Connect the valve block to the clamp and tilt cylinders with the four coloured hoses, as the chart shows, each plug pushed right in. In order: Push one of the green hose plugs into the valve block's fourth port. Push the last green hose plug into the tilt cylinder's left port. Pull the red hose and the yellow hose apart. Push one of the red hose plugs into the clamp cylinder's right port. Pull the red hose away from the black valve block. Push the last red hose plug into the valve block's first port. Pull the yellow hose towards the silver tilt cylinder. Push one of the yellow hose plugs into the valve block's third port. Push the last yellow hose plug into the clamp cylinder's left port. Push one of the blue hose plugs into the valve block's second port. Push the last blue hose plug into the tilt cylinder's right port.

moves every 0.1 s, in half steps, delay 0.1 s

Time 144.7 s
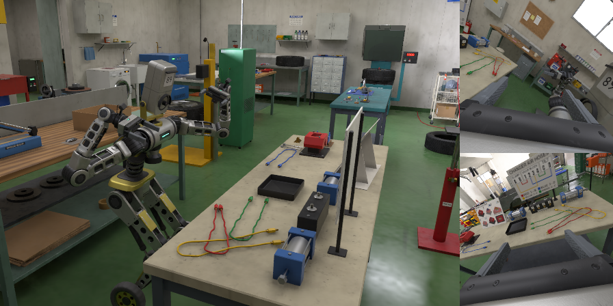C518 R422607635592533477470516406110e338651631 L477584730469510406411462525110e491644812

hold
R500496500 L500496500
R500488500e500488500 L500488500e500488500
R500478500e500478502 L500478500e500478500
R500468500e500468502 L500468500e500468502
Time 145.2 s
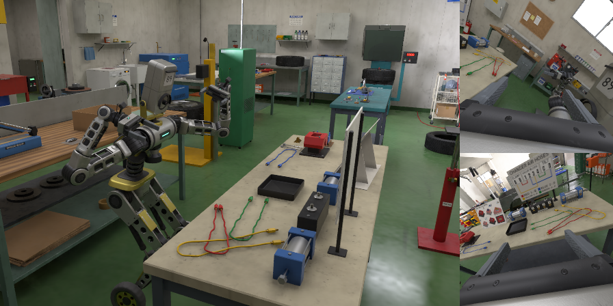C518 R422605635592533477470516406110e338649631 L477582730469510406411462525110e491643812

R500458500e500458498 L500460500e500458500
R500450500e504448493 L500450500e502450499
R500456500e503456495 L500456500e502456499
R500462500e502464499 L500462500e500464498
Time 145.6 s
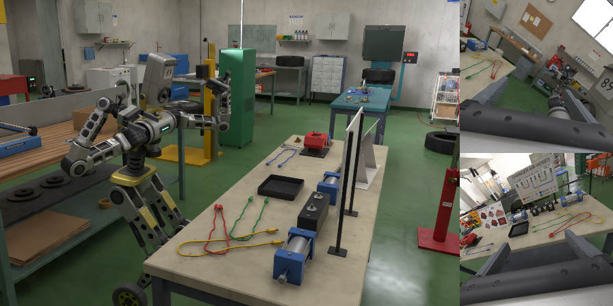C518 R422595635592533477470516406110e339640630 L477573730469510406411462525110e491634812

R500460500e500460500 L500460500e500460498
R500460500e500460500 L500460500e500460500
R500460500e500460500 L500460500e500460500
R500462500e500462502 L500462500e500462502
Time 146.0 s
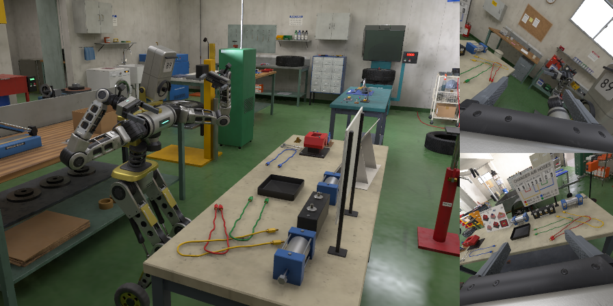C518 R422586635592533477470516406110e339631630 L477564730469510406411462525110e491625812

R500462500e500462502 L500462500e500462500
R500460500e500460500 L500460500e500460500
R500462500e500462502 L500462500e500462500
R500458500e500458500 L500458500e500458500
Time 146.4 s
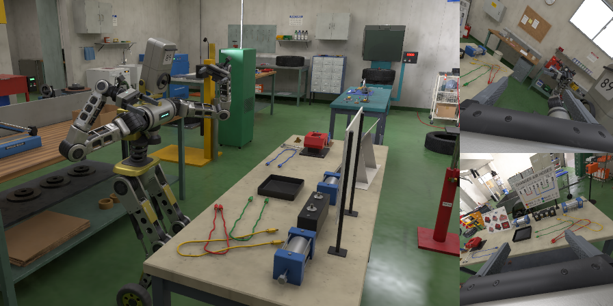C518 R422578635592533477470516406110e339622630 L477555730469510406411462525110e491616812

R500458500e500458502 L500458500e500458500
R500456500e500456500 L500456500e500456500
R500456500e500456500 L500456500e500456500
R500458500e498458501 L500458500e500458502
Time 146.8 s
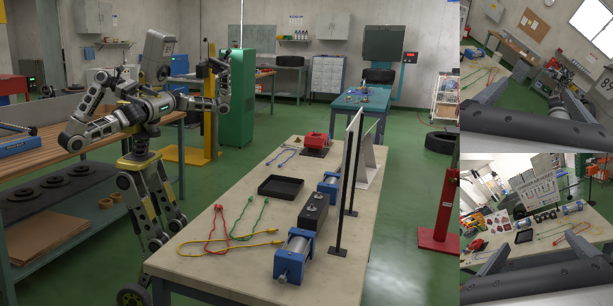C518 R422568635592533477470516406110e339613630 L477546730469510406411462525110e491607812

R500460500e498460501 L500460500e500460502
R500466500e497466503 L500466500e500464502
R500474500e496474507 L500474500e497474503
R500486500e496486507 L500486500
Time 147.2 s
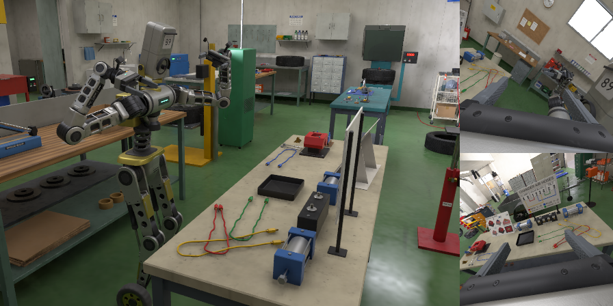C518 R422560635592533477470516406110e338604630 L477538730469510406411462525110e491598812

hold
hold
hold
hold
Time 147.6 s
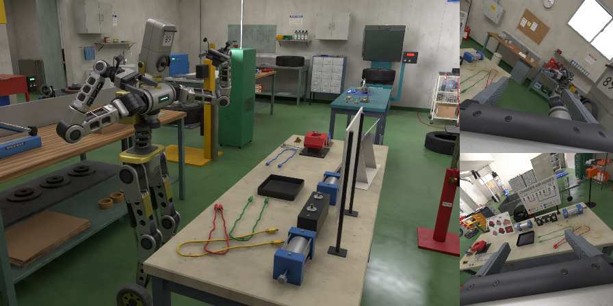C518 R422559635592533477470516406110e338603631 L477537730469510405411462525110e490596812

hold
B500500493
B500500481
B500500466
R498500500 B500500453
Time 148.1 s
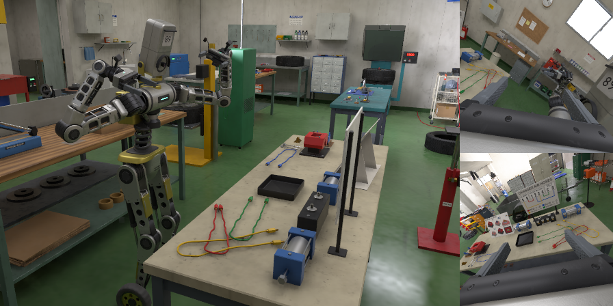C518 R419559635591533474468516407110e335603633 L477536728467510406412462527110e492596810

B500500442
R498498500 L499500498 B500500434
B500500430
R498500500 B500500429
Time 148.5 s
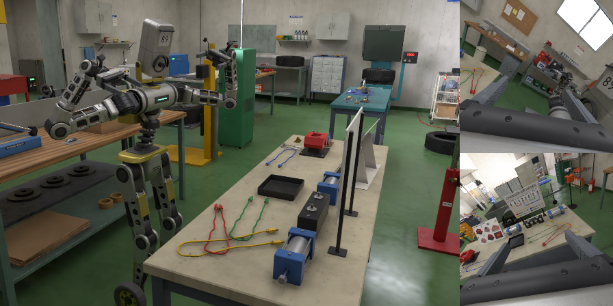C518 R400559631585533459452516413110e317603644 L473536714451510413418462542110e503596792

B500500431
B500500436
B500500444
B500500455
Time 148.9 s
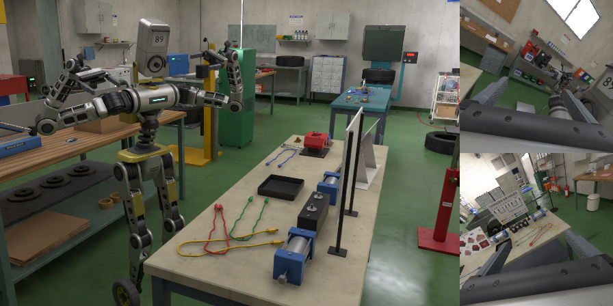C518 R377559632575533442435516425110e299603662 L465536697434510426428462558110e511596767

R502500500 B500500468
B500500482
L504500501 B502500492
R502500499 L503500503 B508500489
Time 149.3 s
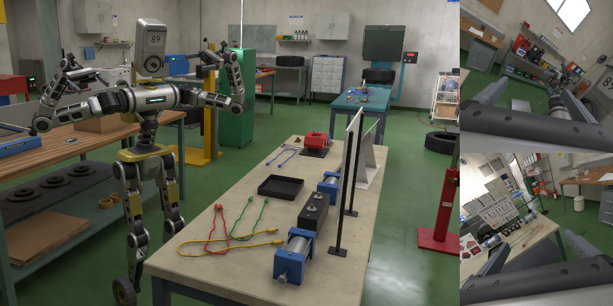C518 R365559634568533435428516433110e291603672 L460536689426510433435462566110e513596754

L502500500 B518500477
B529499462
B538498451
R500500498 L500500494 B545498441
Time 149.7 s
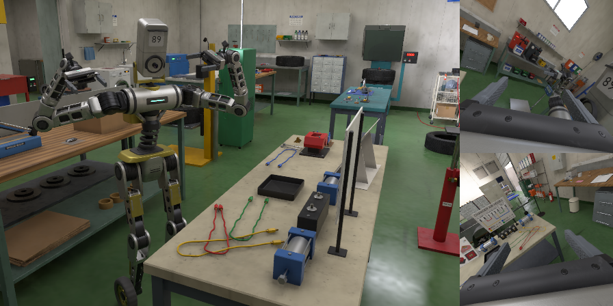C518 R363559631564532430423516438110e291603673 L462536680422510438439462570110e518596741

R498500500 B550497434
B554496429
B555496427
B555496427
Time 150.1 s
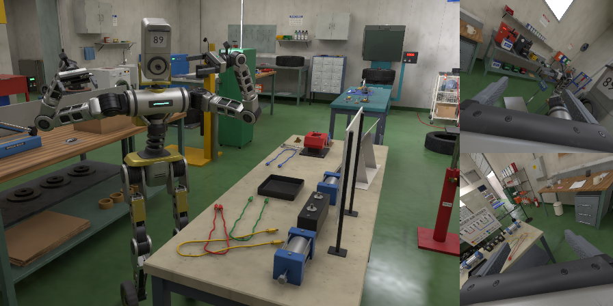C518 R355559622549533419413516454110e293603677 L461536650411510455454462580110e529596698

B553497430
B549497435
B543497443
B535498453
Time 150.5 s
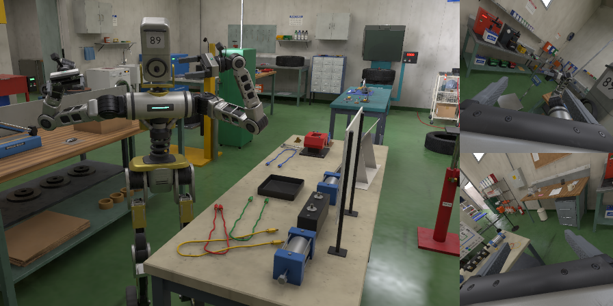C518 R344559613530533410405516474110e296603681 L454536618404510475473462588110e530596651

R500500502 B526499465
B517500477
L503500505
R502498500 B502500503
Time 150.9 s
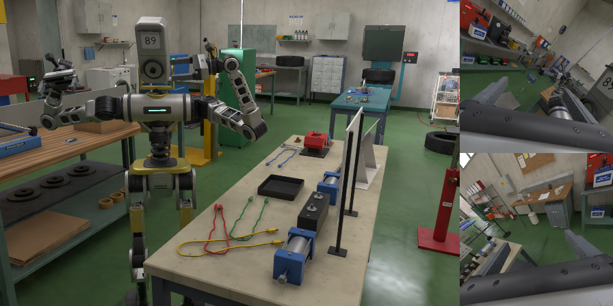C518 R338559609520533408402516485110e297603683 L447536602402510486483462591110e527596626

R501498502 B502500513
B504500522
B507500532
R502500499 L502500499 B509500541
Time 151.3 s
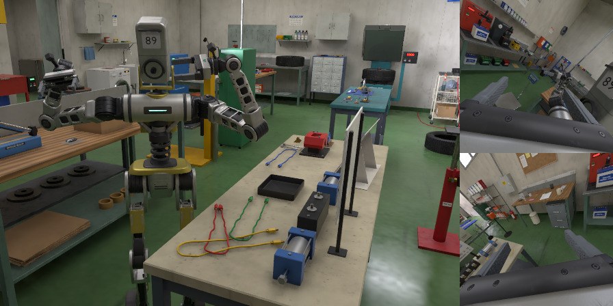C518 R341559606523533408403516482110e297602678 L450536602402510483480462590110e529596629

B511501549
L502500500 B512501556
B513501562
B514501568
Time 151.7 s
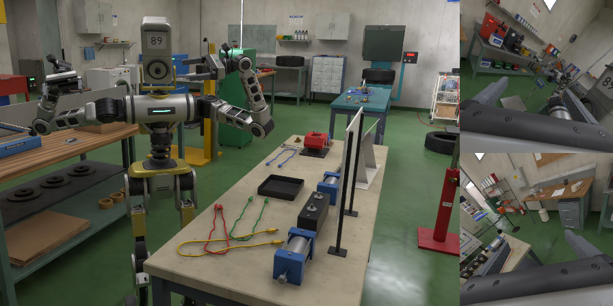C518 R354559591536533413407516468110e301602655 L463536603406510468467462586110e537596641

R500500500 B515501573
B515501576
B516501578
B516501579
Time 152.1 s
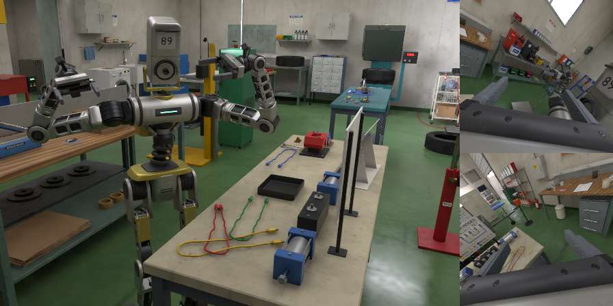C518 R378559572554533423416516448110e311602623 L482536608415510448449462577110e545596662

B516501579
B515501578
B515501576
B515501572
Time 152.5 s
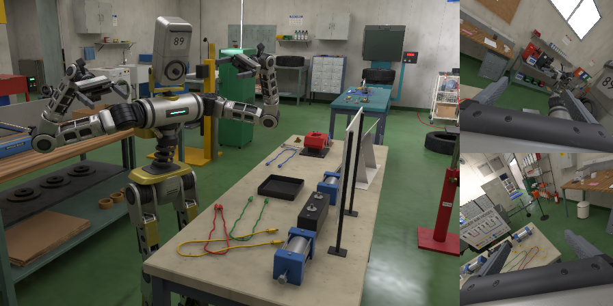C518 R408559558571533438431516429110e331602592 L500536619430510429432462562110e548596686

B514501566
B512501560
B511501554
B509500546
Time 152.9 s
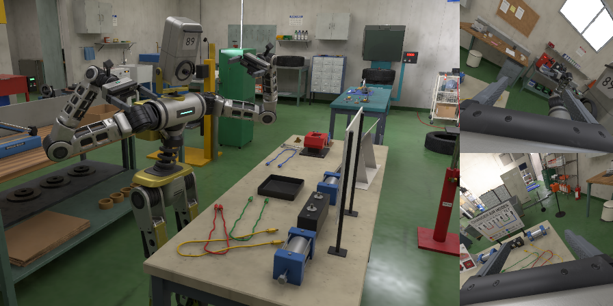C518 R436559553583533454447516416110e353602570 L513536631446510416420462547110e547596707

B507500537
B506500529
B504500520
R498500500 L500500498 B502500510
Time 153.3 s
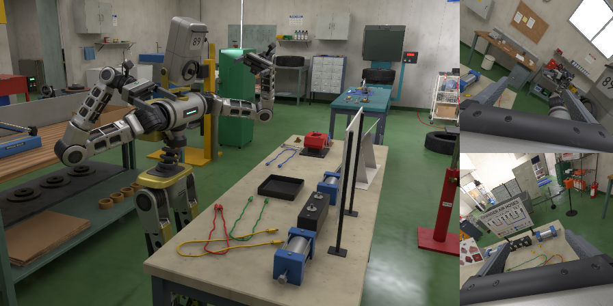C518 R452559552588533464458516411110e368602559 L519536639457510411415462537110e544596719

hold
hold
hold
hold
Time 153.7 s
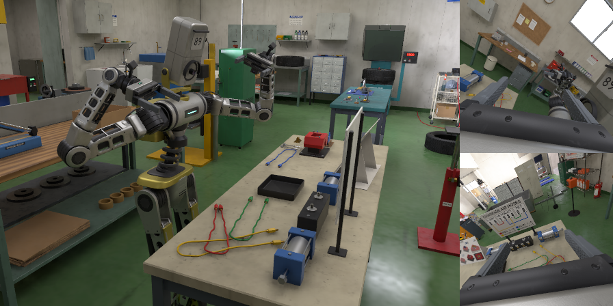C518 R454559552588533466459516410110e370602558 L520536640458510410415462535110e543596720

R515510514497498512492 L503526503507498496500
R533520531496494526476 L505556505516496492500
R552530548495488538500 L511584507524496487500
R564538559493484546483 L514602510531494485496
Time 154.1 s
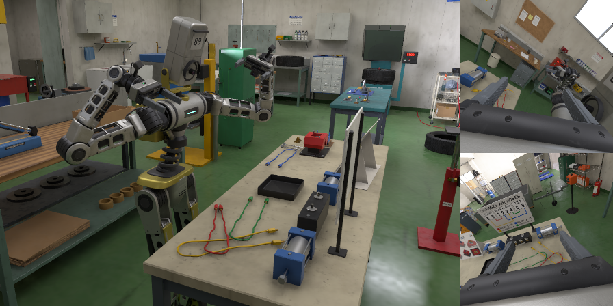C518 R457561556585540467460510409086e372597554 L520542641460517410413463532110e542597723

R562540559493482546500 L512602509531492485500
R557536553496482542500 L512594509529494484500
R554534555498480541486 L512594511529494484500
R561542561498476543500e651444472 L515604514531492483500
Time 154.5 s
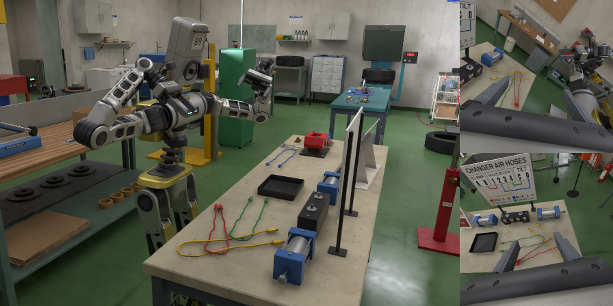C518 R470569568571565475471494404069e399578536 L523564643467540415408467520106e539601731

R564550565498470543489e617450492 L522608520535488482490
R560556564499468539500e594462503 L532606529539484483500
R557562560500466533493e589482508 L542598537541478485487
R556568555501464529500e584502509 L554582548540472487500
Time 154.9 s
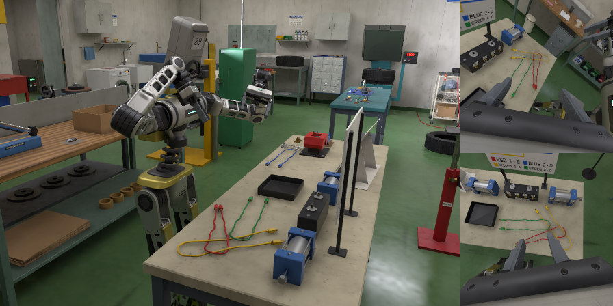C518 R484580582551585486495487401044e428568533 L528587647481565426403476504096e536602739

R552574554502462523497 L567560560540468489482
R549578549504462517500 L577536571535462490500
R544582546505462514500 L582524576531456491482
R541586543506462508500 L584520577527452492500
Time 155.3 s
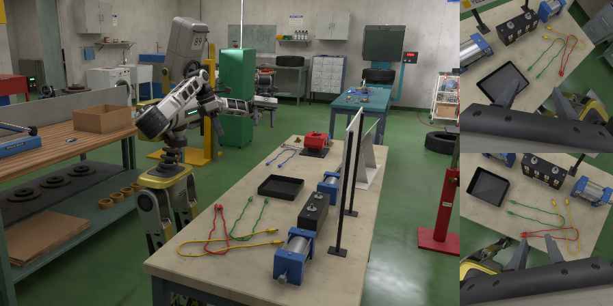C518 R495596593536593498525489404034e445571535 L542601660503585447404487474065e532599746

R542588539505462503500 L582526574523450489488
R540588537505462503500 L578542569518450484500
R540586539506462501500 L564564557515452481500
R539586541508462500500 L548582541509456482500
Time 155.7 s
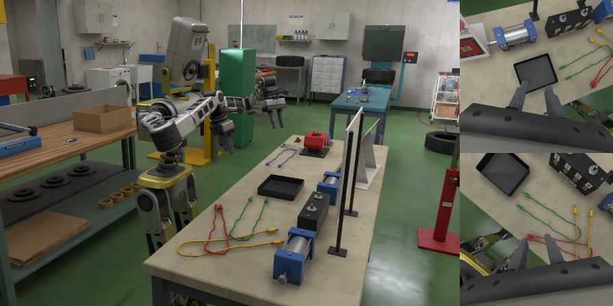C518 R504615603528595511551494414034e454582537 L560608676526591468420502439035e528596753

R540588539508462500500e523550514 L533584527502462482500
R542588537509462498500e524546518 L520568517502472484500
R542588537507462496500 L510542509500484490503
R540588537509462496500 L503518503
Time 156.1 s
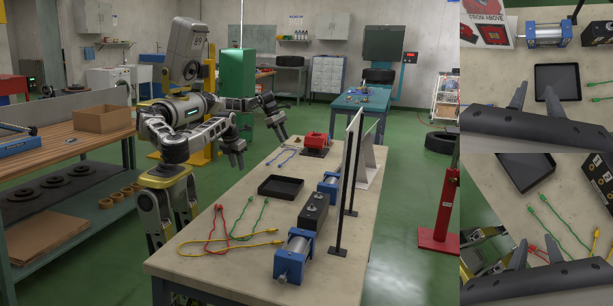C518 R513635612522595523574499432034e460593540 L568625684545588482442514420035e522598759

R540586537510464494500 L500504500500498500496
R541586535510464492500 L500500500500500500500
R535576532510468494500
R529558524508476494500
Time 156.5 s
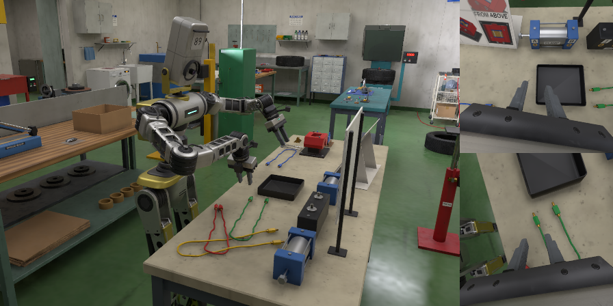C518 R521654620516592534590501456034e466605546 L569627684547587484445515418034e521599759

R519536513505486495500
R509516504503494497500
hold
hold
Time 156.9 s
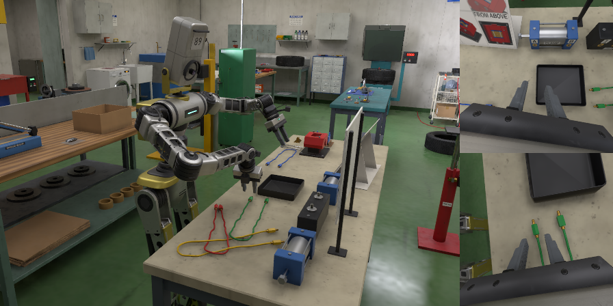C518 R525663624514591540594500467034e468610550 L569627684547587483444514418034e521599759

hold
hold
R502518509500498500500
R502536517
R503546521500496500500
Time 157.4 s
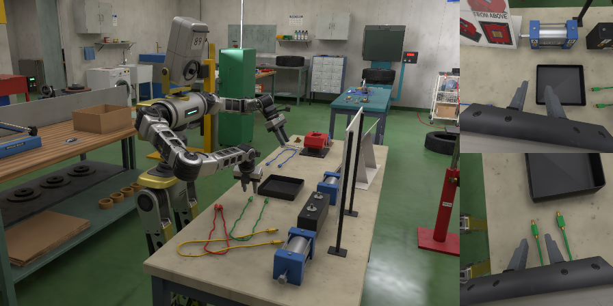C518 R525664625514591540595500468034e468611550 L569627684547587483444514418034e521599759

R507548522
R505544520
R504532516
R502516507
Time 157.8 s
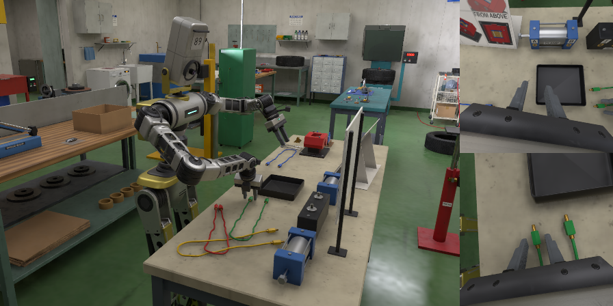C518 R526675629513591540595500469034e470616555 L569627684547587483444514418034e521599759

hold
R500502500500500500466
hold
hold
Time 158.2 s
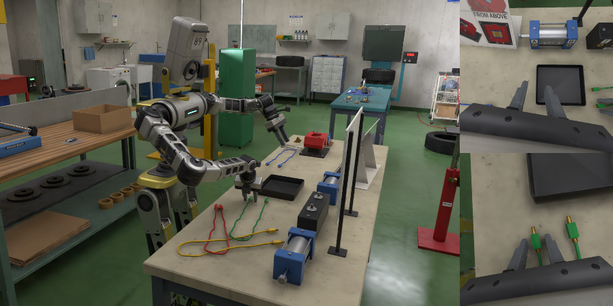C518 R527677630513590540595500469029e471617556 L569627684547587483444514418034e521599759

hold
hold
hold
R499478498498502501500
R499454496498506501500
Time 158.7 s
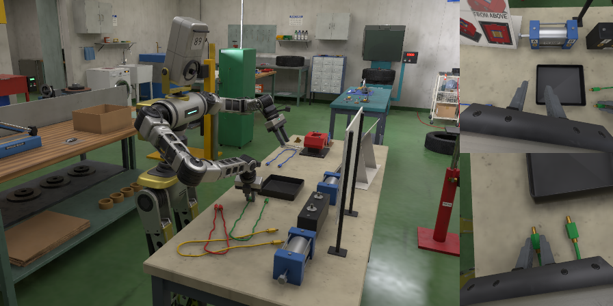C518 R527676630513591540595500469014e471617556 L569627684547587483444514418034e521599759

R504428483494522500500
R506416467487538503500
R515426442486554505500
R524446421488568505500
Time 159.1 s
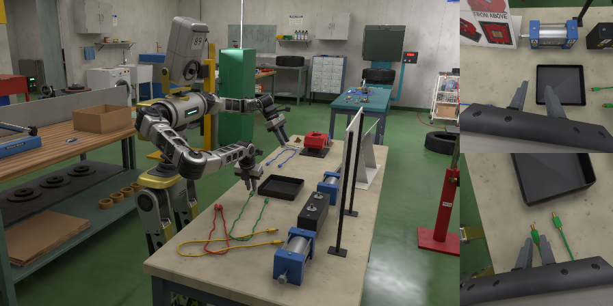C518 R528660625520593530586498450007e471610553 L569627684547587483444514418034e521599759

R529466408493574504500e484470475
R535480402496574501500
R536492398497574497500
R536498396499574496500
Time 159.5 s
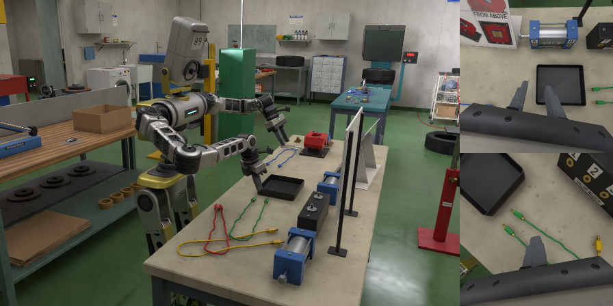C518 R535653604530595512547497412000e468603547 L569627684547587483444514418034e521599759

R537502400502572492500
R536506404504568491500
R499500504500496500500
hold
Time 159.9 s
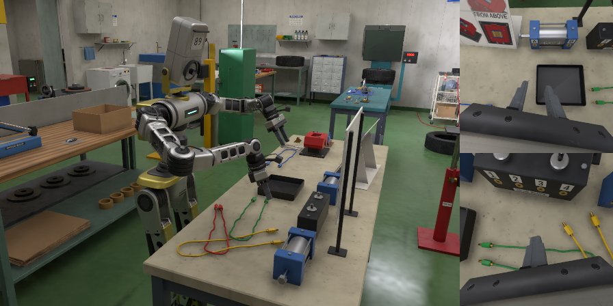C518 R542654584536593498500497400000e463604544 L569627684547587483444514418034e521599759

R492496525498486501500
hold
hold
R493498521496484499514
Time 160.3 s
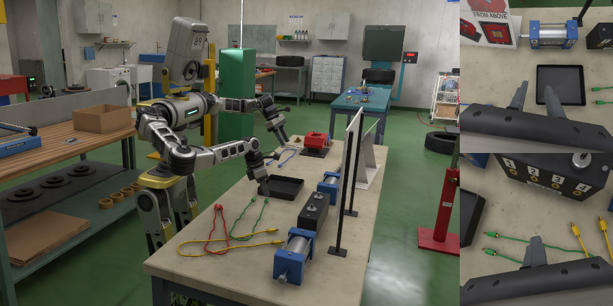C518 R540653590535594501514496401000e464603545 L569627684547587483444514418034e521599759

R485496544490466498519
R475496568490450498500
R467500584492436500512
R465506590496430501500
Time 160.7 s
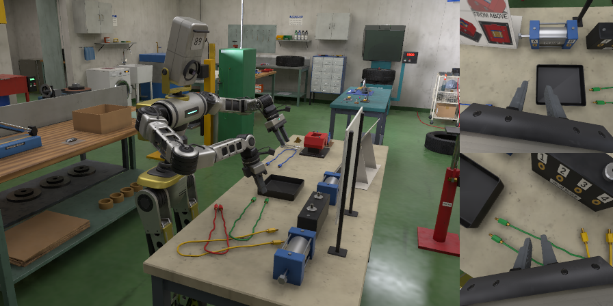C518 R535653602535594506542490410031e466603546 L569627684547587483444514418034e521599759

R467512584501432502503
R472526571509438504500
R478538554516444504500
R484540537519454505500
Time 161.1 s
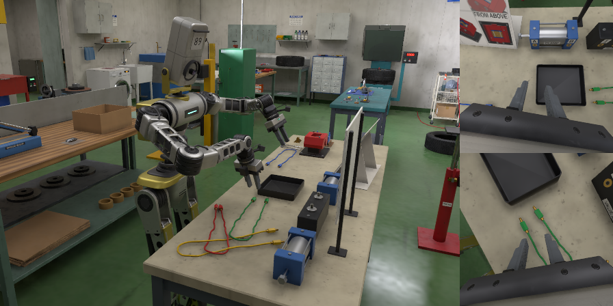C518 R529657619526594524581493441034e469605549 L569627684547587483444514418034e521599759

R488536524518464502500
R493520513512480501500
R497506503
hold
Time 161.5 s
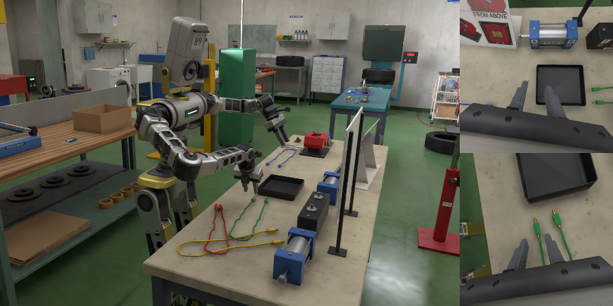C518 R526663623517591539592500460034e468610550 L569627684547587483444514418034e521599759

hold
hold
R504518507
R508536516
R511546521
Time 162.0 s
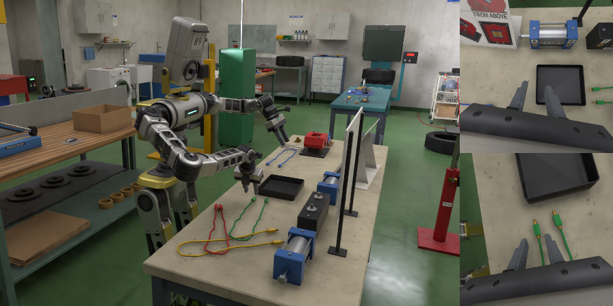C518 R527666624517591539591500460034e468611550 L569627684547587483444514418034e521599759

R513548522
R510544519
R507532514
R502516507
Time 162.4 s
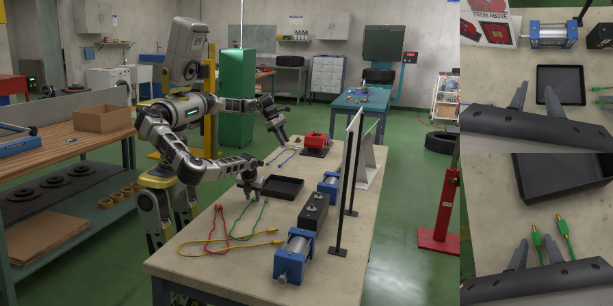C518 R529675629517591539592500460034e471616555 L569627684547587483444514418034e521599759

hold
R500502500
hold
R500502500500498500466
hold
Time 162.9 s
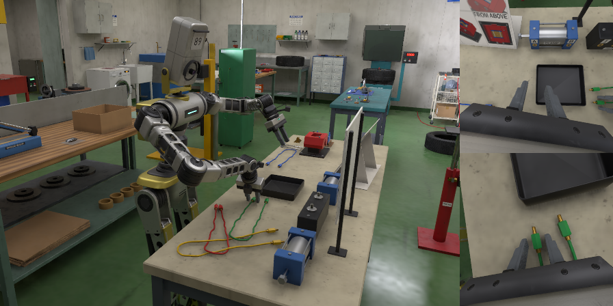C518 R530676629517591539592500460034e471617556 L569627684547587483444514418034e521599759

hold
hold
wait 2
R500480500498502501500
R501456496498506501500e509472490
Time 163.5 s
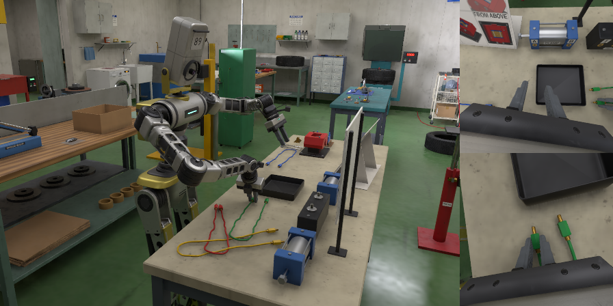C518 R530677629517591539592500460014e471617556 L569627684547587483444514418034e521599759

R502430484494520500500
R502418467489536503500
R510424445489552503500
R519444422491564504500
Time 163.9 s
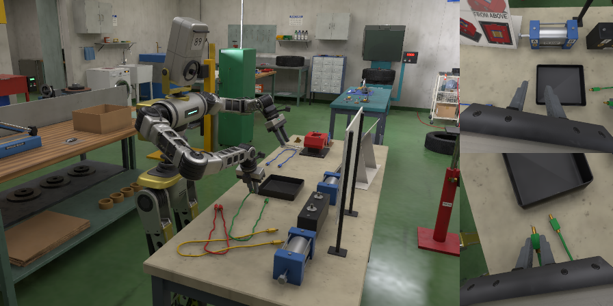C518 R530663626521593531585499447014e472609553 L569627684547587483444514418034e521599759

R525464407495570505500
R529480400495572503500
R532492397498572500500
R534498397501570496500
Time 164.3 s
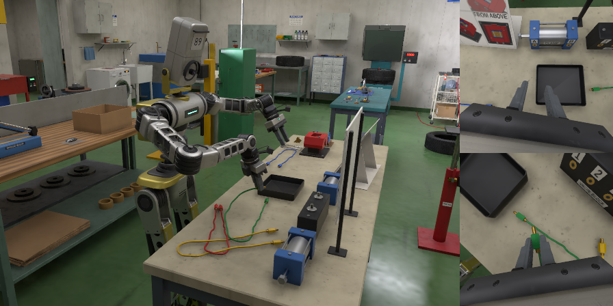C518 R535654606530594513547497412014e468604547 L569627684547587483444514418034e521599759

R533502401502566492500
R532506405502564490500
R532514411503560488500
R532522421503554488500
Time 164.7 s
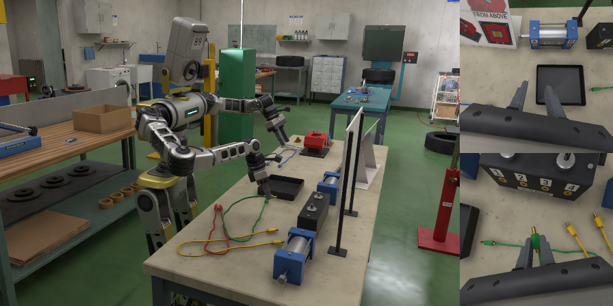C518 R543654584537593497497498400014e463604544 L569627684547587483444514418034e521599759

R529538441502544490500
R526550463502530490500
R521552481501518494500
R517542490499512496500
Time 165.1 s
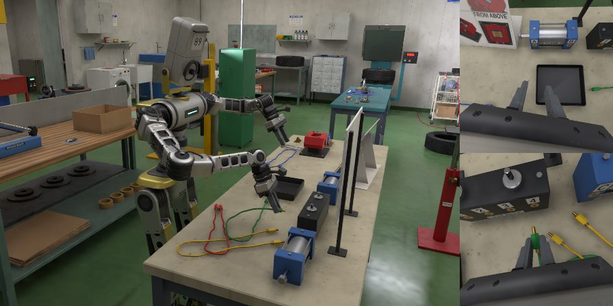C518 R549662571541590486464502407014e462609545 L569627684547587483444514418034e521599759

R509524496
hold
hold
hold
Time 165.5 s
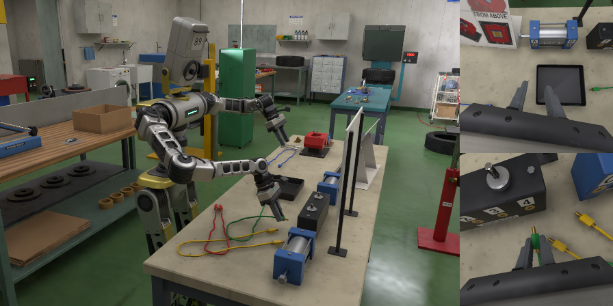C518 R552668569542589483459503409014e464612547 L569627684547587483444514418034e521599759

hold
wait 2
R516502492502500500500
R535504482503498503500
R540504481
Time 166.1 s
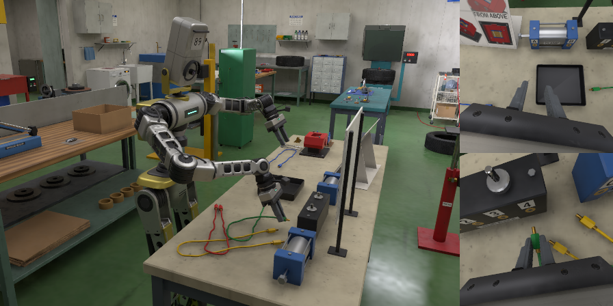C518 R554668568542589484459503409014e464612548 L569627684547587483444514418034e521599759

R532502485501500502500
R518498492
hold
R500500500
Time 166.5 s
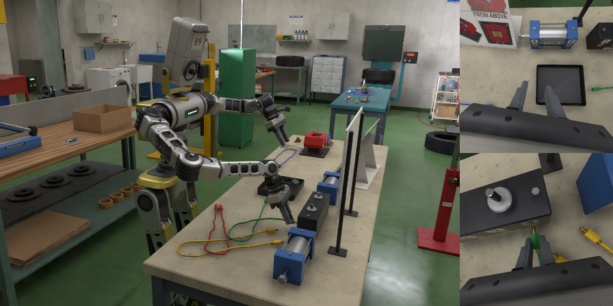C518 R560668565540590486459504409014e469611551 L569627684547587483444514418034e521599759

hold
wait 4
R502500499
R505500497
R509500496
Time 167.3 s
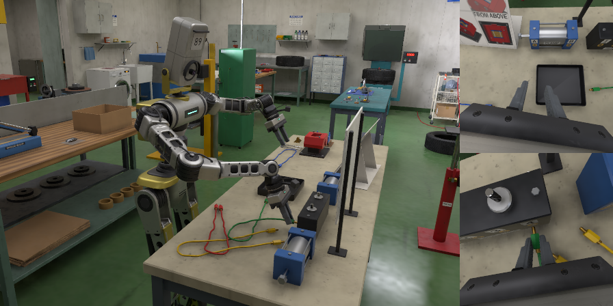C518 R560669565540590485459503409014e469611551 L569627684547587483444514418034e521599759

R509500496
R509502496499500498500
R512502495
R512502495
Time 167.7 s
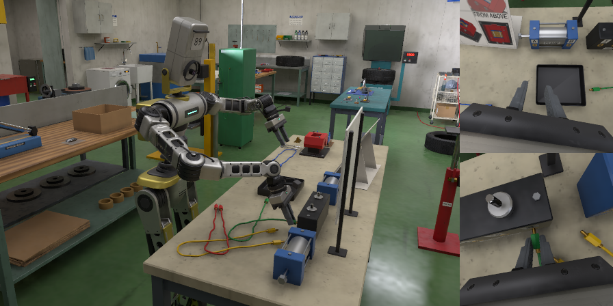C518 R562669564541590485459503409014e470611552 L569627684547587483444514418034e521599759

R514502493499500498500
R514502493
R516502492
R519502490499500496500
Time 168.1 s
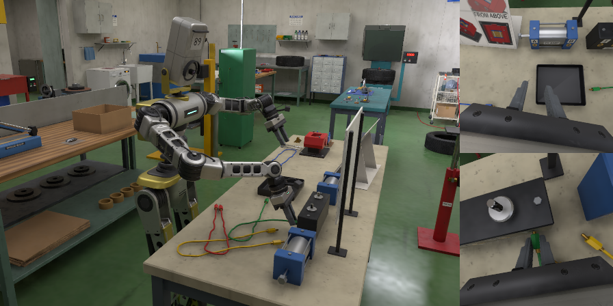C518 R563669564541590485459503409014e472611553 L568627684547587483444514418034e521599759

R521502491
R521502491497500495500
R502502499500500500500
R502502499500500498500
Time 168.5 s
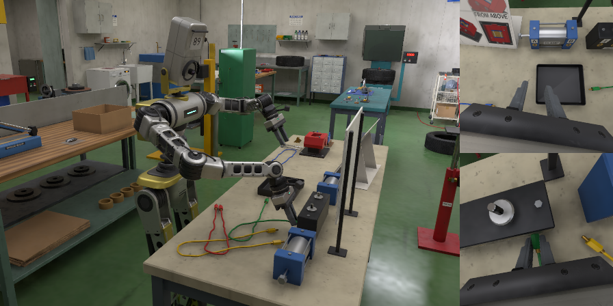C518 R564669563541590484459503409014e473611554 L568627684547586483444515418034e521599759

hold
hold
hold
hold
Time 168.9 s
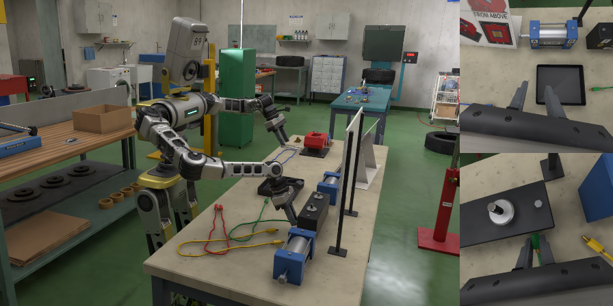C518 R564669563542590485460503409014e472611553 L569627684547587483444514418034e521599759

R500502500
R498502501
hold
hold
R498502501500498500520
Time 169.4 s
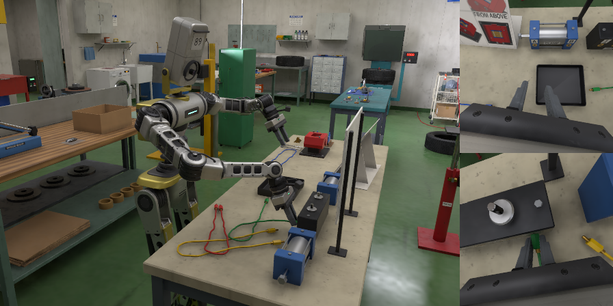C518 R564669563542589485459503409014e472611553 L569627684547587483444514418034e521599759

hold
R498500501500500500500
hold
R500498500
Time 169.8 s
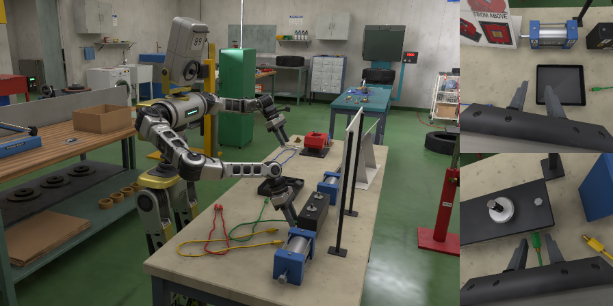C518 R563669564542589485460504408034e471611553 L569627684547587483444514418034e521599759

R496492501
R491482502
R486468505
R481458510500498502500
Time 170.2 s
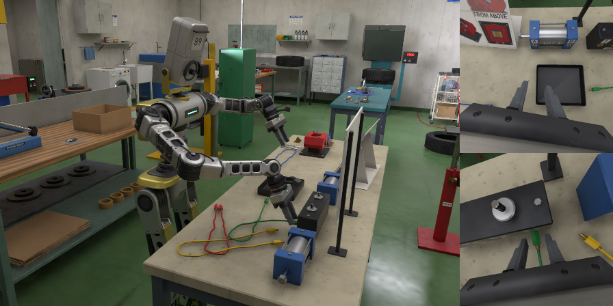C518 R562666564542589485460503408034e470610552 L569627684547587483444514418034e521599759

R483454520497482505500
R485458533492464506500
R482462555489444510500
R474468578488428514500
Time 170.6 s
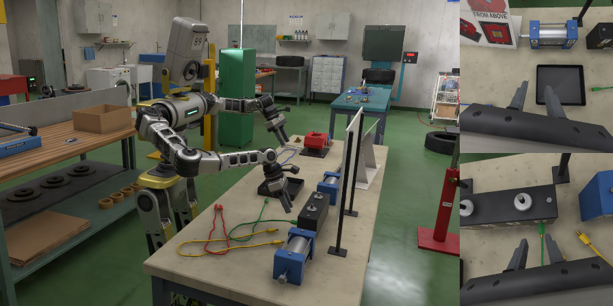C518 R558657570542590489478498402034e469606549 L569627684547587483444514418034e521599759

R468478593486422513500
R467490599487422511500
R467498601490422508500
R467504601493422504500
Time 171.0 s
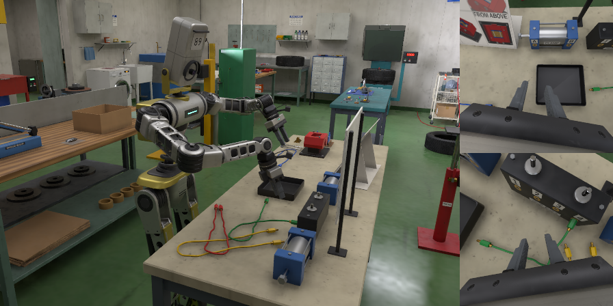C518 R551653591536593503537489408034e471603549 L569627684547587483444514418034e521599759

R468510597499424504500
R470516587503428505500
R473526574511434507500
R479536559517440506500
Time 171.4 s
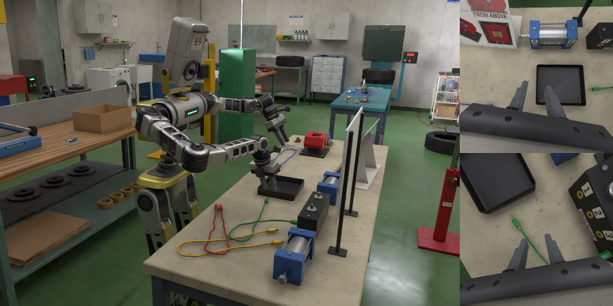C518 R544655611526594521581490442034e474604552 L569627684547587483444514418034e521599759

R485536544519450505500
R488532530519462505500
R492518516512478503500
R497506505
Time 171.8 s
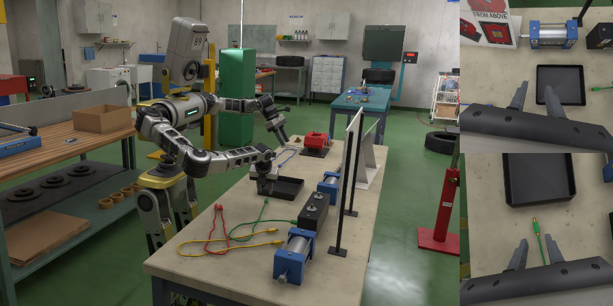C518 R541663620512591540596500472034e475609556 L569627684547587483444514418034e521599759

hold
hold
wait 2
R504516507
R511534515502502500500
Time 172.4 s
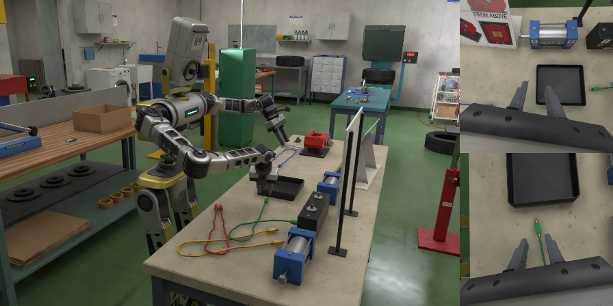C518 R541663620512591540596500473034e475610556 L569627684547587483444514418034e521599759

R513546522
R511548523500502500500
R507542520
R505532514
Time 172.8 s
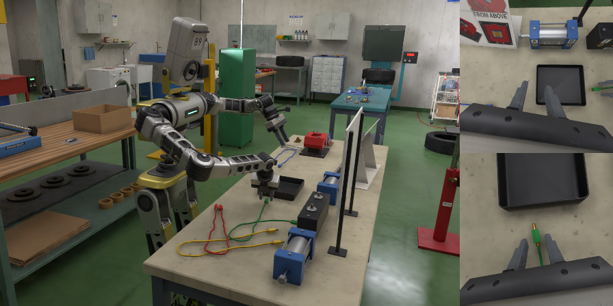C518 R543673625512591541596500472034e477614561 L569627684547587483444514418034e521599759

R502518507
R501504502
hold
R500500500500500500466
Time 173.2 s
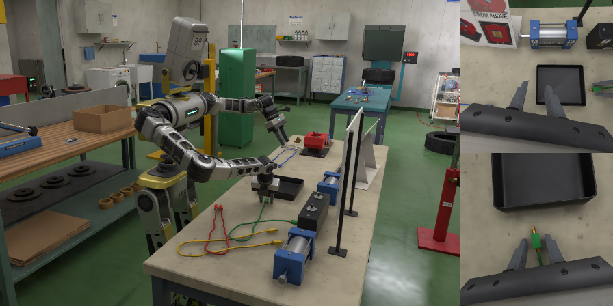C518 R544676626512591541596500472034e478617563 L569627684547587483444514418034e521599759

R500500500
hold
hold
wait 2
R500478498500502500500
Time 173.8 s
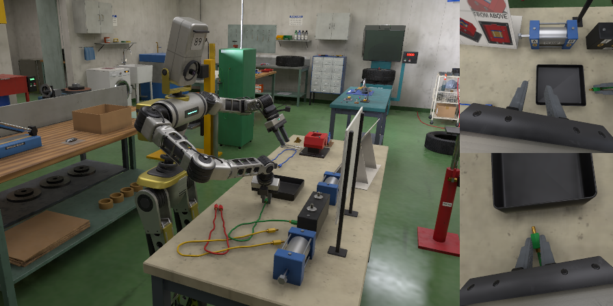C518 R544676626512591541596500472014e478617564 L569627684547587483444514418034e521599759

R500452494498506500500
R499428481492516500500
R497416464485530500500
R493426438485542500500
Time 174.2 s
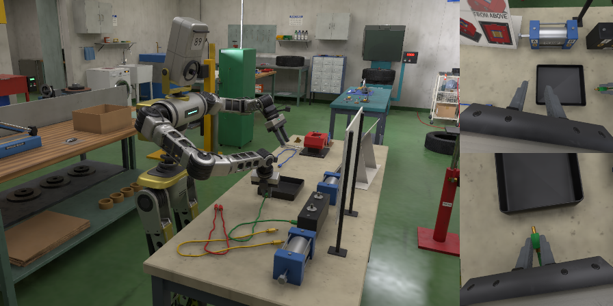C518 R543667624515592537594499466014e478612560 L569627684547587483444514418034e521599759

R490446417487552503500
R487466402491556504500
R487482394493556504500
R488494392495556503500
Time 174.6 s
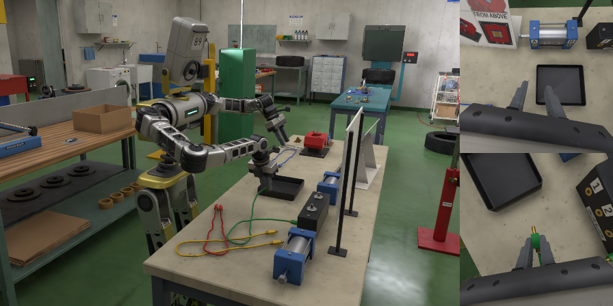C518 R542654607524595521575495434014e472603550 L569627684547587483444514418034e521599759

R487498394496554501500
R485500393496554499500
R486500391497554497500
R486500391498554493500e449490473
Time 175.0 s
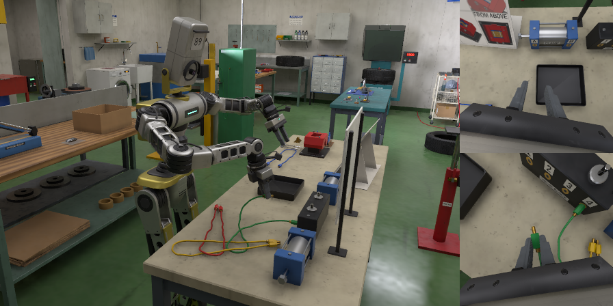C518 R539653583530595507541493409014e461601542 L569627684547587483444514418034e521599759

R488502392500554492500e451488475
R489502394500552492500
R488504398500550490500
R493512405501548488500
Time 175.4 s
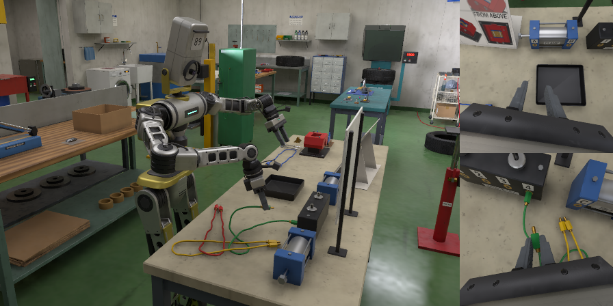C518 R536653559535594493501492400014e450600537 L569627684547587483444514418034e521599759

R497524413501546488500
R506538434501536488500
R513552458502524490500
R516554477501514494500
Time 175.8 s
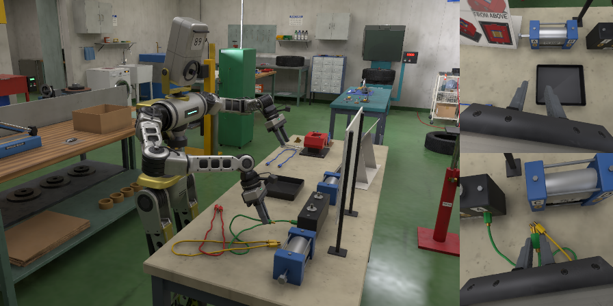C518 R536658541539590482467495406014e444602535 L569627684547587483444514418034e521599759

R515544489499508496500
R509524496499504498500
hold
R500500500
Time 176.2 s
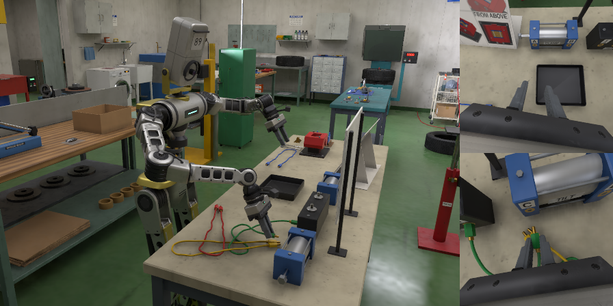C518 R539668537540589479460497409014e447606537 L569627684547587483444514418034e521599759

hold
hold
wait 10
R514502493502500500500
R530504487503500503500
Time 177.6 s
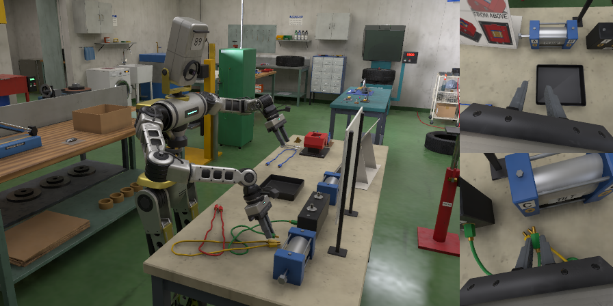C518 R539668537540589479460497409014e447606537 L569627684547587483444514418034e521599759

R534504486
R528502488500500502500
R514500493
hold
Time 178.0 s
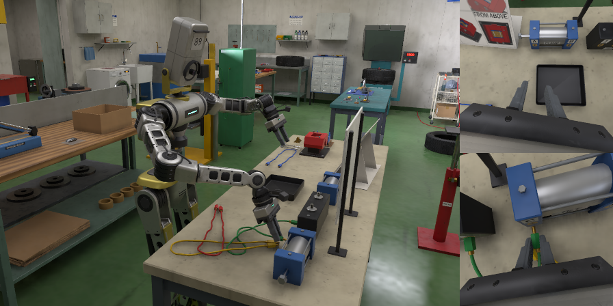C518 R546668535539590481460498409014e453607540 L569627684547587483444514418034e521599759

hold
R500500500
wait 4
R502500499
R505500497
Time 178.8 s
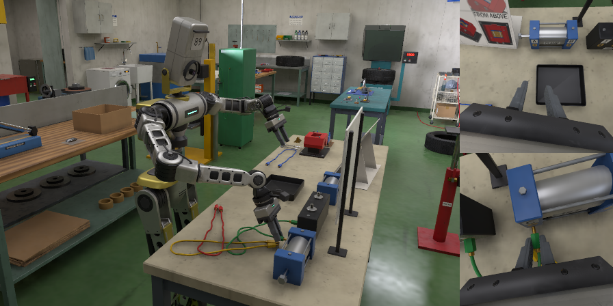C518 R546668534539590480460497409014e454607540 L569627684547587483444514418034e521599759

R509500496
R509500496
R510502494
R512502495
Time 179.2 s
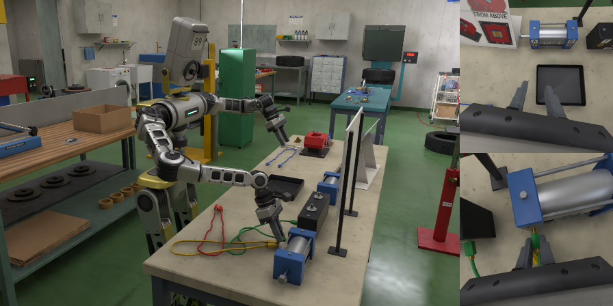C518 R548669534538590481460498409014e455607541 L569627684547587483444514418034e521599759

R512502495499500498500
R514502493
R514502493499500498500
R516502492
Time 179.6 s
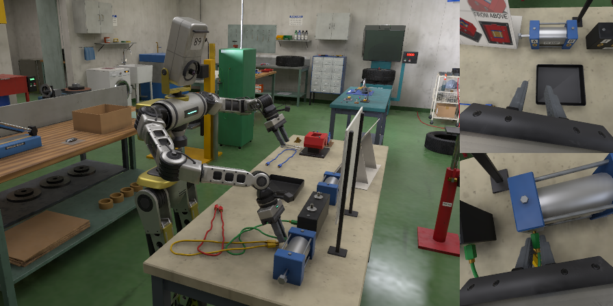C518 R549669533539590480460497409014e457607542 L569627684547587483444514418034e521599759

R521502491497500495500
R519502490
R521502489498500493500
R502504499500500500500
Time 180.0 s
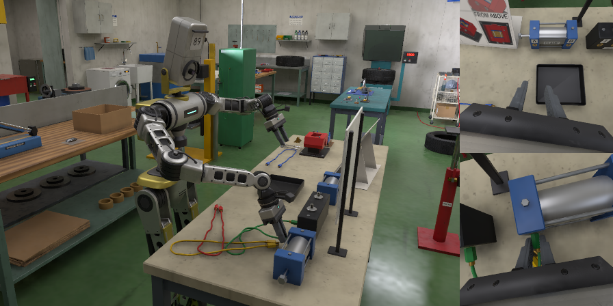C518 R550669533539590480459497409014e458607542 L568627684547586483444514418034e521599759

R502502499
hold
hold
hold
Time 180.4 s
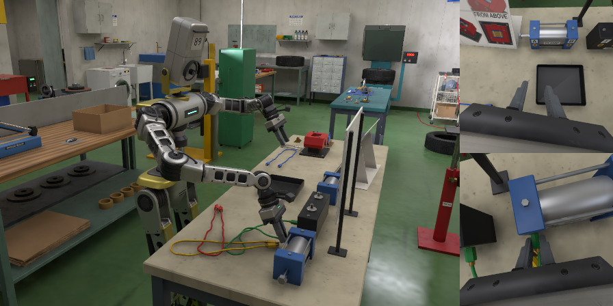C518 R550669533538590480459497409014e458607542 L569627684547587483444514418034e521599759

hold
R502502499499500496500
R498502500
hold
hold
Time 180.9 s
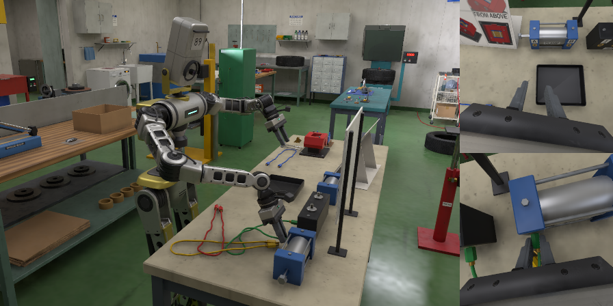C518 R550669533540589480459497409014e457607542 L569627684547587483444514418034e521599759

hold
hold
R498502501500500500520
hold
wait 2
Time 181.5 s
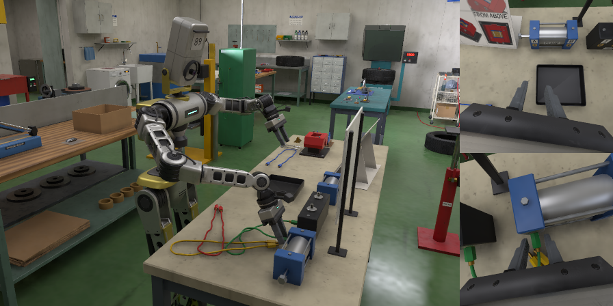C518 R550669533540589480459497409034e457608542 L569627684547587483444514418034e521599759

R500498500 L500504500
R498490501 L495524495501502502500
R493480504 L489550487503504505500
R486468507 L481576477505506505500
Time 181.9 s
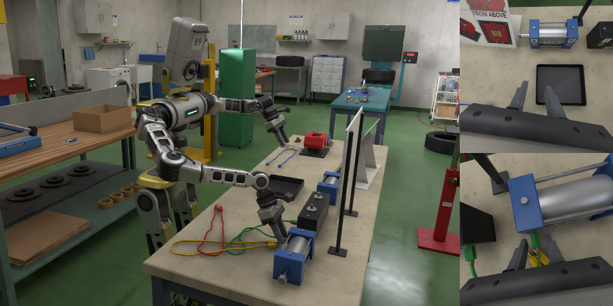C518 R549668533540589480459497409034e456607541 L568629684546587483444514419034e521599759

R479458509 L473588467506508508500
R473454508502508500500 L458578446504512509500
R462456503506520501503 L446558429504518509503
R435462504508530502500 L436536416502522507500
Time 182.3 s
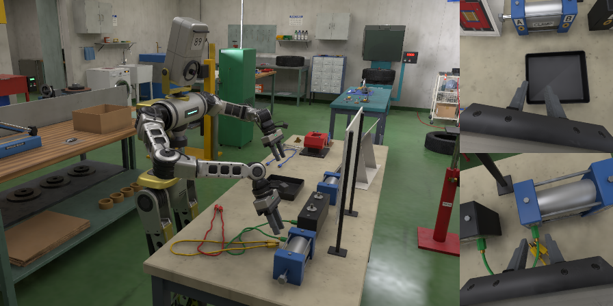C518 R545660535540589479457498410034e452604538 L562647676540590484438514423034e524608754

R408468506510538502495 L434518409500524506496
R393480506512540503500 L432508409500524506500
R388492509512540503500 L432502409501524504500
R388498509509538504500 L432502409499524504500
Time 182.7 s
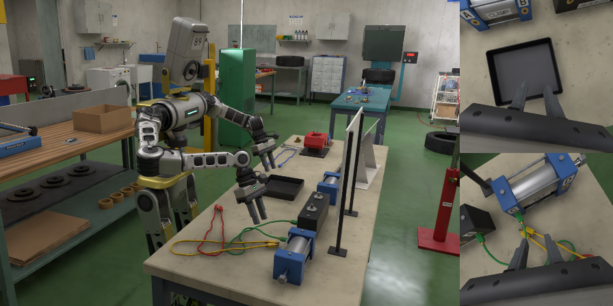C518 R527652536533591476435503424032e438600534 L548652656532592479424511435032e530618738

R388500509507538504500 L434500409499524504500
R388502509508540502500 L434500409499524504500
R386502509506540501503 L432500409497524503503
R386502509506538501500 L432500409497524503500
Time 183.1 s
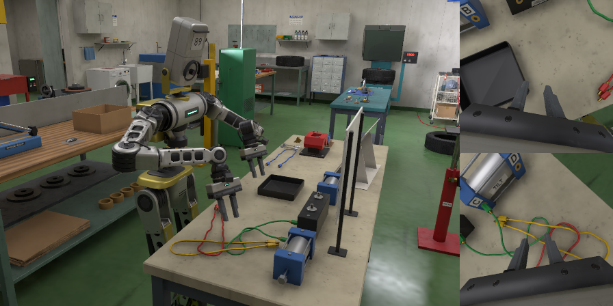C518 R502652538524593473416506447032e420596532 L533652636525593473414509450032e533624718

R386504509505538503493 L432498409495524503495
R388508509503540503500 L432500411495524503500
R388512509501542502500 L432500411495526503500
R393524508499544506500 L432504409495526503500
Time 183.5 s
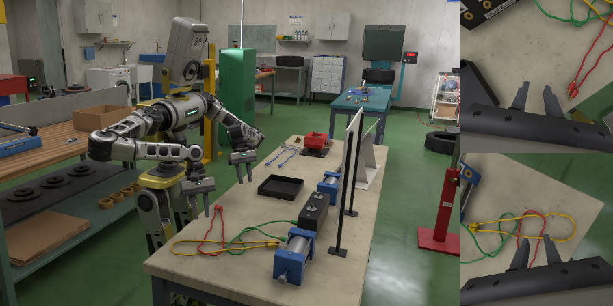C518 R477653539515594470404506474028e402588535 L518652616517593467406506467030e532626697

R402536506496542507500 L434510409495526503500
R427542502494534509500 L437524414493526504500
R456540501494524509500 L441536421493526504500
R481524501497514505500 L458544444493520504500
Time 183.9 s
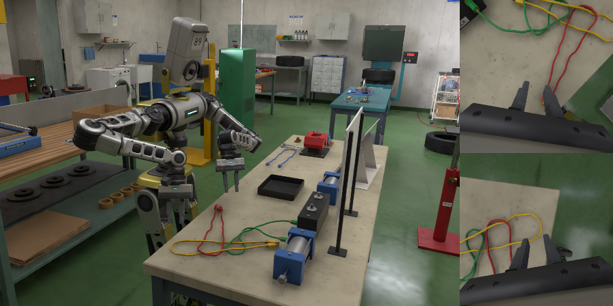C518 R456659540501593464400502504028e393582538 L504655596508592461401503486030e527626680

R494508500 L475542467495514505500
L489526487497508503500
L497508497
hold
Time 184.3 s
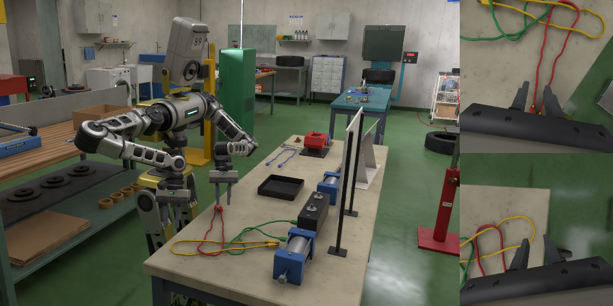C518 R454663541496593463401500510028e394583537 L497663587501591458400500498030e523628676

hold
hold
R502518490500498500496 L500516492500494500495
R503536478500498500493 L499534481500488500492
R502548474500498500500 L498546475500486500500
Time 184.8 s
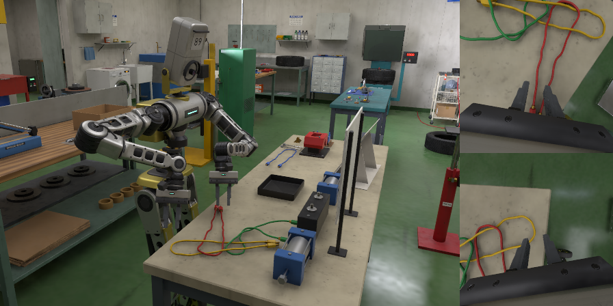C518 R454664540497593463400500509024e394583537 L497664586501591458400500496028e522629675

R502550474 L500548475500488500500
R501542480 L499542479500492500500
R501532486 L500532485
R500518494 L502516492
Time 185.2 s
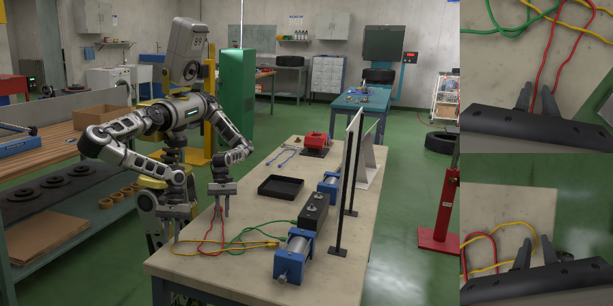C518 R455674534497593463400500509021e397587536 L497674581505591458401500488022e517632672

R499506498
L500500500
hold
R500500500500498500478 L500500500500500500478
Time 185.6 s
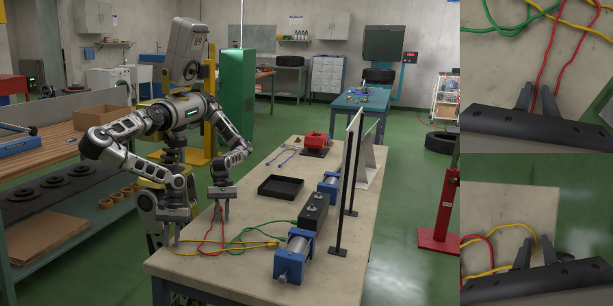C518 R455677533497593463400500509022e398588536 L497676580505591458401500488022e516632672

hold
hold
hold
hold
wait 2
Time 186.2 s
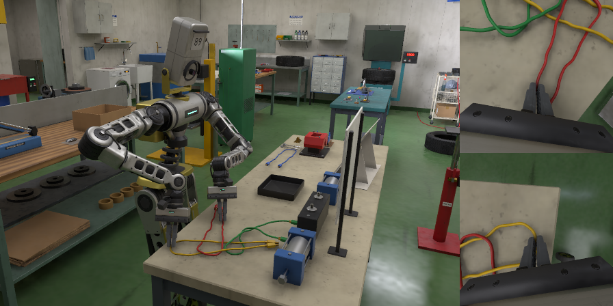C518 R455677533497593463400500508005e398587536 L497676580505591458401500488005e516632672

R499478496 L506488500
R498454491500502502500 L512476501500502500500
R495432486 L521474505500510500500
R497418481500500500500e463468517 L529482509500518500500
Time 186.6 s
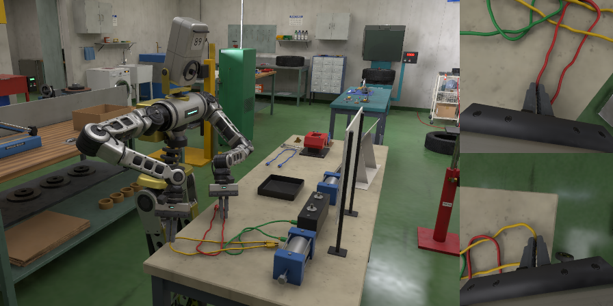C518 R454670532496593463400499508005e396585537 L499673580504591458401500489005e517631672

R498412477500498500500 L532490512500522500500
R500412473500496500500 L533494515502524499500
R501414469500496500500 L532498514502526500500
R504414468500496500500 L533500515500526500500
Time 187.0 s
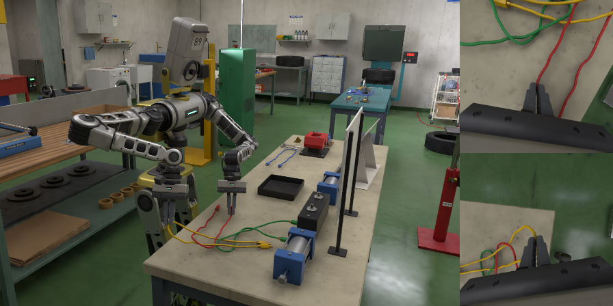C518 R454650527497593463400500506005e388578541 L506671583498591459400500506005e523628675

R506414468500494500500 L533500516500524500500
R506414467498494500500 L533500516500524500500
R506414468498494501500 L533500516500526500500
R505414470500496502500 L531500518500526500500
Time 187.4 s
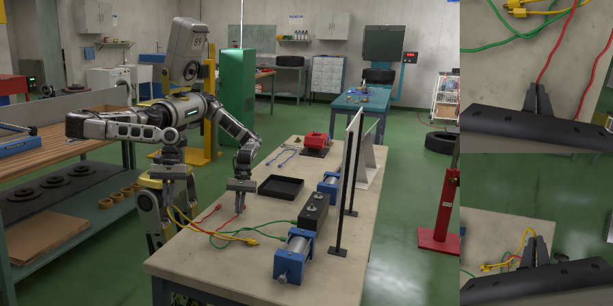C518 R455631520499593462400500502005e384576544 L513671587490591460403500526005e527625680

R507412473500496500500 L533500518500526500500
R506412475500494500500e518518486 L532502520500526500500
R506412477500494500500 L530502522500526500500
R507416481498496500500 L528502521500524500500
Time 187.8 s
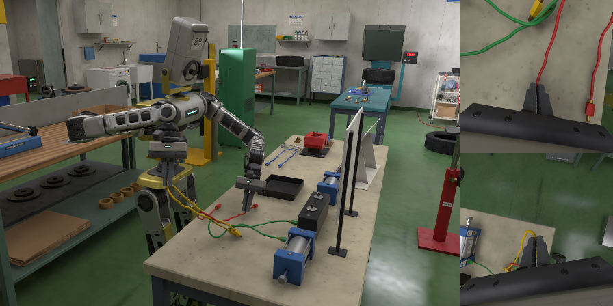C518 R457611514501593463400500498005e386578542 L520671591481591463411500545005e530623683

R505442489498496501500 L521500516500516500500
R504468493 L511500507500510500500
R501480494 L505502503500506500500
R501482496500500500500 L505500503500504500500
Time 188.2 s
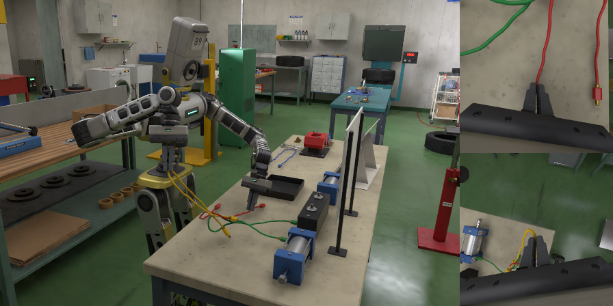C518 R458600512501593463400499495005e392580539 L524671594477591465416500555005e532622685

R501482496 L505500505500504500500
R501482496 L505500505500504500500
R501480496498498500500e509496498 L505500505500504500500
R501480496e509496498 L507500504500504500500
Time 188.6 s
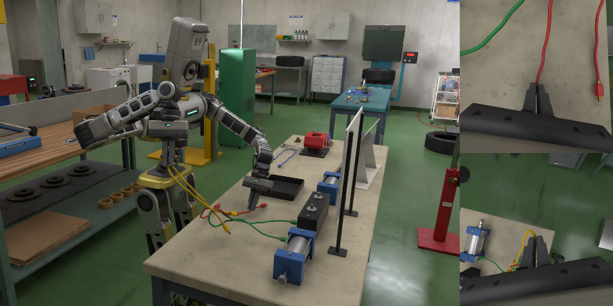C518 R458596511502593463400500495005e394581537 L525671595476591465418500557005e532622686

R501482496e502484500 L507502504500506500500e502498500
R501482494e500478502 L505502503e500504500
R503472495500498500500e501470504
R505462495500496500500e500452506 L500500502
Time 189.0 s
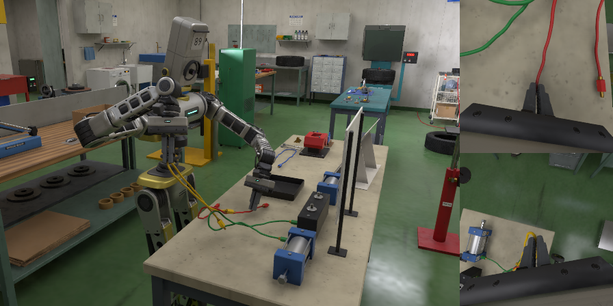C518 R458593510502593463400500494005e395579537 L526671595475590466420500560005e532621686

R506458493
R508458494498496500500
R505464495e494444517
R504462493500498500500e494436523 L500500500
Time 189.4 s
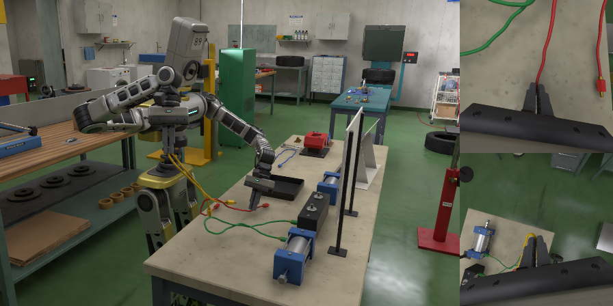C518 R459585509502593462400499492005e394568539 L526671595475590466420500560005e532622686

R503440488500496500500e499412537
R507424487500494500500e508404543
R507430489499494498500e513430532
R506452491e513464516
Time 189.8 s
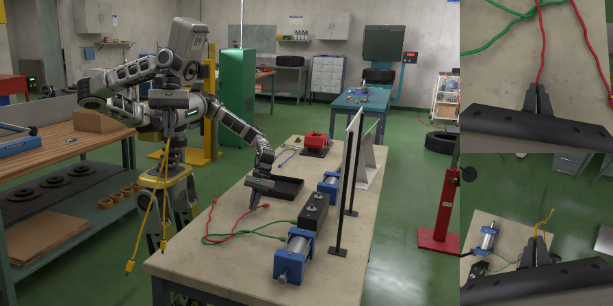C518 R460572507503593463401499489005e394550547 L526671595475590466420500560005e532622686

R501478494
R500494498
hold
hold
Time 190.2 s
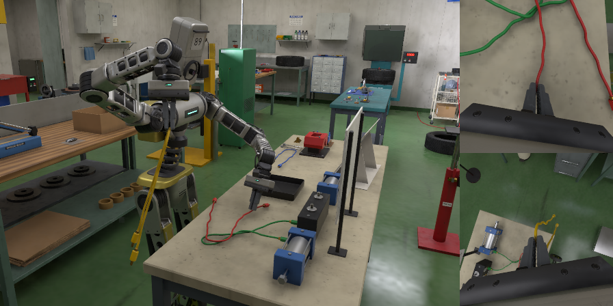C518 R461567506505592462401500488005e396545549 L526671595475590466420500560005e532622686

hold
hold
hold
R498500500
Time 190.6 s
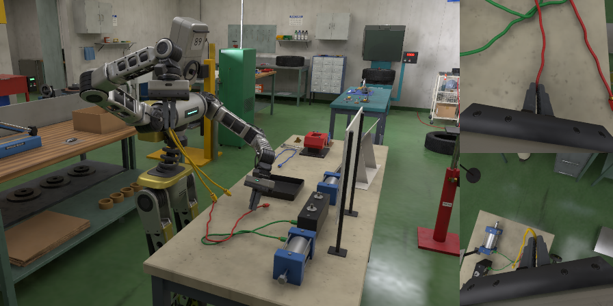C518 R461567506505592462401500488005e396545549 L526671595475590466420500560005e532622686

hold
R498500500
hold
hold
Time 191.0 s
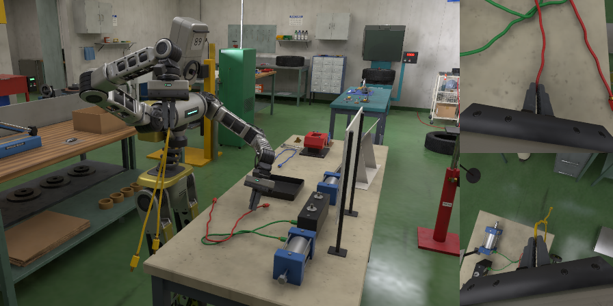C518 R460567506505592462401500488005e396546549 L526671595475590466420500560005e532622686

R500500500
hold
hold
hold
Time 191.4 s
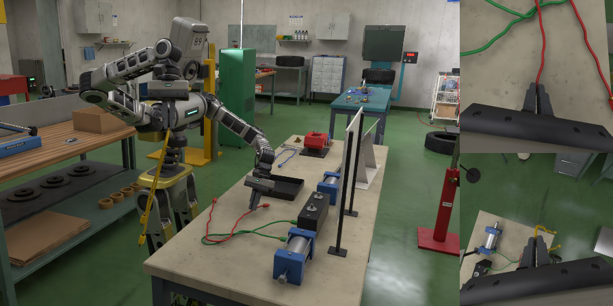C518 R460567506505592462401500488005e396546549 L526671595475590466420500560005e532622686

hold
hold
hold
hold
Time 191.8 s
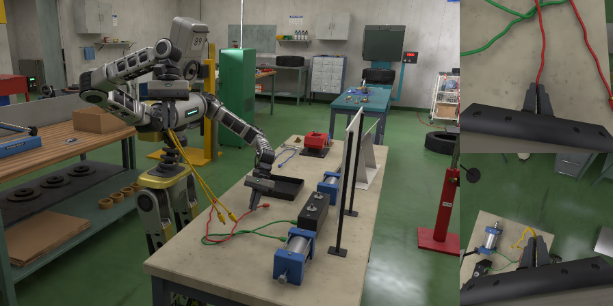C518 R460567506505592462401500488005e396546549 L526671595475590466420500560005e532622686

hold
hold
hold
hold
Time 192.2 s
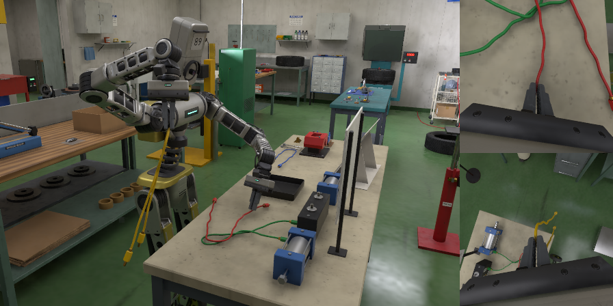C518 R460567505504592462401500488005e396546549 L526671595475590466420500560005e532622686

hold
hold
hold
hold
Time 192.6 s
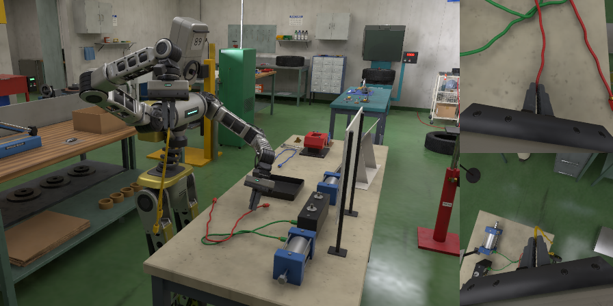C518 R460567506505592462401500488005e396546549 L526671595475590466420500560005e532622686

hold
hold
hold
hold
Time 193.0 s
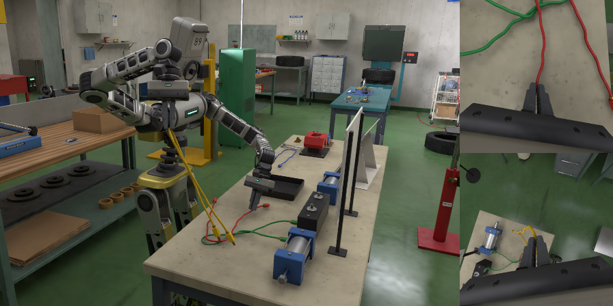C518 R460567505505592462401500488005e396546549 L526671595475590466420500560005e532622686

hold
hold
hold
hold
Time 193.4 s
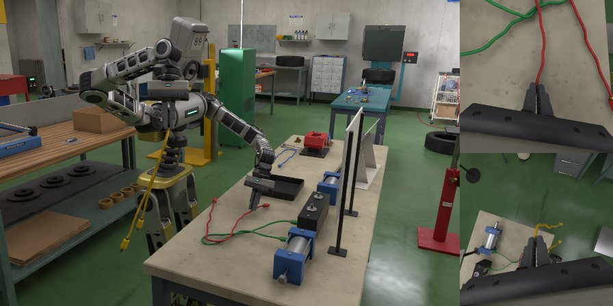C518 R460567505504592462401500488005e396546549 L526671595475590466420500560005e532622686

hold
hold
hold
hold
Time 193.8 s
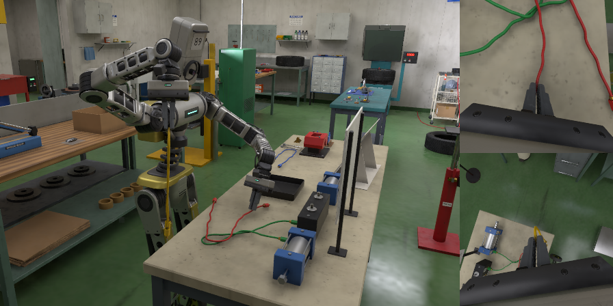C518 R460567506505592462401500488005e396546549 L526671595475590466420500560005e532622686

hold
hold
hold
hold
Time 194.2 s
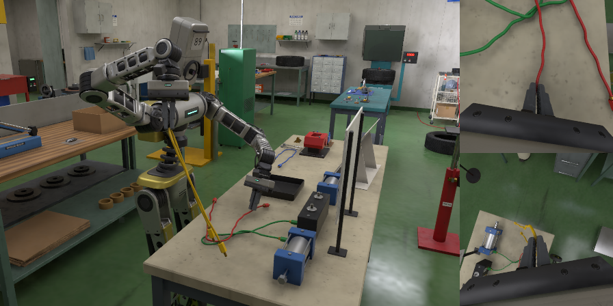C518 R460567505505592462401500488005e396546549 L526671595475590466420500560005e532622686

hold
hold
hold
hold
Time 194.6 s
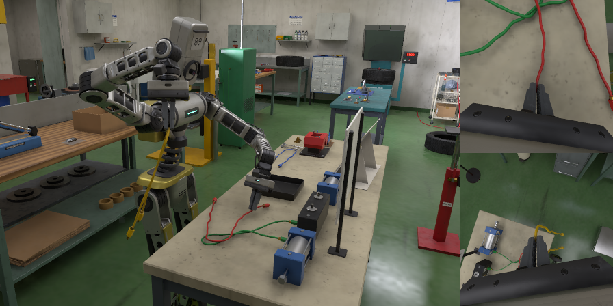C518 R460567506505592462401500488005e396546549 L526671595475590466420500560005e532622686

hold
hold
hold
hold
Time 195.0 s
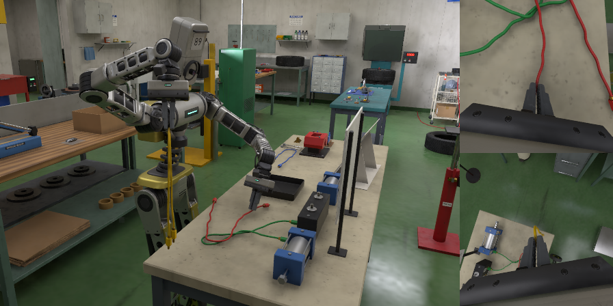C518 R460567505505592462401500488005e396546549 L526671595475590466420500560005e532622686

hold
hold
hold
hold
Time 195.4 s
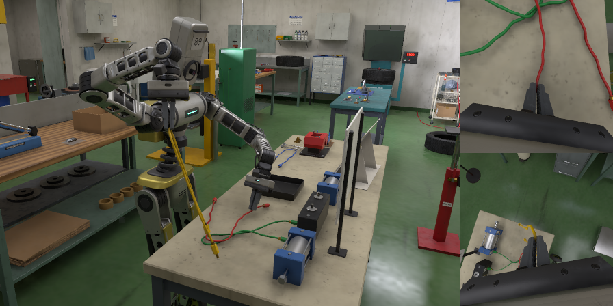C518 R460567505505592462401500488005e396546549 L526671595475590466420500560005e532622686

hold
hold
hold
hold
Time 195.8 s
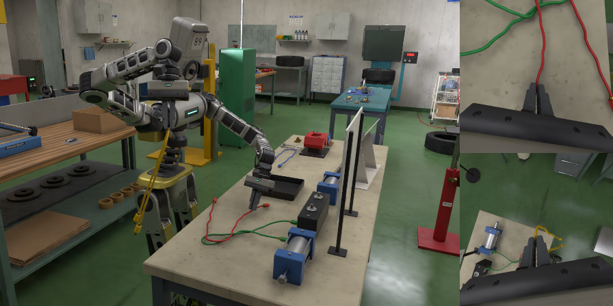C518 R460567506505592462401500488005e396546549 L526671595475590466420500560005e532622686

hold
hold
hold
hold
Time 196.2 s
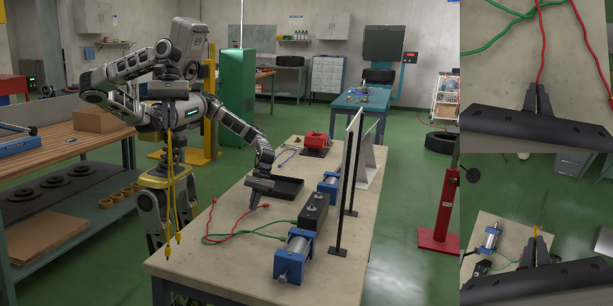C518 R460567505505592462401500488005e396546549 L526671595475590466420500560005e532622686

hold
hold
hold
hold
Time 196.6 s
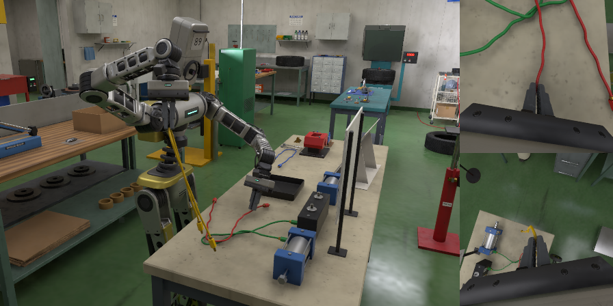C518 R460567505505592462401500488005e396546549 L526671595475590466420500560005e532622686

hold
hold
hold
hold
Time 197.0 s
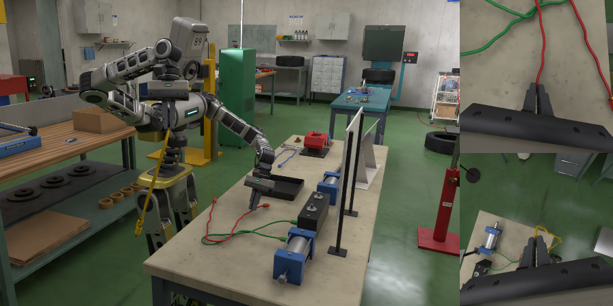C518 R460567506505592462401500488005e396546549 L526671595475590466420500560005e532622686

hold
hold
hold
hold
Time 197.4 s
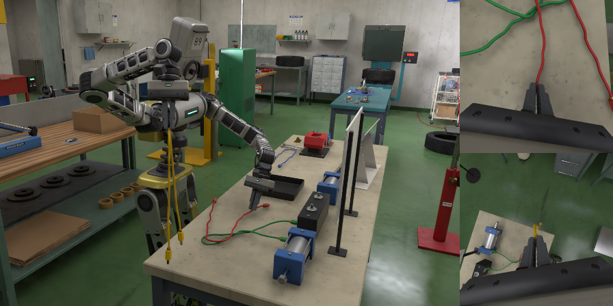C518 R460567505505592462401500488005e396546549 L526671595475590466420500560005e532622686

hold
hold
hold
hold
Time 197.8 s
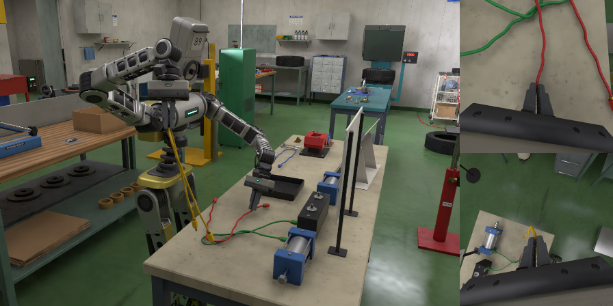C518 R460567506505592462401500488005e396546549 L526671595475590466420500560005e532622686

hold
hold
R502500500 L500502500
R518504502 L500518500
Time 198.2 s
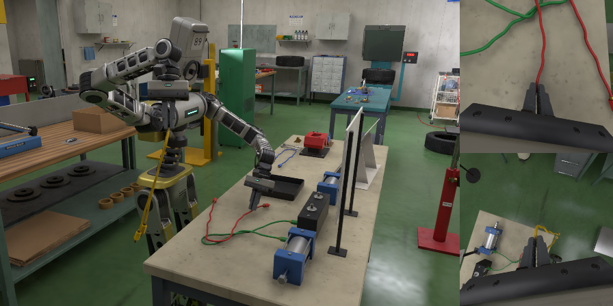C518 R460567505505592462401500488005e396546549 L526671595475590466420500560005e532622686

R536510505502500500500 L500532500500500500529
R546516505 L500524500
R549518504 L501506502
R544526507 L503488505
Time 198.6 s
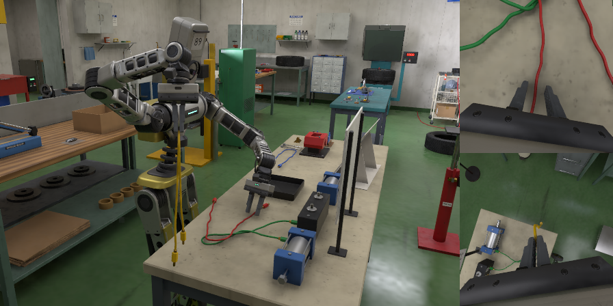C518 R468570506504593463401499488005e400543549 L526676595475590466420500560034e531623686

R537536507 L508472510
R528544505 L513456516
R517548504 L514444518500504498500
R511552507 L509442513499512489500
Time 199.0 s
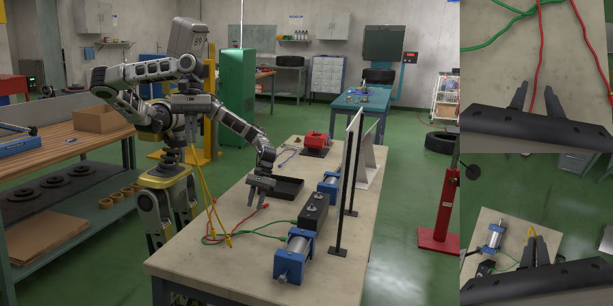C518 R476578508504593463401499488005e405542547 L528669598475591466420501560034e533621688

R504554507 L502440507499524481500
R499552506 L499422504497538470500
R492552506 L497402503497548464500
R485550509e481536485 L492396508500558461500
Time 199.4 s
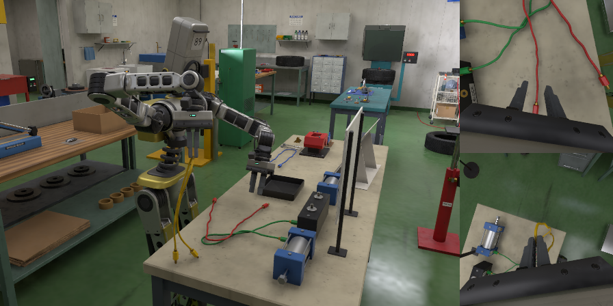C518 R476590509504593463401500488005e404546545 L529652600484594468437515576034e537613689

R484550508 L481400512502566459500
R484546508 L461416517506574460500
R486538507 L442434525509582465500
R491520504 L424458531511586472500
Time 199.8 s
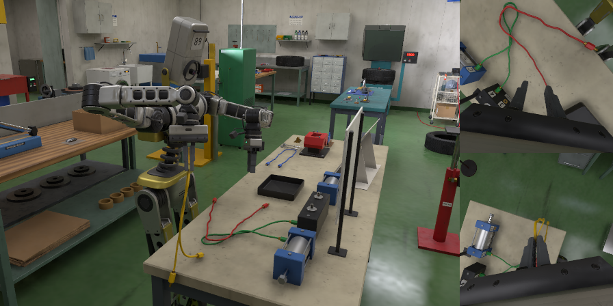C518 R473601511504593463401500488005e400554542 L522632603499597475490525596034e541597685

L413478536512588476500e493474471
L408498537515588481500e489488468
L410512537518586486500e484496463
R500500500 L419530535523584491500
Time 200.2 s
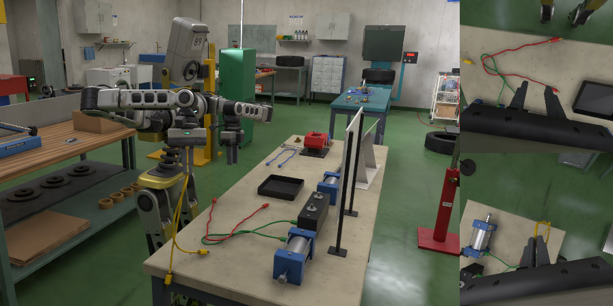C518 R472602511504593463401500488005e399556542 L503629611502599485556511582034e540591679

L430548532528582495500e482490458
L451568525533576500500e480490458
L468582519536570503500e475516459
L482594516538564505500
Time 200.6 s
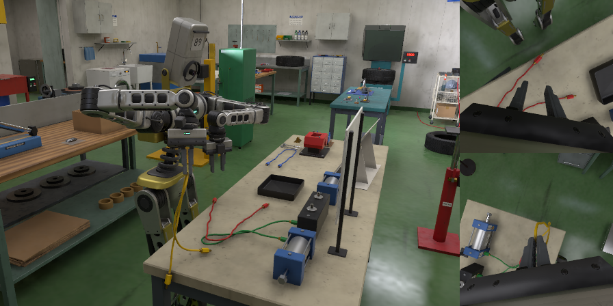C518 R472602511504593463401500488005e399556542 L490641617502600507593496536034e536589670

L490600514537558509500
L495582511531544510500
L496558507523532508500
L497530503511518505500
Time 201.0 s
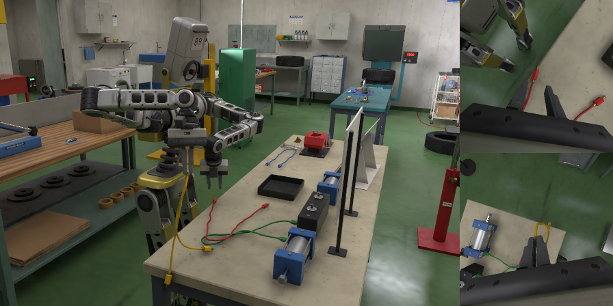C518 R472602511504593463401500488005e399556542 L488660620503595531600498496034e529598662

hold
hold
hold
hold
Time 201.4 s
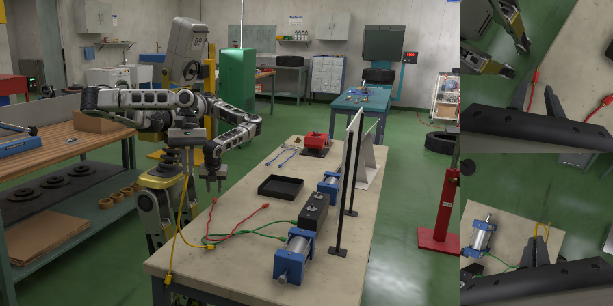C518 R472602511504593463401500488005e399556542 L487662620503594534600500491034e527600660

hold
hold
hold
L499518506
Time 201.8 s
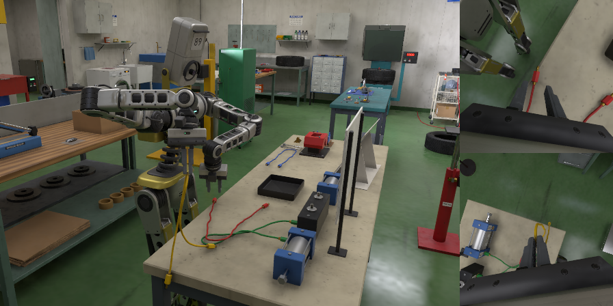C518 R472602511504593463401500488005e399556542 L487662620503594534600500491034e527600660

L497536514
L497548520502502500500
L497550520
L498544516
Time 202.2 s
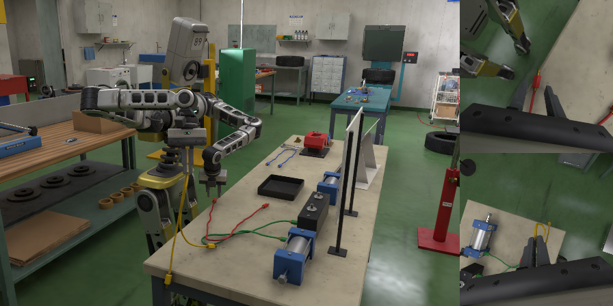C518 R472602511504593463401500488005e399556542 L487670623503594534600500490034e527603661

L501532513
L500518506
hold
hold
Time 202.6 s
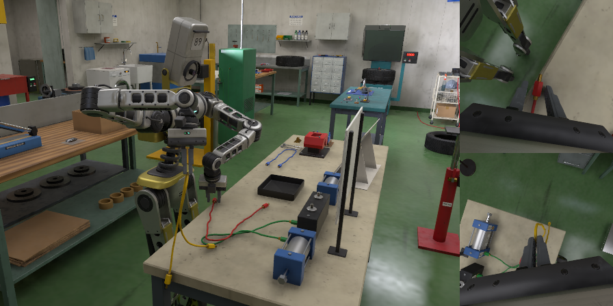C518 R472602511504593463401500488005e399556542 L487676625503594534600500490034e527607663

L500500500500500500466
hold
hold
hold
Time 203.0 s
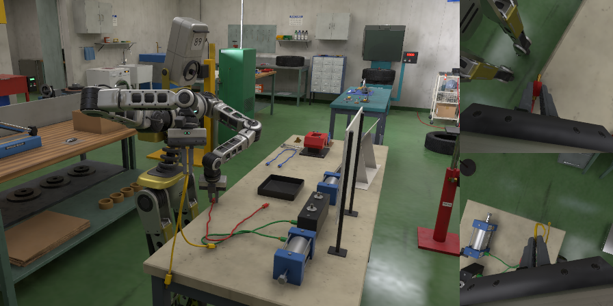C518 R472602511504593463401500488005e399556542 L487676625503594534600500490015e527607663

hold
hold
L502476499499498498500
L503448497495490495500
L508426492484470488500
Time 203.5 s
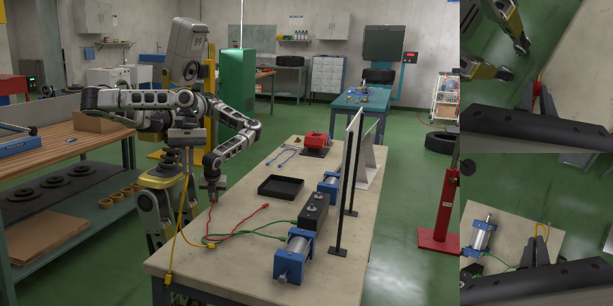C518 R472602511504593463401500488005e399556542 L487674625504594534600499491015e527606663

L517416488474448481500
L537428493471430476500
L551450500475420477500e532478545
L560470507479414478500e531490551
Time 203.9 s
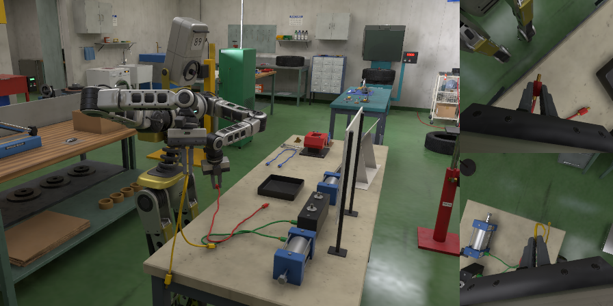C518 R472602511504593463401500488005e399556542 L491658623507598519595488528015e533596668

L567484513478412480500
L573492514478412482500
L574496516480410483500
L574498516479410484500
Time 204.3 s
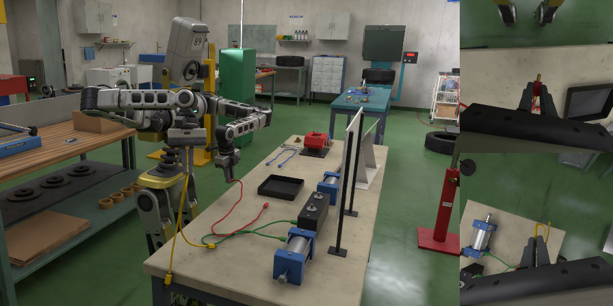C518 R472602511504593463401500488005e399556542 L506653626513599509555485582015e540595680

L574500516477410486500
L574500516474410487500
L576500519474412489500
L574500518473412491500
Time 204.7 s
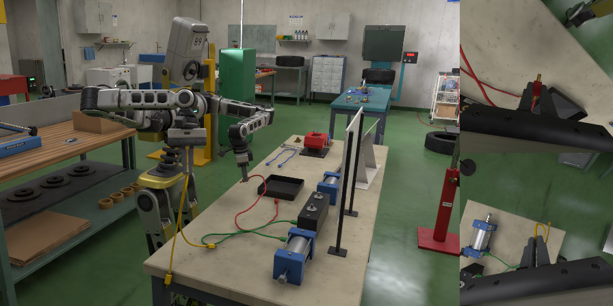C518 R472602511504593463401500488005e399556542 L522653629519598503488499599015e543595693

L574500516471412493500
L576498517468412494500
L576498517468412496500
L574500516468412496500
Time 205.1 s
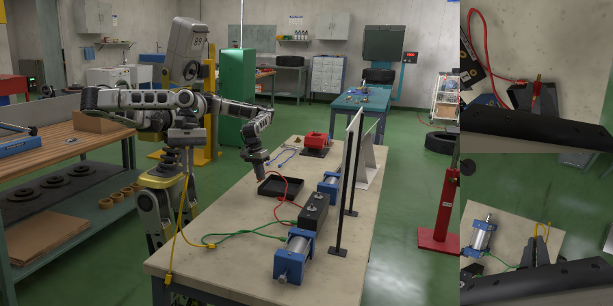C518 R472602511504593463401500488005e399556542 L539653633525597496430521568015e544598705

L574500518467412498500
L574498518465414500500
L576498517463414501500
L576502517460414502500
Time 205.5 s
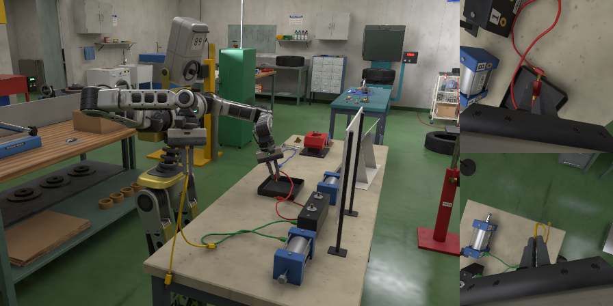C518 R472602511504593463401500488005e399556542 L556653637530595490405531503015e543602715

L574504516460416504500
L575512515460418504500
L573522512461420507500
L561540505466434506500
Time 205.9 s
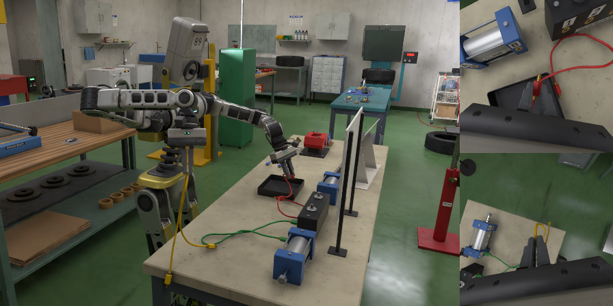C518 R472602511504593463401500488005e399556542 L572654641536592483424518437015e540607721

L546554497472450503500
L529556493483466502500
L518548492489480501500
L510528494494490500500
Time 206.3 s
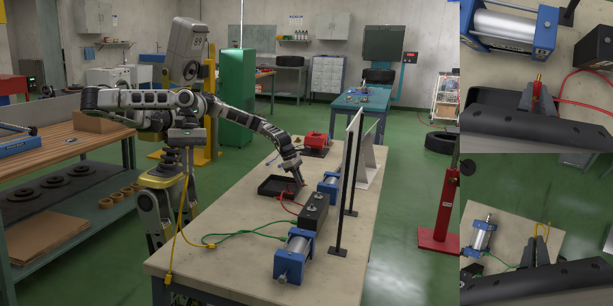C518 R472602511504593463401500488005e399556542 L583664641540589480456500410015e538614721

hold
hold
hold
hold
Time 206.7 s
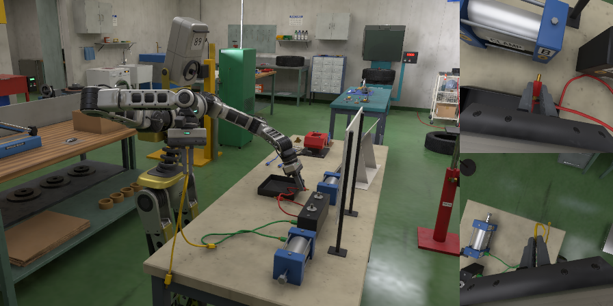C518 R472602511504593463401500488005e399556542 L584668641541589479460497408015e537616720

hold
hold
hold
L516502494504500507500
L532502487508500516500
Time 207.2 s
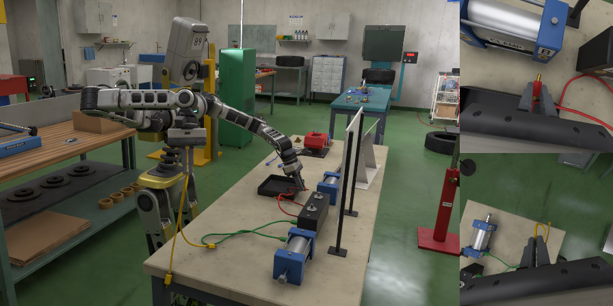C518 R472602511504593463401500488005e399556542 L584668641541589479460497409015e537616720

L533500483507500514500
L526500486502502507500
L516500492
L507500498500500500500
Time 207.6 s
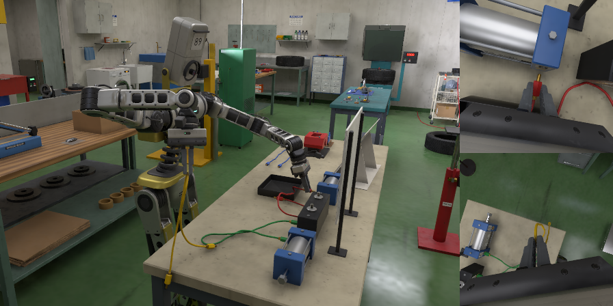C518 R472602511504593463401500488005e399556542 L591668638532593483459498409015e539614711

hold
hold
hold
hold
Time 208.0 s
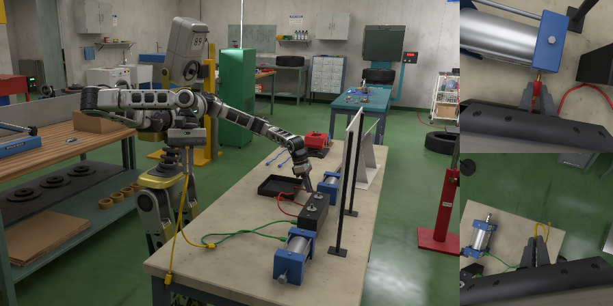C518 R472602511504593463401500488005e399556542 L592668637532593483459498409015e539614710

hold
L500500500
L502500499
L505500497
L510502494
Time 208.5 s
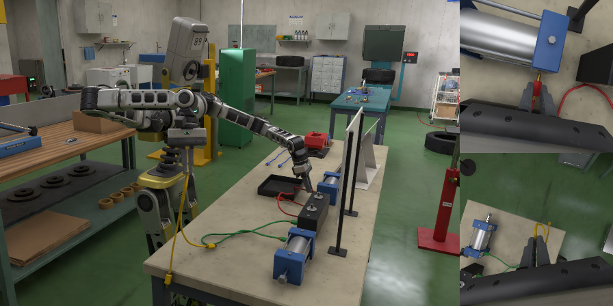C518 R472602511504593463401500488005e399556542 L592668637532593483459498409015e539614710

L512502495
L512502495
L512500495
L514500495499498498500
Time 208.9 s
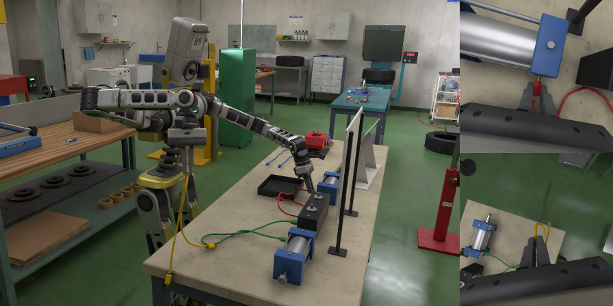C518 R472602511504593463401500488005e399556542 L594669636531593484459498409015e540613707

L514500493
L516500494497500495500
L518500492
L521500491
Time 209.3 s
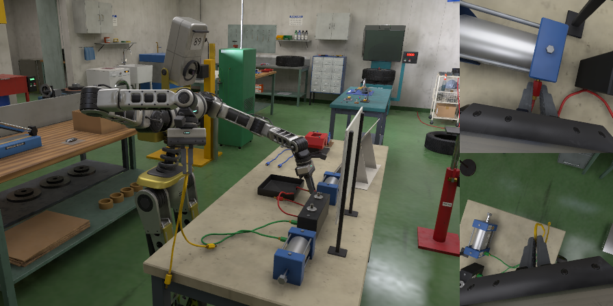C518 R472602511504593463401500488005e399556542 L595669636532593483460497409015e540613706

L521500491499500496500
L523500491498500493500
L502502499500500500500
L502502499499500498500
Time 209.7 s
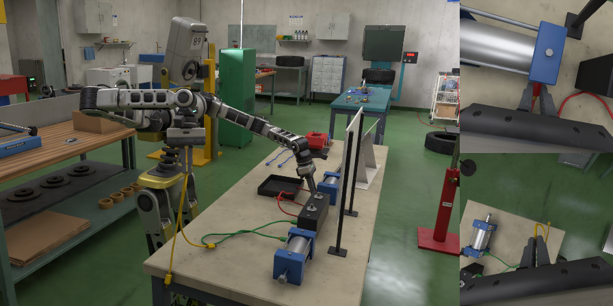C518 R472602511505593463401500488005e399556542 L596669635532593484459498409015e540613705

hold
hold
hold
hold
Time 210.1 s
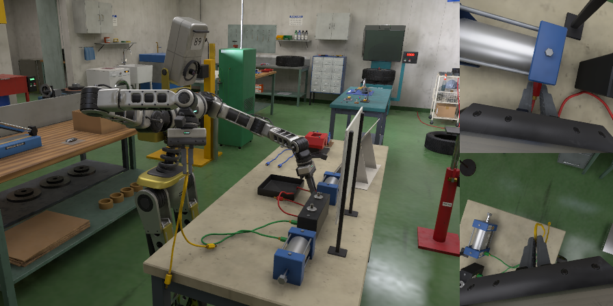C518 R472602511504593463401500488005e399556542 L596669635532593483459498409014e540613705

hold
L502500499499500498500
L500500500
L498500500
hold
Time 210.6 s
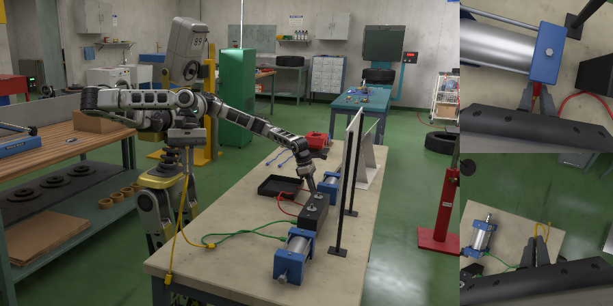C518 R472602511504593463401500488005e399556542 L596669635533593483459498409014e540613706

hold
L498500500500500500520
hold
hold
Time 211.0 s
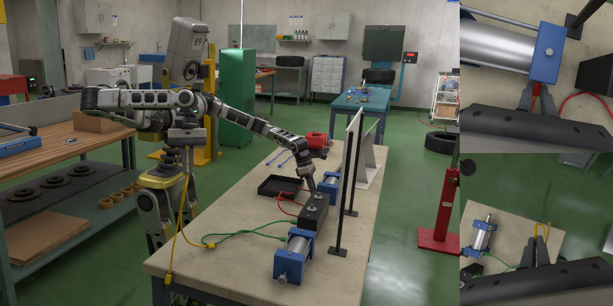C518 R472602511504593463401500488005e399556542 L596669635533593483460498409032e540613706

hold
L500496502
L497486503
L492472506
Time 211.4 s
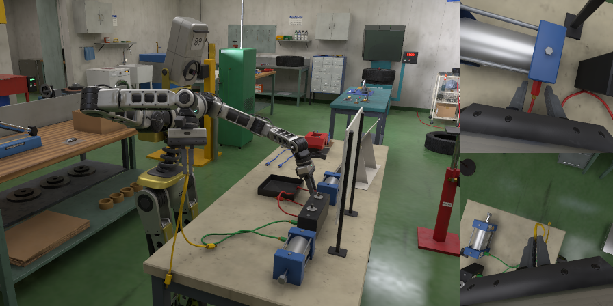C518 R472602511504593463401500488005e399556542 L595668636533593483459498409034e540613706

L485460509
L478456507
L468460504498500500500
L452456500496500501500
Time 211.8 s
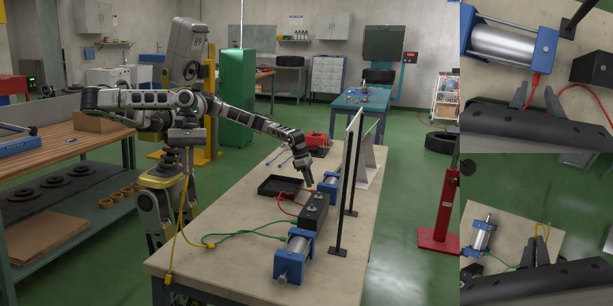C518 R472602511504593463401500488005e399556542 L591660637533593483459498409034e540611710

L435444502
L423436501496502501500
L417436502
L413448503
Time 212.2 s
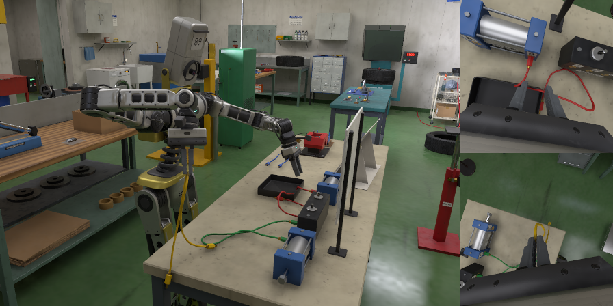C518 R472602511504593463401500488005e399556542 L576647637533592479459494409034e541609717

L404464503500500500500
L400488504
L400516504504500501500
L404538505506500500500
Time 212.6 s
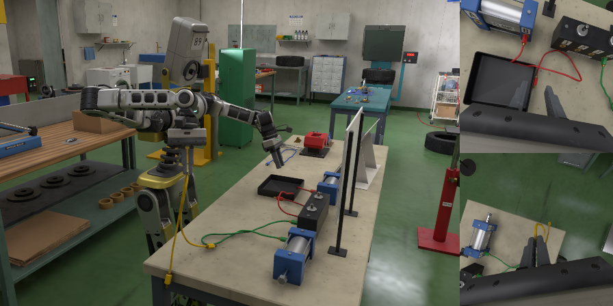C518 R472602511504593463401500488005e399556542 L555641638534592479459494409034e540608720

L406550503506500500500
L421546503506498500500
L442536502
L465522501504500501500
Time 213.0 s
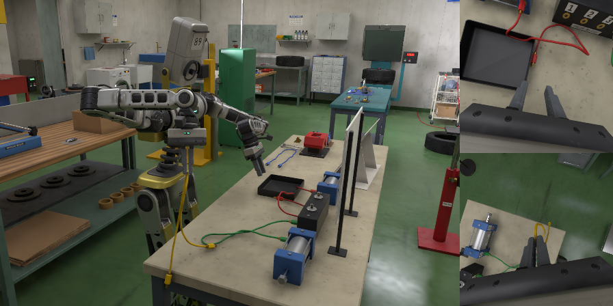C518 R472602511504593463401500488005e399556542 L537651639535592483460499409034e538615716

L485510502
hold
L500500500
hold
hold
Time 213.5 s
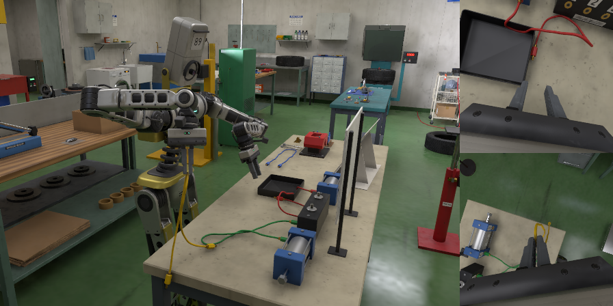C518 R472602511504593463401500488005e399556542 L534653639534593485459500409034e538617714

L518486494498504501497
L538468487498506501492
L559452480496510501500
L575446473495514503497
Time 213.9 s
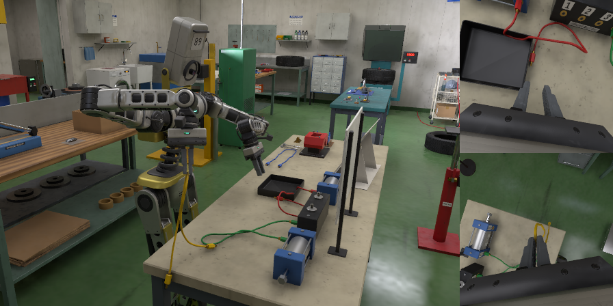C518 R472602511504593463401500488005e399556542 L539648637533593482456498410026e539614715

L588462470497514503500
L593490467501516504500
L586526470505516505500
L577558474507514506500
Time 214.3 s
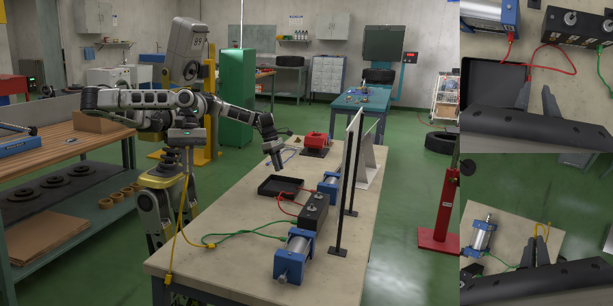C518 R472602511504593463401500488005e399556542 L558643631528594478446496416023e541608713

L569576478509512504500
L562580483509512504503
L547566487507510504500
L531548491505506503496
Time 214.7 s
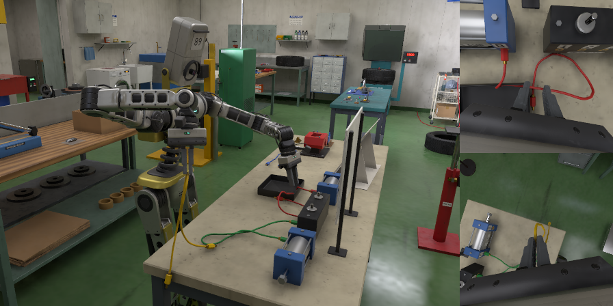C518 R472602511504593463401500488005e399556542 L573658626521596482439499421026e541610706

L516526496
L505510497
L500502500
hold
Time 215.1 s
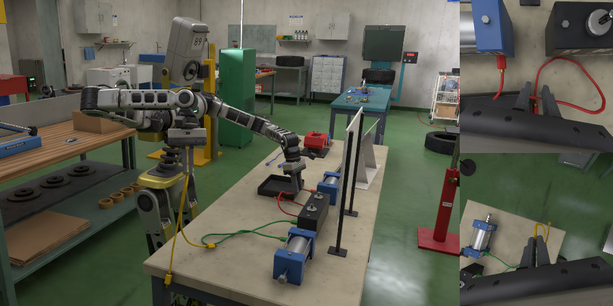C518 R472602511504593463401500488005e399556542 L576663625520597483437499422022e540611702

hold
L503520497
L506538493
L506550491
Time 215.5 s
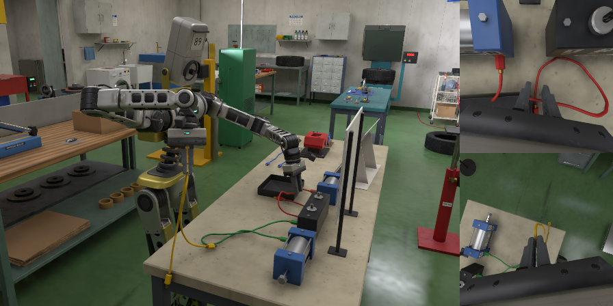C518 R472602511504593463401500488005e399556542 L577666625520597483438499422022e540612701

L507552489500498498500
L508546492
L506532493
L502518499
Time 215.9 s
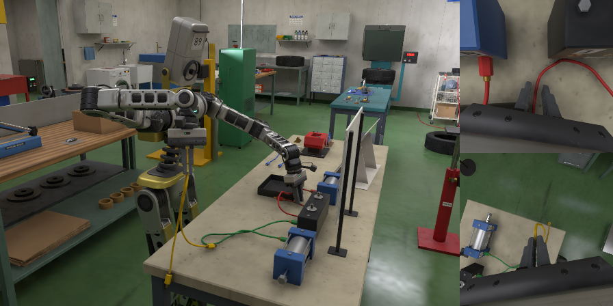C518 R472602511504593463401500488005e399556542 L578676623521597484438500421022e538616697

hold
hold
L500502500500500500478
hold
hold
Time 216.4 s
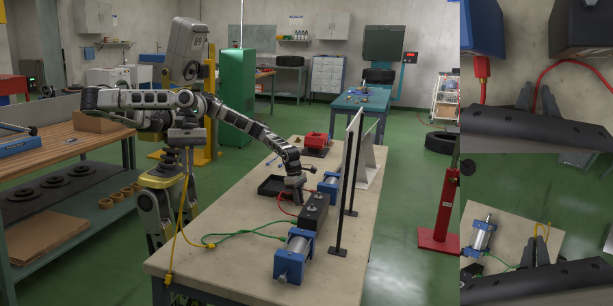C518 R472602511504593463401500488005e399556542 L579677623521596484438500421022e537616697

hold
hold
hold
L500484494502518500500
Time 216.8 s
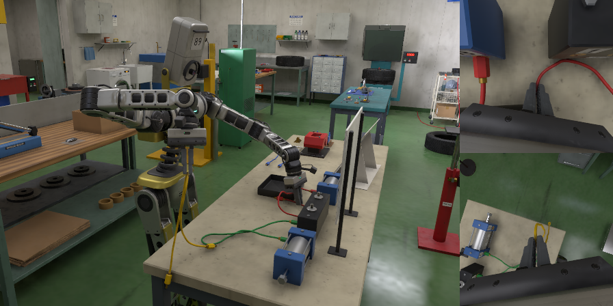C518 R472602511504593463401500488005e399556542 L578677623521596484438500421005e537616697

L497466487501538502500
L490466473501560502500
L486478466501576502500
L481486462502582500500
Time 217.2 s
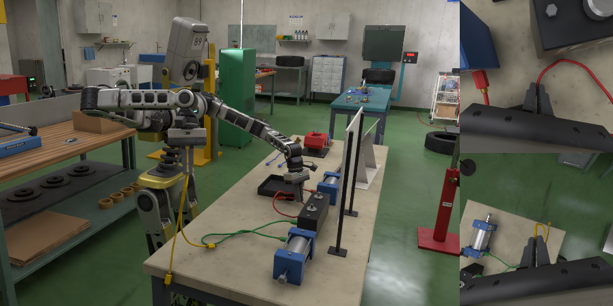C518 R472602511504593463401500488005e399556542 L578672620515597480419500441005e539613696

L478492464500584500500
L471496466502584500500
L469498468502584499500
L462500470500584500500
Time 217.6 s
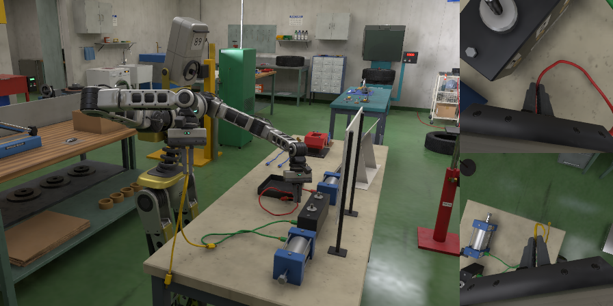C518 R472602511504593463401500488005e399556542 L573670611500597477400500500005e538610687

L457502475500584500500
L451502484500586500500
L444504492500586500500
L437506503500582500500
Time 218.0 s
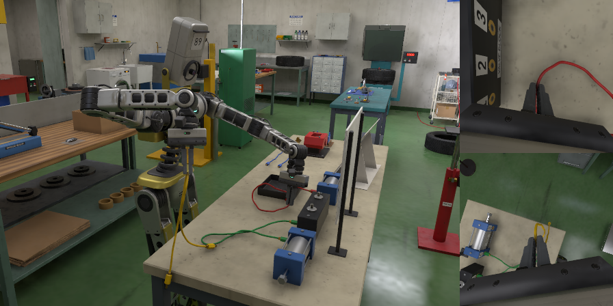C518 R472602511504593463401500488005e399556542 L563670606486597482420500560005e535609678

L430506509500580500500
L428504517500576502500
L428504523501570502500
L430508526501566502500
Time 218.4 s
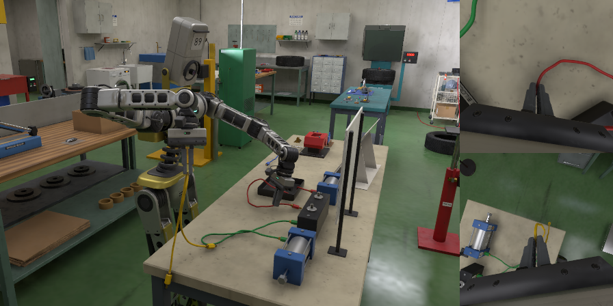C518 R472602511504593463401500488005e399556542 L548671607478597493470500595005e535610679

L432512524501562504500
L445518521501550504500
L463522516500534502529
L482516508500518502500
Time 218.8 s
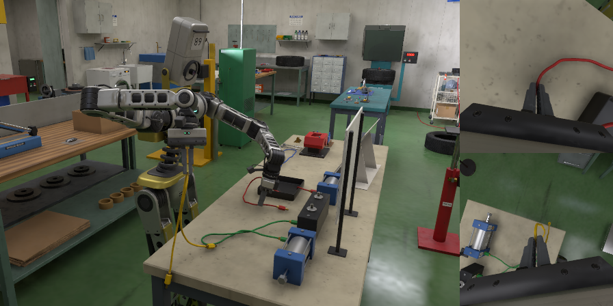C518 R472602511504593463401500488005e399556542 L534674613475597504515500599005e535612681

hold
hold
L500498500
L500478500
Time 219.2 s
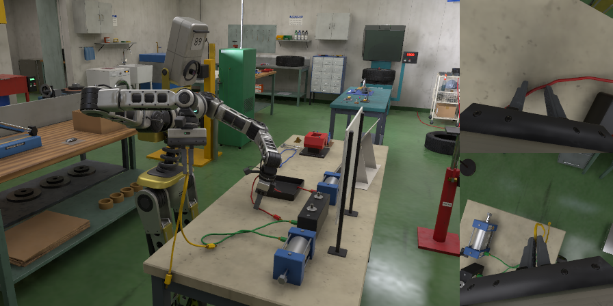C518 R472602511504593463401500488005e399556542 L532676614475597506523500597034e535613681

L500454500
L500428500
L500414500e514468503
L500424500e508476500
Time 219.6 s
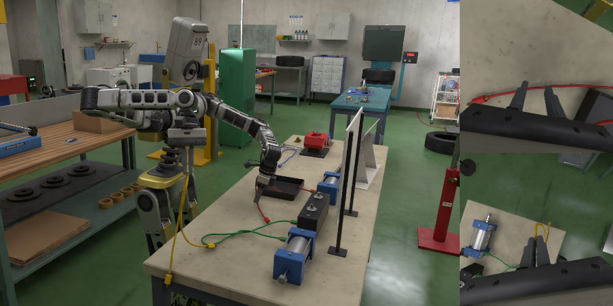C518 R472602511504593463401500488005e399556542 L531667614475597506523500597034e537609682

L500446500e507478498
L500472500e504486499
hold
L500500500
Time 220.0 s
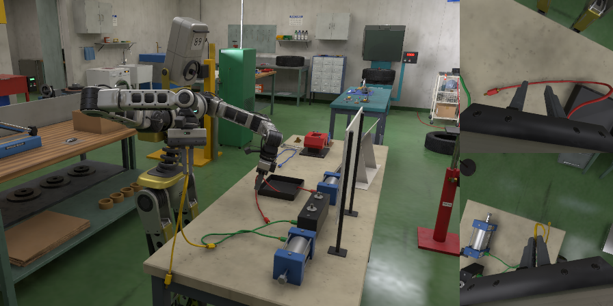C518 R472603511504593463401500488005e399556542 L531654614475597506523500597034e538605682

hold
hold
L503500488496482491500
L507498479490462481500
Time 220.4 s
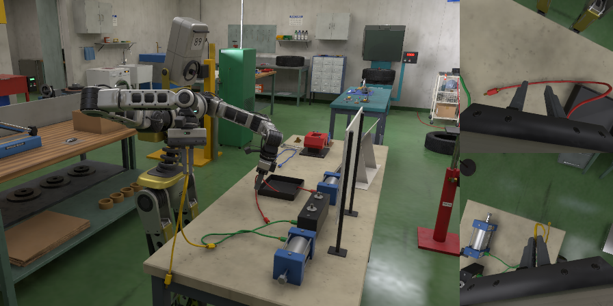C518 R472602511504593463401500488005e399556542 L532654613476597505521500598034e538605682

L511498474485450478500
L512498470483442477500
L510498467481438479500
L511498466477436484500
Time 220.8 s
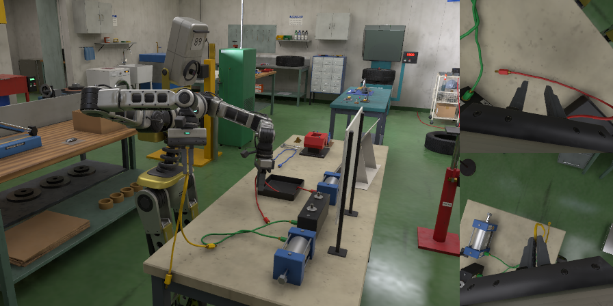C518 R472602511504593463401500488005e399556542 L534654607494599488482511598034e539605685

L508500467475432492500
L508504467474428498500
L508510467474424506500e487534501
L506514468476422515500e481544495
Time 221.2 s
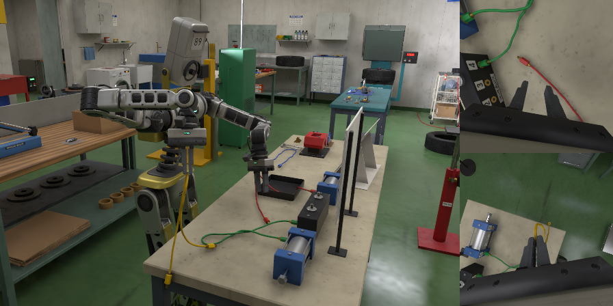C518 R472602511504593463401500488005e399556542 L536654600511595471437529572034e539608687

L504518468478420523500
L503522470478418530500
L503526472482418533500
L503526472484422533500
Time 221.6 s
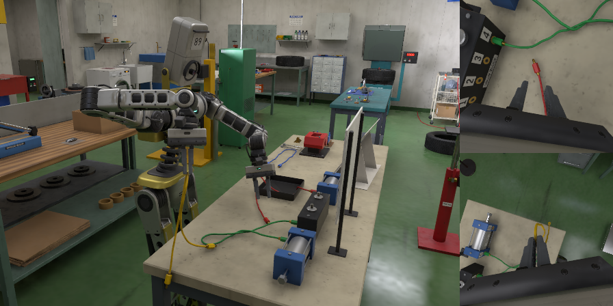C518 R472602511504593463401500488005e399556542 L537659593513592463404521516034e534617685

L501520478484434529500
L502514484488452522500
L500508492495474513500
hold
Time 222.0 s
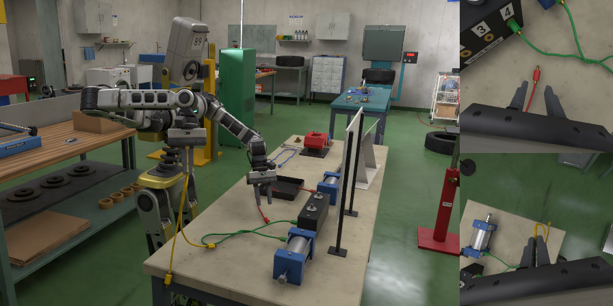C518 R472602511504593463401500488005e399556542 L537663588512591460404501472034e529624682

hold
L500500500
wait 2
L504516493
L508534485
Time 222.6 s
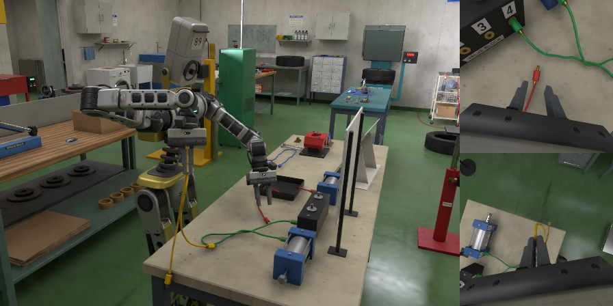C518 R472602511504593463401500488005e399556542 L537663588512591460404500471034e529624682

L507546479
L507550479498500500500
L507542481
L505532487
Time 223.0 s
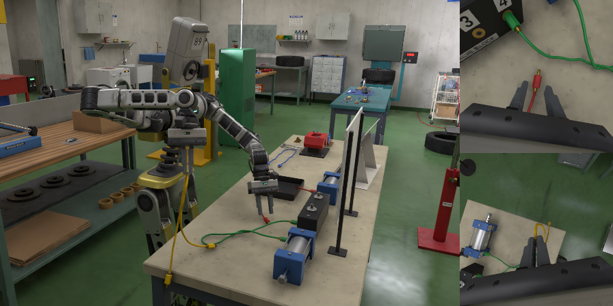C518 R472602511504593463401500488005e399556542 L539672584512591460404500471034e526626678

L502518492
hold
hold
L501500502500500500466
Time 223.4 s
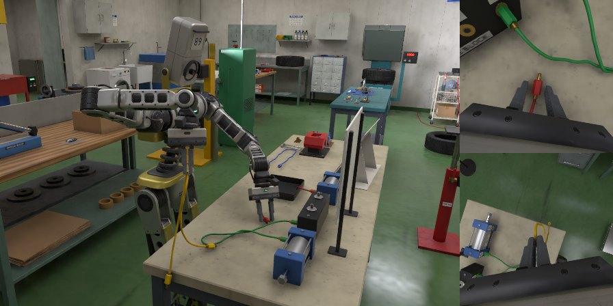C518 R472602511504593463401500488005e399556542 L540677582512591459404500471034e524627676

hold
L500500500
hold
hold
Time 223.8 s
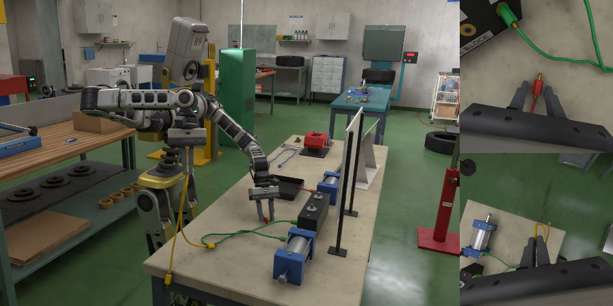C518 R472602511504593463401500488005e399556542 L540677582512591459404500471034e524627676

hold
hold
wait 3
L500476502500498500500
L501450504500494500500
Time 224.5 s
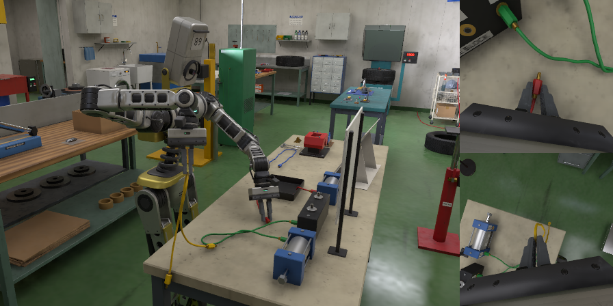C518 R472602511504593463401500488005e399556542 L540677582512591459404500471017e524627676

L507424514500484500500
L514410528502472500500
L531420549501460502500
L551442566499450504500e519498538
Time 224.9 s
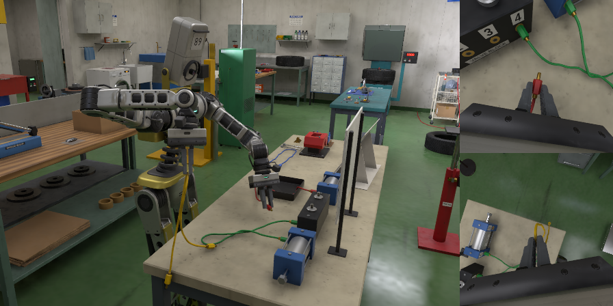C518 R472602511504593463401500488005e399556542 L541661586517591461409500459017e528622678

L567468577497444505500
L574490576495444505500
L575508570493448502500
L569522561494454500500
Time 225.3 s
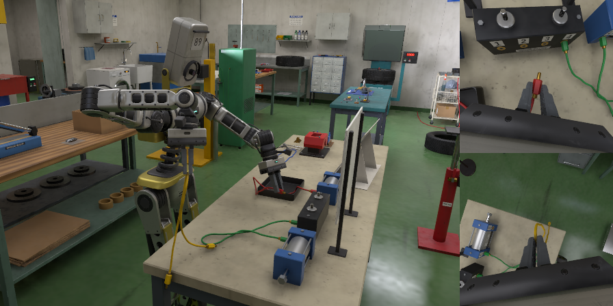C518 R472602511504593463401500488005e399556542 L555653601528590468432495427017e532623688

L558540539496464499500
L545554517497474497500
L530556503499482498500
L517546496499490498500
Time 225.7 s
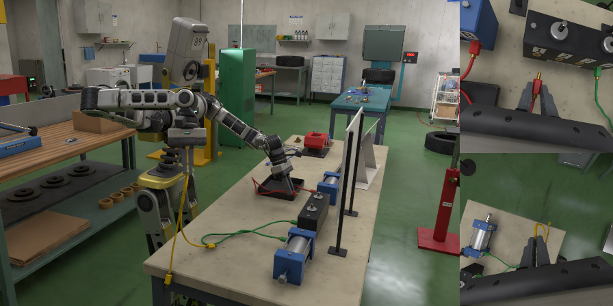C518 R472602511504593463401500488005e399556542 L568661611537589474455492411017e531626694

L507526496
L500510498500500500500
L500500500
hold
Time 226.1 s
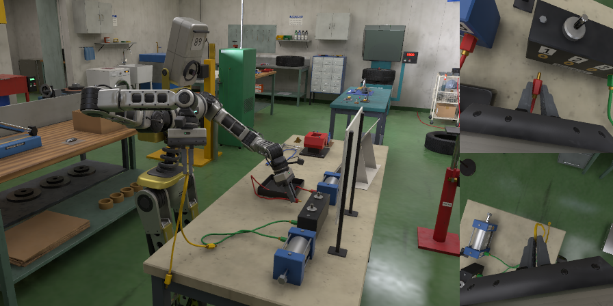C518 R472602511504593463401500488005e399556542 L570668610539589475460492409017e530628693

hold
hold
hold
L516502492501500502500
L531504485501500504500
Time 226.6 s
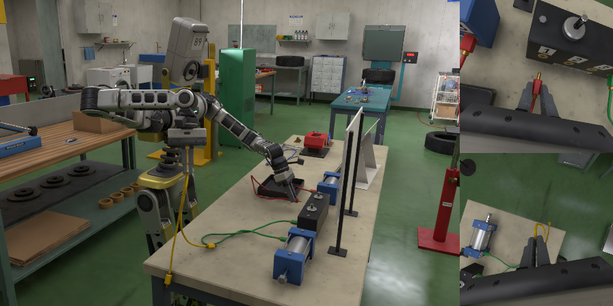C518 R472602511504593463401500488005e399556542 L570668610539589475459492409017e530628693

L533504483
L528502486
L516500494500500500500
hold
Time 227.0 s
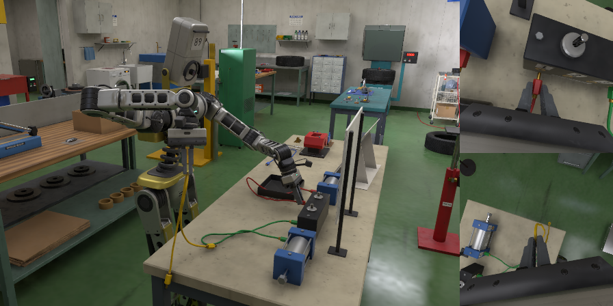C518 R472602511504593463401500488005e399556542 L577669607537590476460492409017e531625688

hold
L500500500
hold
L502500499
L507500496
L509502496
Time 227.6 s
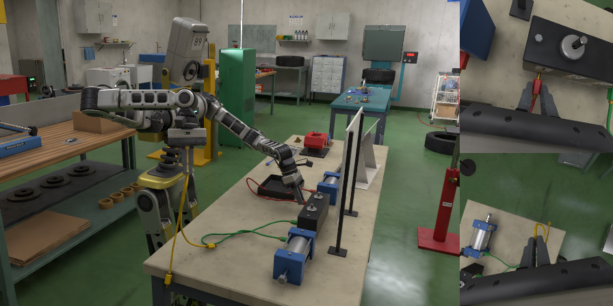C518 R472602511504593463401500488005e399556542 L578668607537590475460492409017e531624687

L509502496
L509502496
L512502495
L514502493499500498500
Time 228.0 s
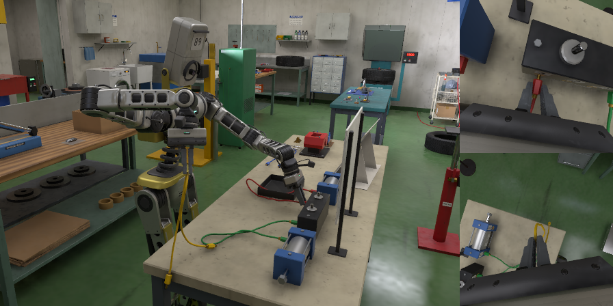C518 R472602511504593463401500488005e399556542 L579669606537590476460492409017e531623685

L514502493
L516502492499500498500
L519502490
L519504490499500496500
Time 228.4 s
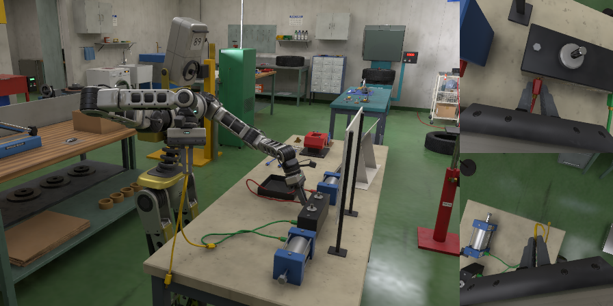C518 R472602511504593463401500488005e399556542 L581669605537589476460492409017e531623684

L521504491497500495500
L502502499500500500500
hold
hold
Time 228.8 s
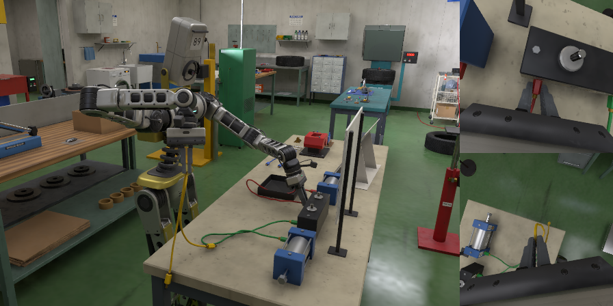C518 R472602511505593463401500488005e398556542 L581669605537590476460492409017e531622683

hold
hold
hold
L500502498497500497500
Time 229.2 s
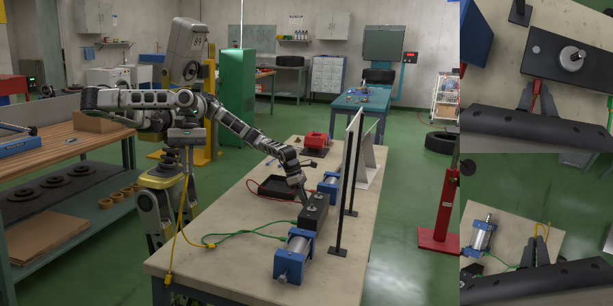C518 R472602511504593463401500488005e399556542 L581669605537590476460493409017e531622683

L498502500
L498502501
hold
hold
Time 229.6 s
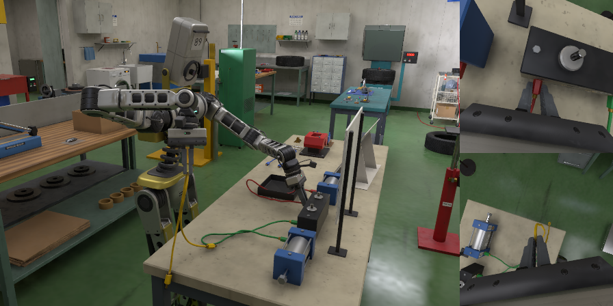C518 R472602511504593463401500488005e399556542 L581669605538589475460492409017e531623685

R504486499500498498500 L498502500502500500518
R508470500500496498500 L496500501
R513456499503494497500 L493494502
R515448500503494497500 L494482507
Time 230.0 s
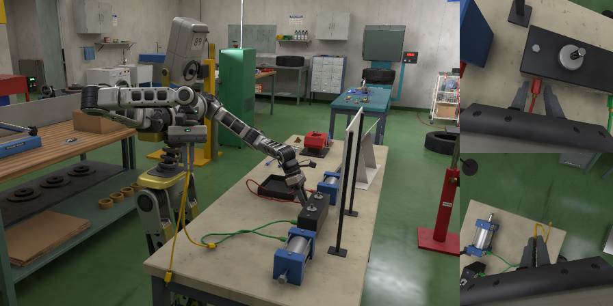C518 R473599511506593463401501486005e399554542 L581669605538589475460492409035e531623684

R516444500501492494500 L487466509
R518446500501488494500 L482458514
R522446503504482493500 L487458528500502500500
R524448510504476491500 L493462544502504500500
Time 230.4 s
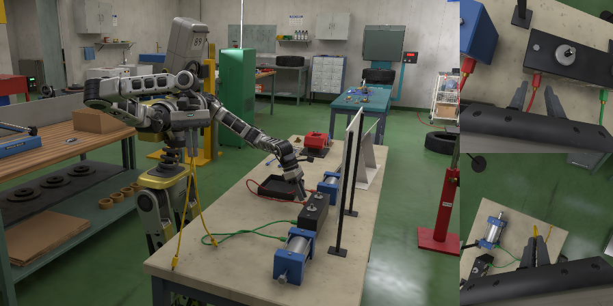C518 R477587511511593466402504480005e401549544 L578662607539589476460492409035e532622688

R525452515503472488500 L494456566506506501500
R528454519501468486500 L490444582506508500500
R536460530502466484500 L490438590506508500500
R544466540502468482500 L489440592506508500500
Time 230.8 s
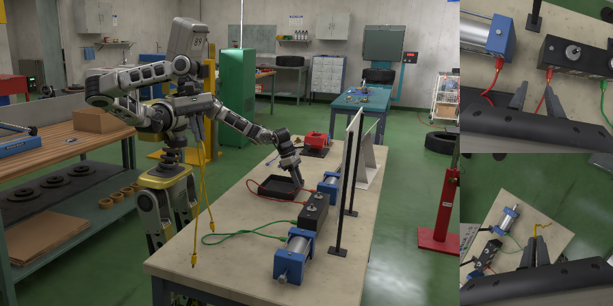C518 R483577514526592472409513460005e401548545 L576652621538589476456495410035e536621701

R549476549503472480500 L491444595507508498500
R549484558505476481500 L490448597509508498500
R552490563505480481500 L489452600509506496500
R554494565505482481500 L489456602508506494500
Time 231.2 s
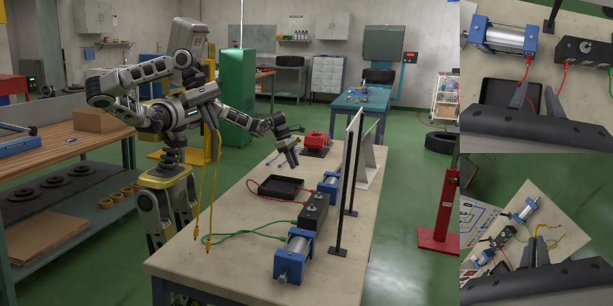C518 R493571525544588482423526442005e402548544 L573639641538590479450500413035e537617718

R553494567505484481500 L490464605508506494500
R549494570507484481500e510504494 L490470607508506494500
R542498572509484482500 L490476607506506491500
R537500575509484482500 L491478603506506491500
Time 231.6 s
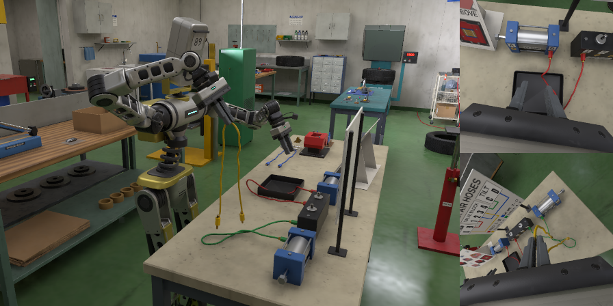C518 R504570540557582492436538434005e404548544 L571631664542589482447508416035e533611739

R530500580510482484500 L491484584506504493500
R523502580512482486500 L495488561505502495500
R519504581512484486500 L499494531502502499500
R517504581512484486500
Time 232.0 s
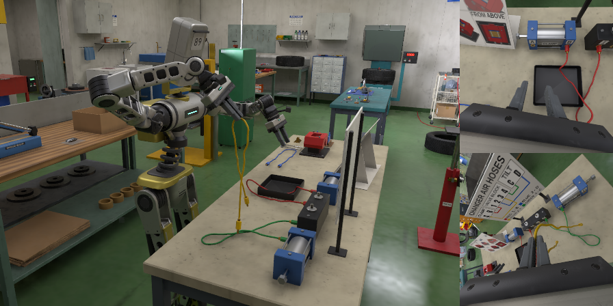C518 R511570557567574506450550430005e405548543 L569627683547587484445515418035e523603757

R516506578512482486500
R515508572513484489500
R515508565513484491500e516506492 L500500500
R516510560511484490500
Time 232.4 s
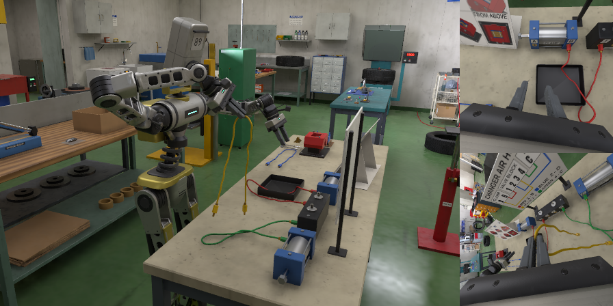C518 R514571574572566520464561430005e407548543 L569627684547587484444514418035e522602758

R518514552510484492500
R519518546510484494500
R517526539507486496500
R513530530505488495500
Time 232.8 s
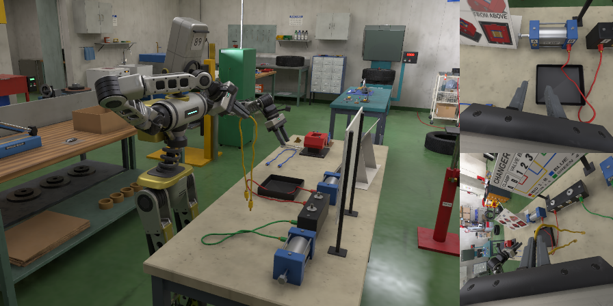C518 R518575587572560534476568431005e412548542 L569627684547587484444515418035e522602758

R505536514503492497500
R499542498500498500500
R487540476492500506500
R478536455484500513500
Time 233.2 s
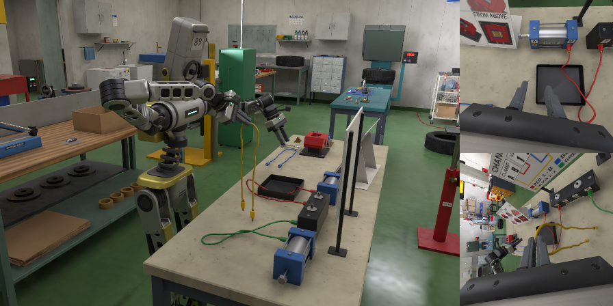C518 R520583590571558540481570431005e414550540 L569627684547587484444515418035e522602758

R471536441479502517500
R467540434477502519500
R466546430474502520500e484518496
R463550425473504524500e487516495
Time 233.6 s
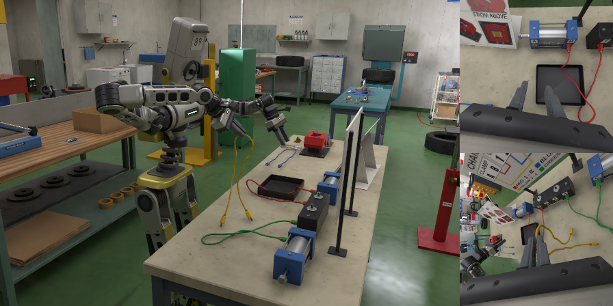C518 R514591578564571530474557422005e410553539 L569627684547587484444514418035e522602758

R462556420473506526500
R462558420473506524500
R462560420476504521500
R462562422479502517500
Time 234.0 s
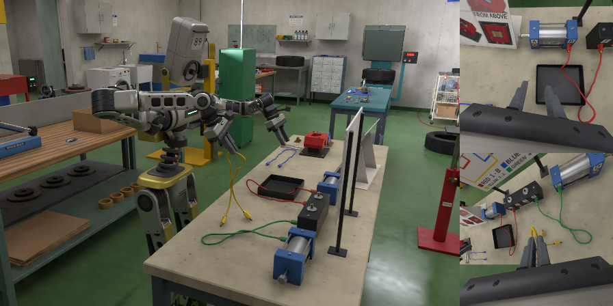C518 R506603561551585512463535414005e408557538 L569627684547587484444514418035e522602758

R463568425482500514500
R465570427485500511500
R464570429487500509500
R466570432490500508500
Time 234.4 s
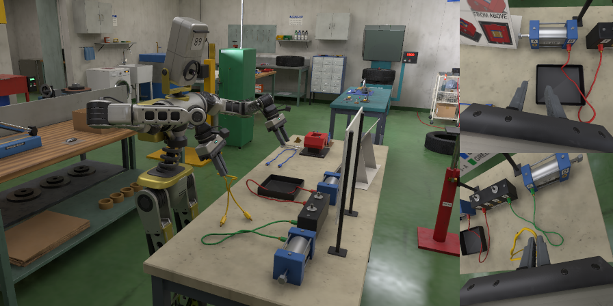C518 R498618544541591500459519411005e403566536 L569627684547587484444514418035e522602758

R467570436490498508500
R470572439490498508500e481608501
R473572444490500506500e488602507 Le501506496
R475574451491500504500e489572512
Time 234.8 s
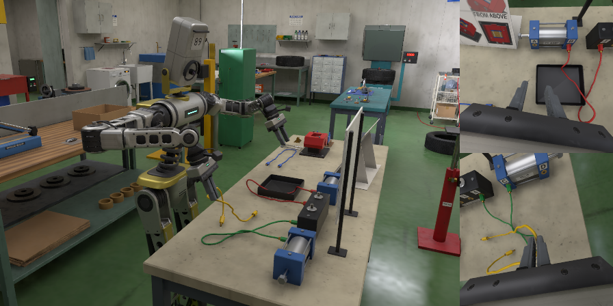C518 R491633530536593494460510409005e399587535 L569627684547587484444514418035e522602758

R477574453493500504500e489550512
R476572455493500504500e491532510
R478572457493500504500e494524509
R481572462493500504500
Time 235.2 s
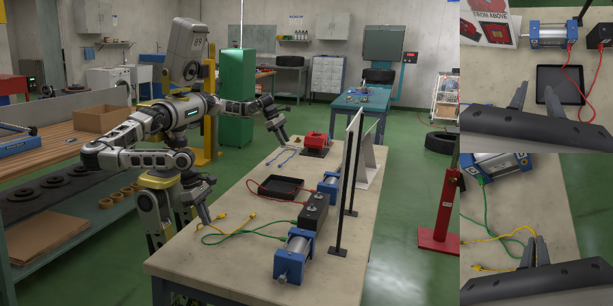C518 R486649519533594489460503408005e396599538 L569627684547587484444514418035e522603757

R485566468493500502500
R488560474495500503500
R489556479
R492552484498500501500
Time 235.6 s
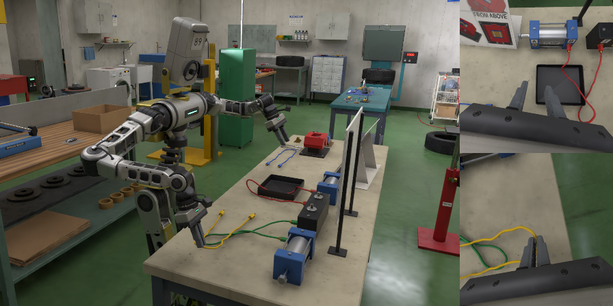C518 R482664512531594485460498408005e396604539 L569627684547587484444514418035e522603757

R493544488
R496532491498500501529
R497516495
hold
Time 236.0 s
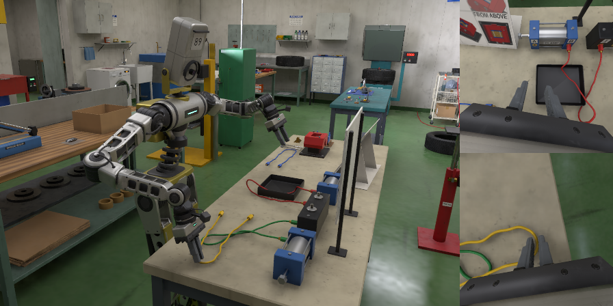C518 R480674509529594484460496408025e397609540 L569627684547587484444515418035e522603757

R500500500
R500496500
R496476501
R491452504
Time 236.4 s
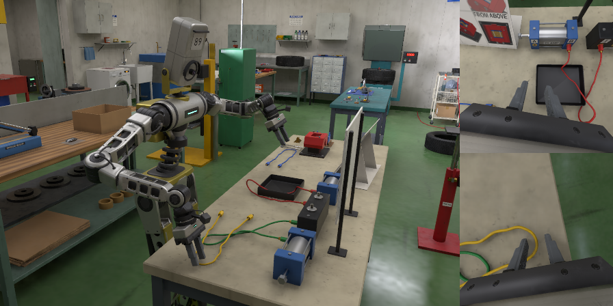C518 R480674509529594483460496408034e397609541 L569627684547587484444515418035e522603757

R488426507e478456497
R487410509e476482506
R487420509e481502510
R490444506e488506507
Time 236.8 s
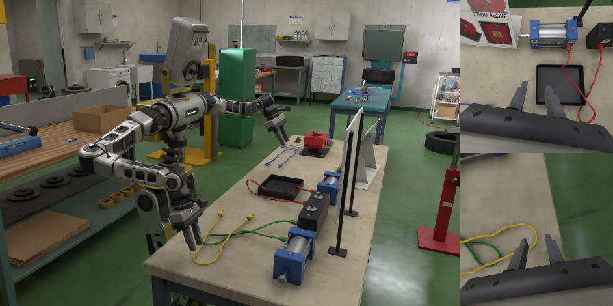C518 R478659510530594483460496408034e393602540 L569627684547587484444514418035e522603757

R493472502e497506503
R498490500e498502501
Re500500500
hold
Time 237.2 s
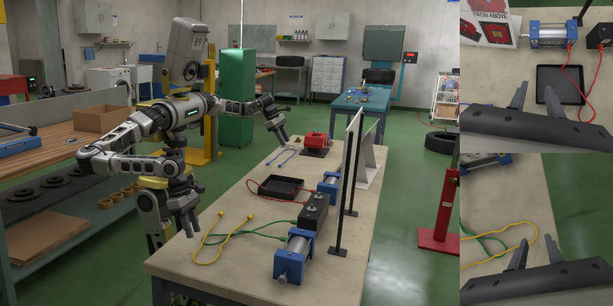C518 R477652511529594483460496408034e391603541 L569627684547587484444515418035e522603757

hold
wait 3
R504500501
hold
hold
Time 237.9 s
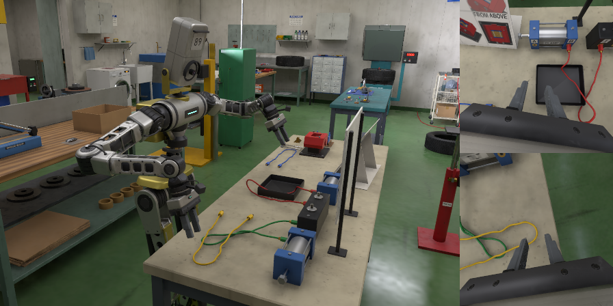C518 R477652511529594483460496408034e392603541 L569627684547587484444515418035e522603757

hold
Re499512504
Re502532509
Re507548512
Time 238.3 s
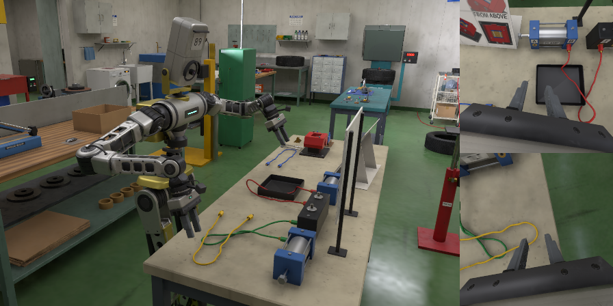C518 R477652511529594483460496408034e392603541 L569627684547587484444514418035e522603757

Re513556516
Re516560518
Re520560519
Re524558520
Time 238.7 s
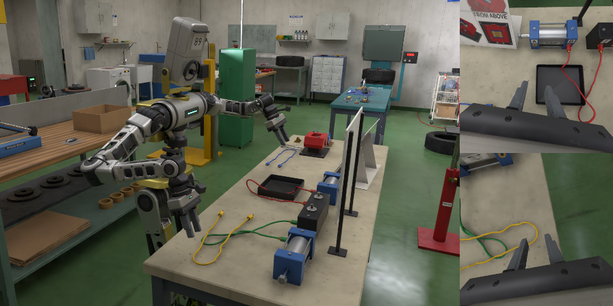C518 R477652511530594483460496408034e395615544 L569627684547587484444515418035e522603757

Re519540515
hold
hold
R510502517493490504500
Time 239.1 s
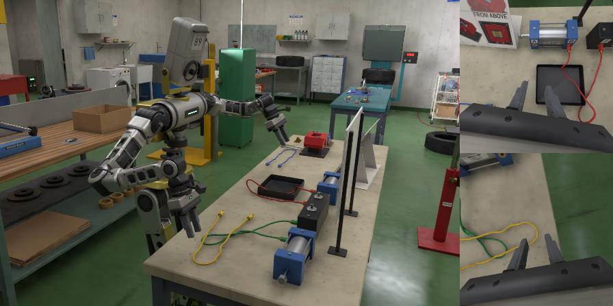C518 R477652511530594483460496408034e398624547 L569627684547587484444515418035e522603757

R524504537487480509500
R537502557489470512500
R548502572493460513500e532490481
R554502581496454509500e541498483
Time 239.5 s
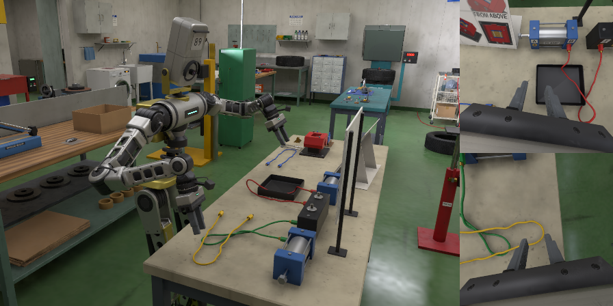C518 R482652518527594481474488404034e400621545 L569627684547587484444515418035e522603757

R555500586499452506500e549504487
R555500586501452504500e553514493
R555500586501450504500e560522499
R557500586501450502500e565524504
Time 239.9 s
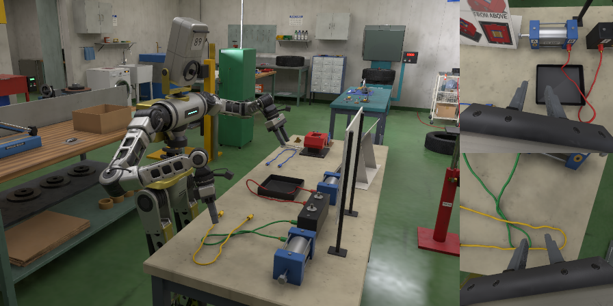C518 R494652537526596488510485402034e411622542 L569627684547587484444515418035e522603757

R557500586502452500500e566524508
R555502586502452500500e567524513
R555504586504450499500
R555508586507448498500
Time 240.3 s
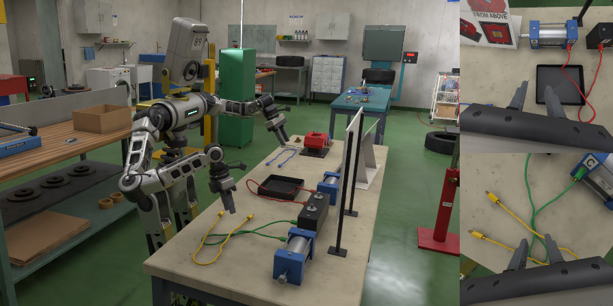C518 R506653556527596499546486412034e426628544 L569627684547587484444515418035e522603757

R553514585511448497500
R545524577517450496500
R535534565523454498500
R523536547527462499500
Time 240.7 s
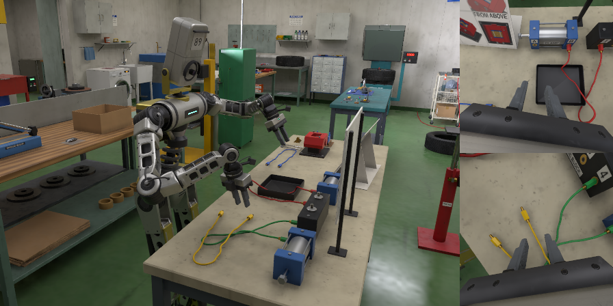C518 R517656574526595517576491436034e438631548 L569627684547587484444515418035e522603757

R515532532525472500500
R506520516515486500500
hold
hold
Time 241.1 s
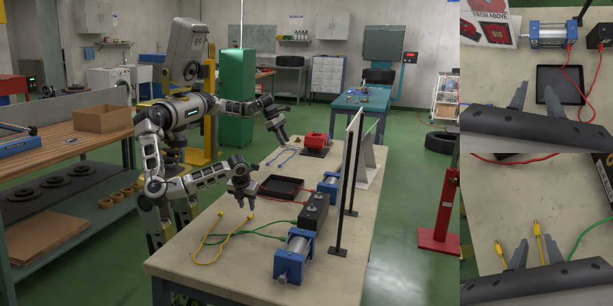C518 R521663582520591537588500453034e441634552 L569627684547587484444515418035e522603757

hold
hold
R504516507500502500500e501512513
R507534512500504500500
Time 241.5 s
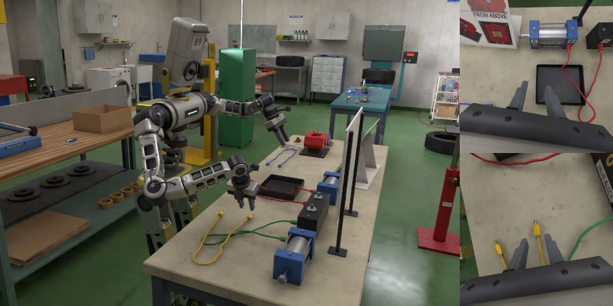C518 R521663582520591537588500453034e441634552 L569627684547587484444515418035e522603757

R510546517500506500500
R510550517500506502500
R510544517
R509532513
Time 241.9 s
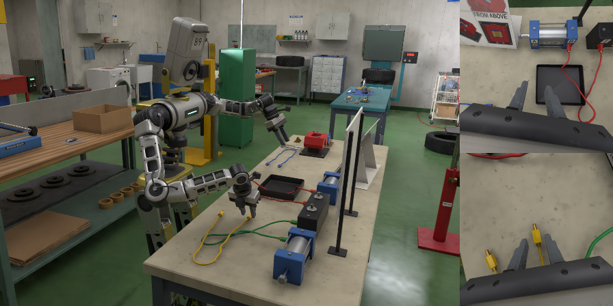C518 R523673586521591537586501450034e441638556 L569627684547587484444515418035e522603757

R504518507
hold
hold
R498500500500500498466
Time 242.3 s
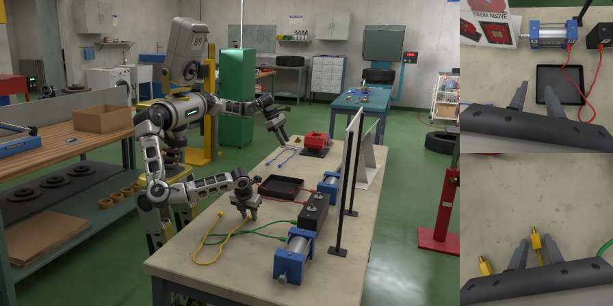C518 R524676587521591537586501450034e442639557 L569627684547587484444515418035e522603757

hold
hold
hold
hold
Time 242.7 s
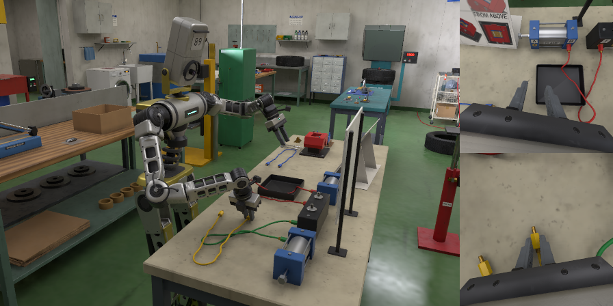C518 R524676587522590537586500450014e441639557 L569627684547587484444515418035e522603757

hold
R502474499500504502500
R505448495497514505500
R515430481493538511500
R526424471492562516500e545484501
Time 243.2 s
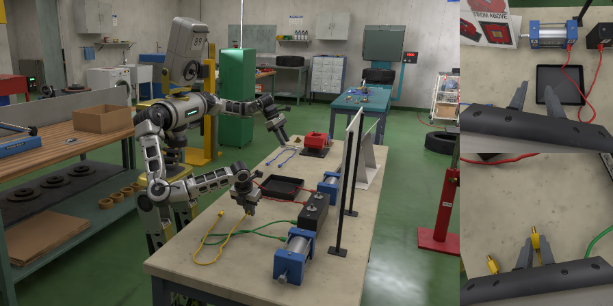C518 R524669586522592533582501442014e443638556 L569627684547587484444515418035e522603757

R543434478495574513500e554492516
R556452489499580506500
R568470500505582497500
R576482509510582492500e544502532
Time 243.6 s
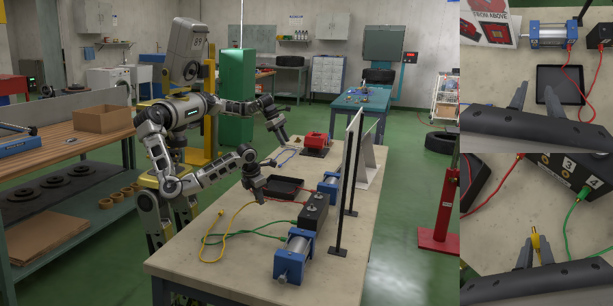C518 R535656582529594517537505407014e454636559 L569627684547587484444515418035e522603757

R580494512516580487500e538502530
R578508509518578484500
R567532502518564484500
R550554498516548487500e501518529
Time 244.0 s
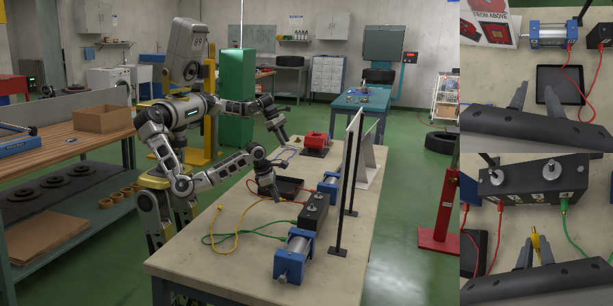C518 R552656584545589506480516403014e462636566 L569627684547587484444515418035e522603757

R532558494513532491500e491510510
R520550493510520494500e491508504
R510530494505510497500
hold
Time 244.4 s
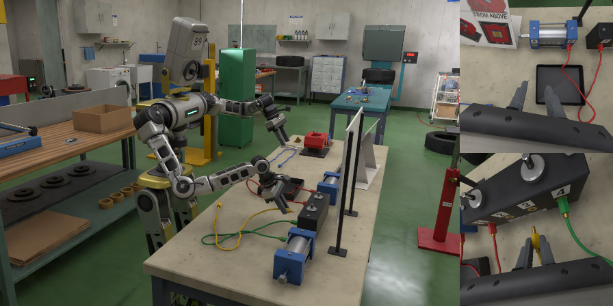C518 R558667583550586503461526412014e462639570 L569627684547587484444515418035e522603757

hold
hold
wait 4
R517504490
R532506481501500502500
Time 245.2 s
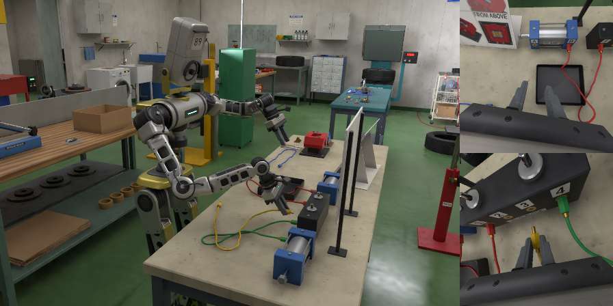C518 R559667583551586503461526412014e462639571 L569627684547587484444515418035e522603757

R535502484
R528500486
R516500492500498500500
hold
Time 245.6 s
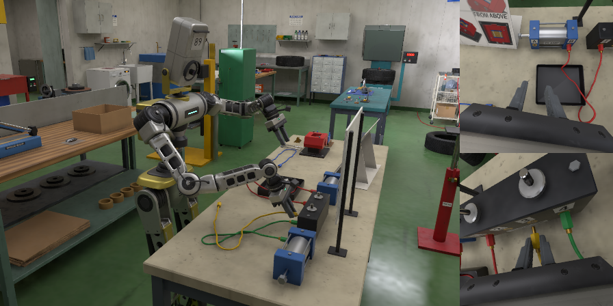C518 R565669579549587504460526412014e468636571 L569627684547587484444515418035e522603757

hold
hold
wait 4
R502500499
R507500498
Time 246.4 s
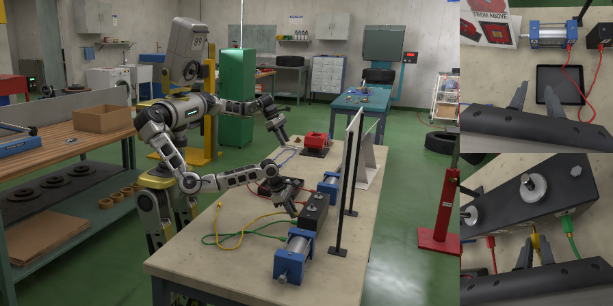C518 R566668579549587504461526412014e468635571 L569627684547587484444515418035e522603757

R509500496
R510502494500502498500
R512502495
R512502495
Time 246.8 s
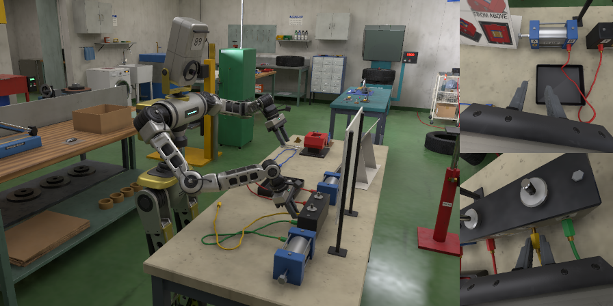C518 R567669578550587504461527412014e469634572 L569627684547587484444515418035e522603757

R514502493499500498500
R512502493
R515502491499502498500
R519502490
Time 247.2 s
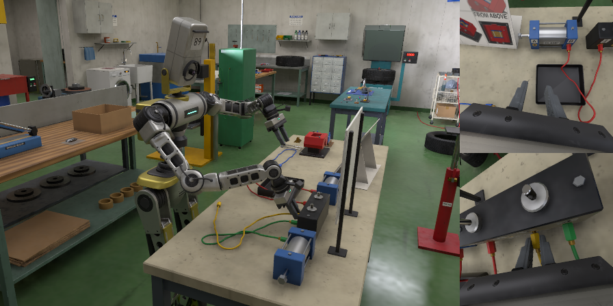C518 R569669578550586504461527412014e471634572 L569626684547587484444515418035e522603757

R521502489497502495500
R519502490
R502502499500500500500
hold
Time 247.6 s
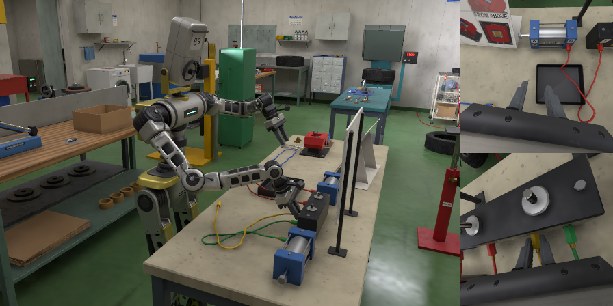C518 R570669577550586504461527412014e472633572 L568626684547587484444515418035e522603757

hold
hold
hold
hold
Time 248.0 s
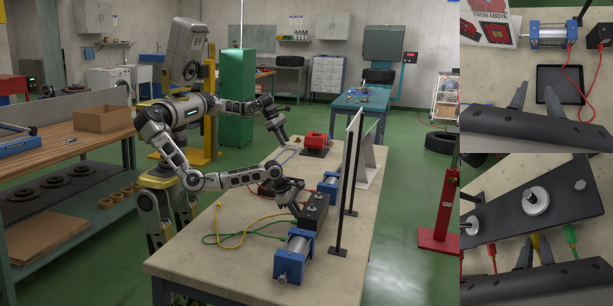C518 R570669577550586504461527412014e471633572 L569627684547587484444515418035e522603757

R500502500
R498502501499500498500
hold
hold
hold
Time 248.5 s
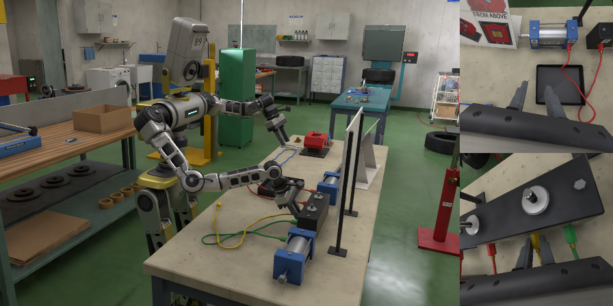C518 R570669577552586503461527412014e470634572 L569627684547587484444515418035e522603757

R498500501500500502520
hold
R498500500
hold
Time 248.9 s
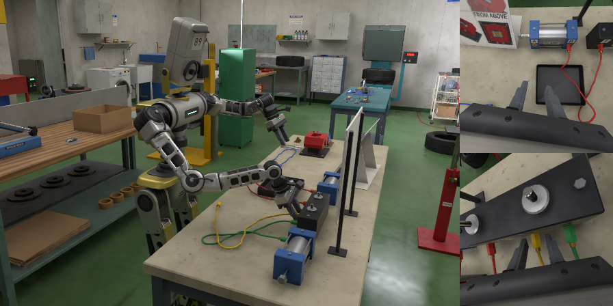C518 R570669578551586503461526412034e471634572 L569627684547587484444515418035e522603757

R498500500 L499502496502502500500
R496492501 L487506478508518500500
R490482500 L474512456516538500500
R482470498 L459518434527558500500
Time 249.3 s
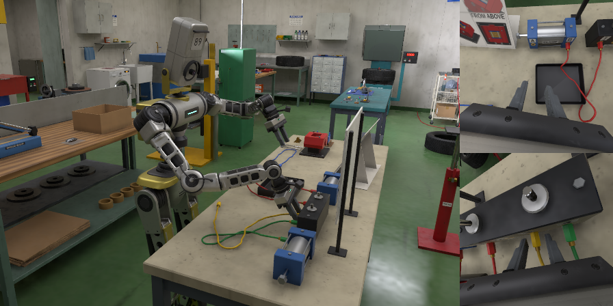C518 R569668578551586503461526412034e470634572 L568627682545587483440517422035e523604756

R474460496 L449524415533574500500
R475452494493500502500 L445526406531582500500
R472450487486498507500 L443526407529582501500
R449456473484496508500 L442526411529584499500
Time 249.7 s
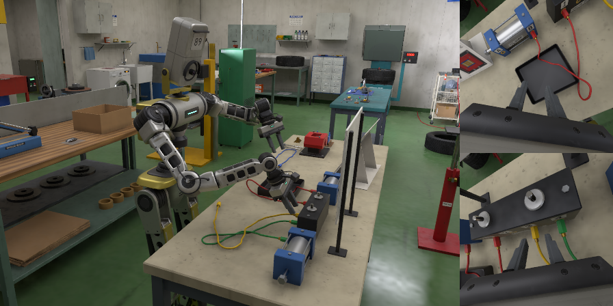C518 R564660577550586501461524411034e468633568 L557632664536591482410529468035e532609741

R420470457481494510500 L443526416527586499500
R403482449481492510500 L441526421525586498500e528482431
R400492448483490510500 L441526430526586496500
R399498450485490509500e418504457 L441526438526588496500
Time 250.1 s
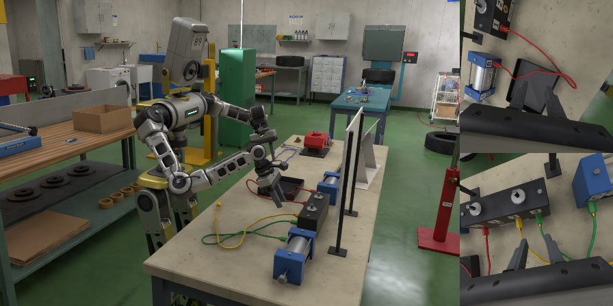C518 R549652568545589491464509407034e459632559 L545638646525595482411530536035e539609723

R399498450485492509500 L440526444527590499500
R399494450485492509500 L440526450525588498500
R402486449486492507500 L443526457525588498500
R407470452486492505500 L441526463525590498500e504470433
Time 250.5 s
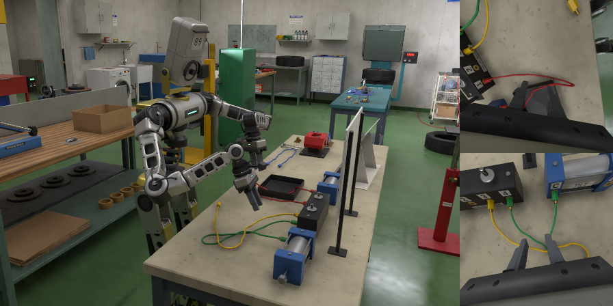C518 R526651557541590483470496405034e441631549 L532644633517598488456518588035e542607707

R416452456489492503500 L440526467527590500500e501466430
R442426469492494500500 L443526471526588502500e492484432
R467408482493496496500 L443526473525588506500
R486416490e500452473 L443526473525588508500
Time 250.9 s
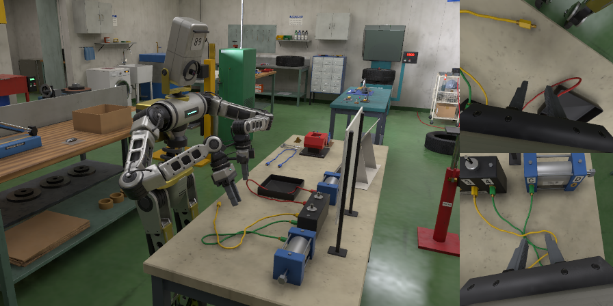C518 R509640548541589477475487404034e425622541 L519650625512599499522498598035e542602691

R493440494499500498500e505460479 L443526473522588510500
R497468495 L441526473521588514500
L441524473521588516500
L443524473520588517500
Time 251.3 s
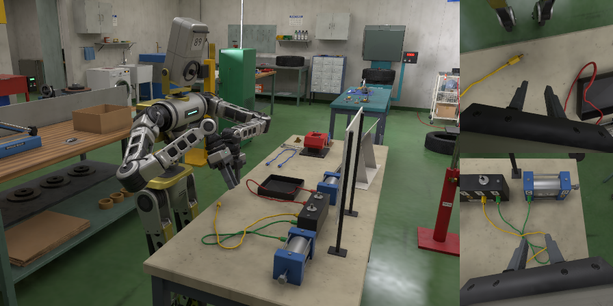C518 R507627547543587476475485404034e425615537 L506656619507599511578488561035e537602676

L445524474520586519500
L452520478516574520500
L463516483510556517500
L480508491506530510500
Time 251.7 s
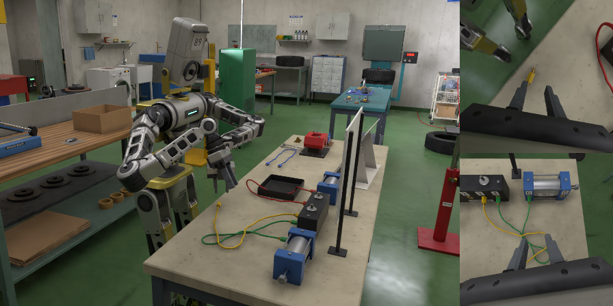C518 R507626547543587476475486404034e425615537 L494661613503597522600496501035e529603663

hold
L500500500
hold
hold
L499518504
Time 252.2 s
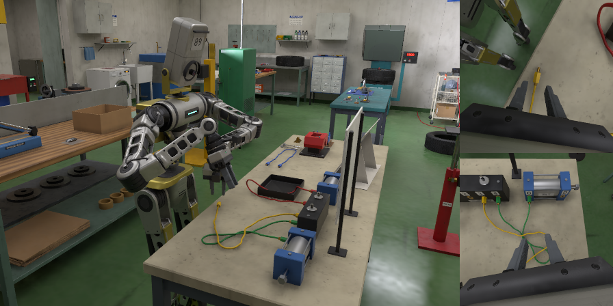C518 R507627547543587476475486404034e425615537 L492662612502597524599501488035e527603661

L498538508
L499550512
L501552513499498498500
L501546511
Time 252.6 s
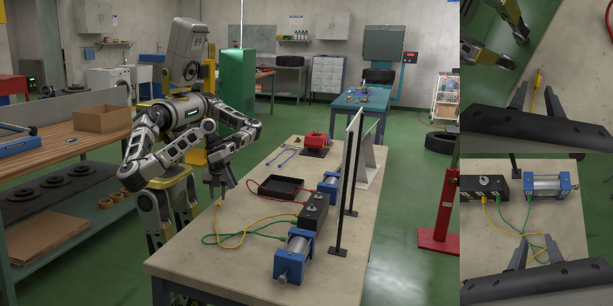C518 R507627547543587476475486404034e425615537 L491669614502597524599501488035e527606662

L500536508500500500500
L501520504e497516505
hold
hold
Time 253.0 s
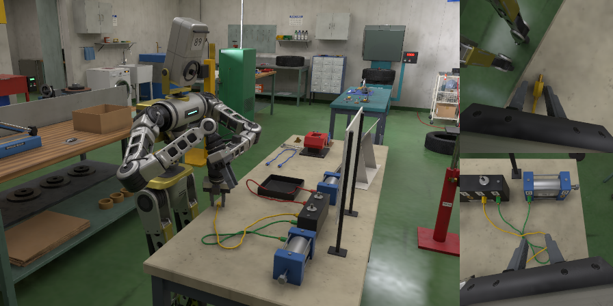C518 R507626547543587476475486404034e425615537 L491677616503597524599500488035e526610663

hold
L500498500500500500466
hold
L500500500
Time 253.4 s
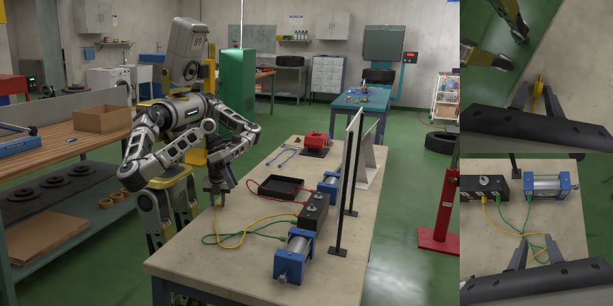C518 R507627547543587476475486404034e425615537 L491677616503597524599500488017e526611664

hold
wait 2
L500476500
L500448500498496500500
L504420499493486496500
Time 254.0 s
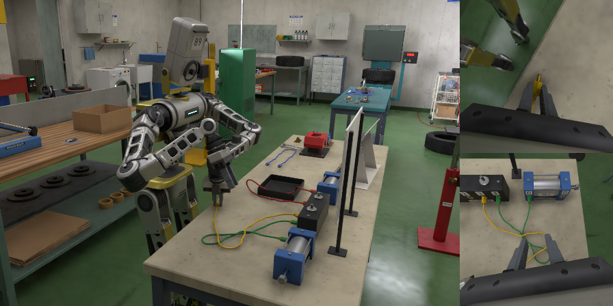C518 R507627547543587476475486404034e425615537 L491675616503597524599500488014e526610664

L509402496488476491500
L516396500484464490500e531428516
L527400507483454487500e534426527
L546422522483436485500
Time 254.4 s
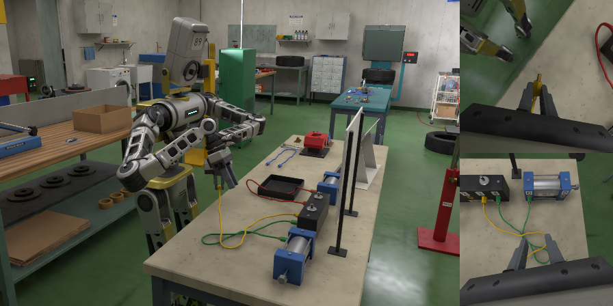C518 R507627547543587476475486404034e425615537 L493655615505599516600494507014e532598666

L564448534484420484500e540452564
L576472542484410484500e537458573
L579490547483408485500e533474581
L580502551483408487500e527492583
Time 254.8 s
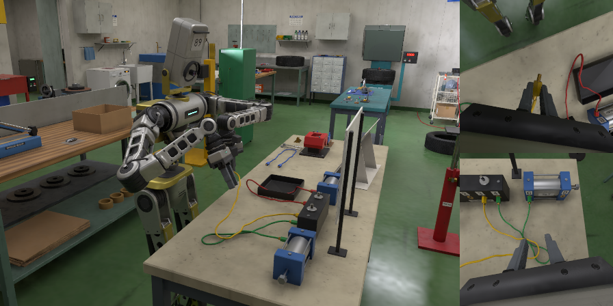C518 R507626547543587476475486404034e425615537 L506642622511599507578487561015e540587679

L580506551481408487500e520504583
L582506549481408487500
L582508551478410488500
L582510551478410490500
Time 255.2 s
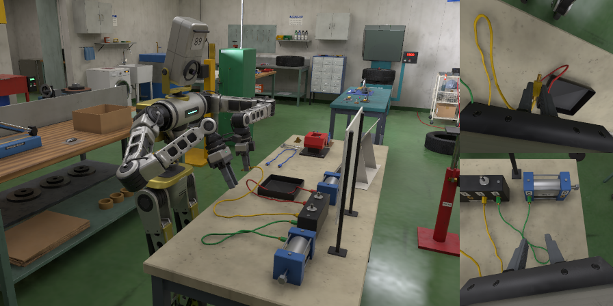C518 R507626547543587476475486404034e425614537 L524643633517598502519494598015e545587698

L582508549475408492500
L582508549473410491500
L582508551473410493500
L580508551470410495500
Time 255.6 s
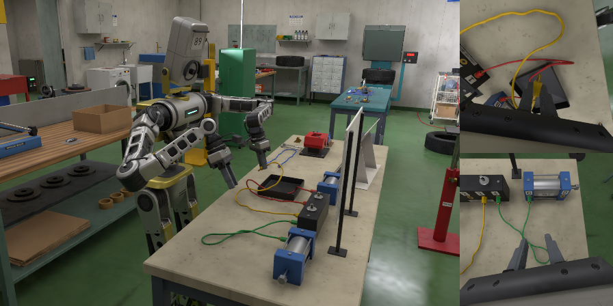C518 R507627547543587476475486404034e425615537 L543645645524597498452513587015e544590716

L582508551468412494500e481522569
L582508551468412494500e478526563
L582506551468412496500e478518554
L582506551466412498500e477512550
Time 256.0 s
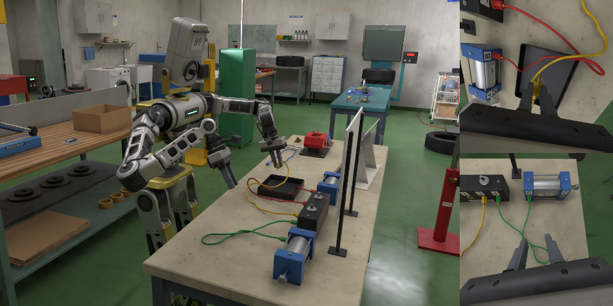C518 R507627547543587476475486404034e425615537 L560646656530595494410531532015e540594732

L582508551463414499500e479508544
L582512549461414499500
L581514547461416500500
L578522544461420500500
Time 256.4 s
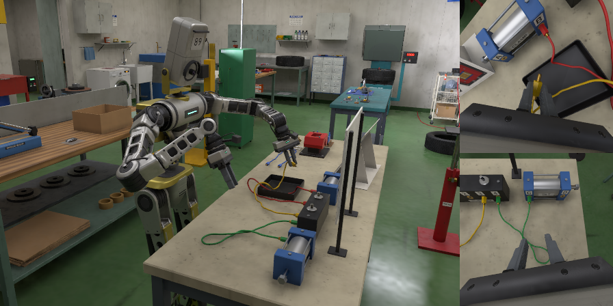C518 R507627547543587476475486404034e425615537 L579648668536593490413530461015e535597741

L573534537463424501500
L559550521470442503500
L542560506479462501500
L526558496485476500500
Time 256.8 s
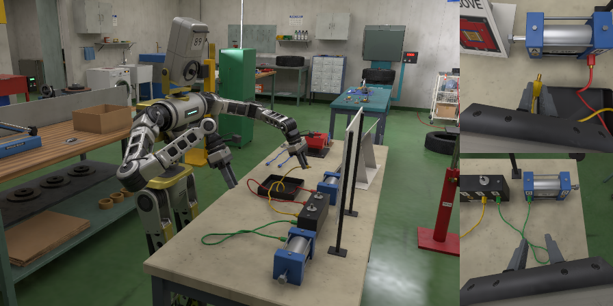C518 R507626547543587476475486404034e425615537 L594656676541590487448511416015e533601744

L515550491490486500500
L508528494496492499500
hold
L499500498
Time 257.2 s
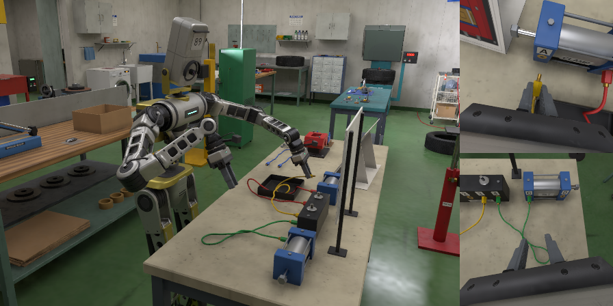C518 R507627547543587476475486404034e425615537 L599666675543589485460504409015e533606741

L498500500500502500500
hold
hold
hold
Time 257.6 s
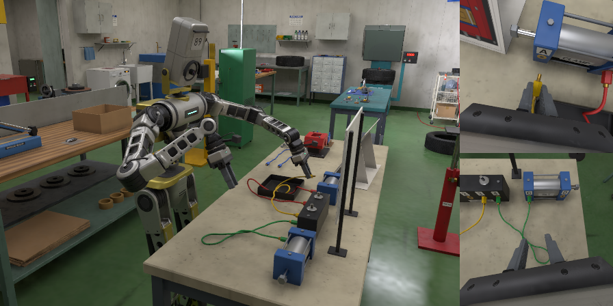C518 R507627547543587476475486404034e425615537 L599666675543589485459504409015e533606741

L509506496504500509500
L520510493508498518500
L528510488511498523500
L528510488511500523500
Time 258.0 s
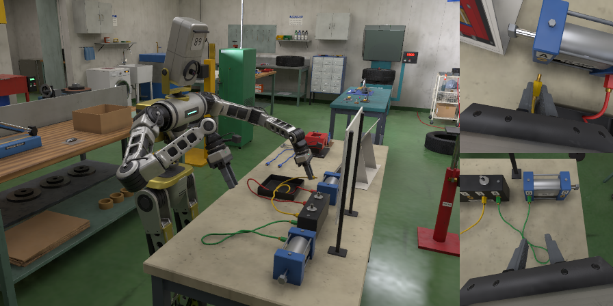C518 R507627547543587476475486404034e425615537 L601668674535593489460504409015e536606736

L525506490508500516500
L518502492504500507500
L509500496
hold
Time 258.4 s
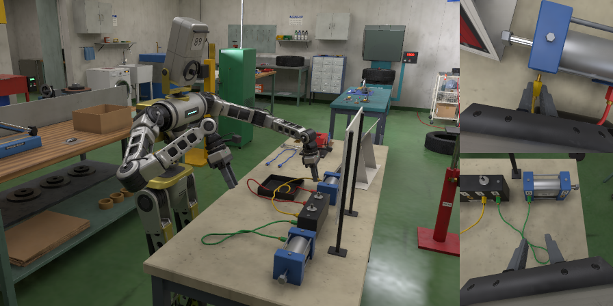C518 R507627547543587476475486404034e425615537 L606669672524597494459504409014e540606724

hold
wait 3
L502500500
L505500497
L507500496
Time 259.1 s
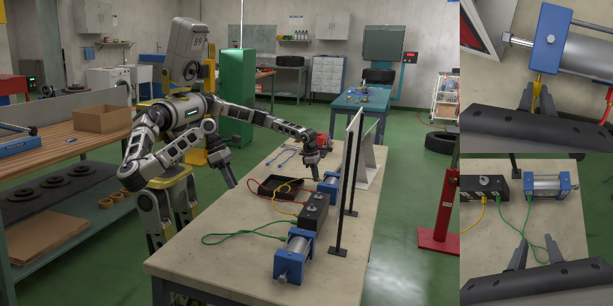C518 R507627547543587476475486404034e425615537 L607669672525597494459504409014e540606724

L509502496
L511502497
L512502495
L512500493499500498500
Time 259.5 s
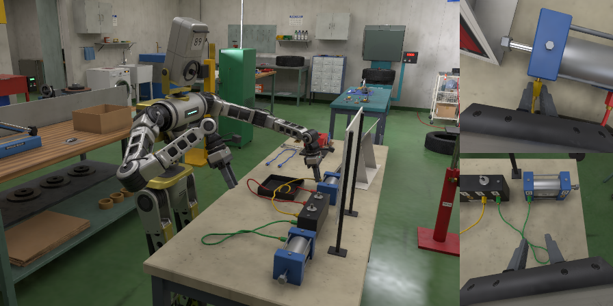C518 R507626547543587476475486404034e425615537 L608669671524597494459504409014e541606721

L512500493
L512500493499500498500
L516500492497500495500
L519502490
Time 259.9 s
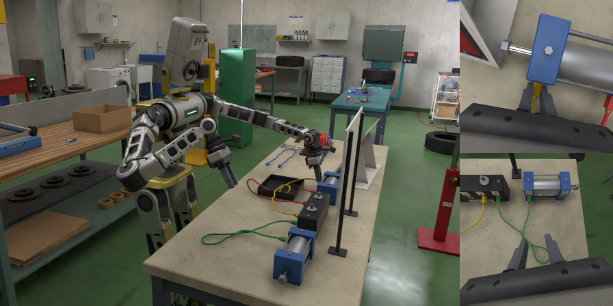C518 R507626547543587476475486404034e425615537 L610669670525597494460504409014e541606719

L521500491
L502502499500500500500
L502502499499500498500
hold
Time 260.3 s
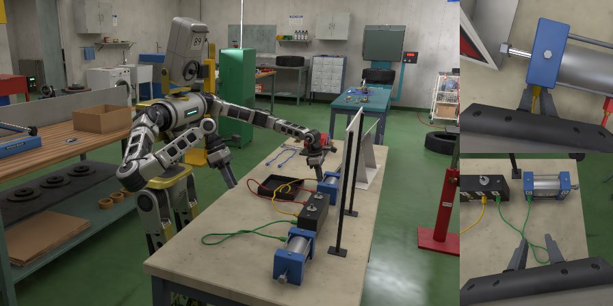C518 R507627547543587476475486404034e425615537 L611669670525597493460504408014e541606718

hold
hold
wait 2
L499500498
L496500499499502498500
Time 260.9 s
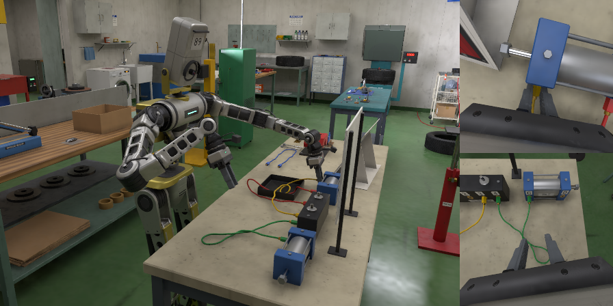C518 R507626547543587476475486404034e425615537 L611669670525597493460504408014e541606718

hold
L496500499
L496500499500500500500
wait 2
L500500500500500500500
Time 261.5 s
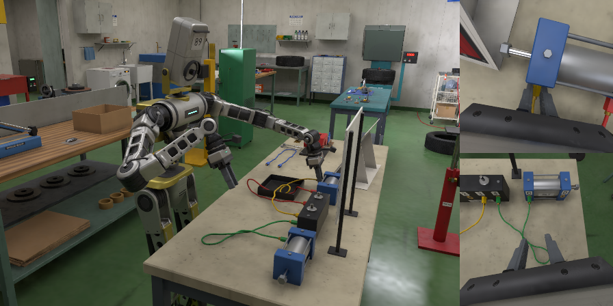C518 R507627547543587476475486404034e425615537 L611669670526596493460504409014e541606719

hold
hold
hold
L500500500500500500520
hold
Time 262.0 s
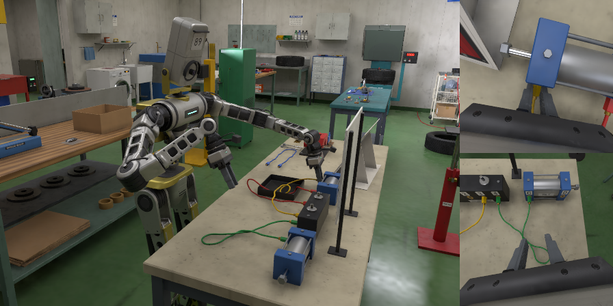C518 R507627547543587476475486404034e425615537 L611669670526596493460504408014e541606719

hold
hold
hold
L496492501
L491482502
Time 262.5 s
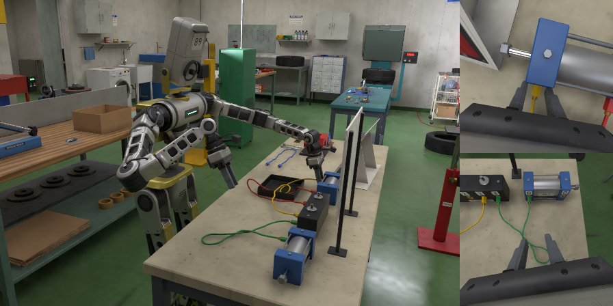C518 R507627547543587476475486404034e425615537 L611669670526596493460504408034e541606719

L488468505
L486456507500502500500
L483458518502508499500
L479466536507516498500
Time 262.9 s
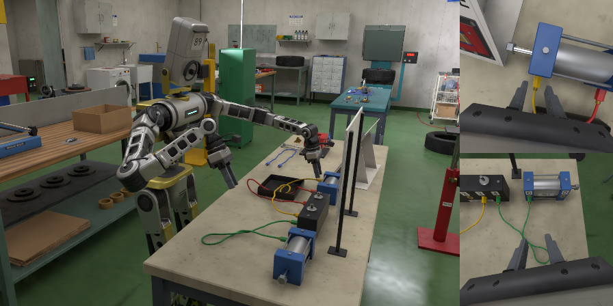C518 R507627547543587476475486404034e425615537 L608661671527596492459504409034e541604724

L469466558509528496500
L461456575512538495500
L456450584516540494500
L456450586516540494500
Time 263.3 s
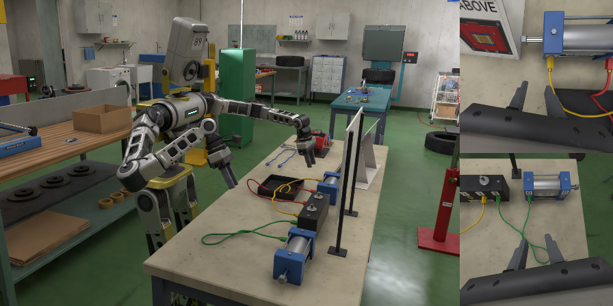C518 R507627547543587476475486404034e425615537 L600652685529595494440514422034e536599739

L453454587515542498500
L452460591515544500500
L450472593510546502500
L448484592507548506500
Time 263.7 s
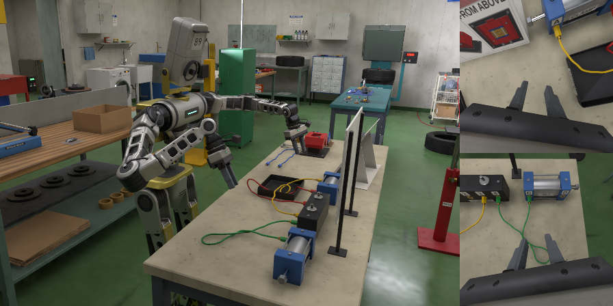C518 R507627547543587476475486404034e425615537 L590643704530595495418523447034e525593757

L446500592504550509500
L444514591501550513500
L445526589496550516500
L446538585489550518500
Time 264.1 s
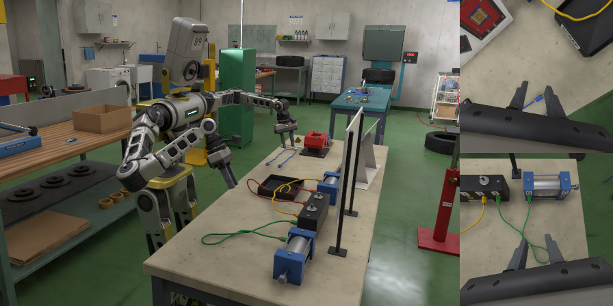C518 R507627547543587476475486404034e425615537 L577644725519597487403517481034e509586771

L448546584485548519500
L449550580483548518500
L448552578482546516500
L448550576478544515500
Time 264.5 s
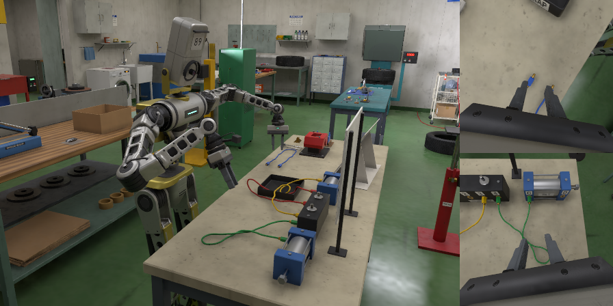C518 R507626547543587476475486404034e425615537 L566654743499596472401503516034e499582775

L457540564481538512500
L468530546486528507500
L481518526491516504500
hold
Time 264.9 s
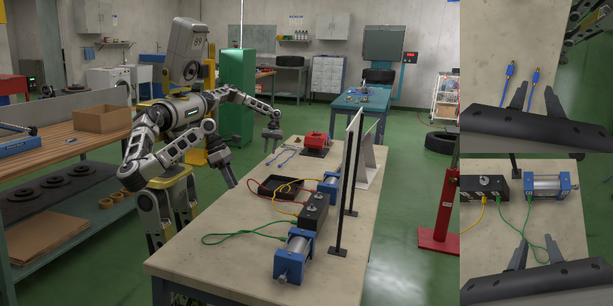C518 R507627547543587476475486404034e425615537 L557662755484591462408500539034e500583775

hold
hold
hold
hold
L500518492502502500500
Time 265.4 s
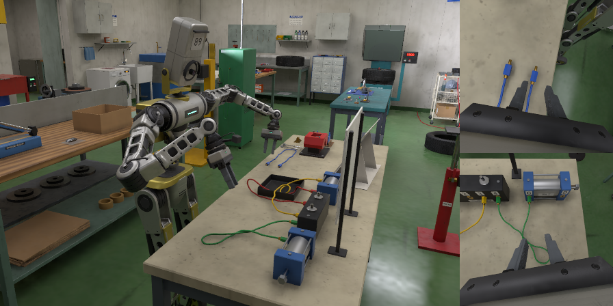C518 R507627547543587476475486404034e425615537 L557663755483590461409500541034e500583775

L500536484
L499546479500504500500
L497550479
L496544483
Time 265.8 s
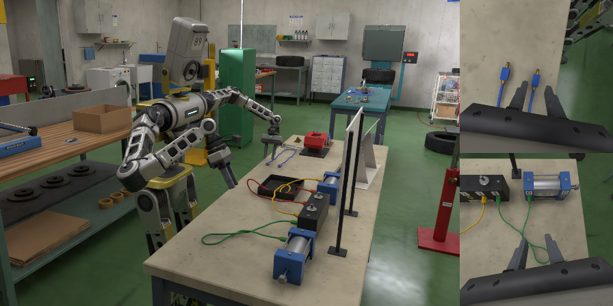C518 R507627547543587476475486404034e425615537 L557671752482591462410500543034e503585774

L495532486
L496516493
hold
L500500500
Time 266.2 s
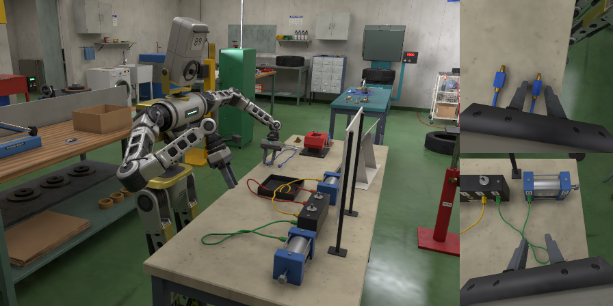C518 R507627547543587476475486404034e425615537 L556676749482591462410500543034e505588773

L500500500500500500466
hold
L500500500
hold
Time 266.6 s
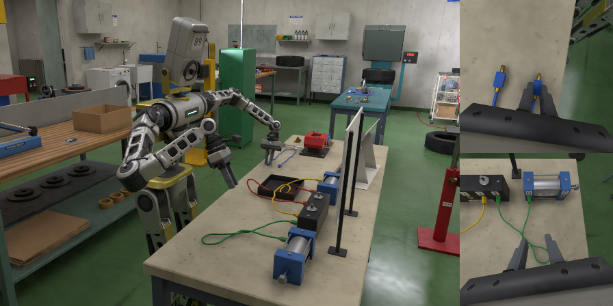C518 R507627547543587476475486404034e425615537 L556676749482591462410500543014e505587773

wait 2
L502476500
L502450500502498499500
L504422501507496496500
L506404500510494492500e458472520
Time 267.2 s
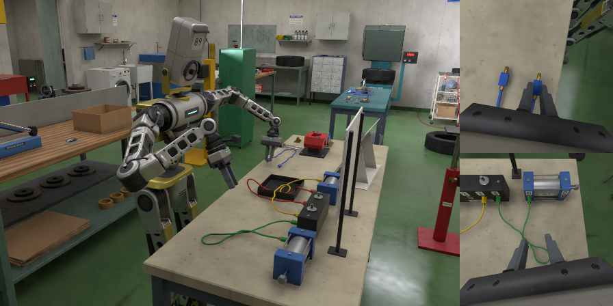C518 R507627547543587476475486404034e425615537 L556669749483591463409500542014e503585774

L507398496513490491500e454478517
L506402483513486491500
L506420452510480494500
L505442423507474496500
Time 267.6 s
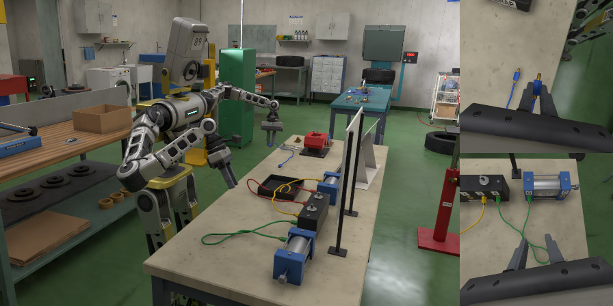C518 R507627547543587476475485404034e425615537 L558647747493595471406503533014e493580777

L503468404505470497500
L501488395500468498500
L500502391498468500500
L499506390498470500500
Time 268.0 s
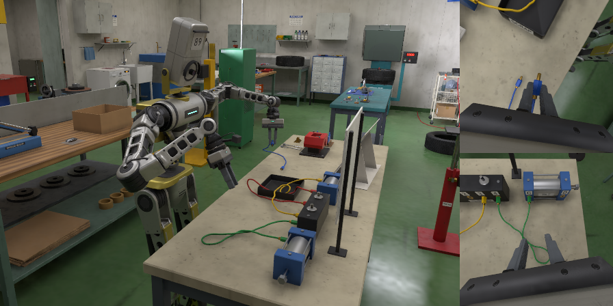C518 R507627547543587476475485404034e425615537 L558641725501596473401504511014e495580777

L498508392498470500500
L500508393496468499500
L500508393496468501500
L498506392496468501500
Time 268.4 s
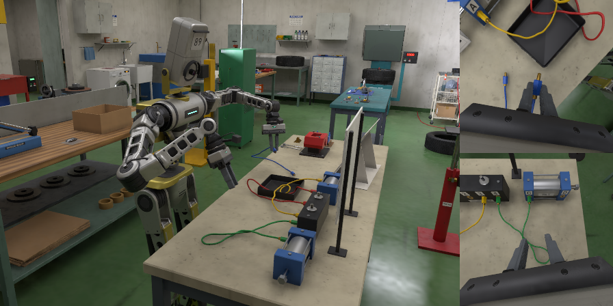C518 R507626547543587476475485404034e425615537 L558643701508596473401505488014e506585772

L498506392496468499500e566532451
L500506393496470499500e568528441
L500508393494470500500
L500508393494468500500
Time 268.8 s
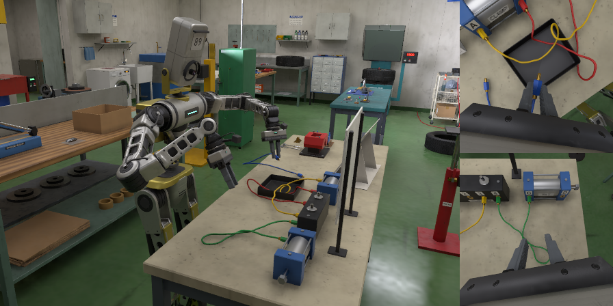C518 R507627547543587476475485404034e425615537 L558645677514595472406504466014e521593761

L498508392494468500500
L498506392494470500500
L500506393492470500500
L500506393492470500500
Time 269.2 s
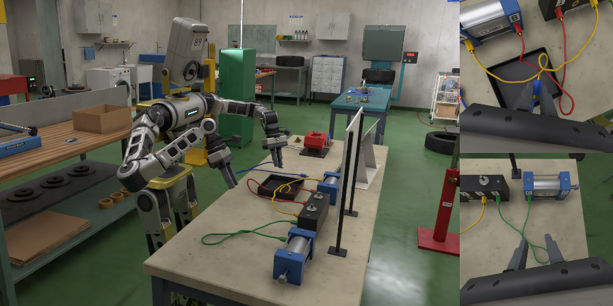C518 R507627547543587476475485404034e425615537 L558646653520594472417501445014e534600742

L498506392492470500500
L498506392492470500500e522516396
L499506395490472500500e513512398
L499508395490472500500e505512398
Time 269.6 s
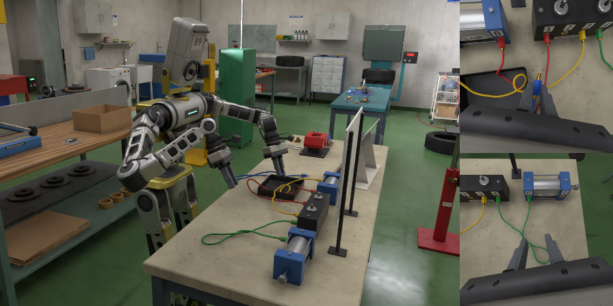C518 R507626547543587476475485404034e425615537 L558648629526592472432497427014e541605719

L500512399490472500500
L501516403490472500500
L505526413492474500500
L511538424492478500500
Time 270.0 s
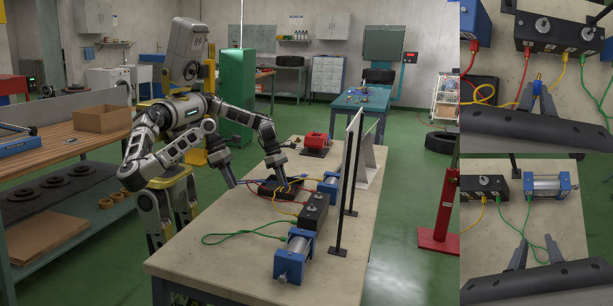C518 R507627547543587476475485404034e425615537 L559651607532590471449491415014e541607697

L515554448494484499500
L517564473497490497500
L517562488499494498500
L516550496498496500500
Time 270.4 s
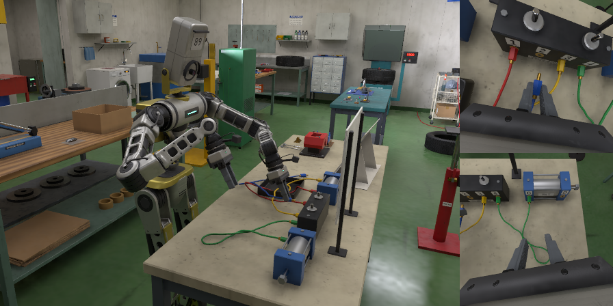C518 R507627547543587476475485404034e425615537 L562663597537589472458489410014e536612685

L511528499500498500500
L504508501
hold
hold
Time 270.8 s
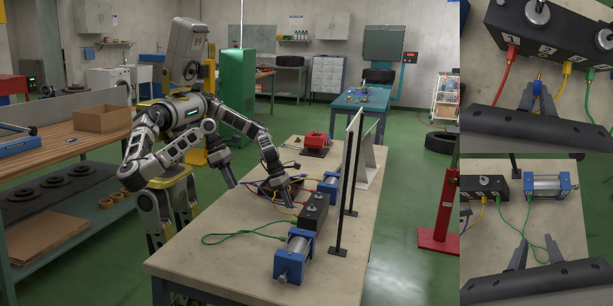C518 R507627547543587476475486404034e425615537 L563668596537589473459489409014e535615683

hold
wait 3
L518502492
L535504484501498502500
L535504482
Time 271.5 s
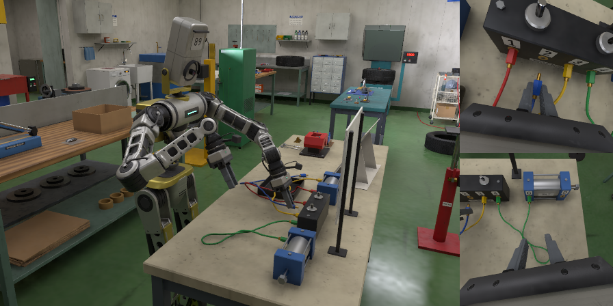C518 R507626547543587476475485404034e425615537 L566668596537589473460489409014e535614682

L529502484500500502500
L516500492
hold
L502500500
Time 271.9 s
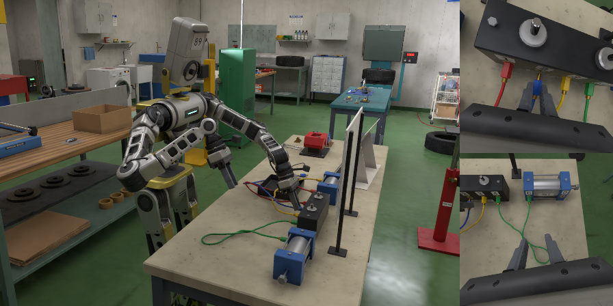C518 R507627547543587476475485404034e425615537 L571669593535590473460489409014e533613677

hold
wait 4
L502500499
L507500496
L510500494
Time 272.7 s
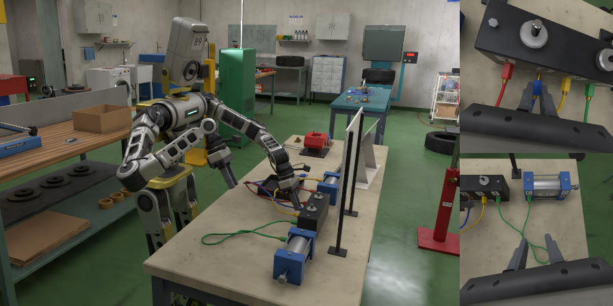C518 R507627547543587476475486404034e425615537 L572669593535590473460489409014e533613677

L509500496
L509500496500500498500
L514502495
L516502494499500498500
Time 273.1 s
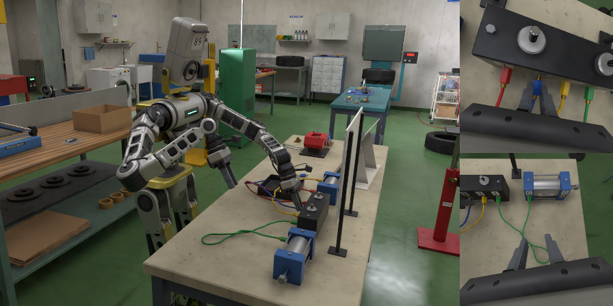C518 R507626547543587476475486404034e425615537 L574669592536590474460489409014e533612675

L516502494499500498500
L516502494499500496500
L518502492
L520502493
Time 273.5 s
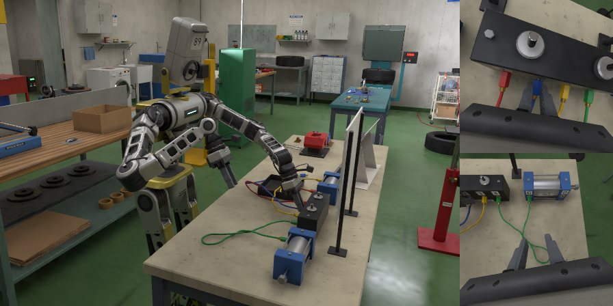C518 R507626547543587476475485404034e425615537 L575669591537589473460490409014e532612674

L520502493497500495500
L523502491
L502502499500500500500
hold
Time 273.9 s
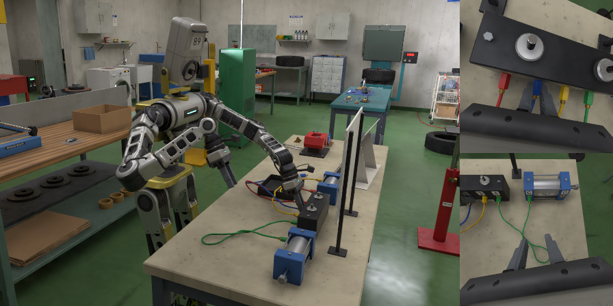C518 R506626547543587476475485404034e425615537 L576669591536589474460490409014e531611672

hold
hold
hold
hold
L502502500499500498500
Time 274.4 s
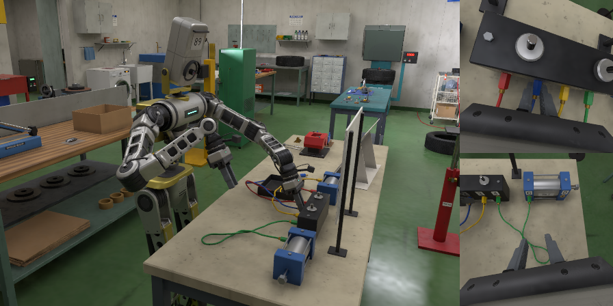C518 R507626547543587476475486404034e425615537 L576669591536589474460490409014e532611673

L500502502
hold
hold
L498502501500500500520
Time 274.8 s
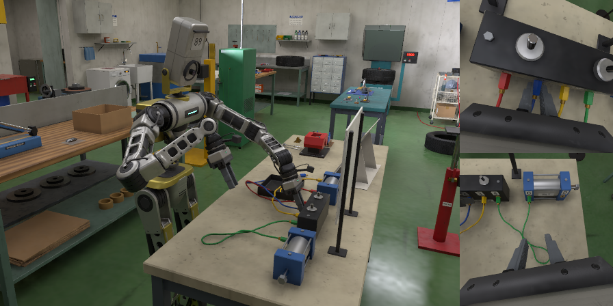C518 R507627547543587476475486404034e425615537 L576669591537589473460489409014e532612674

hold
hold
hold
L500498500
L498490501
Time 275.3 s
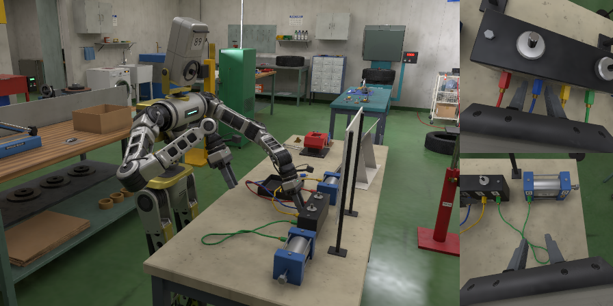C518 R507627547543587476475486404034e425615537 L575669591537589473460489409034e532612674

L493480504
L487468509
L484458516
L488460530502502500500
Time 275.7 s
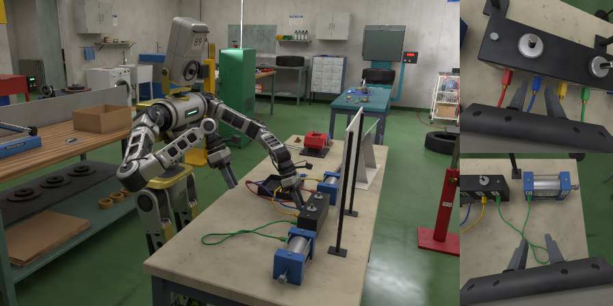C518 R507627547543587476475486404034e425615537 L574665592537589473460489409034e534611677

L495466546
L498460567504504499500
L497450586504508499500
L497446596506508500500
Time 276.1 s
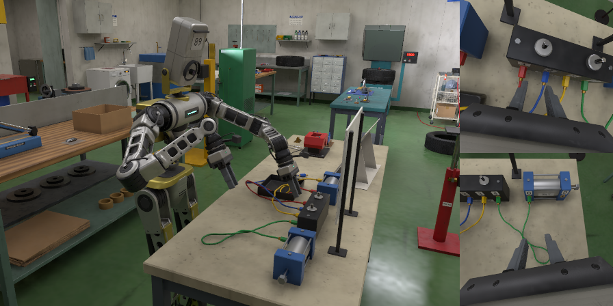C518 R507627547543587476475486404034e425615537 L572656603537589474458491410034e539608688

L496446598506506500500
L497448596507506498500
L496452598507508498500
L498456600507508498500
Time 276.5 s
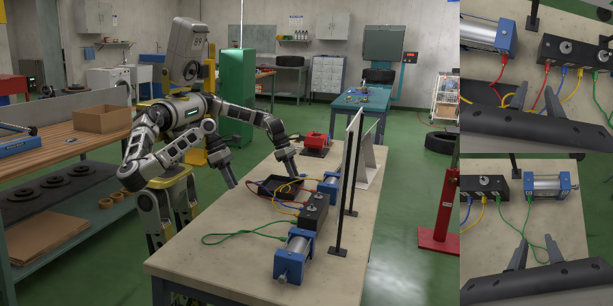C518 R507627547543587476475486404034e425615537 L571644624537589475453495412034e543604709

L497460602507506498500
L496464606507506496500
L498468607508506494500
L498474609508504492500
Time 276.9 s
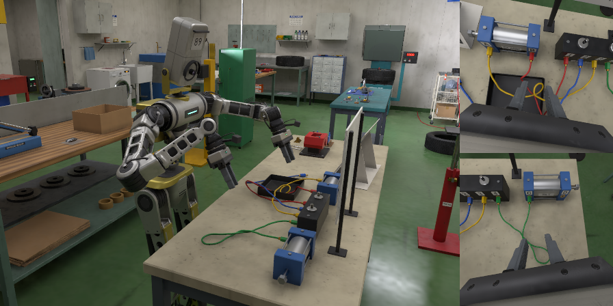C518 R507627547543587476475486404034e425615537 L570635646539589477448501414034e540599729

L498480609508504492500
L498482609508504492500
L499482605508504492500
L500486584506504493500
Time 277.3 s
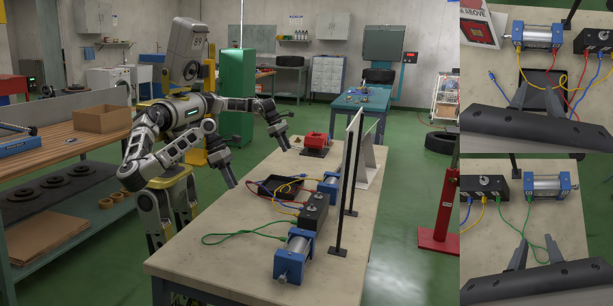C518 R507627547543587476475486404034e425615537 L569630670544588481446509416034e530594750

L500492560505502495500
L499496531
L500498508
hold
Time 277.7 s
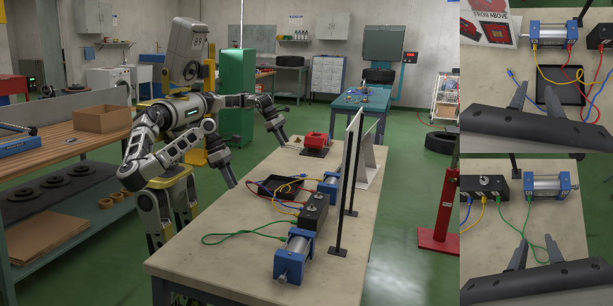C518 R507626547543587476475486404034e425615537 L568627684548586483445515418034e521590761

hold
B500500501
B500500506
B500500516
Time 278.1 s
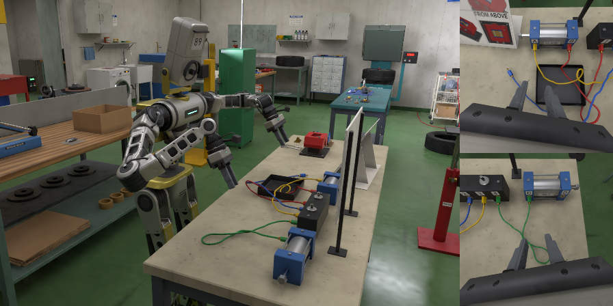C518 R507627547543587476475486404034e425615537 L568627684547587484445515418034e521590761

B500500528
R501500502 L499500504 B500500539
B500500548
B500500557
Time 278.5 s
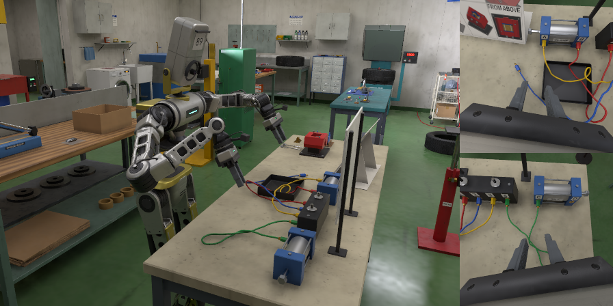C518 R516627553545587479483486402034e435615537 L566627695549587488452515414034e513590768

B500500564
R502500500 B500500570
L500500502 B500500574
B500500576
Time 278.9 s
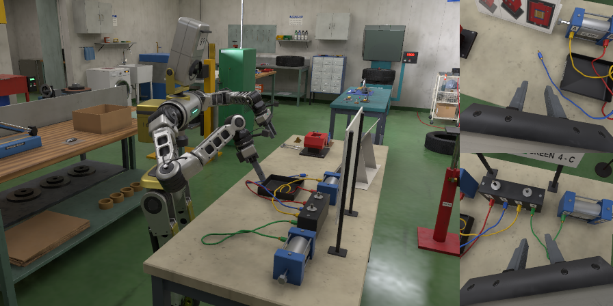C518 R535627570548587488502486401034e460615539 L557627719550586497469515406034e490590781

B500500577
B500500576
B500500572
B500500567
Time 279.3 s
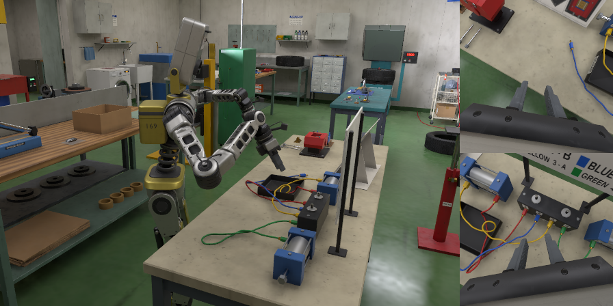C518 R554627596549587500525486404034e488615548 L540627746549586509492515401034e461590790

B500500561
B500500553
B500500544
L502500499 B500500534
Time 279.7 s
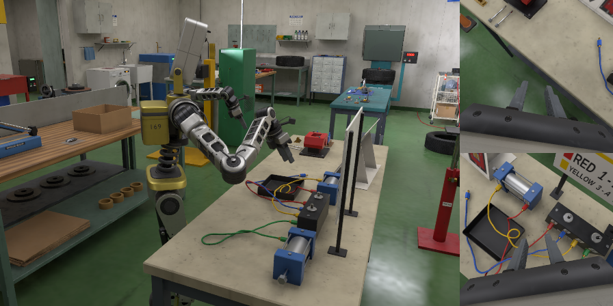C518 R564627620548587509543485411034e508615559 L522627764547586518511515402034e436590792

R499500498 B500500523
B500500512
L502500499
R500500498
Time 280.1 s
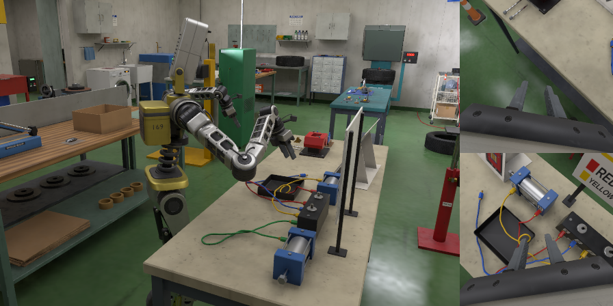C518 R567627629547587513550485414034e516615565 L514627770545587522518515403034e426590792

hold
hold
R501500504
R505504520501502502500
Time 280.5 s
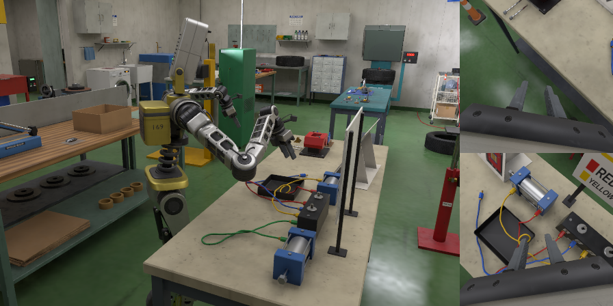C518 R567627629547587513550486414034e515615565 L514627770545587522518515403034e427590792

R512510542503504503500e529506534
R518514568505506505500e541502549
R522518586507508506500e548498564
R524520593509508506500e545506575
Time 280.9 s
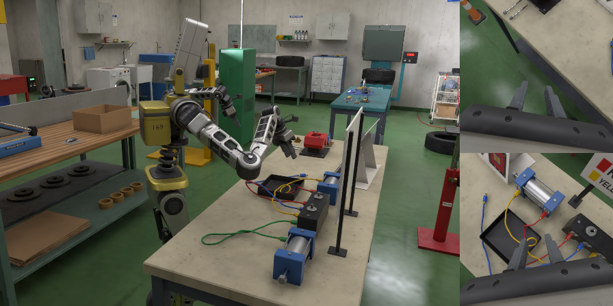C518 R569629638545588514548489413034e521616572 L514627770545586522518515403034e427590792

R526522595509508506500e539516584
R526528595507510504500e531514582
R524534593506510501500e527500573
R525540589506510500500e520502569
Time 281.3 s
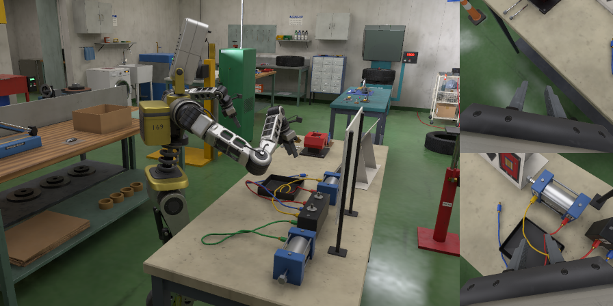C518 R575634659542589515542496409034e530618590 L514627770545587522518515403034e427590792

R526544585505512497500
R525550582505512497500
R523554582505512495500
R524558578504512493500
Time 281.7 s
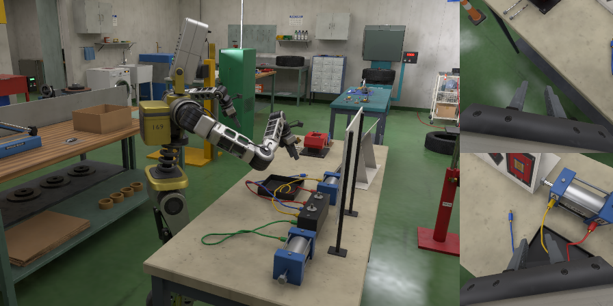C518 R580643678544589514534499406034e533619606 L514627770545587522518515403034e427590792

R524560578502512492500e502496566
R524560576504514493500e509476564
R524556570504512493500e506472565
R517544556504510493500e498484557
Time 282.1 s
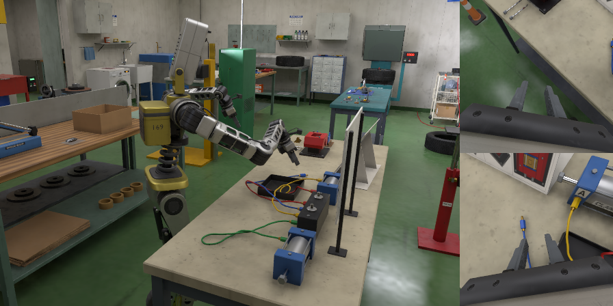C518 R585656695550586511524499403034e534618622 L514627770545587522519515403034e427590792

R511530540503506495500e496490542
R505516520
R503506505
hold
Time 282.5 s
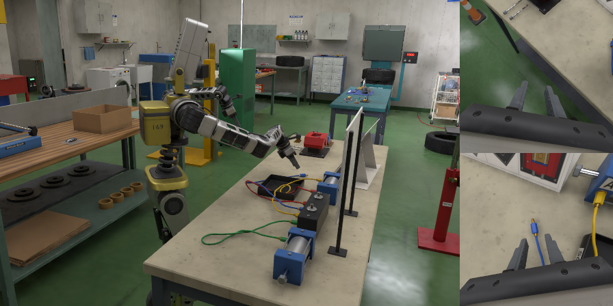C518 R588663705553584510519500402034e533615631 L514627770545587522518515403034e427590792

hold
hold
R512516503
R523532508e497494522
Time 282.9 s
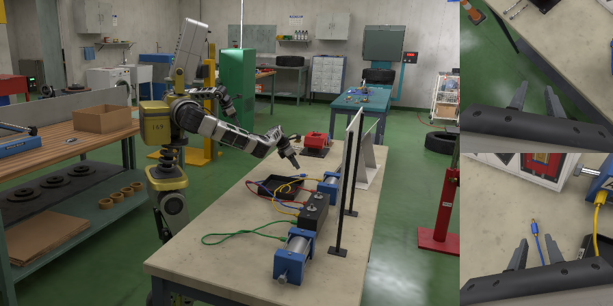C518 R589664705553584511520500402034e533616631 L514627770545587522518515403034e426590792

R528542511e495490528
R531542510
R525538506
R517530504
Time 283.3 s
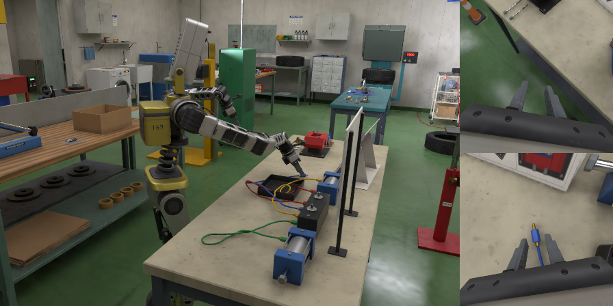C518 R595673706553584510520500402034e531615638 L514627770545587522519515403034e426591792

R510516502
hold
R500500500
R500500500500500500466
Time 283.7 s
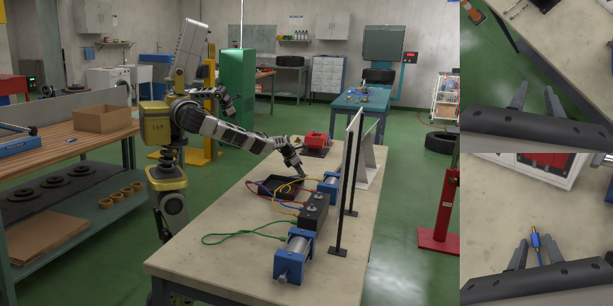C518 R597676707553584511520500402034e530615641 L514627770545587522518515403034e427590792

hold
hold
hold
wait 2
R499478498
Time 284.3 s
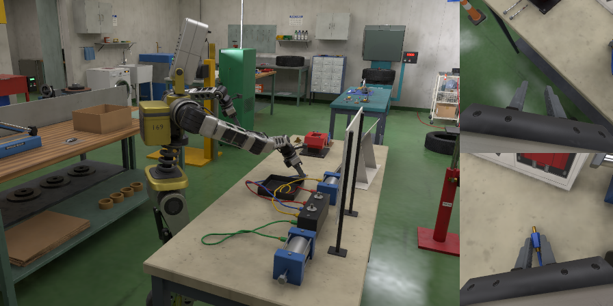C518 R597676707553584511520500402016e530615641 L514627770545587522518515403034e427591792

R497452489
R492432465498500500500
R486424441496502499500
R481422427494504499500
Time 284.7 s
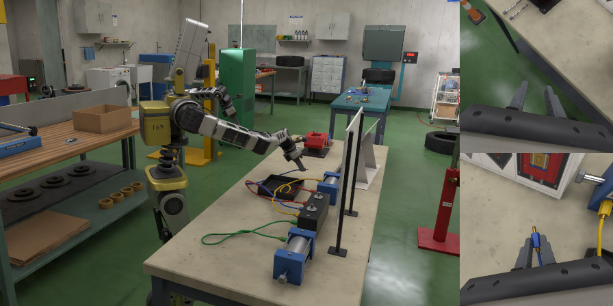C518 R595665702554584510520499402016e533613634 L514627770545587522518515403034e426590792

R482422425
R482422425494502500500
R480424425494504500500
R479430420494506500500
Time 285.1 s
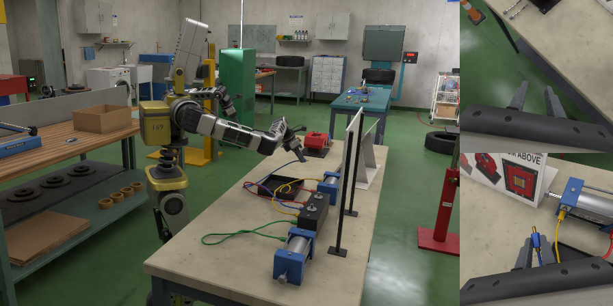C518 R591647685555583506518495402016e538608616 L514627770545587522518515403034e426590792

R477440412495506503500
R474452405497508503500
R471466400499510506500
R470482396500512508500
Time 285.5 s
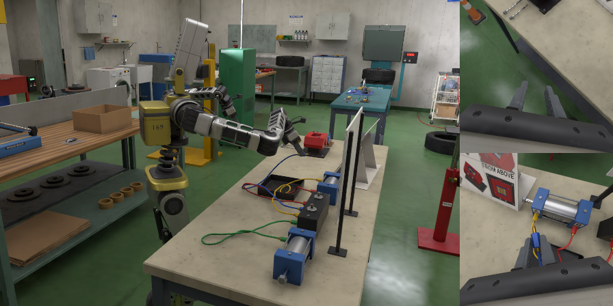C518 R586635666554584501513493401016e538603599 L514627770545587522518515403034e426590792

R469496393500514508500
R469506393500516508500
R469512393502516509500
R468514395502516509500
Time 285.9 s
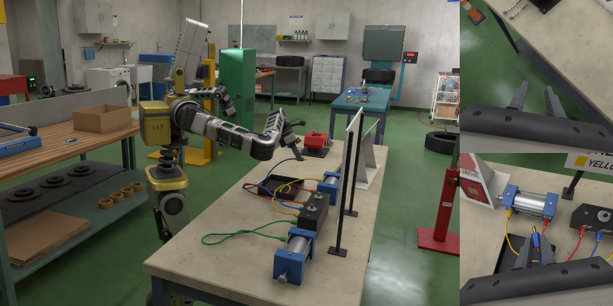C518 R579634643550587496503494400016e532601580 L514627770545587522518515403034e426590792

R467514395502516509500
R467514395500518508500
R468514395500518508500
R468514395500516508500
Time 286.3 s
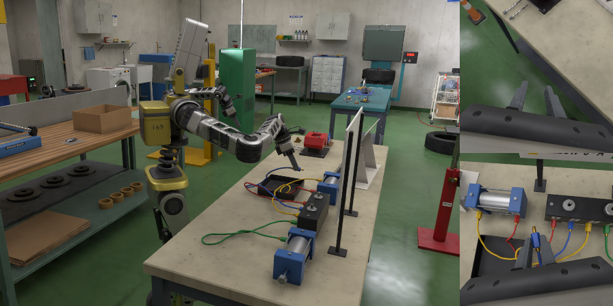C518 R572637619544590491490495401016e519598561 L514627770545587522518515403034e426590792

R468512395500516508500
R468512395500516506500
R468512395500516506500
R467512395500516508500
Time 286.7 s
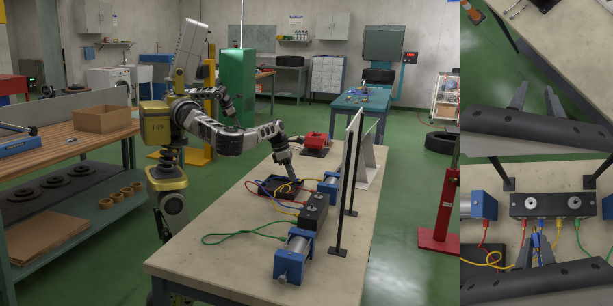C518 R565640596538592487478495403016e502588547 L514627770545587522518515403034e426590792

R467512395500516508500
R468512395499516506500
R468512395499518506500e435462488
R468510395499518506500
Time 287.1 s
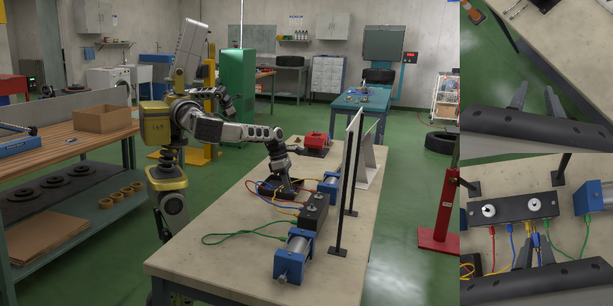C518 R558643572531593482466493406016e486576542 L514627770545587522518515403034e426590792

R468510395499516506500
R467512395497516505500
R468512395497516503500
R468512397497516503500
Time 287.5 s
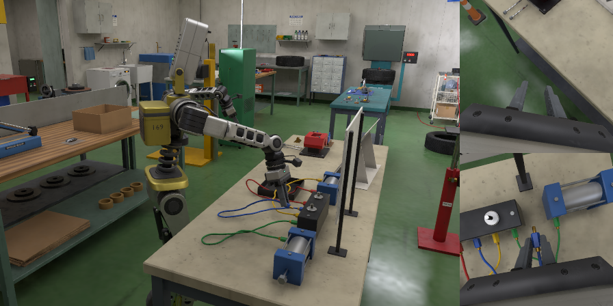C518 R551645549525594477455490411016e474569541 L514627770545587522518515403034e426591792

R466512399497516503500
R464516404497512503500e477494500
R462520412497508503500e480500499
R458524421497504503500
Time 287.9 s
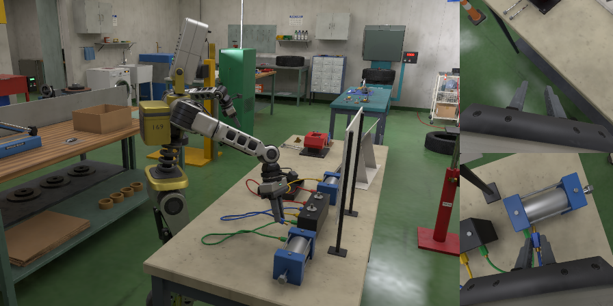C518 R544649527520594474446488417016e468566541 L514627770545587522518515403034e426590792

R453528431500500502500
R450532444500494500500
R447536458498488500500
R446540468498484500500
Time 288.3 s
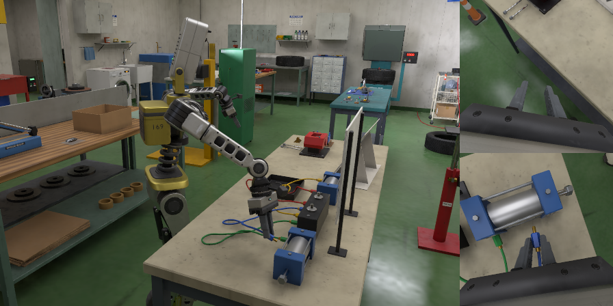C518 R533656513519594473448487416016e464565541 L514627770545587522518515403034e426590792

R447540472500482500500
R454534478500484500500e475510500
R461528482500488500500
R478516490
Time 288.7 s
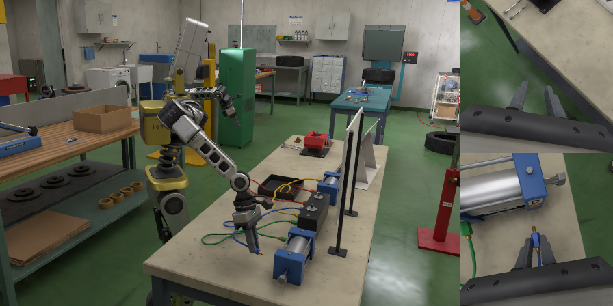C518 R522664507523594475459486410016e459566542 L514627770545587522518515403034e426590792

R494504499500498500500
R500500500
R500500500
hold
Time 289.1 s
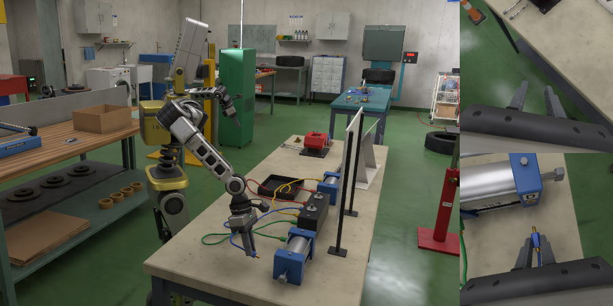C518 R521665506523594476460486409016e458566542 L514627770545587522518515403034e426590792

hold
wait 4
R513504491495498488500
R525510482489496477500
R535512476487496470500
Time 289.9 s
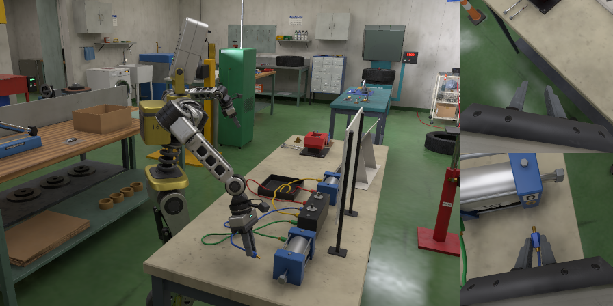C518 R522666506526593474460486409016e458567541 L514627770545587522518515403034e426590792

R537510476489496470500
R532506481493496480500
R524502487494498490500
R512500493
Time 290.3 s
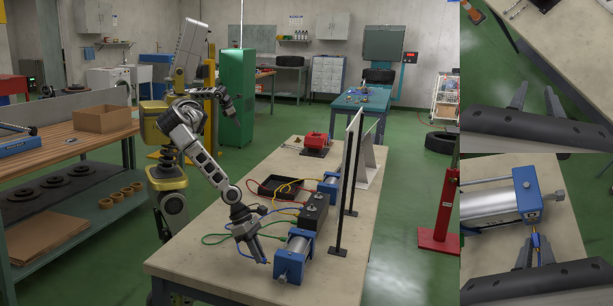C518 R529668501545584469460487409016e458571540 L514627770545587522518515403034e426590792

hold
R500500500
hold
hold
hold
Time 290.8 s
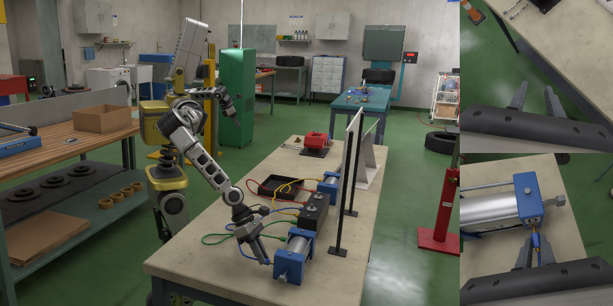C518 R531668500546583468460486409016e458573540 L514627770545587522518515403034e426590792

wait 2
R502500499
R507500498
R509500496500500498500
R510502494
R510502494
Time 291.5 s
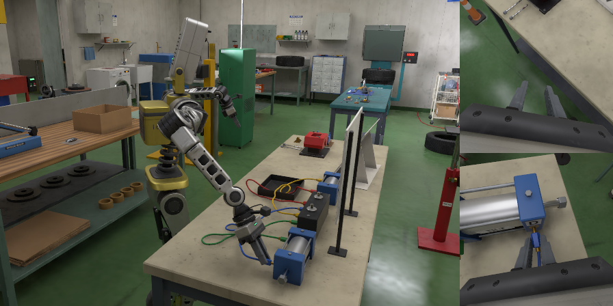C518 R532668500546583468460487409016e459573540 L514627770545587522518515403034e426590792

R512502495
R514504493499498498500
R514504493
R516504492499500498500
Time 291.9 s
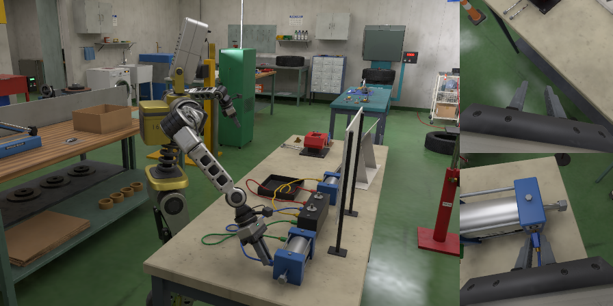C518 R533668499547582468461487409016e461573540 L514627770545587522518515403034e426590792

R521504491499500498500
R523504491
R521504491499500496500
R523504489
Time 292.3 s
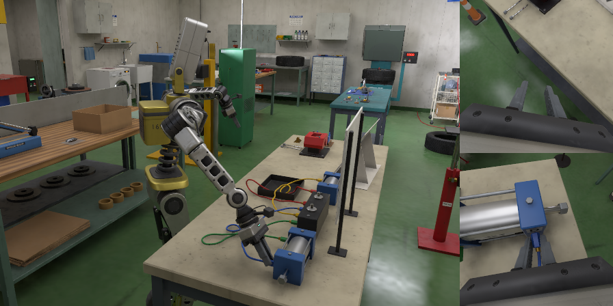C518 R535668498547582467461487409016e462574540 L514627770545586521518514403034e426590792

R502504499500500500500
hold
hold
hold
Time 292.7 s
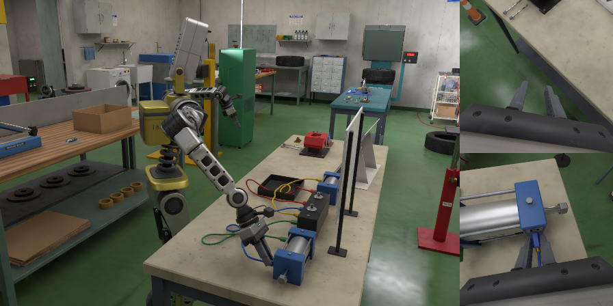C518 R535668498547582467460487409016e462574540 L514627770545587522518515403034e426590792

hold
hold
R502502500
R500502500
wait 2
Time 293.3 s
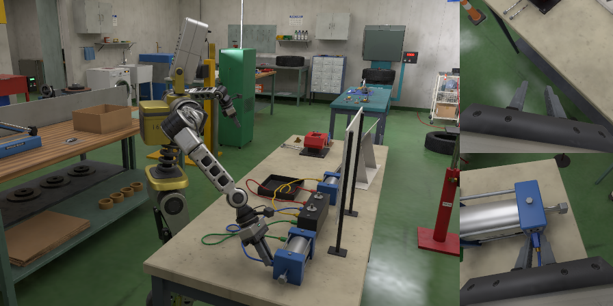C518 R535668498548582467460487409016e462574540 L514627770545587522518515403034e426590792

R507502498
R512502495500500498500
R512504493496498493500
R512504493495498488500
R512500493500500498500
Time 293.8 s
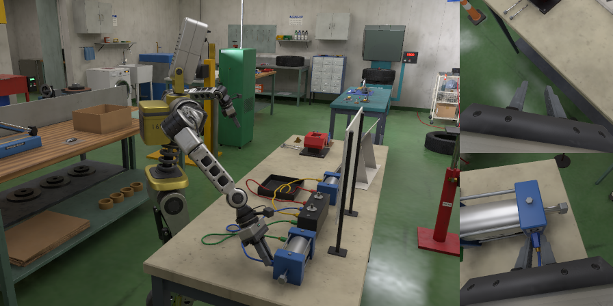C518 R535668498549581467460486409016e461575540 L514627770545586521518514403034e426590792

R513498491505502512500
R512500493505502514500e559470502
R513502491500502502500
R512504493496498491500e506502500
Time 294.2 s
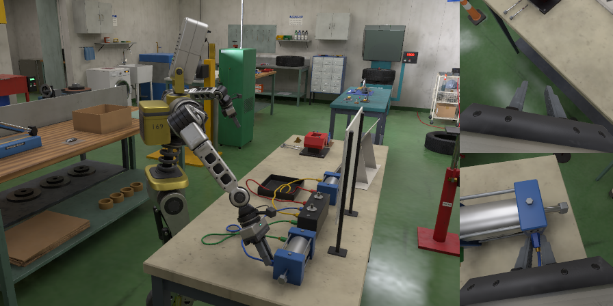C518 R535668499543584469461487409016e468570540 L514627770545587522518514403034e426590792

R507504496497498489500e494506499
R502504499
R502504500
hold
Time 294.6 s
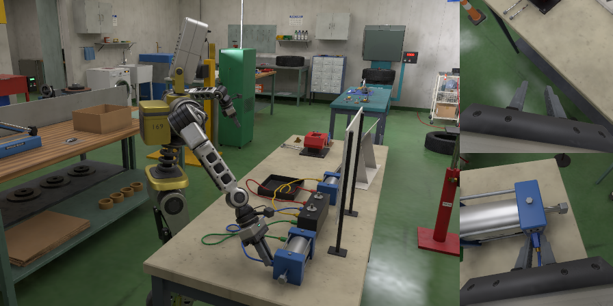C518 R535668498548582467460487409016e467570540 L514627770545587522518515403034e426590792

hold
R500502500
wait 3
R500500500
hold
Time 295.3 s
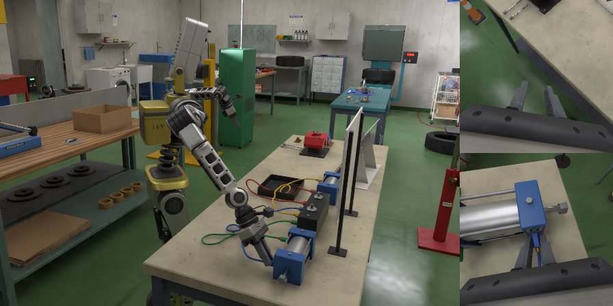C518 R535668498548581467460487409016e466570540 L514627770545587522518515403034e426590792

hold
hold
R500500500500500500518
hold
hold
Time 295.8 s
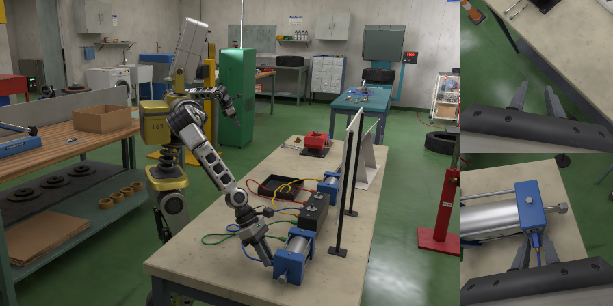C518 R535668498548582467460487409034e466570540 L514627770545587522518515403034e426590792

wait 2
R498496501
R493488504
R485474509
R480464516
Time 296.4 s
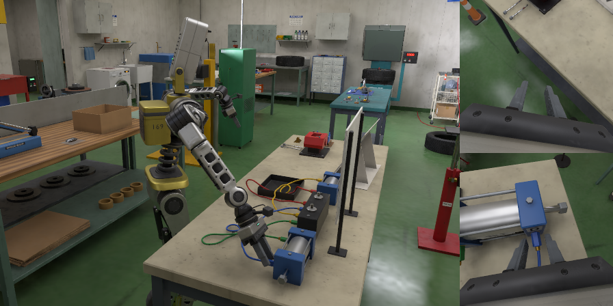C518 R534667499548582468460487409034e465569540 L514627770545587522518515403034e426590792

R487466528499498504500
R504474542500494508500
R517476564499490514500
R524472584497488520500
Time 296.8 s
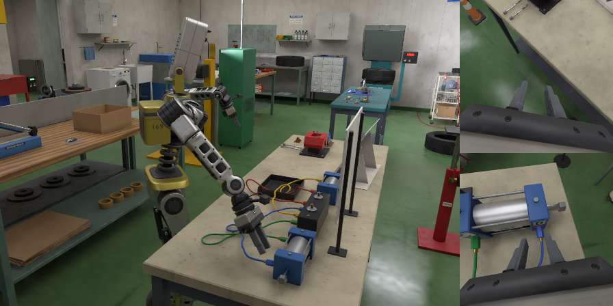C518 R532660505546583468463486408034e459564542 L514627770545586522518515403034e426590792

R528466594499486522500
R527464597501484521500
R529466600500482515500
R531466598501482511500
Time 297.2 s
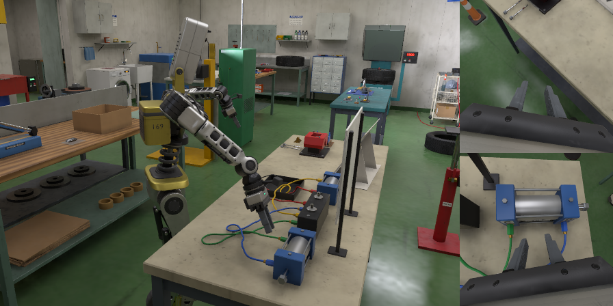C518 R537653525536589471475479405034e461559543 L514627770545587522518515403034e426590792

R533468599502482507500
R533468599504482501500
R533466599505482495500
R533466597506482493500
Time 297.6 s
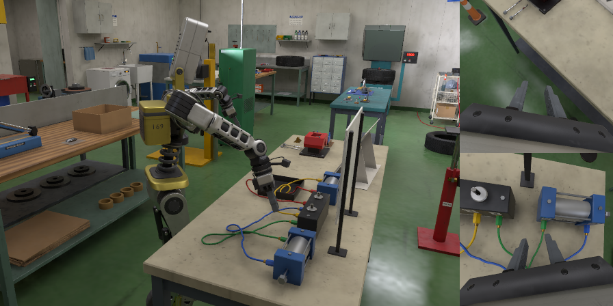C518 R544645547535591477490479403034e465558543 L514627770545587522518515403034e426590792

R529472581503484495500
R521482563503488497500
R514490536503494497500
R505496512
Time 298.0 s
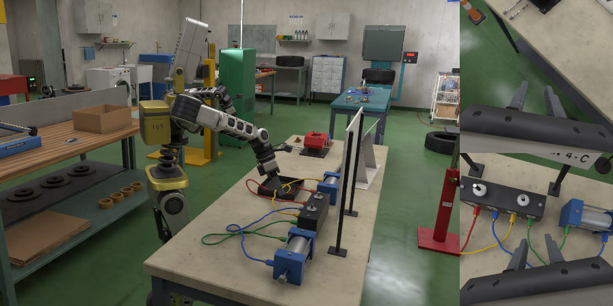C518 R550639565541590484500482402034e469561542 L514627770545587522518515403034e426590792

hold
hold
R500500500
hold
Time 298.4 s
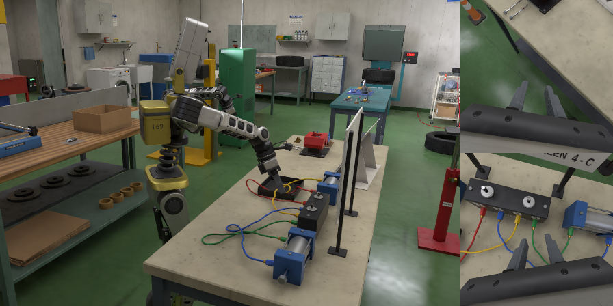C518 R551638567542590485501483401034e469562542 L514627770545587522518515403034e426590792

hold
hold
hold
hold
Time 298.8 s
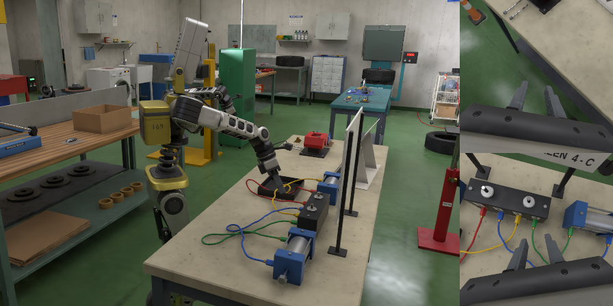C518 R551638567542590485501483401034e469562542 L514627770545587522518515403034e426590792

done
